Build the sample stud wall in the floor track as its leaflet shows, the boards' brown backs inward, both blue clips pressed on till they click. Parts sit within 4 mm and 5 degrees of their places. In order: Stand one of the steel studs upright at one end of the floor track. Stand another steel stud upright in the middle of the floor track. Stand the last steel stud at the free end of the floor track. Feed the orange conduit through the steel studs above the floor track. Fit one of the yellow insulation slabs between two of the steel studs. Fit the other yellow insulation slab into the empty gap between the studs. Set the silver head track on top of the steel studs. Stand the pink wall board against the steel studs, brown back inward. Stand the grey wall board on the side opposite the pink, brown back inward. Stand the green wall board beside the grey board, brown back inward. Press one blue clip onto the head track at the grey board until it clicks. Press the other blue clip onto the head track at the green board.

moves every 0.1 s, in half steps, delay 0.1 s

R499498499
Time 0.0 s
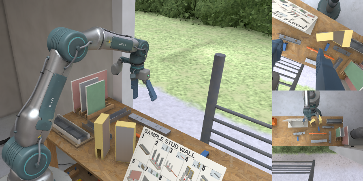C526 R503647533500600500415500553090e442560462

R497496494502502496500
R498496489502506490500
R496500477501512483500
R498508464500518476500
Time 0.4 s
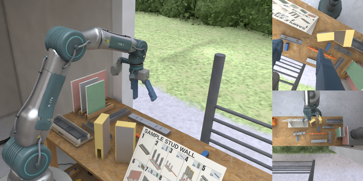C526 R503647532504600501417503555090e441559461

R501518453500522470500
R507522445499524466500
R510526440497524467500
R516526437495524467500
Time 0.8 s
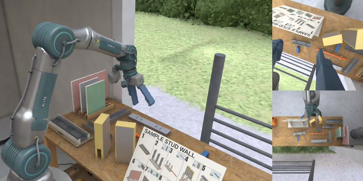C526 R504651522524597498429519567090e434554455

R520528436495524467500
R522528437493524466500
R520528436492524467500
R520528436489524467500
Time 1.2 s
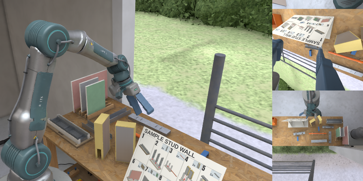C526 R508657510544589488447536577090e430552451

R517530439489524470500
R513530448489522472500
R508524461490518477500
R504520475492514483500
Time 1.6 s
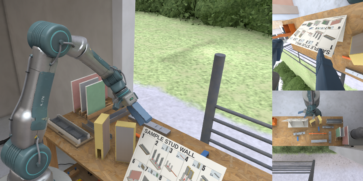C526 R511663499557578474468550580090e431553454

R501512486495508488500
hold
hold
hold
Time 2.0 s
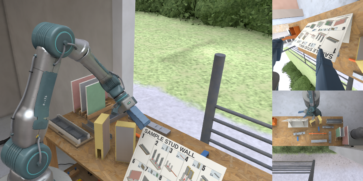C526 R512666497561573469476555580090e432555458

hold
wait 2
R497496497
hold
R497496497
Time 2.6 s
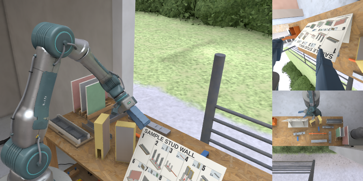C526 R512666496561573469476555580090e432555458

hold
hold
B501501500
B505507500
B513518500
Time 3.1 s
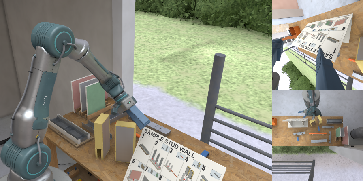C526 R512666497561573469475555580090e432555458

B522530500
B530540500
B535548500
B538552500
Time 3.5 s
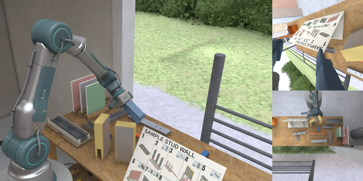C526 R506666511561573469475555580090e427555470

B538552500
B536549500
B531543500
B524533500
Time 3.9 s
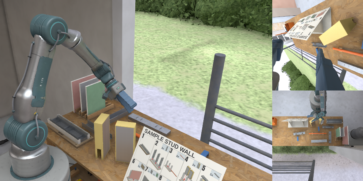C526 R497666535561573469476555580090e418555493

B516521500
B507510500
hold
hold
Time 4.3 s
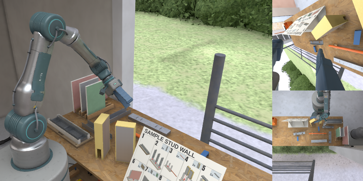C526 R493666543561573469476555580090e413555504

hold
hold
hold
hold
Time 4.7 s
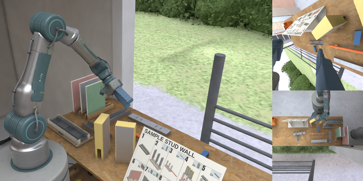C526 R493666543561573469476555580090e414555505

R500500497500500500486
R514510498501502499500
R533522497504506496500
R555538499509514495500
R571548501513520491500
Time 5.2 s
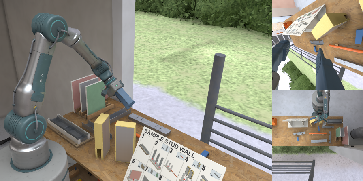C526 R496668543561572469477554581076e416556506

R585556502516524488500
R589558500518524487500
R589560495519526485500
R590562489521526484500
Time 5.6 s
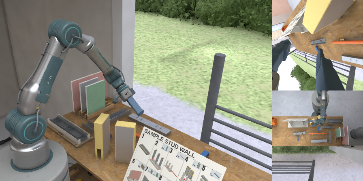C526 R512679543561572466494547588076e429565515

R589564482521528484500
R588562475519528483500
R587560471519526483500
R585560469519524483500
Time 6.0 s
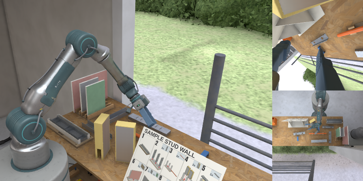C526 R531692540561570463517534592076e444577520

R587560468519524483500
R587560468518524481500
R588560472518524481500
R586560476518524481500
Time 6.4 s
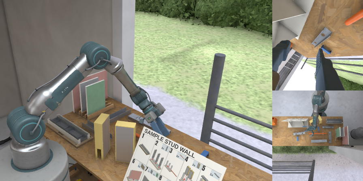C526 R549705534562568461536520591076e457590520

R577556481517522482500
R566550486514520485500
R547540493511514488500
R530532497509508492500
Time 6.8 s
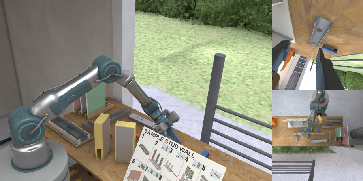C526 R565717530562566458552506585076e468606521

R511516501
hold
R497496500
hold
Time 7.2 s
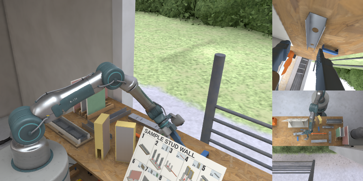C526 R569722530563566458555501583076e471612521

hold
R503510494499500499500
R510526491
R515540487
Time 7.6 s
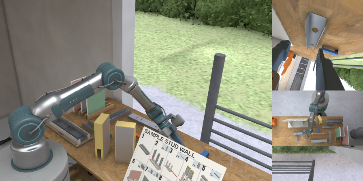C526 R570723529563565457555501583076e471612521

R516540485500500497500
R514542485
R511540485
R508534488
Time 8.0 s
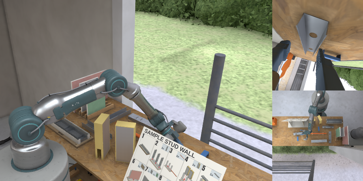C526 R573732526563564457556501583076e475621520

R503526489
R502512493
R499502496
hold
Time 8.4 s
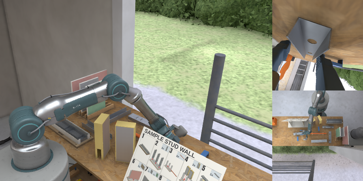C526 R575738525564564457555501583076e477626519

hold
hold
hold
R496494501
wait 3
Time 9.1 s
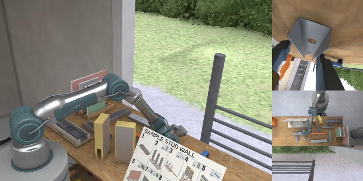C526 R574737525564564457555500583076e477625520

R497498497500500500460
R497496497500500500460
R496496498500500500460
R497496500500500500460
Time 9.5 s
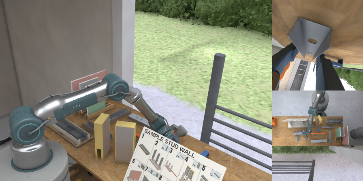C526 R574737525563564457555501583049e477625519

R497496500500500500490
R497496500500500500490
R497496500500500500490
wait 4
R496478498
R496460498
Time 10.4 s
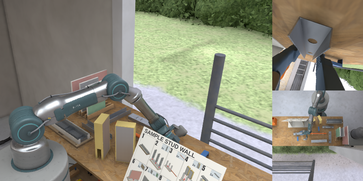C526 R574737525563564457556501583048e477626520

R499444499
R496444498497498503500
R492438497490492507500
R488432495484484512500
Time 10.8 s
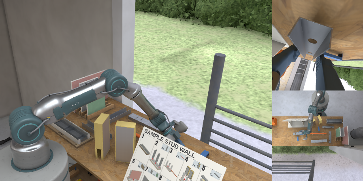C526 R574729525563565458555501584048e475619518

R482424492479480516500
R478420490476478519500
R471416489476476519500
R468414488475476520500
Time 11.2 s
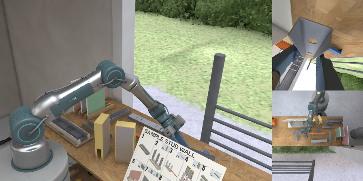C526 R572715524562566457542517589048e471606516

R464412487475476520500
R464416487475478520500
R461420487476476519500
R460424485476476519500
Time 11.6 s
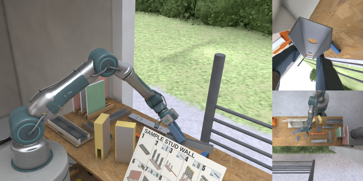C526 R565698521561567457523537590048e464592513

R458430484476476519500
R460436485476476519500
R460444485478476520500
R463448485478476520500
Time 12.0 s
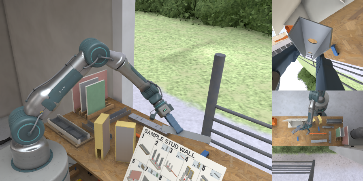C526 R558685518560568457501553585048e456580509

R464456484476476519500
R467460484476474519500
R468466483476474519500
R471470483478474520500
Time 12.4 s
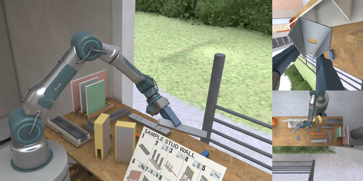C526 R551676516558569457478564574048e449572505

R474474483476476519500
R477474486478476517500
R479476486481476517500
R482476486482478516500
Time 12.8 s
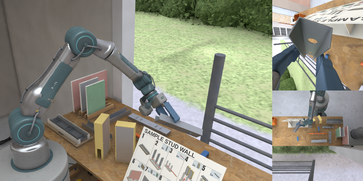C526 R546671513557570457457570557048e444568502

R482476486487484512500
R483476491490490507500
R489482494
hold
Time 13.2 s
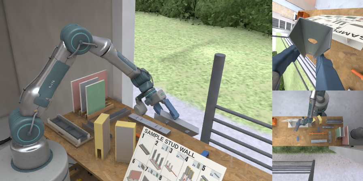C526 R543667510556571457444570544048e441564499

R499496499500500500500
hold
R496496498
B500502500
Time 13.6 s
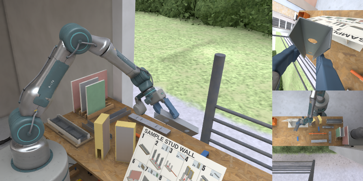C526 R543667510555571457444570543048e440564499

B501508500
B501518500
B501528500
B501538500
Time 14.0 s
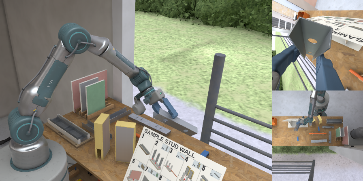C526 R541667511555571457443570543048e438564501

B502546500
B503554500
B503560500
B503566500
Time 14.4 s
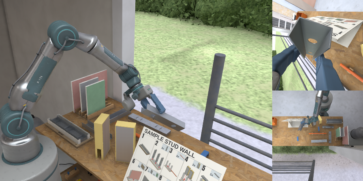C526 R526667522556571457444570543048e423564511

B503571500
B504574500
B504576500
B504576500
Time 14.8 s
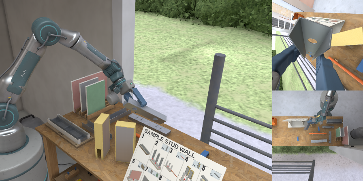C526 R503667537556571457444570543048e401564527

B503575500
B503572500
B503568500
B503563500
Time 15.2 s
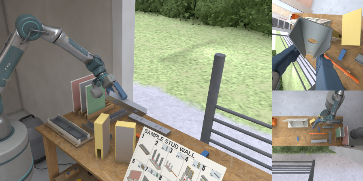C526 R479667555556571457444570543048e376564544

B503557500
B502549500
B502541500
B501532500
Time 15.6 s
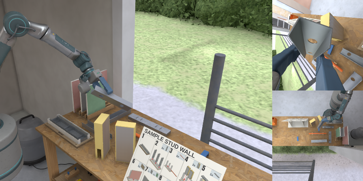C526 R460667568556571457444571543048e357564557

B501523500
B501513500
hold
hold
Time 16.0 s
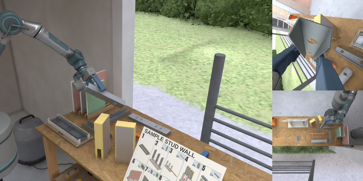C526 R451666574556571457444571543048e349564563

hold
hold
hold
R483502496497496503500
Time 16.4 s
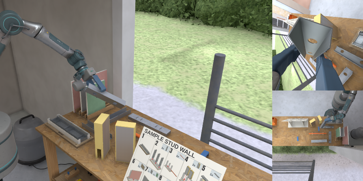C526 R452667574555571457444570543048e349564563

R474510492493490507500
R468512488487482512500
R467512490484478515500
R467512490481476517500
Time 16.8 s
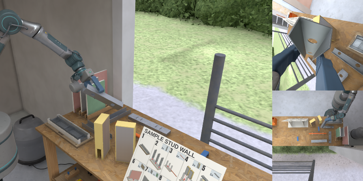C526 R448669573555571457438570536048e348563563

R467514490481476517500
R467514487479474519500
R467512487479474519500
R465512488479474519500
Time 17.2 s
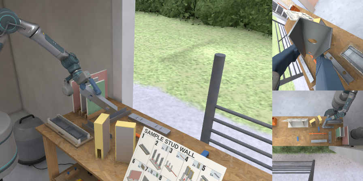C526 R442672571554573457425564515048e346562562

R464514487481474517500
R464514487481472517500
R464514487479472519500
R464512487479474519500
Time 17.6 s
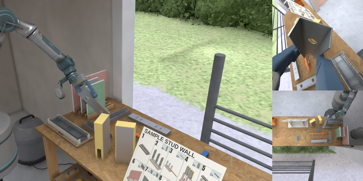C526 R436675568553573457417554491048e344560561

R464514487482474519500
R465512485482472519500
R465512485482472519500
R467510487481472517500
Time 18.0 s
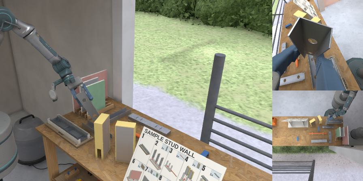C526 R429679566551575457414540468048e342559560

R467510487481472517500
R468510488479472519500
R471510489481472517500
R474510492482472519500
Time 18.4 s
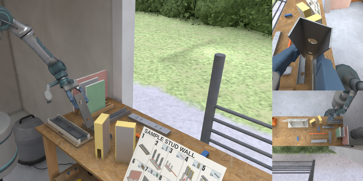C526 R423681563550575457419523446048e340558559

R476512492482472519500
R479516492483476518500
R483522493485478513500
R489530497491486508500
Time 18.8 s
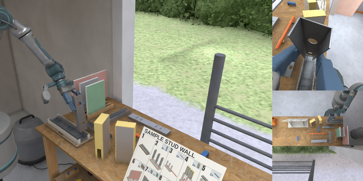C526 R419684561548576457429505430048e340558559

R493532498
R496522498
hold
hold
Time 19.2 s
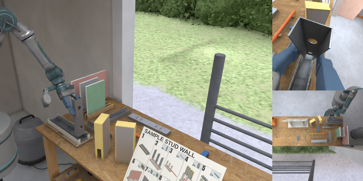C526 R418691561548577457434500425048e343561562

hold
hold
R501498501500498500500
R504498502
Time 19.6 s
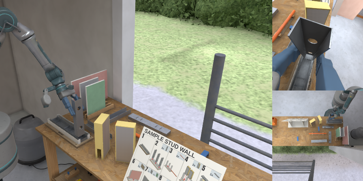C526 R418691561548577457433500425048e343560562

R507498502
R507500502500500500500
R504504502
R503506500
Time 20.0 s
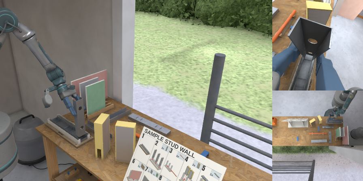C526 R419691561548577458434499425048e344561562

R500506500500498500500
R499508501
R497508500500500500500
R497508500
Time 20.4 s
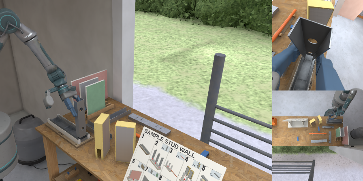C526 R420693562548577458435499424048e346562563

R497508500
R497510500
R497510500
R497508500
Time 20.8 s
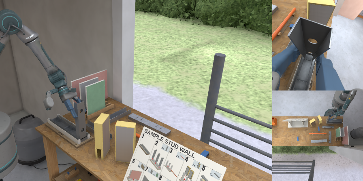C526 R420696562548577458434499425048e348564564

R497508500
R497508500
R497508500
R497508500
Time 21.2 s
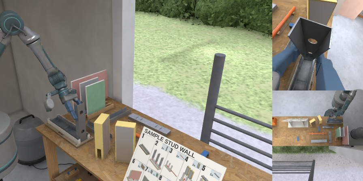C526 R420698562548577457434499425048e350565565

R497508500
R497510500
R497506500
R497496500
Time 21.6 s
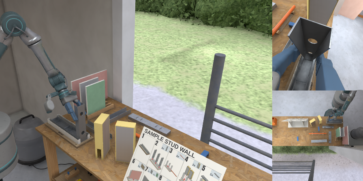C526 R420700562548577457434499425048e351566566

hold
hold
hold
hold
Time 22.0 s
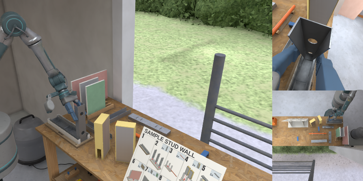C526 R420700562547577457434499424048e351566566

hold
R497498500500500500520
hold
hold
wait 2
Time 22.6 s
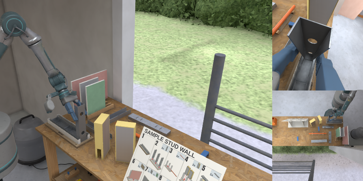C526 R420700562547577457434499425064e351566566

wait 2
R494494500500500500508
R487482504
R475468509
R470458514
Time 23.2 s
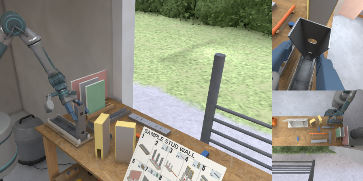C526 R419699562547577457434498424076e350566566

R468456518
R471456521
R476464524
R490494533499500499500
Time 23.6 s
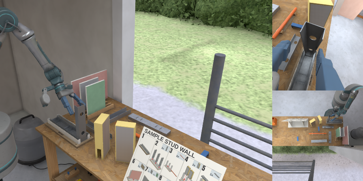C526 R414691566548577458435499424076e342560564

R508532544
R522564561497502497500
R529580568496502496500
R533584573495502494500
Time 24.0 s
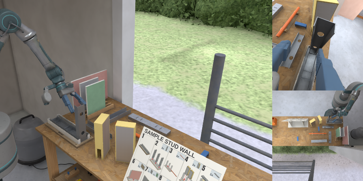C526 R415696574548576456434498425076e345565571

R536580573496500493500
R540572566496500493500
R541566555498498491500
R534554534
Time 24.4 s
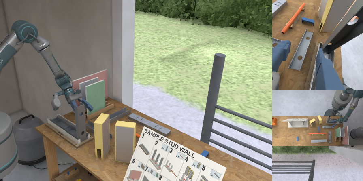C526 R422712589550572453433498426076e356582587

R522540518500498497500
R508520506
hold
hold
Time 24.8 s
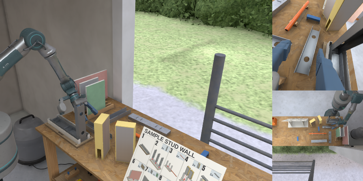C526 R428721594552571452433499426076e361592593

hold
hold
R503512494500500497500
R508526490
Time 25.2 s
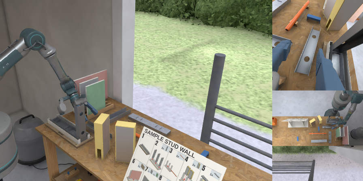C526 R428722594552571452433499426076e361592593

R512540489
R513540491
R512542489
R512540489
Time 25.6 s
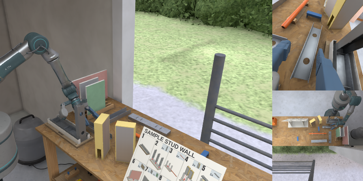C526 R431730592553570452433500426076e365598594

R512532492
R510524496
R504512499
hold
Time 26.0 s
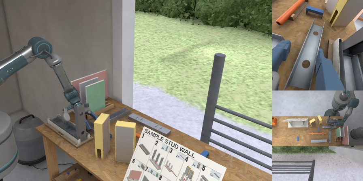C526 R433736591553570452433500426076e368604595

R497496500
hold
hold
R497496500501500499460
R497496500501500499460
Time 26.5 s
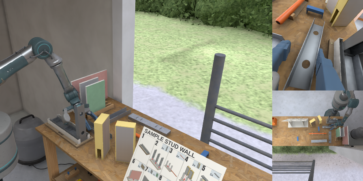C526 R433737591553570452433500426076e369605595

R497496500500500500460
R497498497500500500460
R499498499500500500460
R497498497500500500490
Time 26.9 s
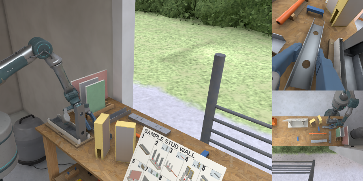C526 R433736591553570452433500426048e369604595

R497498500500500500490
R497498500500500500490
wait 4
R497478500
R497458500
R499442499
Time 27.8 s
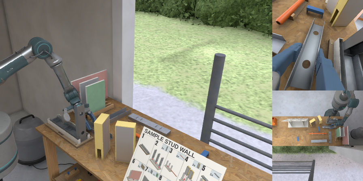C526 R433736591553570452433500426048e368604595

R497436497503502497500
R496418498506506495500
R496398498509512492500
R494380497515518489500
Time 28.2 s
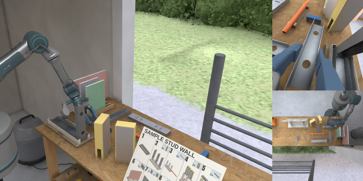C526 R433723591553571453432502426048e364594591

R493372495521522487500
R490368495526526484500
R490372495529530482500
R489382497531532483500
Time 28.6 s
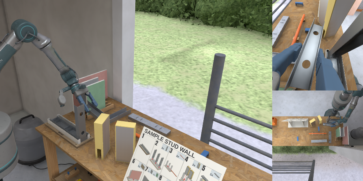C526 R432699590553572456424518438048e354576581

R487392498531532483500
R485400498529532482500
R483406499529532482500
R483412502529532485500
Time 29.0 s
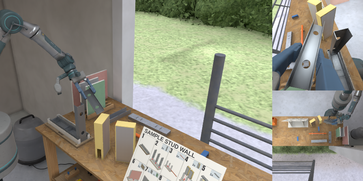C526 R430677590552575460416538462048e343563571

R483418505529534485500
R481426506529534485500
R480434507528534483500
R478440509528534483500
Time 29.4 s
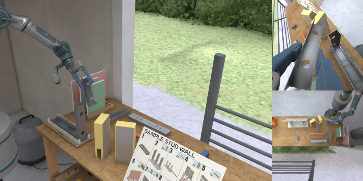C526 R427661591552577463415553492048e334557564

R478444509526534484500
R480452510528534486500
R478458512528536486500
R478466514526536484500
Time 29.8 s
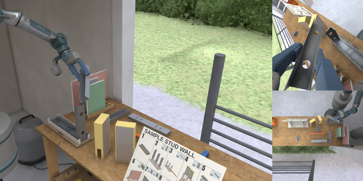C526 R423651593551579466423560523048e327553559

R477472516523536484500
R477480513523536484500
R477484513525536486500
R475492511525536486500
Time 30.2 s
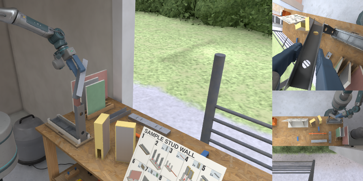C526 R419645596551579467439561551048e324552558

R475498511523538484500
R477508510522538483500
R477514510521538484500
R476520506521536484500
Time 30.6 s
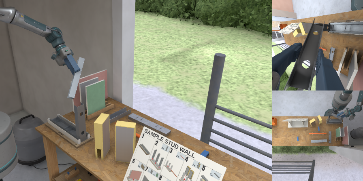C526 R415645598551579467463555574048e322552558

R474526504522538483500
R474532501521538481500
R476538500519538483500
R479544497519538483500
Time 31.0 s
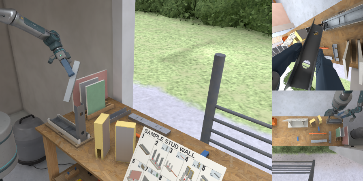C526 R411651600551578465491546588048e322552561

R478550493521538481500
R478554490519538480500
R478556488518538478500
R481558488517538480500
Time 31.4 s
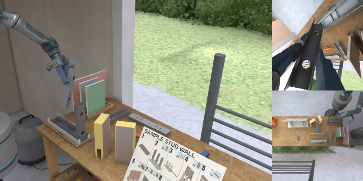C526 R407661599552577462520532592048e324554565

R482560486518536478500
R482562483518536478500
R484564482518536478500
R485564484517534480500
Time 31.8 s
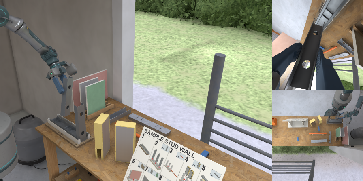C526 R403674596552574457548516586048e328558571

R488564484514528482500
R491554490508518488500
R495544494503510494500
R496524498
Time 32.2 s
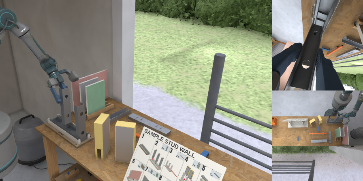C526 R401687593553571454565502576048e333563579

hold
hold
hold
R499498499
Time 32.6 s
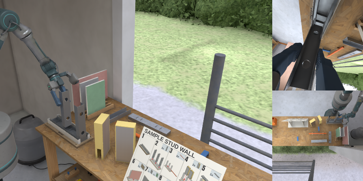C526 R401690593552571453566501575048e335565581

hold
hold
R500498497501500499500
hold
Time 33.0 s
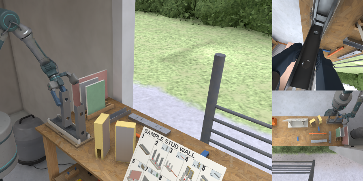C526 R401690593552571453566501575048e335565581

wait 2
R497498500
R497500503
R497504503501500499500
R497506503
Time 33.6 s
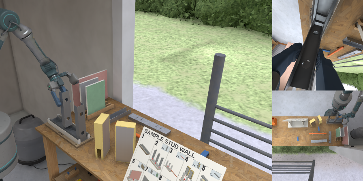C526 R401691593552572454566500575048e335565581

R497508500
R497508500
R499508499
R499508499
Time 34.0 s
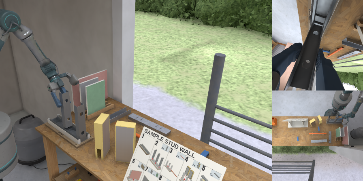C526 R401693594553572454566499575048e336566582

R499508499
R497508500
R497508500
R497508500
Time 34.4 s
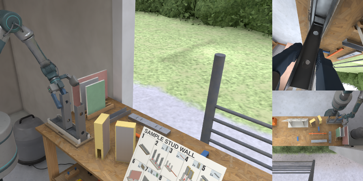C526 R401695594553572454566499575048e337567584

R499508499
R499508499
R499510499
R499510499
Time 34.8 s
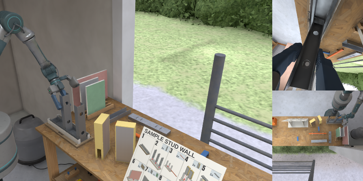C526 R401697594553572454566500575048e338569585

R499508499
R499506499
R499508499
R499508499
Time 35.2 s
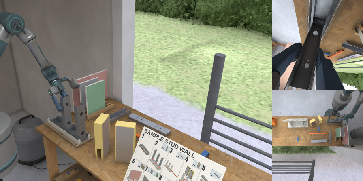C526 R401699594553572454566500575048e339570586

R497508500
R499498499
hold
hold
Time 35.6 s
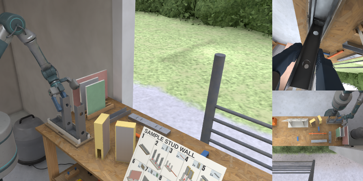C526 R401700594553571454566500575047e339571587

hold
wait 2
R499498499500500500520
hold
hold
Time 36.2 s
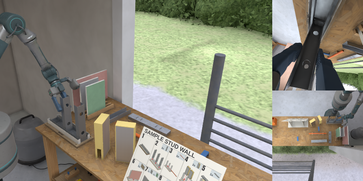C526 R401700594552572454566500575048e339570587

R497498497501500499500
hold
hold
hold
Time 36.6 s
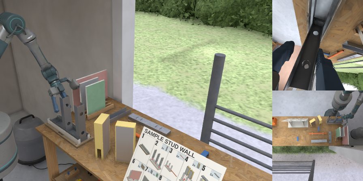C526 R401700594553572454566499575068e339570587

R491484511500500500509
R483470520
R475460526
R470460524
R469460525
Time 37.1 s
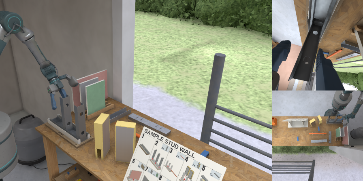C526 R399696597553572454566499575077e336568586

R472462525500502500500
R479468522506508503500
R488474516514514504500
R496478514524520505500
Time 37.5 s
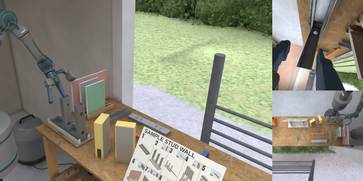C526 R393689603552572454567499574077e330565584

R501478516529524506500
R505480517531526507500
R509482516532524506500
R513486515534524507500
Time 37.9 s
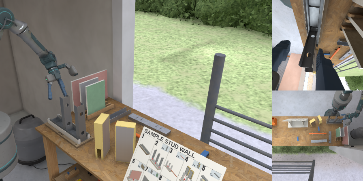C526 R393685606542582461578489561077e330561578

R519486512535522506500
R526488511535522506500
R531490510535520506500
R536496508537520505500
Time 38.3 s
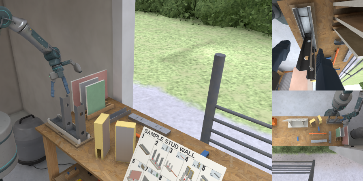C526 R397682609533591475588480544077e331559572

R541500506537520505500
R547504504535520506500
R552506504535520506500
R556510503537518505500
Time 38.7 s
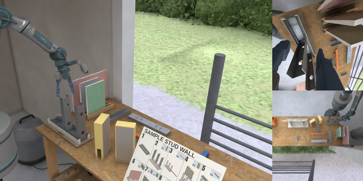C526 R406683611527596494594476525077e335558566

R561514502535518503500
R565518501535520503500
R569522502537520505500
R569524502534520505500
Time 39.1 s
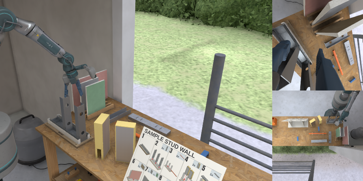C526 R418686611524596514597475506077e343561563

R569526502532520503500
R569530505531520504500
R570534507531522504500
R574538511531522504500
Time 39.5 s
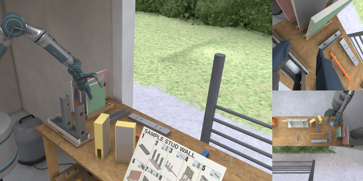C526 R433692612524592532597480487077e355567561

R576542512532524503500
R574546517531526502500
R571548519531530502500
R567550523528530501500
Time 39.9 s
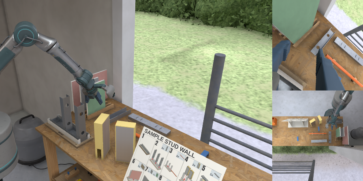C526 R449701614527585546594488467077e368578560

R562550525527530500500
R551550524523530498500
R539546522519530497500
R526542520516526497500
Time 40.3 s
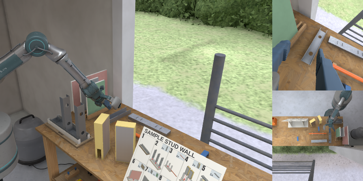C526 R462711618537576553584496447077e378590562

R516538515512520495500
R509532510507514496500
R503522506506510497500
R499510501
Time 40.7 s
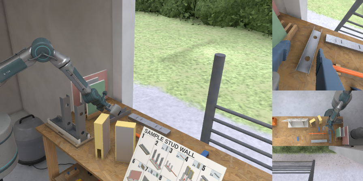C526 R467720621546571553575500434077e382598565

hold
R497496500
hold
hold
hold
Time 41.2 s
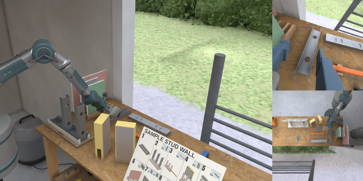C526 R467722621548570553574500433077e383600566

hold
R494494500
hold
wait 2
R501512504
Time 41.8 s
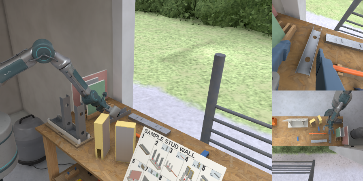C526 R467721621548570553574500433077e383599566

R505528506499502499500
R509540510
R508542512
R506542513501500499500
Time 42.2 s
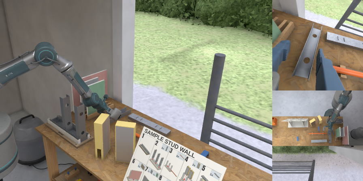C526 R469727623548570552574500432077e385604568

R505540514
R502532514
R499524511
R500510506
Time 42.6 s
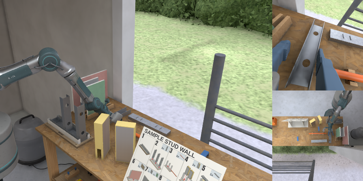C526 R470736626548570552574500432077e387612570

hold
R497496500
hold
hold
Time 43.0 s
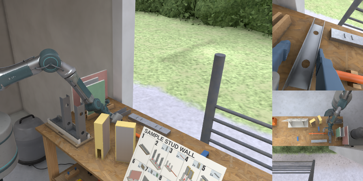C526 R470737626549570552574500432077e388614571

R499496499500500500460
R499496499500500500460
R496496498500500500460
R496496498500500500460
R497496500499500499460
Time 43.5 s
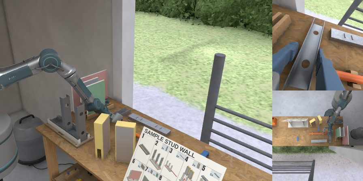C526 R470737626548570552574500432048e388613570

R497498500499500499490
R497498500500500500490
R496498498500500500490
hold
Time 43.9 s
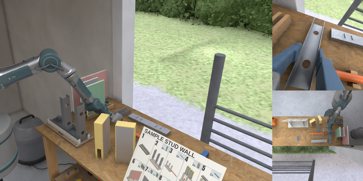C526 R470737626549570552574499432048e388613571

hold
hold
hold
hold
R497478500
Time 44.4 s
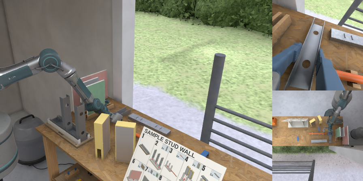C526 R470737626549570552574500432048e388613571

R497458500
R497440500
R494436500
R496422501501498501500
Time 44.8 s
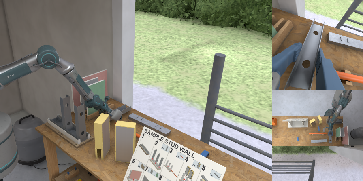C526 R470729626549570552574499432048e386608570

R493408501500496503500
R490400501497494503500
R486398502496492504500
R481404503496492504500
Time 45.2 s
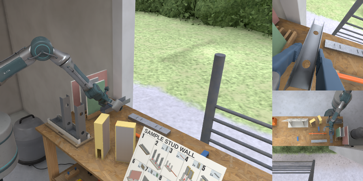C526 R469712627546571553576499435048e380597568

R481410503494490505500
R478414506494488505500
R477410507493486507500
R470404511490484507500
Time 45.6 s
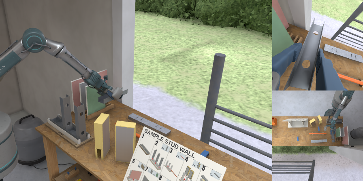C526 R466694628540575553580499440048e373585565

R464398514487482506500
R457392518485478508500
R451390520483476508500
R445390523480474507500
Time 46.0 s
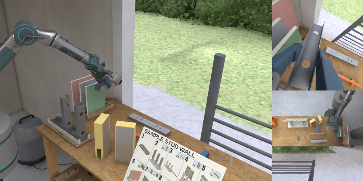C526 R459674631529582550588498452048e365576563

R441394527478472506500
R433398530476472506500
R427404533474470504500
R422412533473470503500
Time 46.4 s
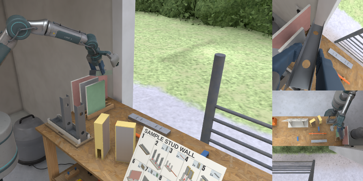C526 R448654636517590540595495469048e357570565

R419420533473470503500
R416430530472470501500
R416442527470470500500
R415454520470472500500
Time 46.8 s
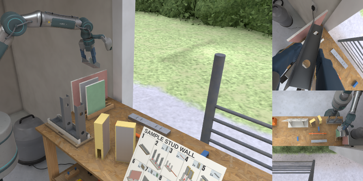C526 R433639642510596525599492490048e350567569

R416464514469472498500
R416472508469472498500
R416480503468472497500
R417490494468474497500
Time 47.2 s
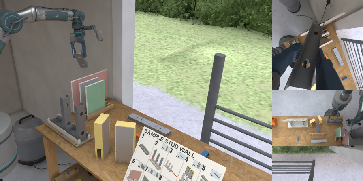C526 R417633644510599505599490511048e343565574

R417500486468474494500
R420508477469474493500
R424516469469474493500
R428526462469476493500
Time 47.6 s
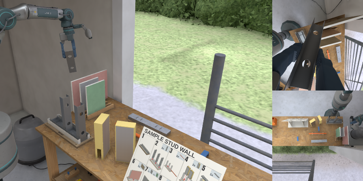C526 R402634641516598486595489531048e333562576

R431536457468476491500
R434546454468474491500
R438554449469474490500
R443568446471474489500
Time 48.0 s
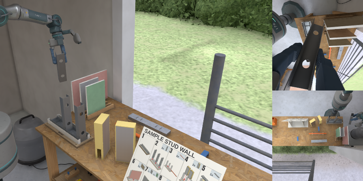C526 R388642633526591469587492549048e324558575

R448578445471476489500
R456590448472476490500
R464598454474476489500
R474606462479478489500
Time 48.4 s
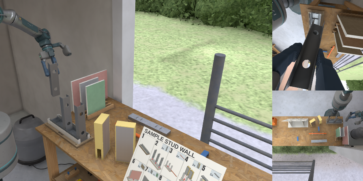C526 R379659622540581458576496565048e319557575

R479608471483482491500
R487604479486486494500
R492594485490490495500
R496574493496494498500
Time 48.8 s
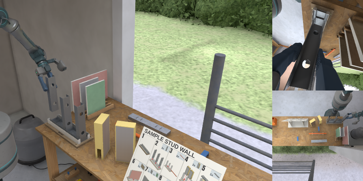C526 R376681617551572454567500574048e319562586

R496550496
R499524499
hold
R500498497500500500500
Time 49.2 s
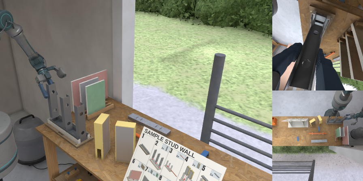C526 R375690617552572454566500575048e321567593

hold
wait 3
R502498496
hold
R502498496
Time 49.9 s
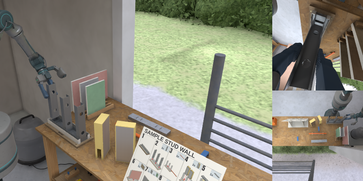C526 R375690617552572454566500575048e321567593

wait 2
R499500499
R499504501501498499500
R499506501
R497508500
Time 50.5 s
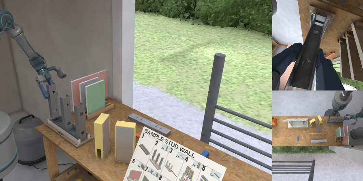C526 R375691617552572454566500575048e321568593

R499508499
R500510497
R500510497
R500510497
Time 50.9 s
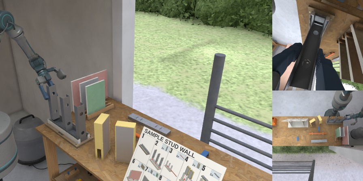C526 R375693617553572455565499576048e322569594

R499508499
R499508499
R499510499
R500510497
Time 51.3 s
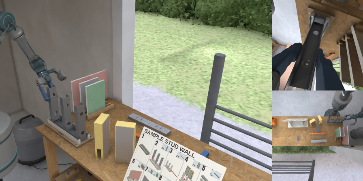C526 R375695617553572455565500576048e322570596

R500510497
R500508497
R499508499
R499508499
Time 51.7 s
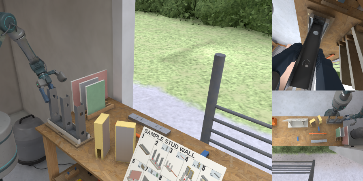C526 R375698617553572455565499576048e323571597

R499510499
R500510497
R500506497
R500498497
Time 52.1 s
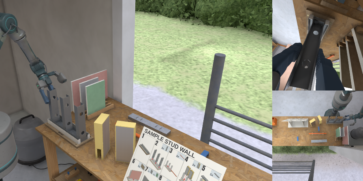C526 R375700617553572455565500576048e323573599

hold
hold
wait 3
R500498497500500500520
hold
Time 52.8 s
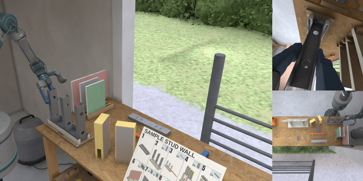C526 R375700617553572455565500576048e323573599

hold
R500498497501500499500
hold
hold
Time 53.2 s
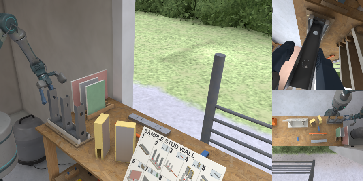C526 R375700617553572455566499576068e323573599

R491484508
R482472519499500501500
R475462526
R472462525
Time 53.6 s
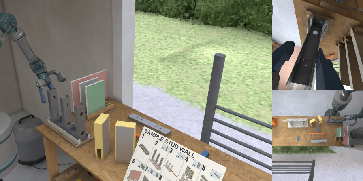C526 R374697619553572455565499576068e322572598

R472460523
R475458523
R487448528503500503500
R504436531507502507500
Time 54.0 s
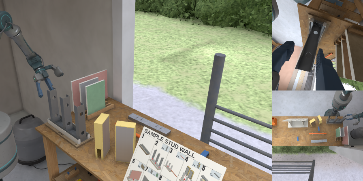C526 R368690624553572455565500576068e317569596

R537426532508502512500
R564422529511502515500
R588430520511500512500
R601442511509500510500
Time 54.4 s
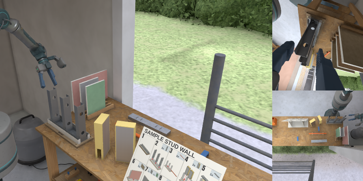C526 R374676631547577458566501575068e319565590

R610458500507500507500
R615470493507500507500
R618480488507500505500
R617488483506500503500
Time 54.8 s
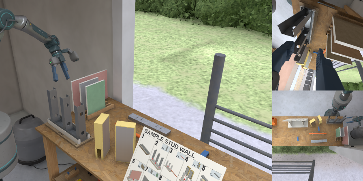C526 R395667632541583462566501575068e328565586

R616496479504500502500
R616504476
R616512474503498500500
R613518473501498501500
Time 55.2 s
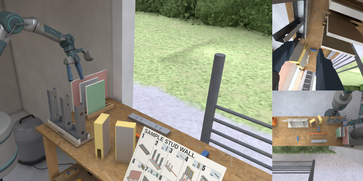C526 R419666629538585464567501575068e340570585

R611526470501500501500
R609534469503500500500
R605544467
R601550468
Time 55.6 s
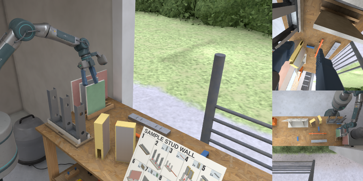C526 R442672623536587465566502575068e354579585

R592562471501500499500
R584574473
R569590475
R556600479
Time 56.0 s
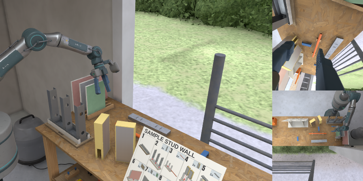C526 R462684617536587466567501574068e367592585

R539610484
R528612489501498499500
R513610494
R506598497
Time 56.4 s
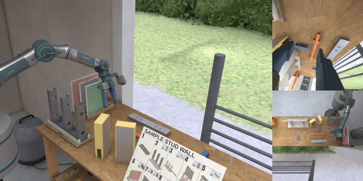C526 R472705614536587467567501575068e377607586

R499578499
R497552500
R496526498
hold
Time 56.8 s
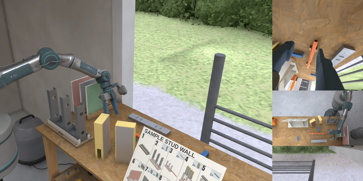C526 R473721613536587467566501575068e380617588

hold
hold
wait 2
R494496500
R493496501
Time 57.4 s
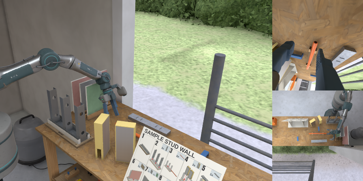C526 R473723613536587467566501575068e380618588

hold
hold
hold
R499502499500500500479
R500508497
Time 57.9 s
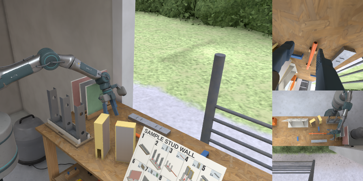C526 R472723613536587467566501575068e380618588

R502514496
R502514496
R500512497
R500512497
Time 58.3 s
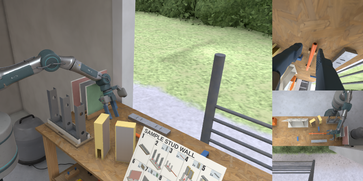C526 R473726613536587467566501575047e381620588

R500516494
R503524492
R503534489
R503540489
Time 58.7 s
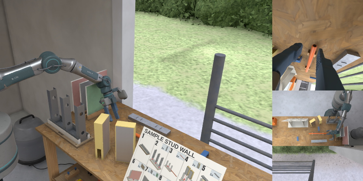C526 R474729612536587467566501575047e382623588

R501538489
R500526492
R497514494
R497502497
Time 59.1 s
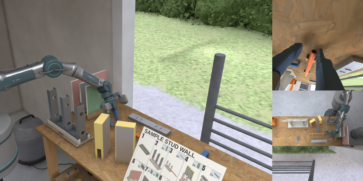C526 R475737610536587467566501575047e384629588

hold
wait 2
R497496500500500500460
R496496498500500500460
R496496498501500499460
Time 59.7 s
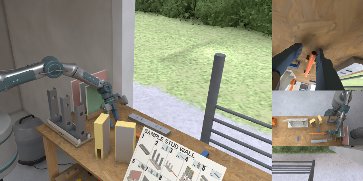C526 R475738610536587467566501575047e384629588

hold
R499496499500500500470
hold
hold
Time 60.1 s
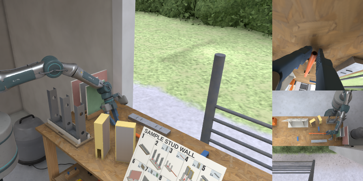C526 R475738610536587467566501575019e384629588

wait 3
R497478500
R497458500
R497442500
R494440497
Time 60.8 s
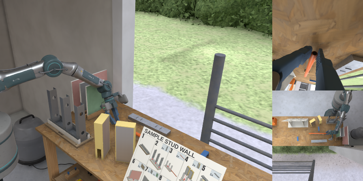C526 R475735610536587467566500575018e383626587

R493424498
R489406499
R480386502
R471376504
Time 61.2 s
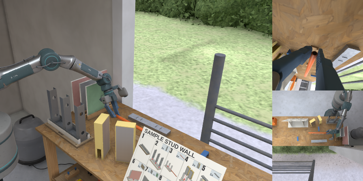C526 R475720610536587468566500575018e381616586

R460372509
R445378514
R429388523
R418400531
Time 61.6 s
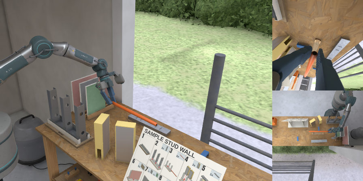C526 R467696612537587468566500575018e373598584

R407414543
R400426550
R395440557
R391450561
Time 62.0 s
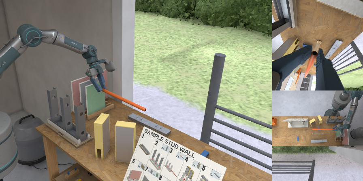C526 R450679620537587468566500575018e359583585

R388462563499500501500
R386470565
R386476568
R384480569
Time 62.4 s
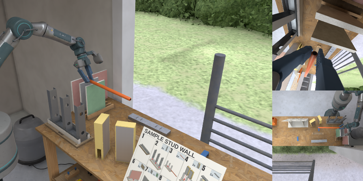C526 R429671632537587467566500575018e347576588

R384488569
R384492569
R386498568
R386500568
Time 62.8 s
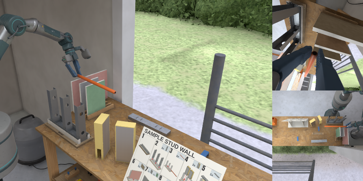C526 R407668646537587467566501575018e336573593

R385506566
R383508565
R385512563
R385514561
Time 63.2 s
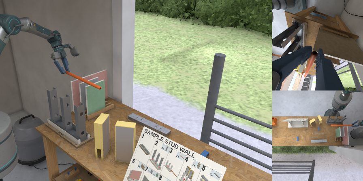C526 R384669660537587467566501575018e327575600

R385518558
R385522555
R384526551
R386530549
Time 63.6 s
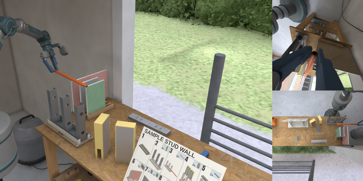C526 R361673672537587467566501575018e317579608

R384534545
R383538541
R386544535
R387548529
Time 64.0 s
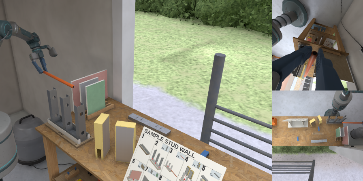C526 R337680682537587467566501575018e306587616

R388556522501500499500
R390562515
R395574506
R404582495
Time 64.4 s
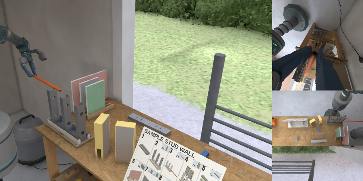C526 R315691688538587467566500575018e295596622

R423594480501498501500
R445602469
R475600460
R501586462
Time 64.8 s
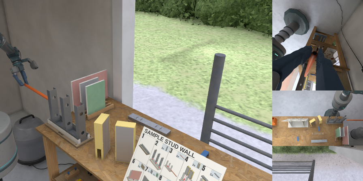C526 R298710685538587468565500576018e286604626

R516564470
R520542477
R512520486
hold
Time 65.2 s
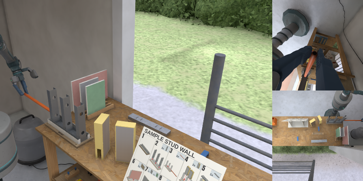C526 R300725679537587468566500576018e286607627

hold
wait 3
R503498497
R504498496
R506496495
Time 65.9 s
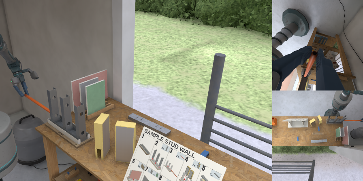C526 R300726679537587468566500576018e287608627

hold
hold
hold
R506498489
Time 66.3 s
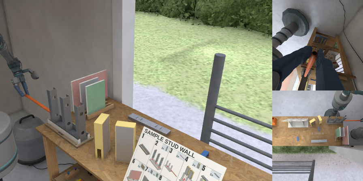C526 R301726679537587468566500576018e287607627

R514498482
R520498477
R520496477
R520496477
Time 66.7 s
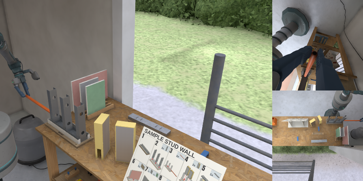C526 R303726676537587468565500576018e288605627

R519496480
R521498481
R521498481
R519496483
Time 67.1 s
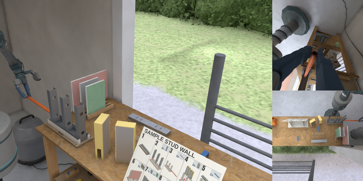C526 R307726672537587468566500576018e290602625

R518496481
R519496480
R524498476
R534496466
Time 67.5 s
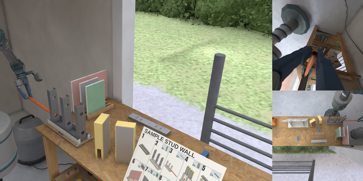C526 R311726669537587468565500576018e292600624

R546496456
R556496449
R562498444
R562496444
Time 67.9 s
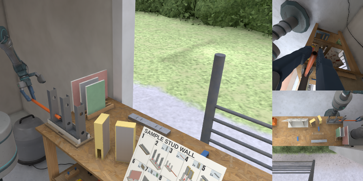C526 R321726661537587468565500576018e297595622

R557496446
R543496458
R530498470
R517496482
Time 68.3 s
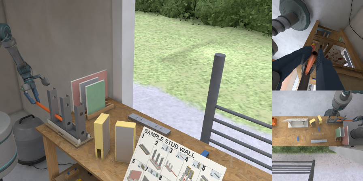C526 R331726651537587468566500576018e304591619

hold
hold
R500498497
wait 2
R509498492
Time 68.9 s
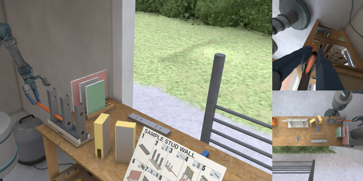C526 R332726650537587468566500576018e305590618

R516496485
R522496480
R522496480
R522498480
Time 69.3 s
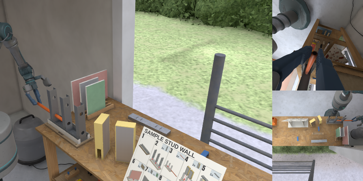C526 R335726648537587468566500576018e306589617

R522498477
R531496469
R545496460
R556498449
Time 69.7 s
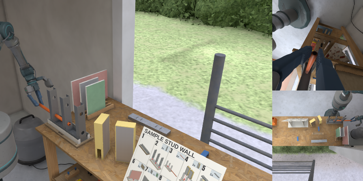C526 R340726644537587468565500576018e310587616

R563498441
R563496441
R558496445
R546496459
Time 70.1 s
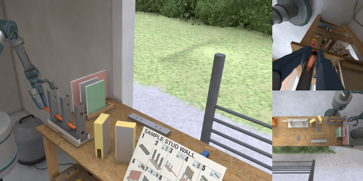C526 R351726634537587468565500576018e318584612

R533498471
R517496482
hold
hold
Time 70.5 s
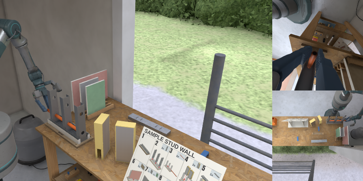C526 R358726627537587468566500575018e323583609

hold
hold
R499498499500498500500
R500498497
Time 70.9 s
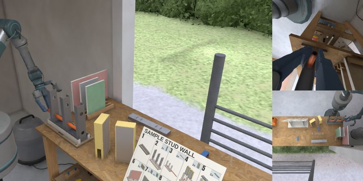C526 R358726627537587468566500576018e323583609

R509498492
R518500484
R521500478
R521498478
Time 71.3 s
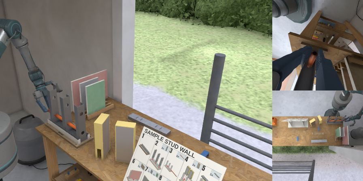C526 R361726626537587468565500576018e324583609

R522496477
R522498477
R522498477
R521500478
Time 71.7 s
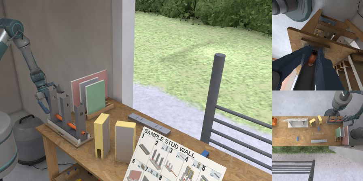C526 R365726621537587468565500576018e327582607

R514498485
R505498493
hold
hold
hold
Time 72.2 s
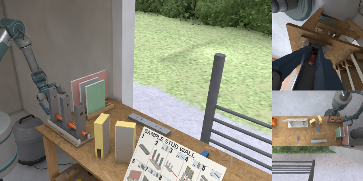C526 R367726619537587468565500576018e329582606

hold
R499498499
hold
hold
hold
R500498497500500500521
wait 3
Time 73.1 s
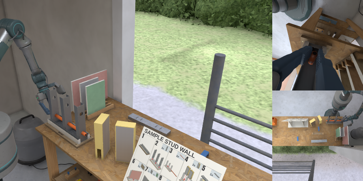C526 R367726619537587468565500576019e329582606

R499498499
hold
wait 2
R490488509500500500535
R479476519
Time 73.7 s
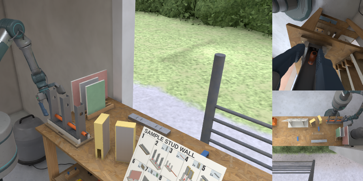C526 R367726620537587468565500576040e329582606

R469468525
R466466525
R466462525504502502500
R469454528508504503500
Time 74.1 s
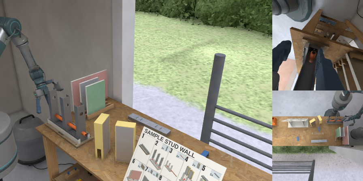C526 R362721624538587468565500576075e324579605

R477434529515510511500
R487416528522514515500
R502398520525520518500
R514388509525522518500
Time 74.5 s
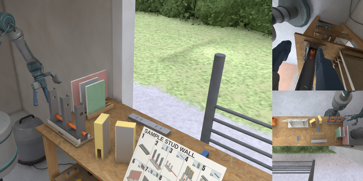C526 R357709630531592474569497572075e320570597

R523384498525522518500
R526386484523522520500
R527390467523524520500
R528396456522526518500
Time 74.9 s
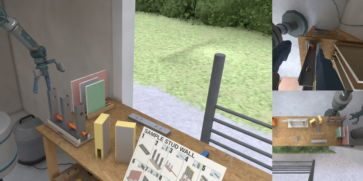C526 R361687631516598487580495560075e320558577

R529410436522528515500
R531428424521530514500
R539454411518530514500
R546478408515528511500
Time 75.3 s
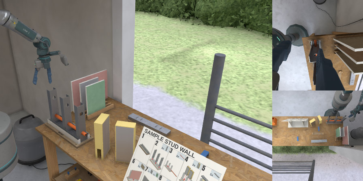C526 R367669620503600501590496543075e316550557

R553500415510520508500
R555510426504512504500
R548510446
R536502462
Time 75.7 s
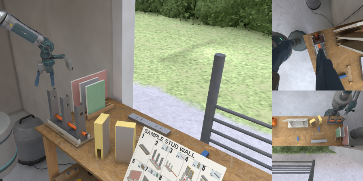C526 R377667603497599510596500529075e317549548

R518496481
hold
hold
hold
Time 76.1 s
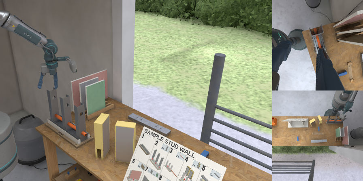C526 R382667598497600510596500528075e319549548

hold
hold
R496498498
R494498500
hold
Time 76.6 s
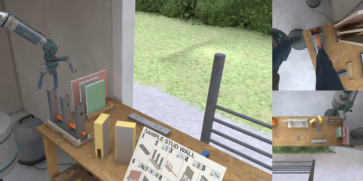C526 R382667598498600509596500528075e319549548

hold
hold
hold
B500493500
B501482500
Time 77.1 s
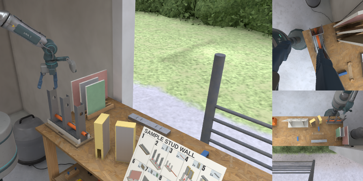C526 R382667598498600509596500528075e318549548

B502468500
B502456500
B502445500
B502437500
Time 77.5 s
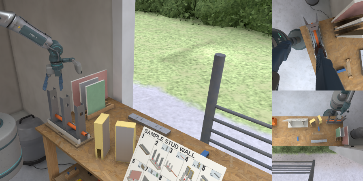C526 R393667592498600509596500528075e328549543

B503432500
B503431500
B503432500
B503436500
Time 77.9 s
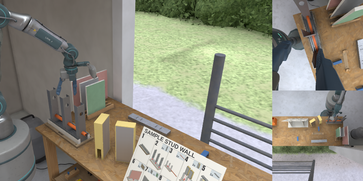C526 R417667578498600509596500528075e350549529

B503443500
B502452500
B501464500
B501478500
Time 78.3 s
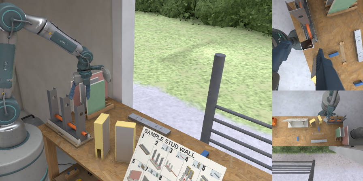C526 R436667567497600509596500528075e371549518

hold
hold
R497498500
hold
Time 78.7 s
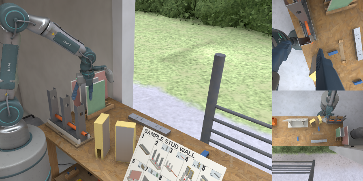C526 R438667566498600509596500529075e375549515

hold
hold
hold
R506498489504504499500
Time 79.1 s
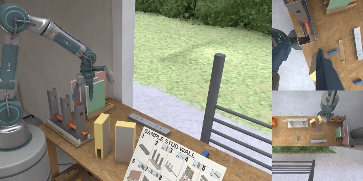C526 R439667565498600509596500528075e376549515

R517500480510510499500
R527500470517516498500
R531498469521520497500
R536496465524522497500
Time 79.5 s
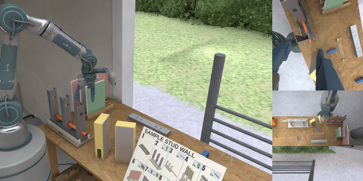C526 R443668562499599517598497521075e376549513

R537496461526524499500
R541498455526524499500
R544502453528526499500
R541506450528526499500
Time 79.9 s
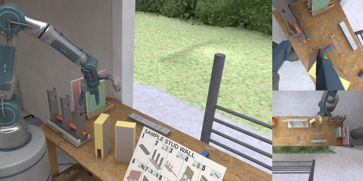C526 R451668554504594534600494504075e376548509

R542508448528526499500
R540510448527524500500
R538512450527524500500
R532514458524522500500
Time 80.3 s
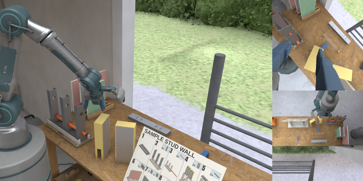C526 R460670543511585551599496485075e382550505

R523514469521518500500
R514514482517514501500
R508512488511510501500
hold
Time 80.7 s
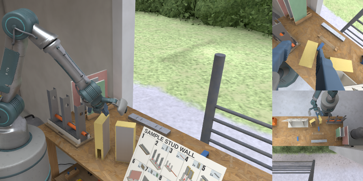C526 R465673538518577561596499473075e389552501

R497500497501502499500
hold
R497498500
hold
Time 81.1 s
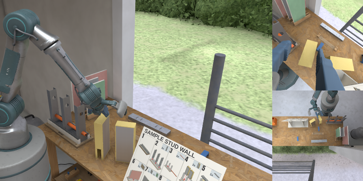C526 R465674537519577562596499471075e391552500

R500506503
R500520508503498500500
R499534514
R501540516
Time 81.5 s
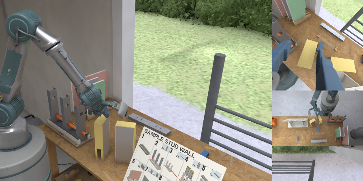C526 R466677538518576562596500472075e393553500

R498542515
R496542517
R496538514
R497530511
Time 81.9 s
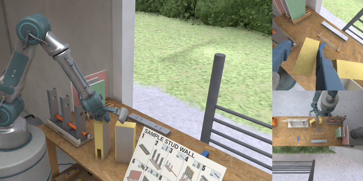C526 R466686542518576563596500472075e401557501

R495518507
hold
hold
hold
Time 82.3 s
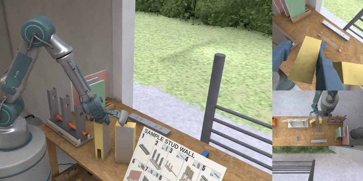C526 R466689543518576563596500472075e405559502

hold
R497498500500500500465
hold
hold
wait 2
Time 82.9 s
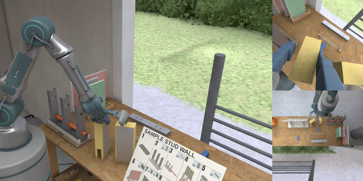C526 R466689543518576563596500472053e405559502

hold
hold
hold
R496480498
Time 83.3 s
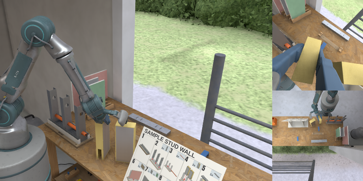C526 R466689543518576563596500472041e405559502

R496462498
R496446498
R496440501500496500500
R493426507500488500500
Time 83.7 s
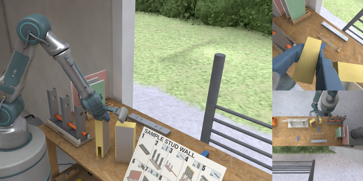C526 R466683543518576562596500472040e400556502

R488414511500482500500
R482400513500474497500
R477392516500470497500
R472388517500468500500
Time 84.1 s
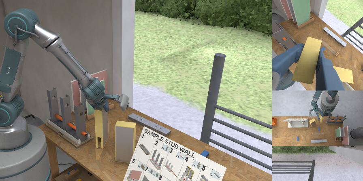C526 R464667545512576564599499483040e388551502

R469388520500468500500
R465390521500468500500
R458392525501468499500
R450396529501466499500
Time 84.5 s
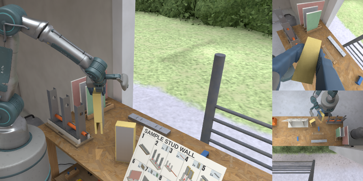C526 R459646549498577564600499505040e377548503

R444402534501464499500
R436410539501462501500
R425420546501462501500
R418436552501462501500
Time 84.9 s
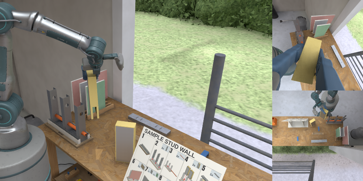C526 R448626555484577562596498528040e369547504

R412448561501462501500
R410464567501462501500
R408476572501464501500
R407490573503464503500
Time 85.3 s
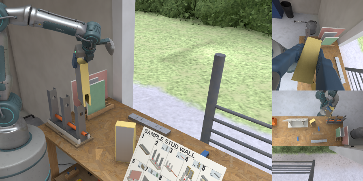C526 R432616567468577555586499552040e364547504

R410500573503464503500
R420510567503468503500
R435518556503474503500
R459528535
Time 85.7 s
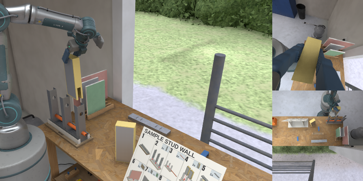C526 R415616581455577545571500570040e363547506

R481532515503494503500
R496522501
R499508499
hold
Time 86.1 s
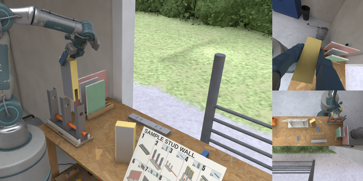C526 R410621585451576543566500575040e365547508

hold
R497508497501502499500
R496516496
R496524496
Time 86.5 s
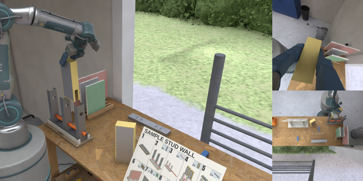C526 R410623585452576544567499575040e365547508

R497528497
R499536499499500499500
R499546499
R497566500
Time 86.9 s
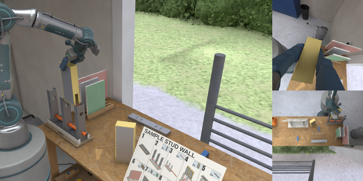C526 R410629585452576544567499575040e366547508

R497586500
R499600499
R497606497
R497606497
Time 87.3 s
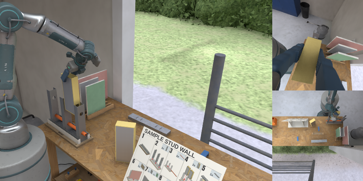C526 R410647585452576544566499575040e372548512

R497600497
R499582499
R497562497
R497544497
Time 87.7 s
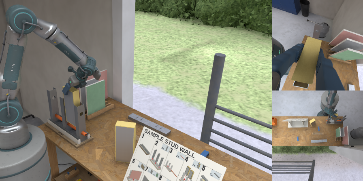C526 R410666585452576544566499575040e382551519

R497534497
R502530496501500501500
R503528494504500504500
R506526492505500506500
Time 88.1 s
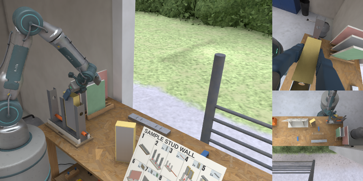C526 R410674585451575544566499575040e388553522

R508522490507500505500
R505512493
R500504497501502501500
hold
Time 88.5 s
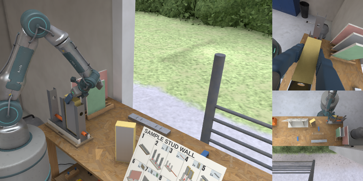C526 R412678583449572547567499575040e394556523

hold
R496504498
R496512498500498500500
R497516500
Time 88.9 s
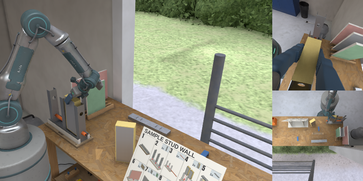C526 R412679583449572547567499574040e394556524

R499512499
R500506497
R500500494
R502500496499500499500
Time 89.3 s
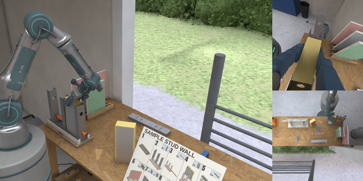C526 R412681583449572546566499575040e397558525

R500500497
R499504499499500499500
R494508500499500499500
R490510504497500497500
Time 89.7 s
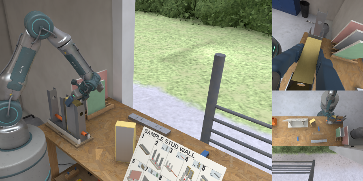C526 R412682583449573546566499575040e397558525

R487510509496500496500
R485510511495500494500
R487512509495500494500
hold
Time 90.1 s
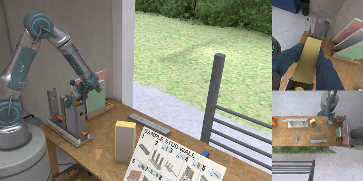C526 R410685585451576544566500575040e396558527

hold
hold
R499498499500500500526
hold
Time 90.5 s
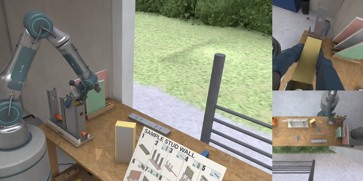C526 R410685585452576543566500575040e396558527

hold
R496498498
hold
hold
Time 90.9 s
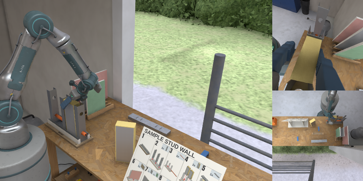C526 R410685585452576543566500575066e396558527

R497498500
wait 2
R503482500501500499508
R506464500
R507450499
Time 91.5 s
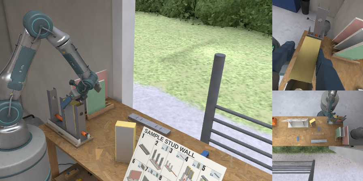C526 R410684585452576543566499575072e395557527

R504448496
R504448496
R505450493
R509458492496498496500
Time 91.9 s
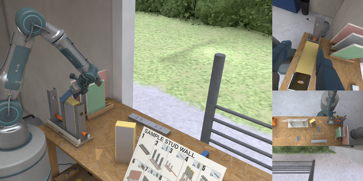C526 R412674585452576543566499575074e389554523

R515468487492494491500
R527482479487490482500
R543490470484488477500
R556498460482486471500
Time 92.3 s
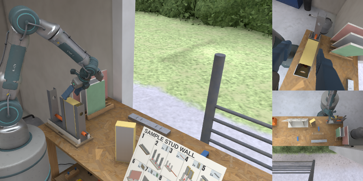C526 R417668581457583536563499578074e385552520

R566504454480484469500
R573508450480484469500
R576512447482486468500
R576514447481486466500
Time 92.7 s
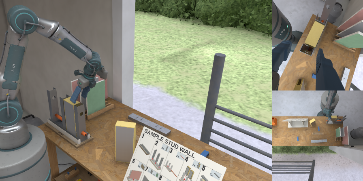C526 R430669573472593521554497584074e384552519

R576514447482484465500
R578514449482484465500
R579514448482486465500
R579512448482486465500
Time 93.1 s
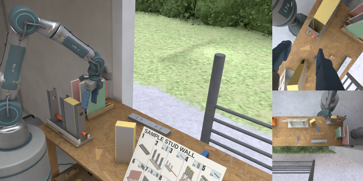C526 R446673562492599508544496590074e385552518

R579510448485486465500
R579508448485486465500
R581504446486486464500
R582500448485486462500
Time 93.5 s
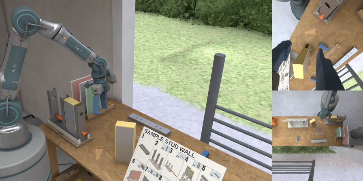C526 R463675552514599498534497594074e387552518

R582496448486486464500
R579494450486486464500
R575492452488486465500
R565492458490486468500
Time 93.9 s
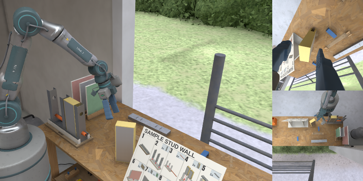C526 R479674542537592492524499597074e389553517

R554492465493490474500
R540498472495494483500
R528502480496496490500
R512502489497498494500
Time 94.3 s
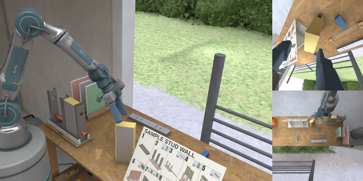C526 R490674535551586491517500598074e391554516

R502498496
hold
hold
hold
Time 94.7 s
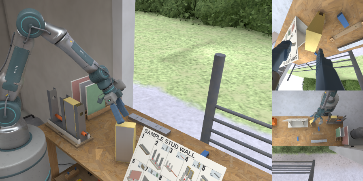C526 R491674535553585491517500599074e392554516

R501512499
R507528499500498497500
R509542498
R510544496
R510544493
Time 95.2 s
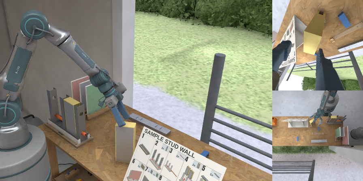C526 R493680535553584491516500599074e397556517

R510542493
R507534493
R503522494
R499510496
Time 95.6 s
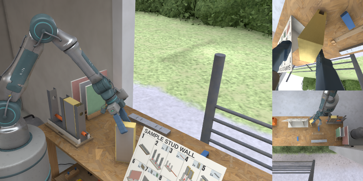C526 R495688533553584491516500599074e404560519

hold
hold
hold
hold
R497496500500500500466
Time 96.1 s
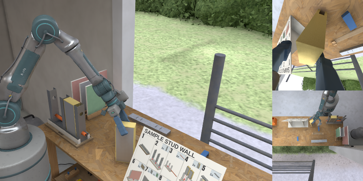C526 R495690533553584491516500599074e405561519

hold
hold
hold
hold
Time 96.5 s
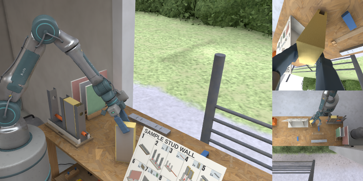C526 R496690533553584491516500599045e405561519

hold
hold
R497498500500500500497
hold
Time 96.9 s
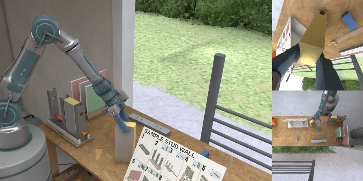C526 R496690533553584491516500599041e405561519

R497498500500500500496
R496498498500500500509
hold
hold
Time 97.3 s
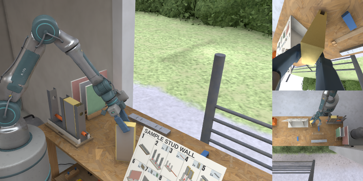C526 R495690533553584491516500599040e405561519

hold
hold
hold
R499484499
R497468500
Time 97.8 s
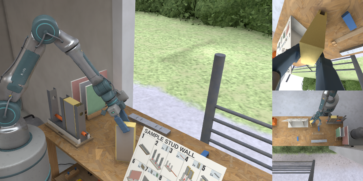C526 R495690533553584491516500599041e405561519

R497452500
R493442501
R487426509500498500500
R478410520500494500500
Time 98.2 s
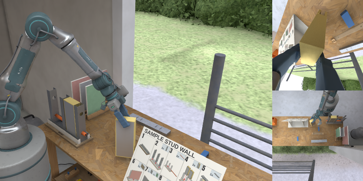C526 R495681533553584491516500599041e400557517

R466400531500486500500
R457400539500478500500
R451408544500472500500
R451416547500468500500
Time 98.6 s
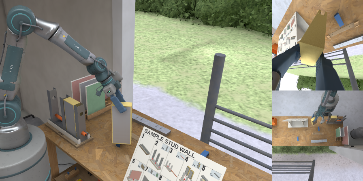C526 R489661540554584497505500600041e385551513

R451426547500464500500
R449432545500462503500
R447434545500460503500
R445434547501460501500
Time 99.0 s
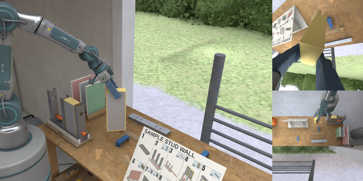C526 R479647549553584510481501598041e370547508

R441438548500460500500
R439442549500460500500
R438446551500458500500
R437448549501458501500
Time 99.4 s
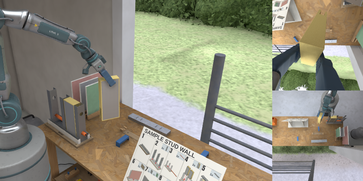C526 R468635559549584524455501589041e359546503

R434454546500458503500
R433458545500460503500
R433462545501460501500
R431464543501460501500
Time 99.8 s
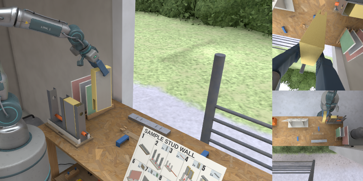C526 R455626568539584536432500573041e351546499

R428468540500458500500
R428472540499458501500
R427478539500460503500
R427482536500460503500
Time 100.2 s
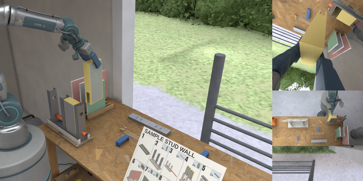C526 R441620577528584546414501551041e346547496

R426484534501460501500
R426484532500458500500
R425488530500458500500
R423492529499458501500
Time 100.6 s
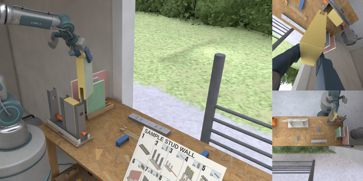C526 R427617584514584552403500525041e344547493

R424494526500460503500
R424494526500460503500
R425496524501460501500
R425498522500460500500
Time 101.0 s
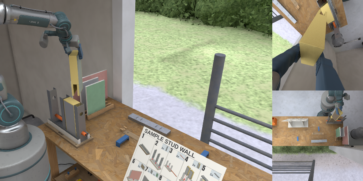C526 R412616590499584554400500498041e344547491

R427500520500458500500
R428500519499458501500
R430500518500460503500
R434500516501460501500
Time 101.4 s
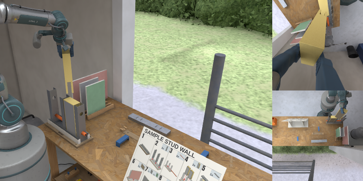C526 R398616595484584551405500470041e346547491

R437502514500460500500
R441504512500460500500
R446504511499460501500
R450504510501460501500
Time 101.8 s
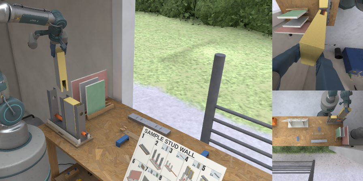C526 R385616599471584545417500445041e349547493

R457508506501462501500
R466512501500468500500
R480520499500480500500
R493526498
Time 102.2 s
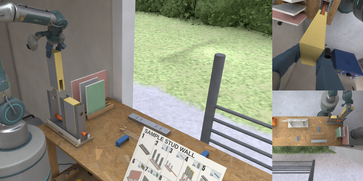C526 R378619600461584536432500426041e353546497

R499522499
R500508497499500501500
hold
R500496497500500500500
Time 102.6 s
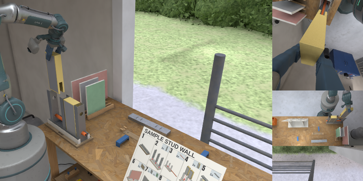C526 R377622600459584535434500425041e354546499

R497498497
R499502496
R503510494501502499500
R504520496
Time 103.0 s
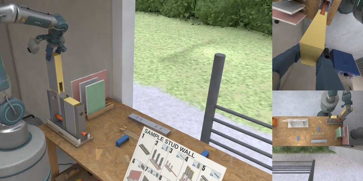C526 R377623600459584536434500425041e354546499

R502526496
R500534497
R500542497
R500560497
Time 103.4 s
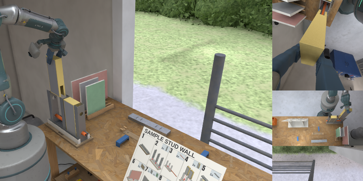C526 R378629600460584536433500426041e354546500

R499580499
R499598499
R499606499
R500606497
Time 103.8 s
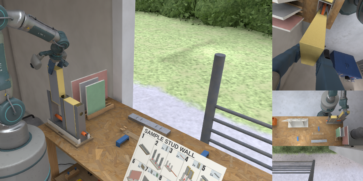C526 R378646600460584536433500426041e358546505

R499602496500502500500
R499588496
R499568496
R500548497
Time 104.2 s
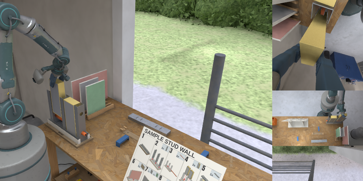C526 R378666600460584537433500426041e365548516

R500536497
R502530496503500500500
R505526493503500503500
R508524490504500504500
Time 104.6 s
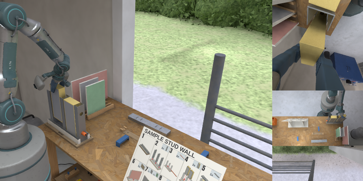C526 R378674599459583537433501426041e369549521

R508522490505500506500
R505516493
R502508496503500503500
hold
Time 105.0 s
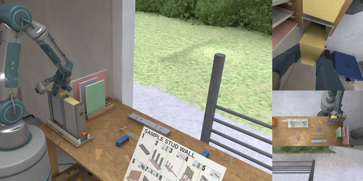C526 R380678598457581540433500426041e373550525

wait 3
R500498497
hold
hold
R499498496
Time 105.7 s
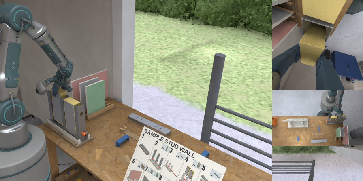C526 R380678598456581540433500426041e374551526

hold
hold
hold
R497504500
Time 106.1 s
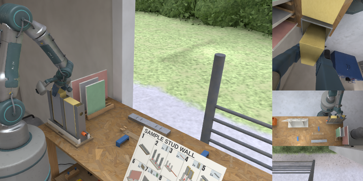C526 R380678598456581540433500426041e374551525

R497512500501498501500
R497518500
R500516500
R500508497
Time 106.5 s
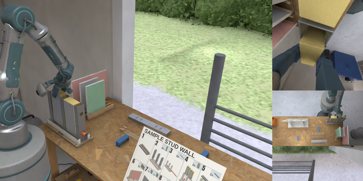C526 R380681598455580540434500425041e375551528

R502502493
R503500492499500499500
R505500493
R501504499499500499500
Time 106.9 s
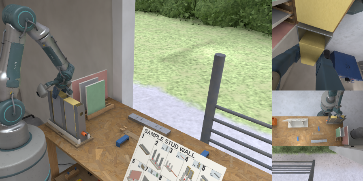C526 R380682597456580540433500425041e376552528

R497508500499500499500
R491510505497500497500
R487510506496500496500
R487510509497500494500
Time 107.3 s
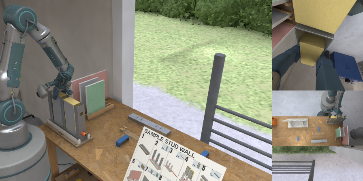C526 R380684598457582538433500425041e377552530

R488510508497500494500
R493506504
hold
hold
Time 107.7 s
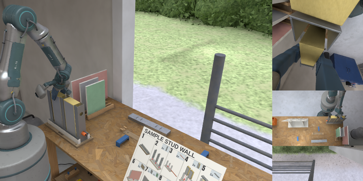C526 R378686600459584537434501425041e376553532

R500500497
hold
R499500499499500501525
hold
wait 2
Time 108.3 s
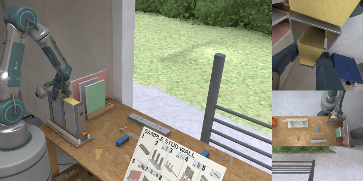C526 R378686600459583536433500425064e376553532

hold
hold
R499480493501500499517
R501462489500500497500
R501448486
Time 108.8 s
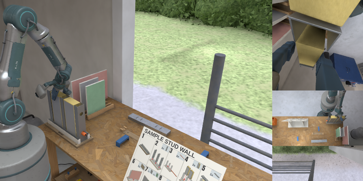C526 R378685600459584536434500425066e375552531

R502446490
R505446493
R506446495
R517450495499500499500
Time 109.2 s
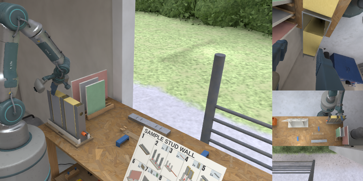C526 R379675598460584537433501425083e370549522

R537458499497500497500
R569478502491500490500
R597498507484500482500
R616516509480500475500
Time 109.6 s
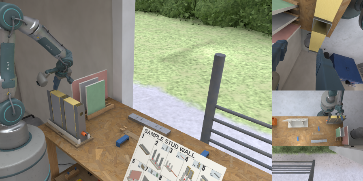C526 R386667597462586534433501425083e368548518

R620526508479498473500
R617532505479498473500
R619534503479500473500
R617536502479500473500
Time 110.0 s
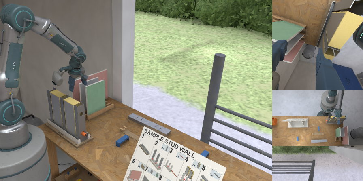C526 R409672599476595521434500424083e377552527

R617538502480500475500
R616540503481500476500
R616542503483500475500
R615544502483498475500
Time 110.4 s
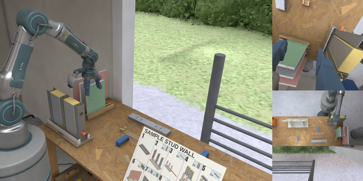C526 R433679600491599507435500424083e388558538

R615546502481498476500
R613546503481500476500
R612546504483500475500
R610546506483498475500
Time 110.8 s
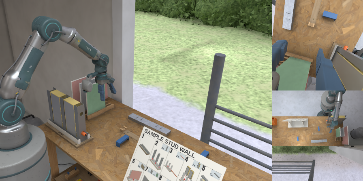C526 R456689600506600495435500424083e399568547

R610548506483498475500
R611550507480498475500
R610550509480498475500
R609552510482498474500
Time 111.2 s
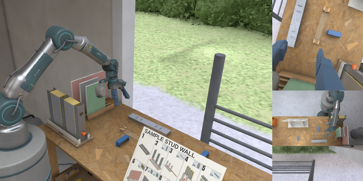C526 R479698602521596483436500423083e410581557

R607552511482498474500
R604554511480498472500
R603554515479498471500
R594554515480498472500
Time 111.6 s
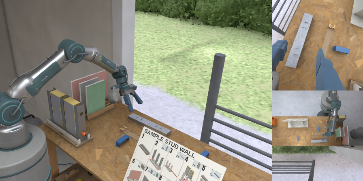C526 R501709604536588470436500423083e420601565

R581550516483498475500
R558542510487498482500
R534532507492498488500
R514518504
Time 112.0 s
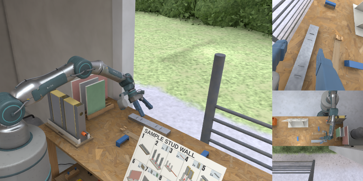C526 R518719606548578460436500423083e427625572

hold
hold
hold
hold
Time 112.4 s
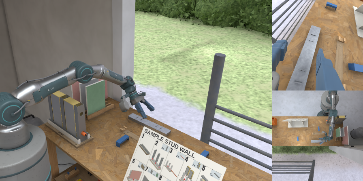C526 R520722607550576459437500422083e427629572

hold
R496496501
hold
hold
hold
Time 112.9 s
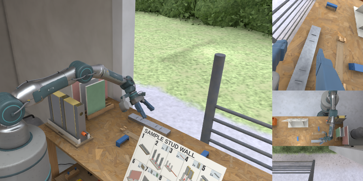C526 R520722607551576459437500422083e427629572

R499512499
R500528497
R503542494
R507542493
R510542491
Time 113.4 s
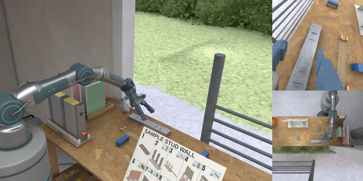C526 R521727607550576459437500422083e428634573

R510540491
R510534493
R507522496
R503510497
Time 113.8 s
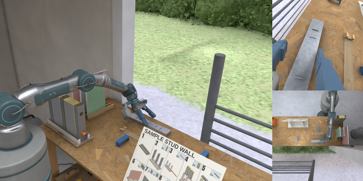C526 R523735606550576459437500422083e430643572

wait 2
R496496498
hold
R496496498500500500460
R496496498500500500460
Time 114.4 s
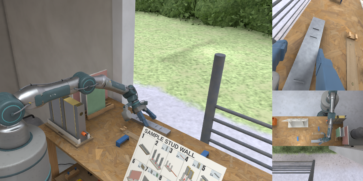C526 R524737606550576459437500422083e430646572

R496496498500500500460
hold
R496496498500500500460
R496496498500500500490
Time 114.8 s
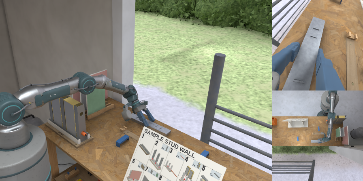C526 R524737606550576459437500422054e430646572

R496496498500500500490
R494496497500500500490
hold
hold
R497496497
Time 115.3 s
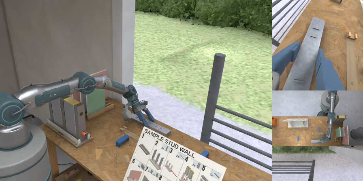C526 R524737606550576459437500422054e430645572

hold
hold
hold
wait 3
R494476497
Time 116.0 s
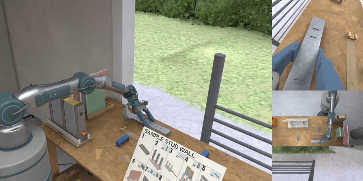C526 R524737605550576459437500422054e430646572

R494458497
R494438497501504499500
R489434494500510500500
R476424492500522500500
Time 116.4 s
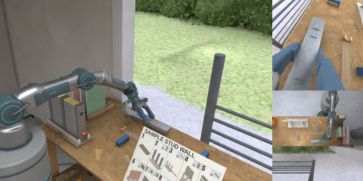C526 R524729605550576459436500423054e430640572

R461416487500532500500
R449416482500540500500
R442418477497544500500
R436424477497546500500
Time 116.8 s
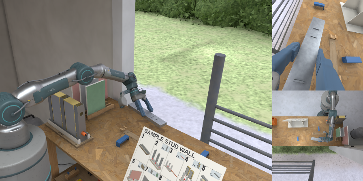C526 R517714603539576449420500439054e428632572

R432426478499548501500
R426428478499548501500
R422428476499548501500
R416432476499546501500
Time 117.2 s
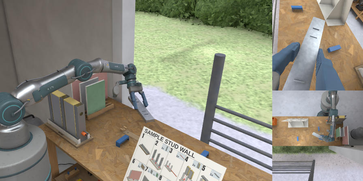C526 R504700599521576438405500468054e426627572

R416432476499546501500
R413434476497546500500
R412436477497548500500
R409440480499548501500
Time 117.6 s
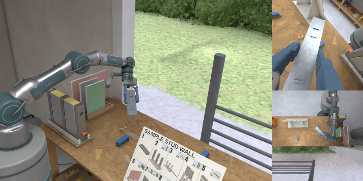C526 R488687594501575434400500499054e424616571

R410444481499548501500
R412448483499546501500
R412450483499546501500
R412454485500546500500
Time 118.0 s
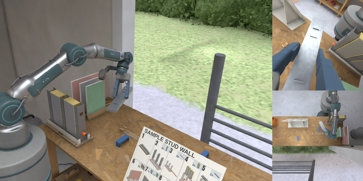C526 R471677591480575437405500530054e420603567

R413456487500548500500
R413460490499548501500
R414464491499548501500
R417470494497546500500
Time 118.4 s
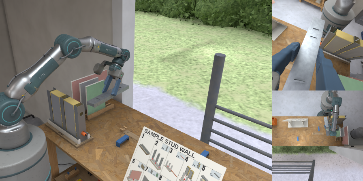C526 R454669589461575446419500559054e416591561

R418472496499546499500
R421476496500546500500
R422478497500548500500
R425482500500548500500
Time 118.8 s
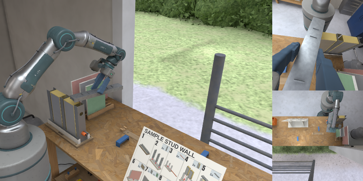C526 R439665588446575461442501581054e411580554

R428484503500546500500
R432486505500546500500
R435488505499546499500
R437492508499546499500
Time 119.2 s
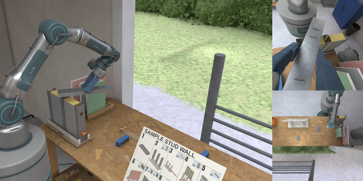C526 R425662589437575479470501596054e405570546

R440494508501546499500
R443496508501546499500
R446498508500546500500
R450500510499546499500
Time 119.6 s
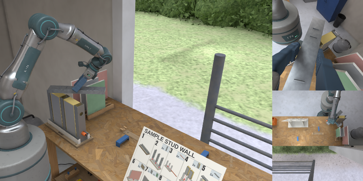C526 R413662591434575500502501600054e397562538

R454500512499546499500
R460500512501546499500
R461502511501546499500
R466504510501546499500
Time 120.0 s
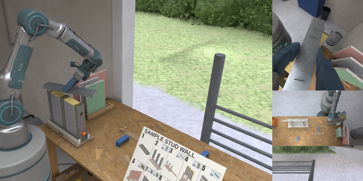C526 R405662594438575521534501594054e389556531

R468506510499544499500
R474510510500540500500
R478514509500534500500
R488524505500522500500
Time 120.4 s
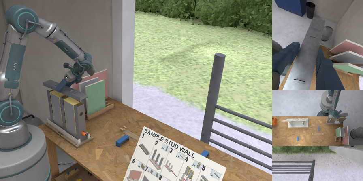C526 R399665596447576539560501580054e381552524

R494528500
R499522499
hold
hold
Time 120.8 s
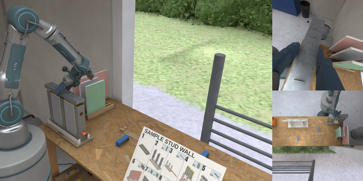C526 R398670597450576542566501576054e381552525

hold
R499498499501502499500
R503502500
R504504499500502497500
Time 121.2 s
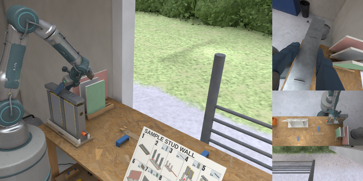C526 R398670597451576543566500575054e381552524

R503508500
R500508500
R499508499
R497508497
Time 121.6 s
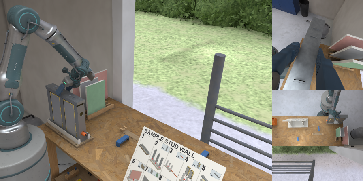C526 R399672597452576543566500575054e382552525

R497508497
R499508499
R499508499
R499508499
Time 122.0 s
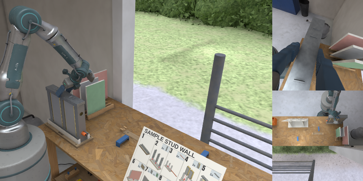C526 R399674597452576543566500575054e383553526

R499508499
R499508499
R499508499
R499508499
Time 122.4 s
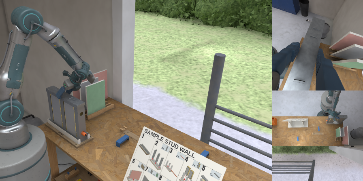C526 R399676597452576543566500575054e385554527

R497508497
R497510497
R499508499
R499496499
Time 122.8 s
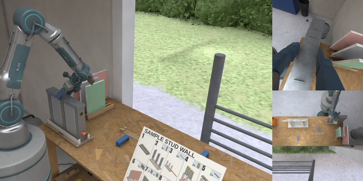C526 R399678597451576543566500575054e386554529

hold
hold
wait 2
R499498499
R499498499500500500520
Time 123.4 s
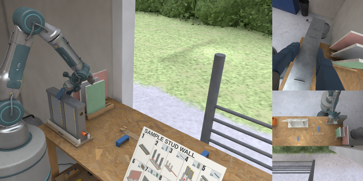C526 R399678597452576543566500575054e386554528

hold
hold
hold
hold
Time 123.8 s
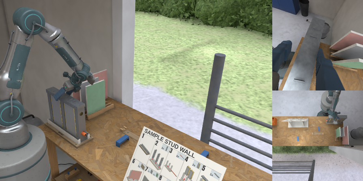C526 R399678597452576543566500575074e386554528

hold
hold
hold
R499500499
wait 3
R503480500
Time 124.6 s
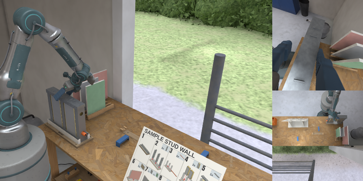C526 R399678597452576543566500575074e386555529

R506462500
R506448497
R503448494
R505448493
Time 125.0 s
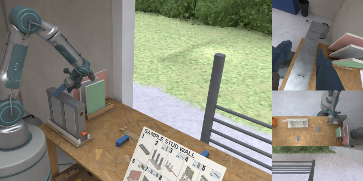C526 R400671597452576543566500575074e383553526

R506448495
R506456503503496494500
R505468512505492488500
R506482524508486479500
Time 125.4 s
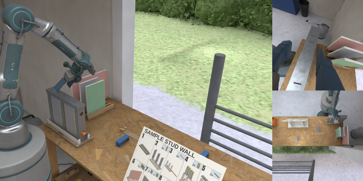C526 R402662597453577543565497576074e378551521

R507490534508482474500
R506496543509480471500
R507498547509478468500
R509500549509478468500
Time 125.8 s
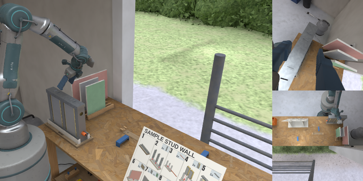C526 R404660604462582542553482583074e376550521

R507500550509478468500
R507500553509478468500
R508502554509478468500
R508504554507478469500
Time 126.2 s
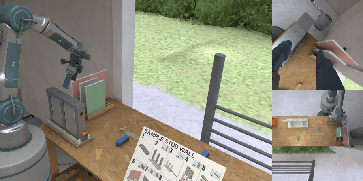C526 R406661615474587542534468588074e374551525

R508504554507478469500
R510504556504476469500
R510502556504476469500
R508504557504478469500
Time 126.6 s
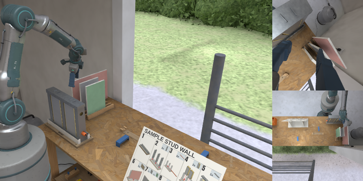C526 R408662626486590541511460591074e374552530

R507502556506478468500
R507502556503476468500
R508500557503476468500
R511502560503478468500
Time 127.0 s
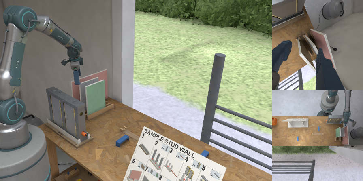C526 R410663638499591542486459590074e374554537

R510502559503478468500
R510500559500478467500
R510498559500476467500
R512498559500478467500
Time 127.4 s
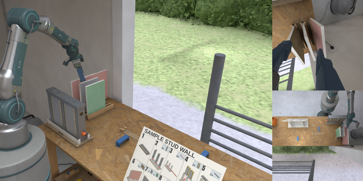C526 R412664650513589543463464586074e374557545

R511500557500478467500
R512498559499478466500
R511500557497478467500
R513498553497478467500
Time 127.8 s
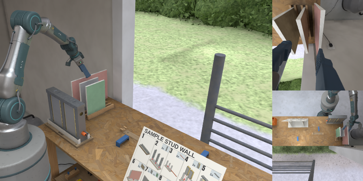C526 R414664663526586545443476578074e373561553

R512500549497480467500
R509500543496482469500
R507502537496484471500
R507502526497488479500
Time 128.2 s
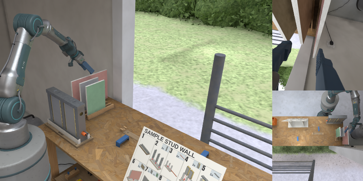C526 R416665673537580546429492570074e372566561

R505504514499490484500
R504500504
hold
hold
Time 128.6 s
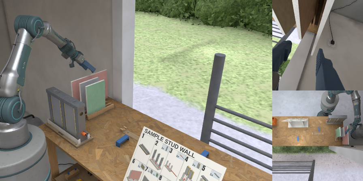C526 R417666676542577548425500566074e371569564

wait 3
R503498494
hold
R503498494
hold
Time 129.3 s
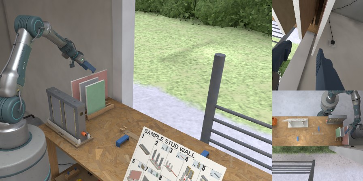C526 R417666676542577548425500566074e371569564

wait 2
R501504499500500500460
R501510499500500500460
R503516500499500499460
R503514500499500499473
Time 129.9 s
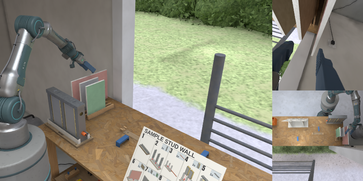C526 R418668676542577548425500566060e372569565

R503514503
R506516503
R510528505
R514536506
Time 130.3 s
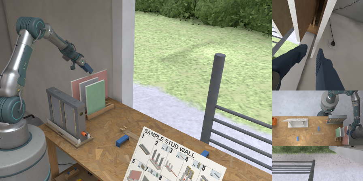C526 R418671677542578547425501566033e372571567

R517536507
R514530504
R508514500
hold
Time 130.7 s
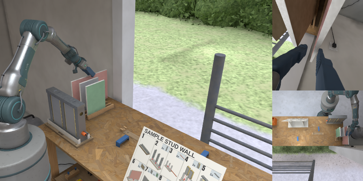C526 R421679679542578547425501566033e374575571

R500496497
hold
hold
R500498497500502500468
hold
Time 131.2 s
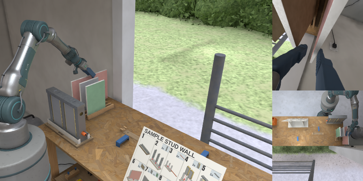C526 R421679679542577547425501566033e374576571

hold
hold
hold
hold
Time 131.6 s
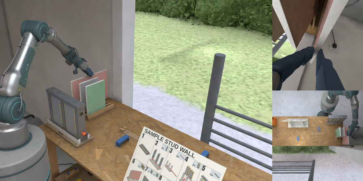C526 R421680679542578547425501566012e374576572

hold
hold
R502478496
R500460494
R502440496
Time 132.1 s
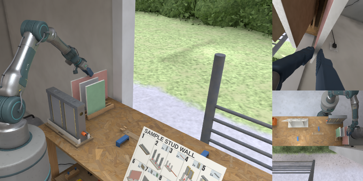C526 R421678679542578547425500566012e374576571

R499432493501500499500
R499426496501496499500
R497424497501492499500
R492412500501486499500
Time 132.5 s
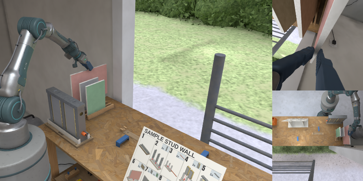C526 R421666679541578547424500565012e373571567

R485398498501482499500
R475386493501476499500
R468386488501470499500
R461392481501466499500
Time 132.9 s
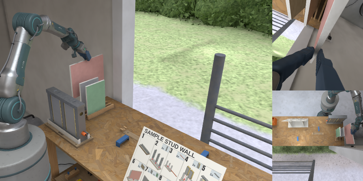C526 R417647679534578553415500553012e372565558

R455398474501466499500
R450410462500464500500
R447422450500462500500
R452440438500460500500
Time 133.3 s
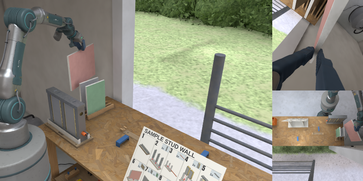C526 R408628673519578560405500531012e369557546

R460456428500462500500
R467472422499464501500
R473488416499464501500
R485504411497464503500
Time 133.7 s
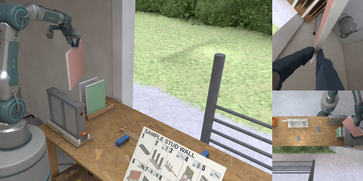C526 R400621660503578563400500505012e367551532

R495516408497464503500
R505526407497462503500
R514536404497462503500
R523550404497462503500
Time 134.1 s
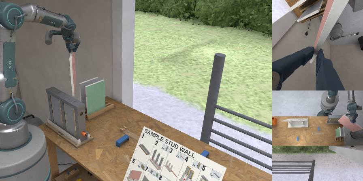C526 R399625643485578561402498478012e366549522

R532560404497462503500
R536570408497460503500
R537576413496460504500
R534582418496460504500
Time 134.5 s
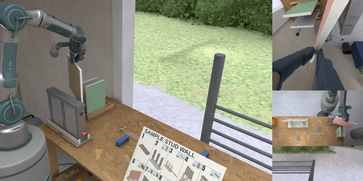C526 R405637625467577554412496452012e370549521

R525584421496460504500
R511584423497462503500
R494582425497468503500
R478572434497476503500
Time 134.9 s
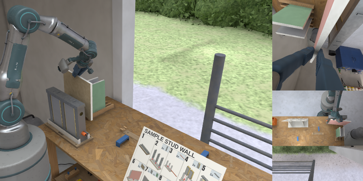C526 R409654610452576543429494430012e381552526

R467556446496486501500
R470538460497494500500
R475524472
R485510484
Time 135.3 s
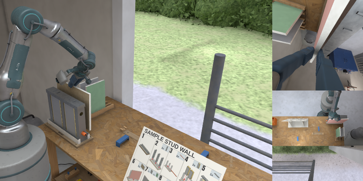C526 R404665601448577537435493424012e384554528

hold
R500496497
hold
hold
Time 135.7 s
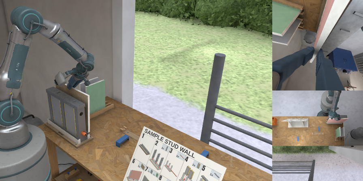C526 R403667600447577537435492424012e384554527

hold
hold
R496494501
hold
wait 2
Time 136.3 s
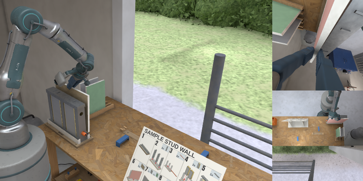C526 R403667600447577537435492424012e384554527

hold
R496498496
R493502495500502503500
R493504495
R497506497
R500506497
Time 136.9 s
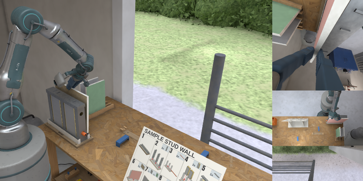C526 R402668600447576538435491425012e385554528

R500508500
R500506500
R500506500
R499506499
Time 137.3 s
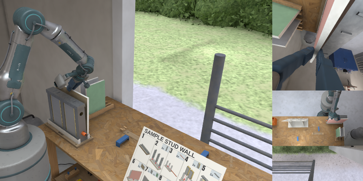C526 R402670600447576537435491425012e386555529

R496506496
R496506496
R496506496
R496506496
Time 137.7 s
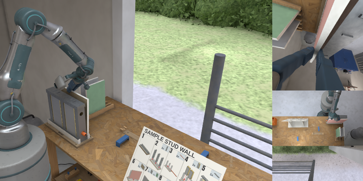C526 R402672600447576538435491425012e387555530

R495506494501500499500
R496506493
R496506493
R495506494501500499500
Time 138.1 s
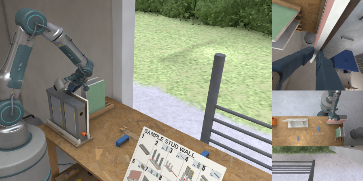C526 R401675599448576538434493425012e387555530

R495506494
R496506496
R497508497
R499494499
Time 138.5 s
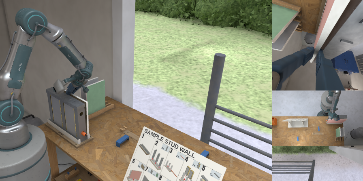C526 R401676598448576539434494425012e388556530

hold
hold
R497496497
hold
hold
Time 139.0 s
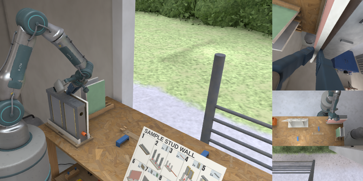C526 R401676598448576539434493425012e388556530

R496498498500500497520
hold
hold
hold
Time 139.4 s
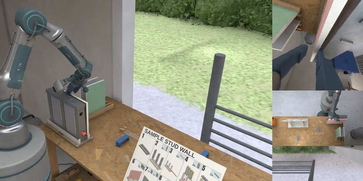C526 R401676598449576539434494425032e387555530

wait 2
R499484499499500501500
R501468499
R501454499
R503452500500504500500
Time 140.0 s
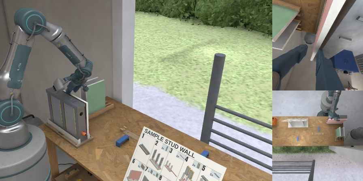C526 R401673598448576538434493425032e386555529

R512462505500512500500
R530474513501522499500
R553484520500530497500
R570486521499536496500
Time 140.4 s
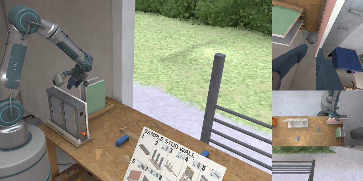C526 R404666600452576543429493430032e383553525

R584486519499540496500
R590486516499540496500
R591484512499540496500
R592484509499538496500
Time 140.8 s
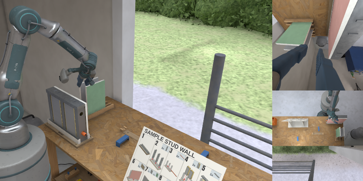C526 R420664604466578552413495451032e384553524

R589486506497538497500
R586488509497538497500
R579490510497536497500
R570490509497532497500
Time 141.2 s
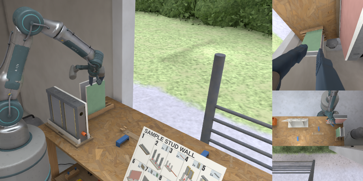C526 R439661605481579558403495476032e388554524

R556492509497524497500
R544494507500514497500
R524494505500506497500
hold
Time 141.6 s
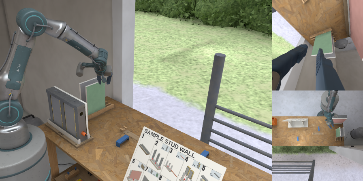C526 R451660607492580559400496493032e390555525

R497496500
hold
hold
B500502500
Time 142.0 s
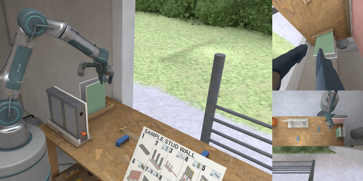C526 R452660608493581559400497493032e391555525

B499509500
B497520500
B496532500
B495542500
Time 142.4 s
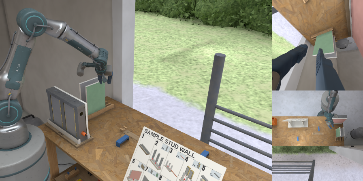C526 R450660609493580559400496493032e387555526

B494551500
B493559500
B492565500
B491569499
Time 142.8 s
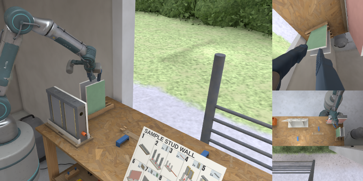C526 R432660617493581559400497493032e370555535

B491572499
B491574500
B491573500
B491570500
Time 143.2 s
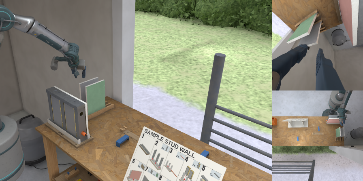C526 R406660629493580559400497494032e344555547

B492565500
B493559500
B494551500
B495542500
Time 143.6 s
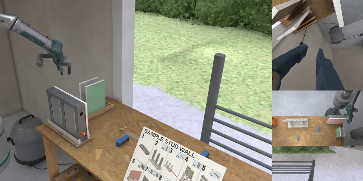C526 R382660641494581559400497494032e320555558

B496532500
B497521500
B499510500
hold
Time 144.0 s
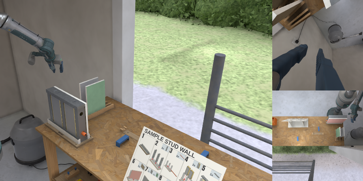C526 R369660647494581559400497494032e308555564

hold
hold
hold
hold
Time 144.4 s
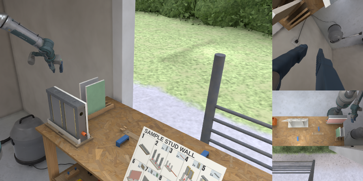C526 R369660647493581559400497494032e307555565

hold
hold
R514498501500508500500
R534498505499516499500
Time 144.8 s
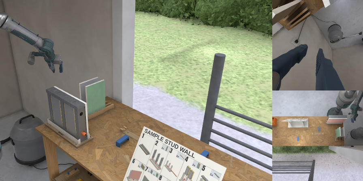C526 R369660647494581559400497494032e307555565

R555500507497526497500
R569500508496532498500
R583496509496538498500
R594496509496540498500
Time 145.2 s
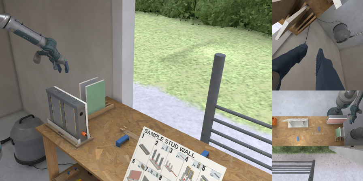C526 R381660649505582557401497512032e310557566

R603498512497542497500
R605502515497542497500
R601506517496542496500
R594510518496542496500
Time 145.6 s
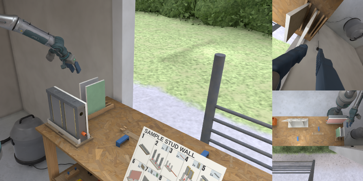C526 R402661652521583551408498540032e317561571

R577514517497538497500
R560516513499534499500
R538518506499526499500
R520518504499518499500
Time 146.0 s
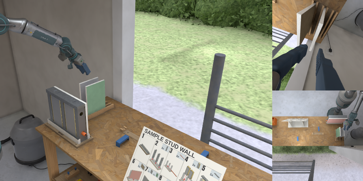C526 R418665655533584543421500561032e325568577

R506512500500510497500
R501502501500504497500
hold
hold
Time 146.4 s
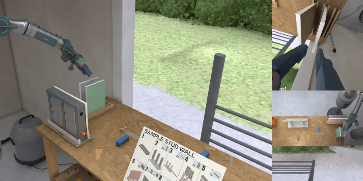C526 R420667655536584540425501566032e326570579

hold
R500514500
R504532502
R511546506
R512546508
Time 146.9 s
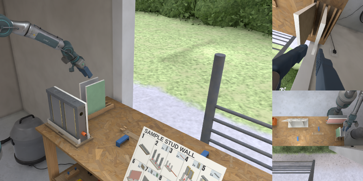C526 R421671655536584540425501566032e328571580

R511538506
R508528503
R503514500
hold
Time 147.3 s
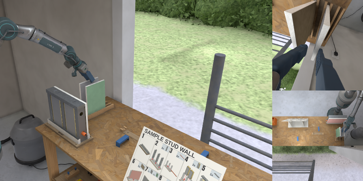C526 R423679657536584540425501566032e332576583

hold
R497496500
hold
R497498500501500501468
hold
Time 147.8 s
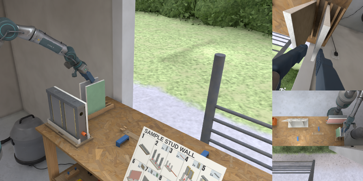C526 R423679657536584540425501566032e332577583

hold
hold
hold
hold
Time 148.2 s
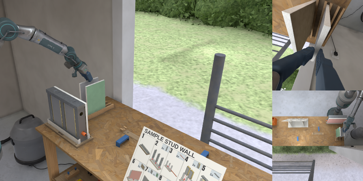C526 R423679657536584541425500566012e332577583

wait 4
R496496498
hold
hold
R496478498499500499500
R496458498
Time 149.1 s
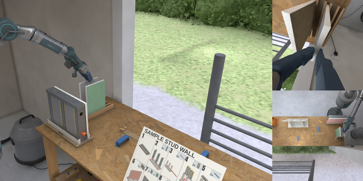C526 R423679657536584541425500566012e332577583

R497442500
R496438498
R497436497500502497500
R496430496501506499500
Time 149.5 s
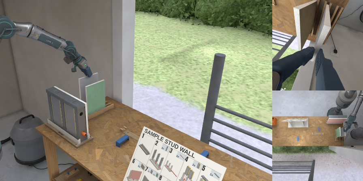C526 R423670657536584540425500566012e330574581

R490418492500510500500
R484404485500514500500
R477392475500518500500
R471388467501522499500
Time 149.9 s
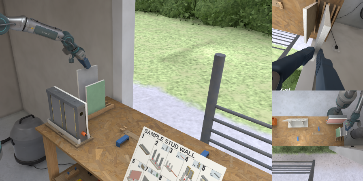C526 R422653655539585537430500572011e324568578

R464388460501524499500
R457394455500526500500
R453398448500526500500
R450404445500528500500
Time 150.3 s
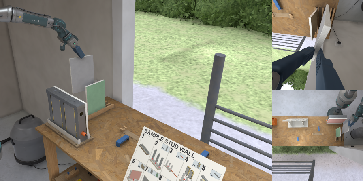C526 R415632647544584530444500583011e313559571

R445408439501528499500
R440414436503528500500
R434420430501528501500
R432428427501530501500
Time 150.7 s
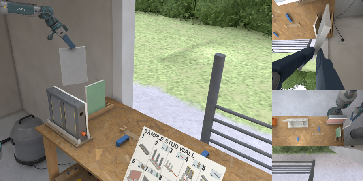C526 R404615635549584523461499592011e299552562

R428438423500530500500
R426446418500532500500
R422458414500534500500
R423470411501536501500
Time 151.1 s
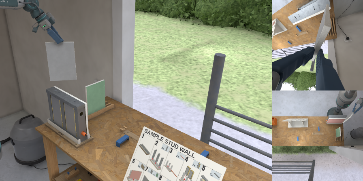C526 R391603619553584512481498598011e285547552

R421488409501538501500
R423506408501540501500
R427528410501540499500
R434546414501540499500
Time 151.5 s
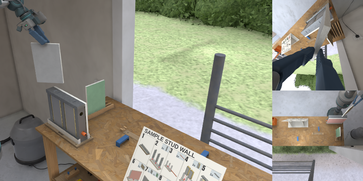C526 R376602601555584499508496600011e271546540

R443566422501540501500
R451582431501540501500
R465596443501540501500
R474604453501538501500
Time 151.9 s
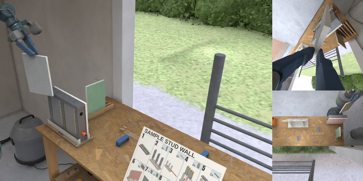C526 R365616586554583485535494594011e262547533

R486610467501536501500
R497612479501534501500
R510612496501528501500
R522608510501522501500
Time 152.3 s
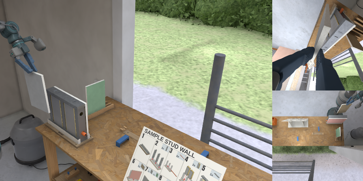C526 R364639581548583473557493582011e267546537

R530600524500516500500
R536586534501510499500
R535568539
R532550539503502500500
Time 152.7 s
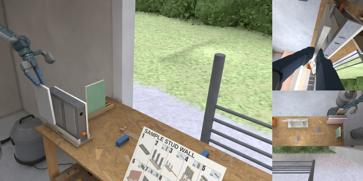C526 R371659586546583469565493576011e284547552

R525534531
R520520525
R509510513
hold
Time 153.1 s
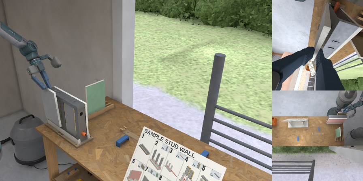C526 R376666592545584469566493575011e293550561

hold
hold
hold
R500496500
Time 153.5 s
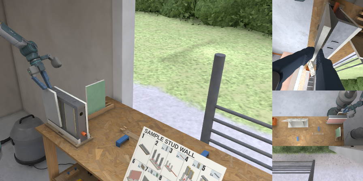C526 R376667592545584469565492575011e294551562

R503498503
R506500503499500499500
R506502503
R503504503
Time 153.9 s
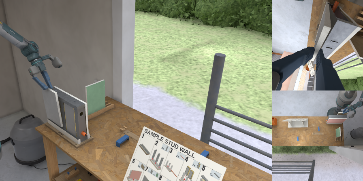C526 R377667593546583469565493575011e295551563

R499506501
R496508498
R494508497
R494508497
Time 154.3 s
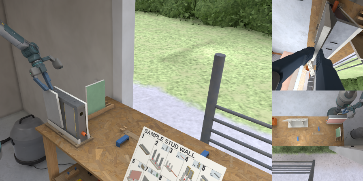C526 R378669593546583469565493575011e296552564

R496508498
R497508500
R497508500
R499506501499500501500
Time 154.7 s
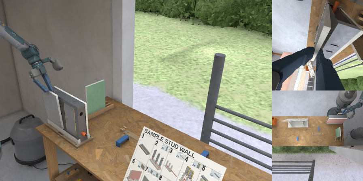C526 R378672593546583469565492575012e297552565

R497506503
R497506503
R497508503499500501500
R498508504
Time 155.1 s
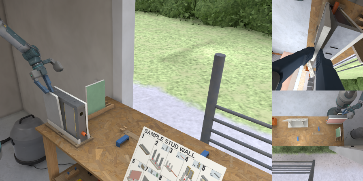C526 R378674593545583468565493575012e299553567

R498506504497500503500
R498506504
R500506503
R500508503499500501500
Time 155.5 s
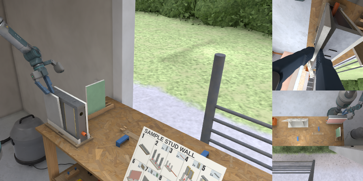C526 R378676595545583467565495575012e301554569

R500510500
R500510500
R497496500
hold
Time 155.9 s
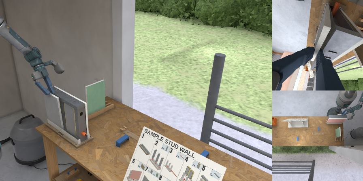C526 R378677595545583467565495575012e302555570

hold
R499498499
hold
hold
R497496500
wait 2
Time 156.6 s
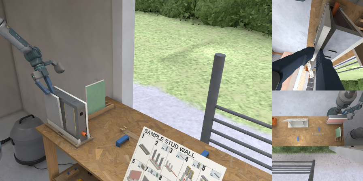C526 R378676595544583467565495575012e302555570

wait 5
R497498500500500500521
hold
hold
hold
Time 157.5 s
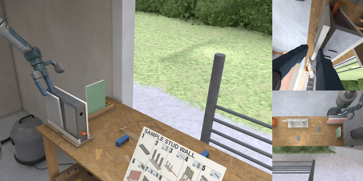C526 R378676595544583467565495575033e301554570

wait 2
R497482497
R499464496
R500450497503498500500
R503450500501496501500
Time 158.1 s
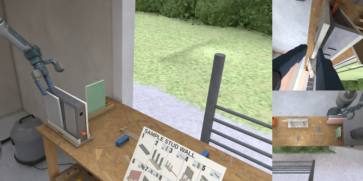C526 R378673595544583467565495576033e300554568

R512462508503488506500
R525476518504478507500
R534490523507468510500
R537496526507464510500
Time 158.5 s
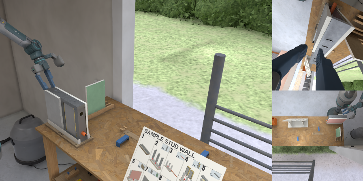C526 R381666597544585472559496581033e297552564

R540498529507462510500
R542500532507462507500
R546500534508462506500
R546500534507460505500
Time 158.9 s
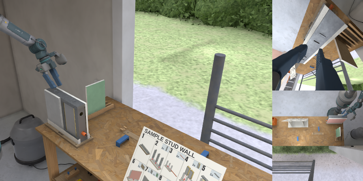C526 R389666603543589487537496593033e300552563

R548498535506460503500
R550496538506460500500
R549496539506460497500
R547496541506460497500
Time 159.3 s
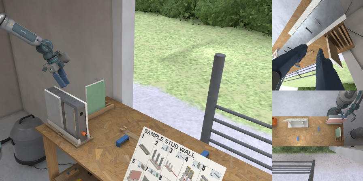C526 R400666610542591502511493599033e306555564

R546496542504460496500
R547494544505462493500
R546494545503462492500
R543492545505462490500
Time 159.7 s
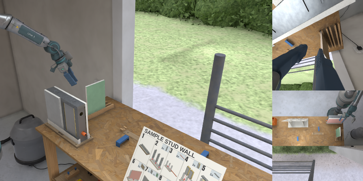C526 R410666618542589516484490598033e313558566

R543492548505462490500
R541494549503464489500
R540494550502464487500
R537496550502462485500
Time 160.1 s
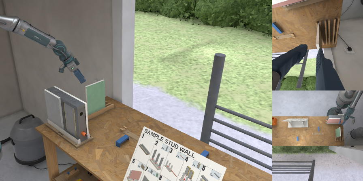C526 R419665628541586529459489590033e320562568

R534496547502464482500
R532498544502466482500
R528502540501468483500
R524504535502472485500
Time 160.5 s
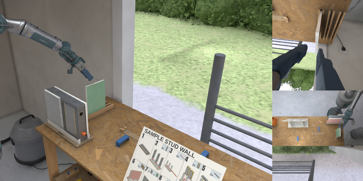C526 R427665638542582540437495577033e326567571

R516506526502480487500
R509506516500488492500
R501502507502494496500
hold
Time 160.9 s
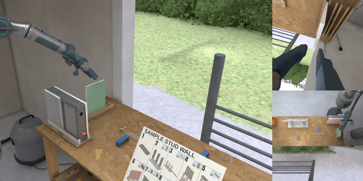C526 R432667643542578546426500567033e331570573

hold
hold
hold
R501514501
R505532506500500497500
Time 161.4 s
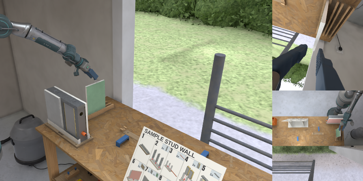C526 R432667644542578547425500566033e331571573

R511546509
R514542512
R511536509
R508526506
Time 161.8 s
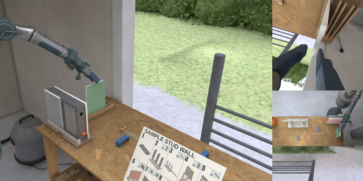C526 R434675645542577547425501566033e335575575

R504514502
hold
hold
hold
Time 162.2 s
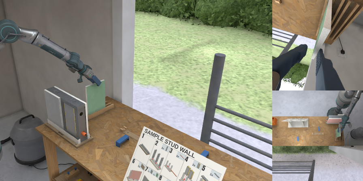C526 R436679646542577547425501566033e337578577

R496496498500500500468
hold
hold
hold
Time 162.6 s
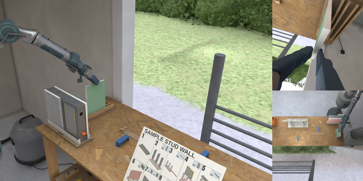C526 R436679646542577547425500566012e337578576

hold
hold
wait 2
R497478500
R497460500
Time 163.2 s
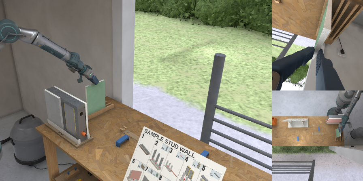C526 R436679646542577548425500566012e338578576

R496442498
R494438497
R496432496500502497500
R495428494501506499500
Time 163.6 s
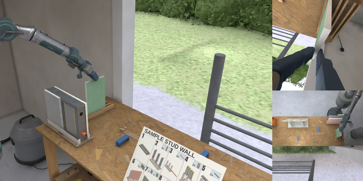C526 R436670646542577547425500566012e335574575

R490412492501510499500
R484398485501514499500
R477386475501518499500
R468386464501520501500
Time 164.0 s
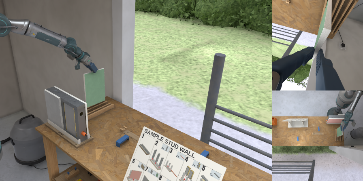C526 R435654645545577545429500571012e328568572

R464388457500524500500
R459392451501526499500
R455398444501526499500
R451402437503526500500
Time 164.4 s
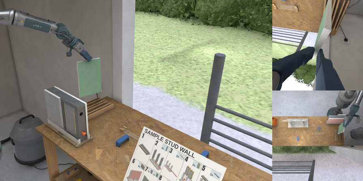C526 R428633637552577538441500581012e315558566

R448408431501526501500
R444414426501528501500
R443422419500528500500
R442428415500530500500
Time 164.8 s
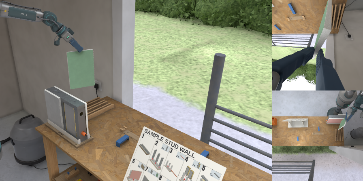C526 R419615624557577529457498590012e300551557

R441438408501532501500
R441448402501534501500
R445460394501534499500
R445474388501536499500
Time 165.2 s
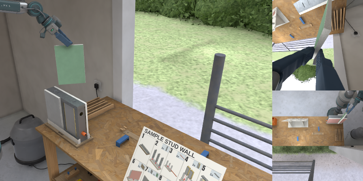C526 R408603606562577517478497597012e284547548

R449494384501538501500
R455512384501538501500
R465532386501538501500
R470550389500540500500
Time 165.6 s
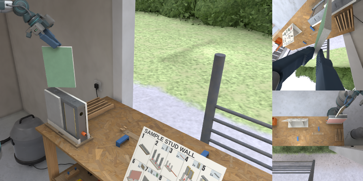C526 R398601584565576502502495600012e271546541

R480568397501540501500
R488582409501538501500
R497594422501536501500
R504602432500536500500
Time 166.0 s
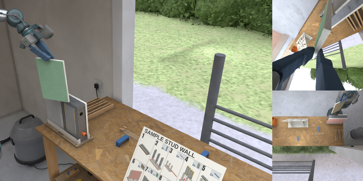C526 R394613563564576486528493596012e266546539

R508610447500536500500
R515614463501534501500
R521616481501532501500
R527614497501528501500
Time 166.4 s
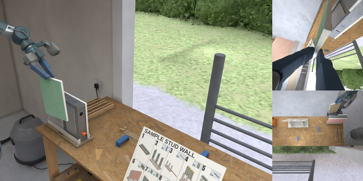C526 R397634552559576472551493586012e276546543

R530608519501522501500
R532596533501514501500
R529576544500508500500
R525558545500504500500
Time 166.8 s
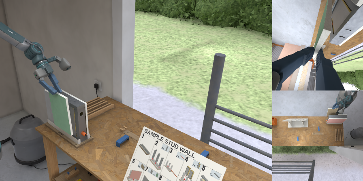C526 R404656555554576463564492576012e297550551

R516540539
R511528528
R505514514
hold
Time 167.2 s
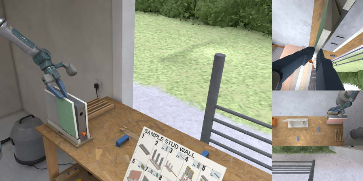C526 R408665562553576462566492575012e308554557

hold
hold
R497496503
R497496508
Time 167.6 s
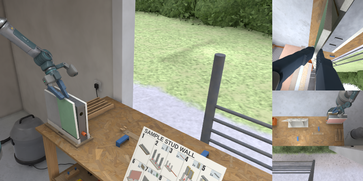C526 R409666563553576462565492575012e309554558

R497498511499500499500
R494498511
R492500510499498499500
R492502510
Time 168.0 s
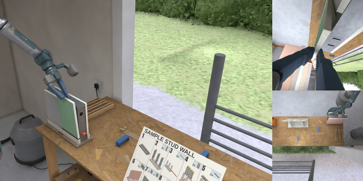C526 R409667565553575461566492575012e310555559

R493504507
R494504505
R494506503
R493508501
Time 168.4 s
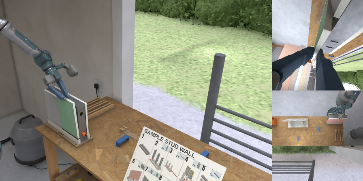C526 R408668567554575462565493576012e310555560

R492508500
R493506498
R494506500
R497508500
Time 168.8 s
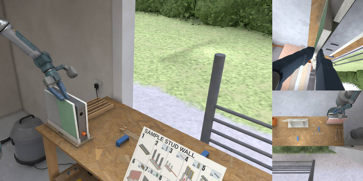C526 R407670567554575462565492576012e311556561

R499508501
R499508501499500501500
R499506501
R497506503
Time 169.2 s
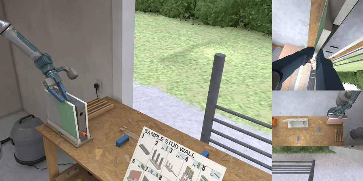C526 R408673567553575461565493576012e313557562

R498506504499500501500
R500506503
R501506504499500501500
R500506503499500501500
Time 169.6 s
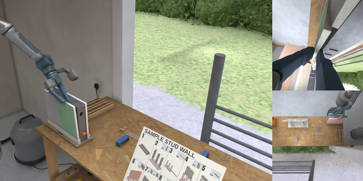C526 R408675568553575460565494576012e315558563

R498508504
R499508501
R499508501
R497496500
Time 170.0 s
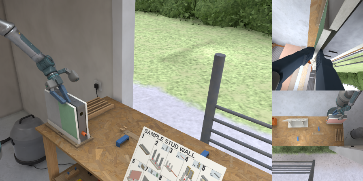C526 R409676568553575460565495576012e316559564

hold
hold
hold
hold
hold
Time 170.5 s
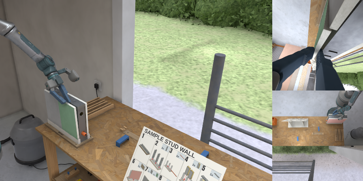C526 R409676568552575460565495576012e316559564

R497496500
hold
hold
hold
R497498500500500500521
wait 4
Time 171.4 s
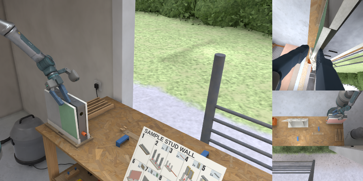C526 R409676568552575460565495576033e316559564

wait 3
R497480500500500500513
R497462500
R497446500500498500500
R500446497499494501500
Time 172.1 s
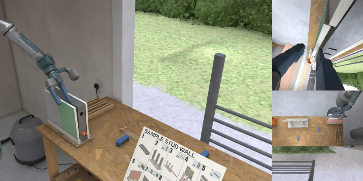C526 R409673568552575460565495576046e314558563

R514452495497484503500
R533462492494474505500
R556476490494466508500
R576486491494462508500
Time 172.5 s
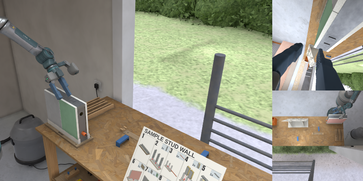C526 R412664568554576464557498582046e310555559

R594500494494462508500
R606512496495462507500
R613522500498464507500
R613530503500466506500
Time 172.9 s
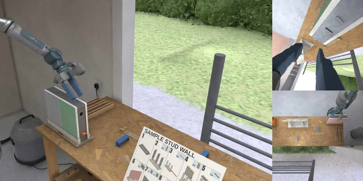C526 R430664567557578475534505594046e319559557

R607536506500468503500
R603540507500470503500
R597542509501472501500
R590544510501474501500
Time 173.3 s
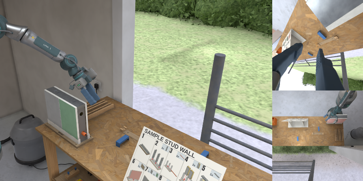C526 R453671567558580488512506599046e335569556

R583546511501474499500
R580546511501474499500
R577548511503474500500
R576552512503474500500
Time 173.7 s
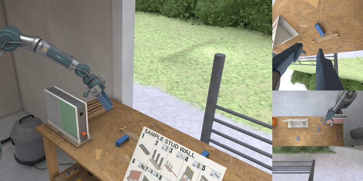C526 R471681570558581499494506600046e350583555

R572556514504474499500
R567560515504472499500
R562560515506468497500
R555564513507466496500
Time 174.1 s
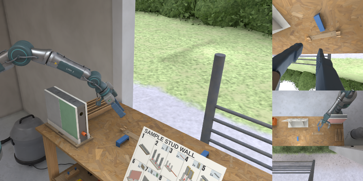C526 R486692572557582510476504597046e362601553

R539562511509462495500
R522560507507460493500
R501550501507460493500
R483542499509462492500
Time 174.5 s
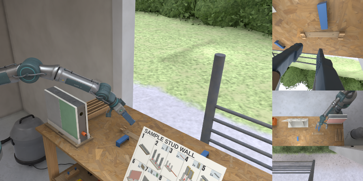C526 R496705574554580528453501588046e370621548

R466532495509462492500
R457528491509464492500
R448524487508466490500
R447526486506470492500
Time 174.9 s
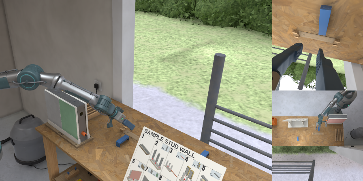C526 R491713573548575545432500573046e372626542

R455530489503478494500
R469532493503486497500
R483520499
hold
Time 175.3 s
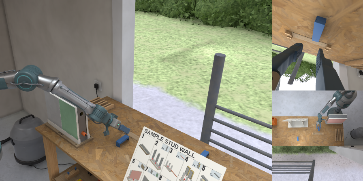C526 R483719571544572555421501562046e372625538

hold
hold
hold
R501514501
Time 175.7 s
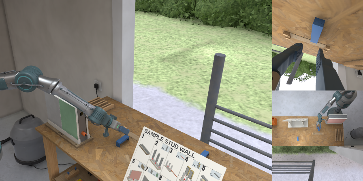C526 R482720571543571555421501561046e372625537

R507534507499500501500
R512548513
R513546515
R514538512500500500500
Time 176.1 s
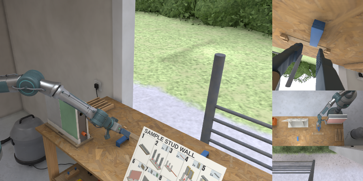C526 R484726572542572555421500561046e373633538

R510528508
R506512503
R499502501
hold
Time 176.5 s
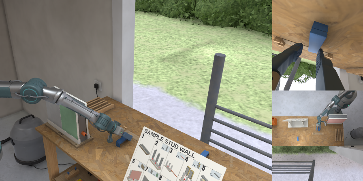C526 R487733574542572555420500561046e374643539

hold
R496496498
R496496498500500500460
R496496498500500500460
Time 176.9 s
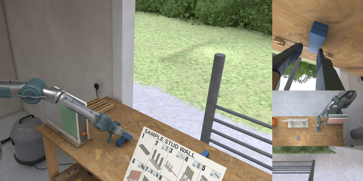C526 R487733574542572555421500561046e374643539

R496496498501500499460
R494496500501500499490
R494496500500500500490
R496496501500500500490
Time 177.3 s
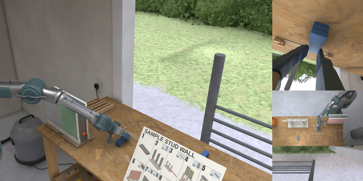C526 R487733574542572555421500561029e374643539

hold
R496496498
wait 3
R496478501
R496458501
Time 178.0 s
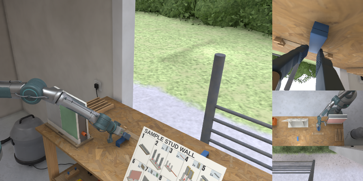C526 R487733574542572555421500561029e374643539

R496436501
R494430500
R493412501
R491396505
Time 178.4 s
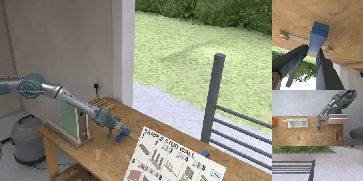C526 R487723574542572555421500561029e373634539

R487382509
R484378515
R478380517
R470384524
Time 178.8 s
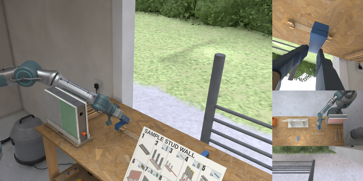C526 R486702576543572555421500561029e370617540

R459390529
R447394534
R431404537
R419418538
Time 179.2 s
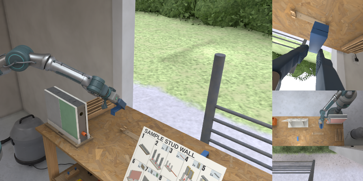C526 R479680581543572555421500561029e361599543

R406434539
R398448536
R388462531
R385472528499500501500
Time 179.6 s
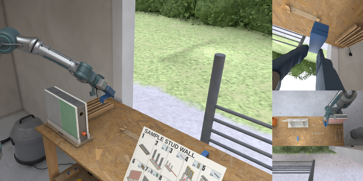C526 R461666589543572555421501561029e347579547

R383478525499502501500
R381484523498502504500
R380488522500504503500
R381490521500504503500
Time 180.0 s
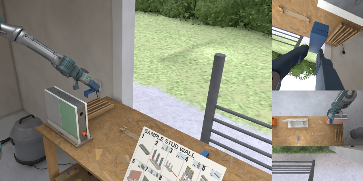C526 R439662594544572554422501563029e330564549

R381492523500504500500
R381492526
R382494531501502501500
R384492532501502501500
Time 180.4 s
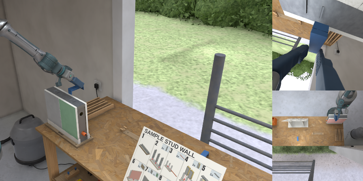C526 R415660599545572552424501565029e312555550

R386494538
R391496544
R411508542
R437520535
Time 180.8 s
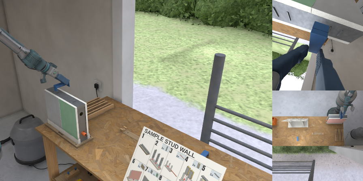C526 R393659607546572552425501566029e296549550

R469526520
R487524506
R496514498
hold
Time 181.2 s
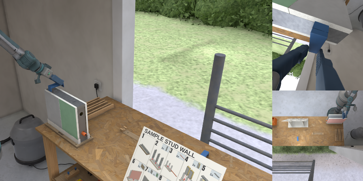C526 R385664612546572552425500566029e295549551

hold
hold
hold
R497500500
R500504500499502499500
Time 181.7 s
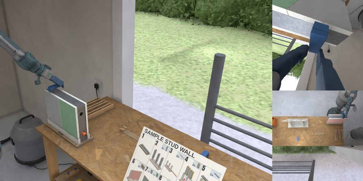C526 R385665611545572552425500566029e295549551

R500508500
R497508500
R496508498
R497508500
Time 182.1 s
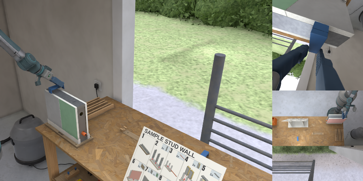C526 R385667612546572551425501566029e297550552

R499508499
R497508500
R496508498
R497506500
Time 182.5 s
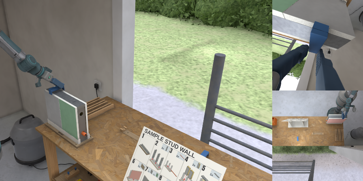C526 R385669612546572551425501566029e298550553

R497504500503500497500
R496504498506500495500
R494506497507500493500
R496506498506500495500
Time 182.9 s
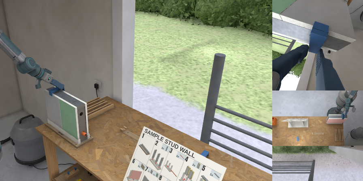C526 R385671612548570553425501566029e300551553

R499504499506500495500
R497506497
R497506497504502496500
R496508498
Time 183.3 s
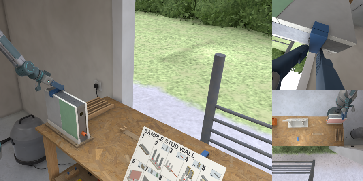C526 R385672611549567555425501566029e302551554

R496510498504500496500
R494514500504500496500
R496516498504500496500
R496518498503500497500
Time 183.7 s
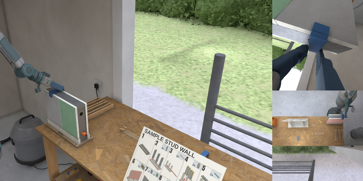C526 R385673611552564557425502567029e304552554

R494520497
R497498500
R497498500498500504500
hold
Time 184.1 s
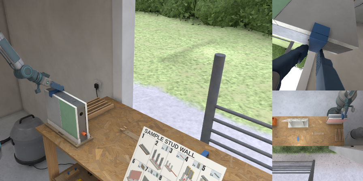C526 R385673611553562558425502566029e304552555

hold
hold
hold
R496498498500502503516
hold
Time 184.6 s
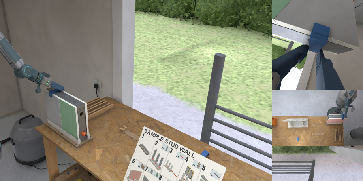C526 R385673611552563558425502566029e304552554

hold
hold
hold
hold
R492482500499498499500
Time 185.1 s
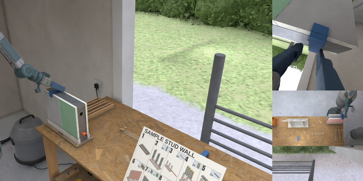C526 R385673611552564557426501567045e304552554

R487466501500498497500
R483454496
R488454492
R506460497499498501500
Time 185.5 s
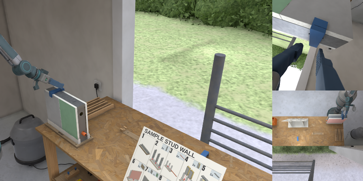C526 R383667611552563557425502566045e298550552

R529470506497498503500
R560486516496496504500
R580498520494496505500
R584506524494496505500
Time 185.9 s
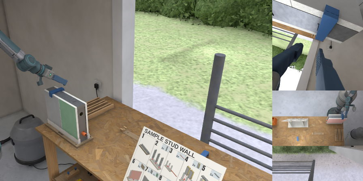C526 R391662613550565557424502565045e297550551

R572508524494496505500
R553506520
R536502516499498501500
R517498509
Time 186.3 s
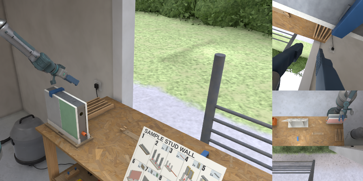C526 R405665617546569556422501563045e310554556

R506496503500500500500
hold
hold
hold
B500499500
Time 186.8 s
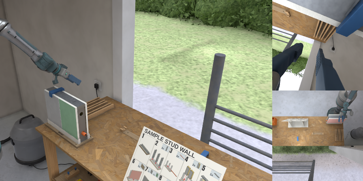C526 R407664618545569556422501562045e312555556

B500494500
B500487500
B500480500
R500498497 B499474500
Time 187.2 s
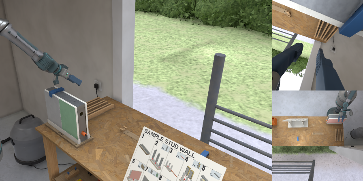C526 R410664617546569556422501563045e314555555

B499467500
B499460500
B499454501
B499448501
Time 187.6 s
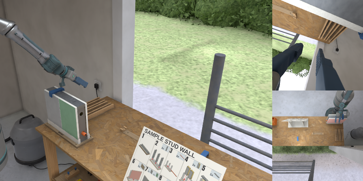C526 R421664609546569556422501563045e324555548

B499443500
B499438500
B499434500
B499430501
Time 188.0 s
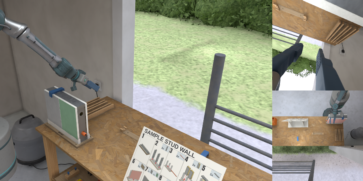C526 R440664596546569556422501562045e343555536

B499427500
B499425500
B499423500
B499421501
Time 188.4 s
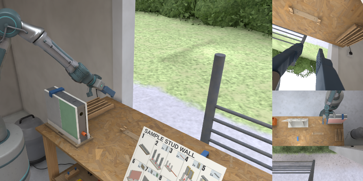C526 R465664580545569556422501562045e367555521

B498420501
B498420501
B498420500
B499421500
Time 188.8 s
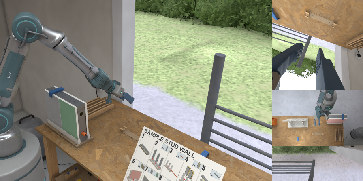C526 R491664563545569556422501562045e393555503

B499423500
B499426501
B499429501
B499433500
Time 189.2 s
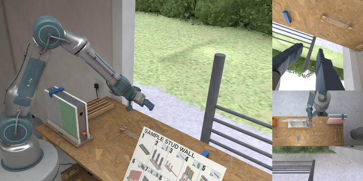C526 R517665547545569556422501562045e419555486

B499436500
B499441500
B499446501
B499452500
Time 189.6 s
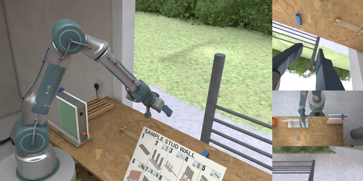C526 R538665533545569556422501562045e440555472

B499458500
B499464500
B499470500
B500477500
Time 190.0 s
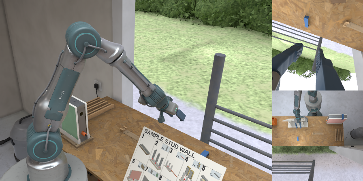C526 R551664524545569556421501562045e455555463

B500484500
B500492500
hold
hold
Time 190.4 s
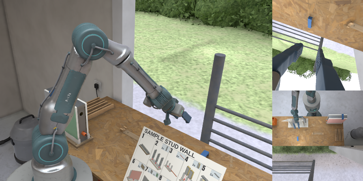C526 R556665521545569556421501562045e461555459

hold
hold
R513512502
R527526506
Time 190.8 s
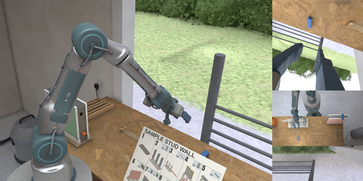C526 R556665521545569556422501562045e461555459

R546544515500500503500
R558554523501500504500
R564566529
R566572532
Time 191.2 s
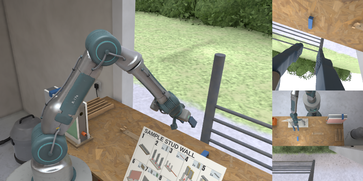C526 R566674525543570556421499562045e472561463

R568576530500500500500
R568578528
R567580523499500499500
R565582522
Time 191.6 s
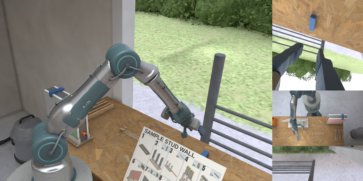C526 R580691531542571556421498561045e488575469

R561584520
R559586517499502499500
R552580515
R542572511
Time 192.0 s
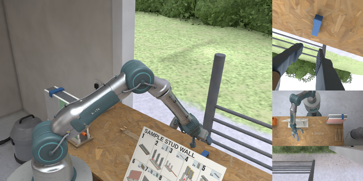C526 R593709535542572555421499562045e501592474

R525556507500500497500
R513538502
R504518502
hold
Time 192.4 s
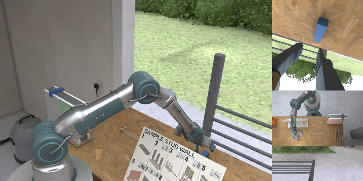C526 R598720536543571556421500561045e508604476

hold
hold
hold
R493512507499500499500
R491530514
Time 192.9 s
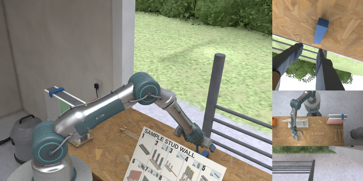C526 R598720537543571555421500562045e508605476

R496544520
R505546517
R509540513
R508530509
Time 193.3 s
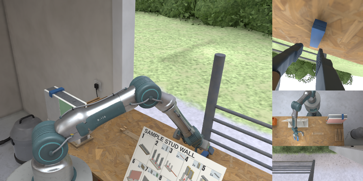C526 R598728540543571555421500562045e510612479

R506514503
hold
hold
hold
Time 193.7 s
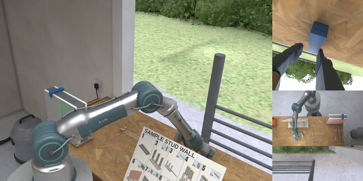C526 R600733541543571555421500562045e512617480

hold
R497496500500500500460
R497496500500500500460
R497496500500500500460
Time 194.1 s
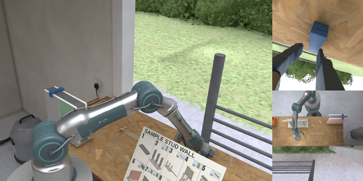C526 R600732541543571555421500562045e512616480

R494498500
R494498500500500500471
hold
hold
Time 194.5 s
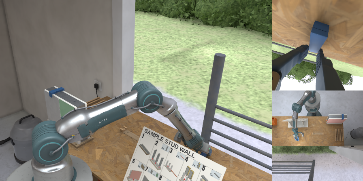C526 R600732541543572555421500562029e511616480

hold
R496478498
R496458498
R497438500
R491430502
R484416509499500501500
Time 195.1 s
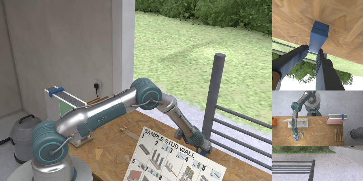C526 R600726541543571555421500562029e510612479

R472400517496500501500
R460394525494500503500
R449394530496500504500
R440400535496500504500
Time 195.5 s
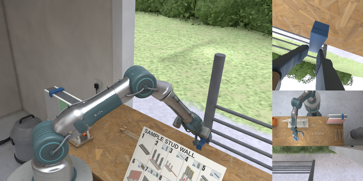C526 R596708544543573553421501562029e503598480

R432406535496500504500
R424412536496500504500
R420416534496500504500
R413420532496500504500
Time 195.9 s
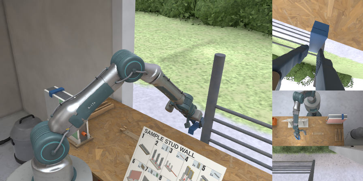C526 R584689551542575551422501562029e490583481

R408424532496500504500
R402430529496500504500
R401434527496500504500
R398440524
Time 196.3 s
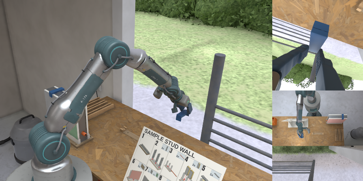C526 R567674558540578549422501563029e476570481

R395442521497500503500
R393446518497502503500
R389450517
R387456515
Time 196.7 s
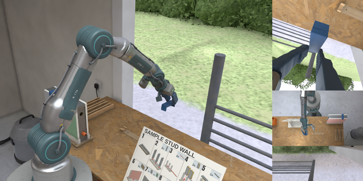C526 R546663563540579547423501563029e461560478

R386460514500500503500
R385464512
R383470511
R382474509499500501500
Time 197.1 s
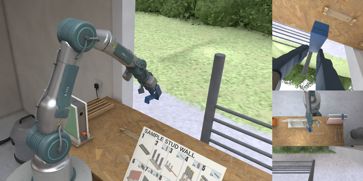C526 R524655566539579546423501564029e446554473

R381476508
R381480508
R381484508501502501500
R381490508
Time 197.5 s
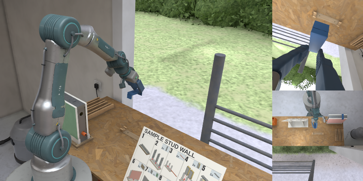C526 R501650568540580546423501564029e435550467

R379492509501500499500
R379498509501500499500
R380500511
R382504512503500500500
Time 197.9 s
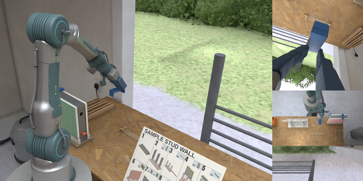C526 R477649570541579546424502565029e427548462

R382508515503500500500
R383512517504500499500
R383512519504500499500
R386516522504500499500
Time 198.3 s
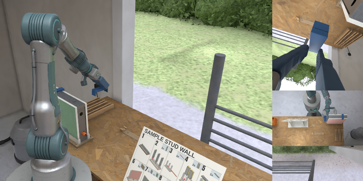C526 R454650573543577547424502565029e423548463

R385520525504500499500
R389526530506500497500
R394528531506500495500
R405530532506500495500
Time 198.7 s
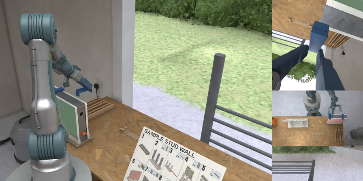C526 R431654578545574549425501566029e417550471

R421534528506500497500
R451536517
R481536506
R499522499
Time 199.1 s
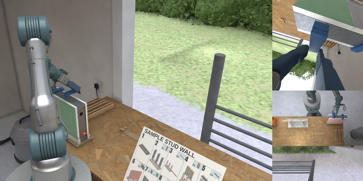C526 R415661585547571552425501567029e409554482

hold
R502498496
hold
hold
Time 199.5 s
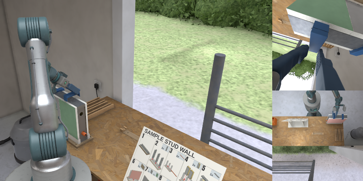C526 R414665585547572552425501566029e408555483

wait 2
R503498494
R506498495
R506496495501500499500
hold
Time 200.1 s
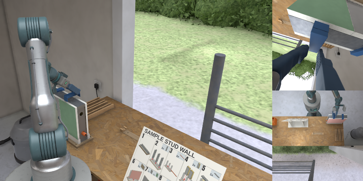C526 R415665585547572552425501566029e408555483

hold
hold
R499500496
R497504494499500501500
R499508493
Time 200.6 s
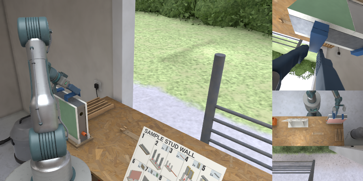C526 R415665584547571552425501566029e408555483

R500508494
R502510496
R500510497
R500510497
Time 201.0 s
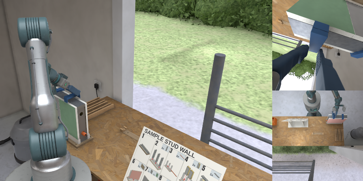C526 R415667584547572552425501566029e408556484

R500508497
R499508496503498500500
R499506496504498499500
R499506496506500495500
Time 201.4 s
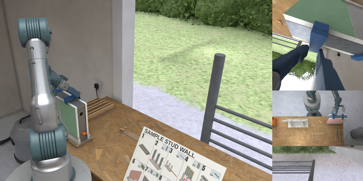C526 R415669584547571552425501566029e407556486

R500504494507500493500
R499506496507500493500
R502506496506500495500
R500508497
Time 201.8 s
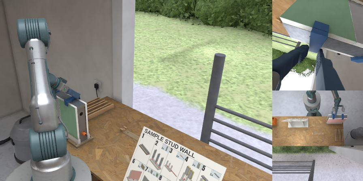C526 R414671584549567555425501566029e406557487

R500508497503500497500
R499510496504500496500
R499512496506500495500
R499516496506500497500
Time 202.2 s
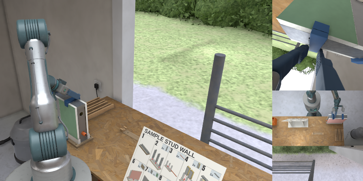C526 R415672584551565557425501566029e404558489

R499520496506500497500
R500498497500500500500
R500498497
hold
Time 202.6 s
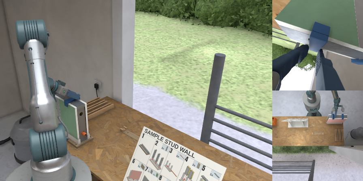C526 R414672584553561559424502566029e403559490

hold
hold
hold
R502498496500500503517
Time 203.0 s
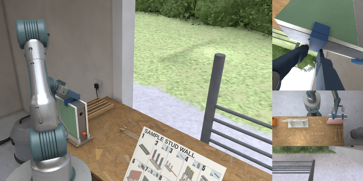C526 R414672584552562559425502566029e404559489

hold
R500498494
hold
hold
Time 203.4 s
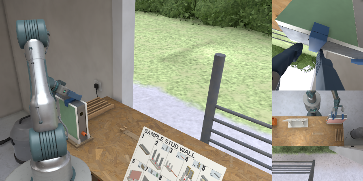C526 R414672584552563558425501566046e404559489

hold
R497482497500502500535
R493466495500502497500
R490452492
R492450488
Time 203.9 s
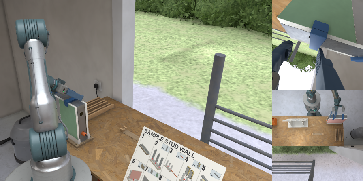C526 R414670584552563558425501566081e404558487

R495446488
R498442486
R501434475
R502430460
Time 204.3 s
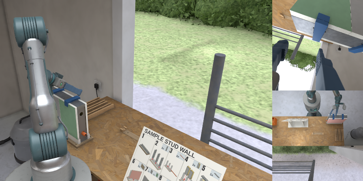C526 R412660582553562558425502566081e406554480

R504436445
R505448439
R506464446500500500500
R505478458
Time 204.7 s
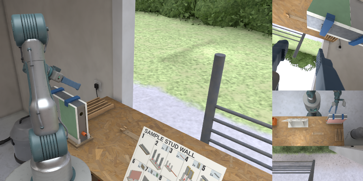C526 R413647573552562558425501566081e411549466

R503488476
hold
hold
hold
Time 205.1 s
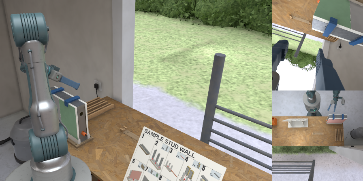C526 R413645567552562558425502566081e413548461

hold
hold
hold
hold
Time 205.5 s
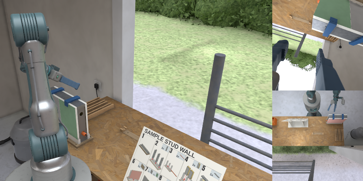C526 R413645567552562558425502566081e413548461

hold
hold
hold
hold
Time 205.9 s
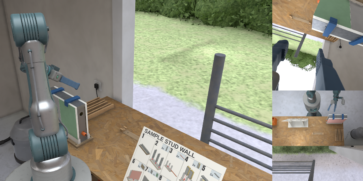C526 R413645568552562558425502566081e413548461

done
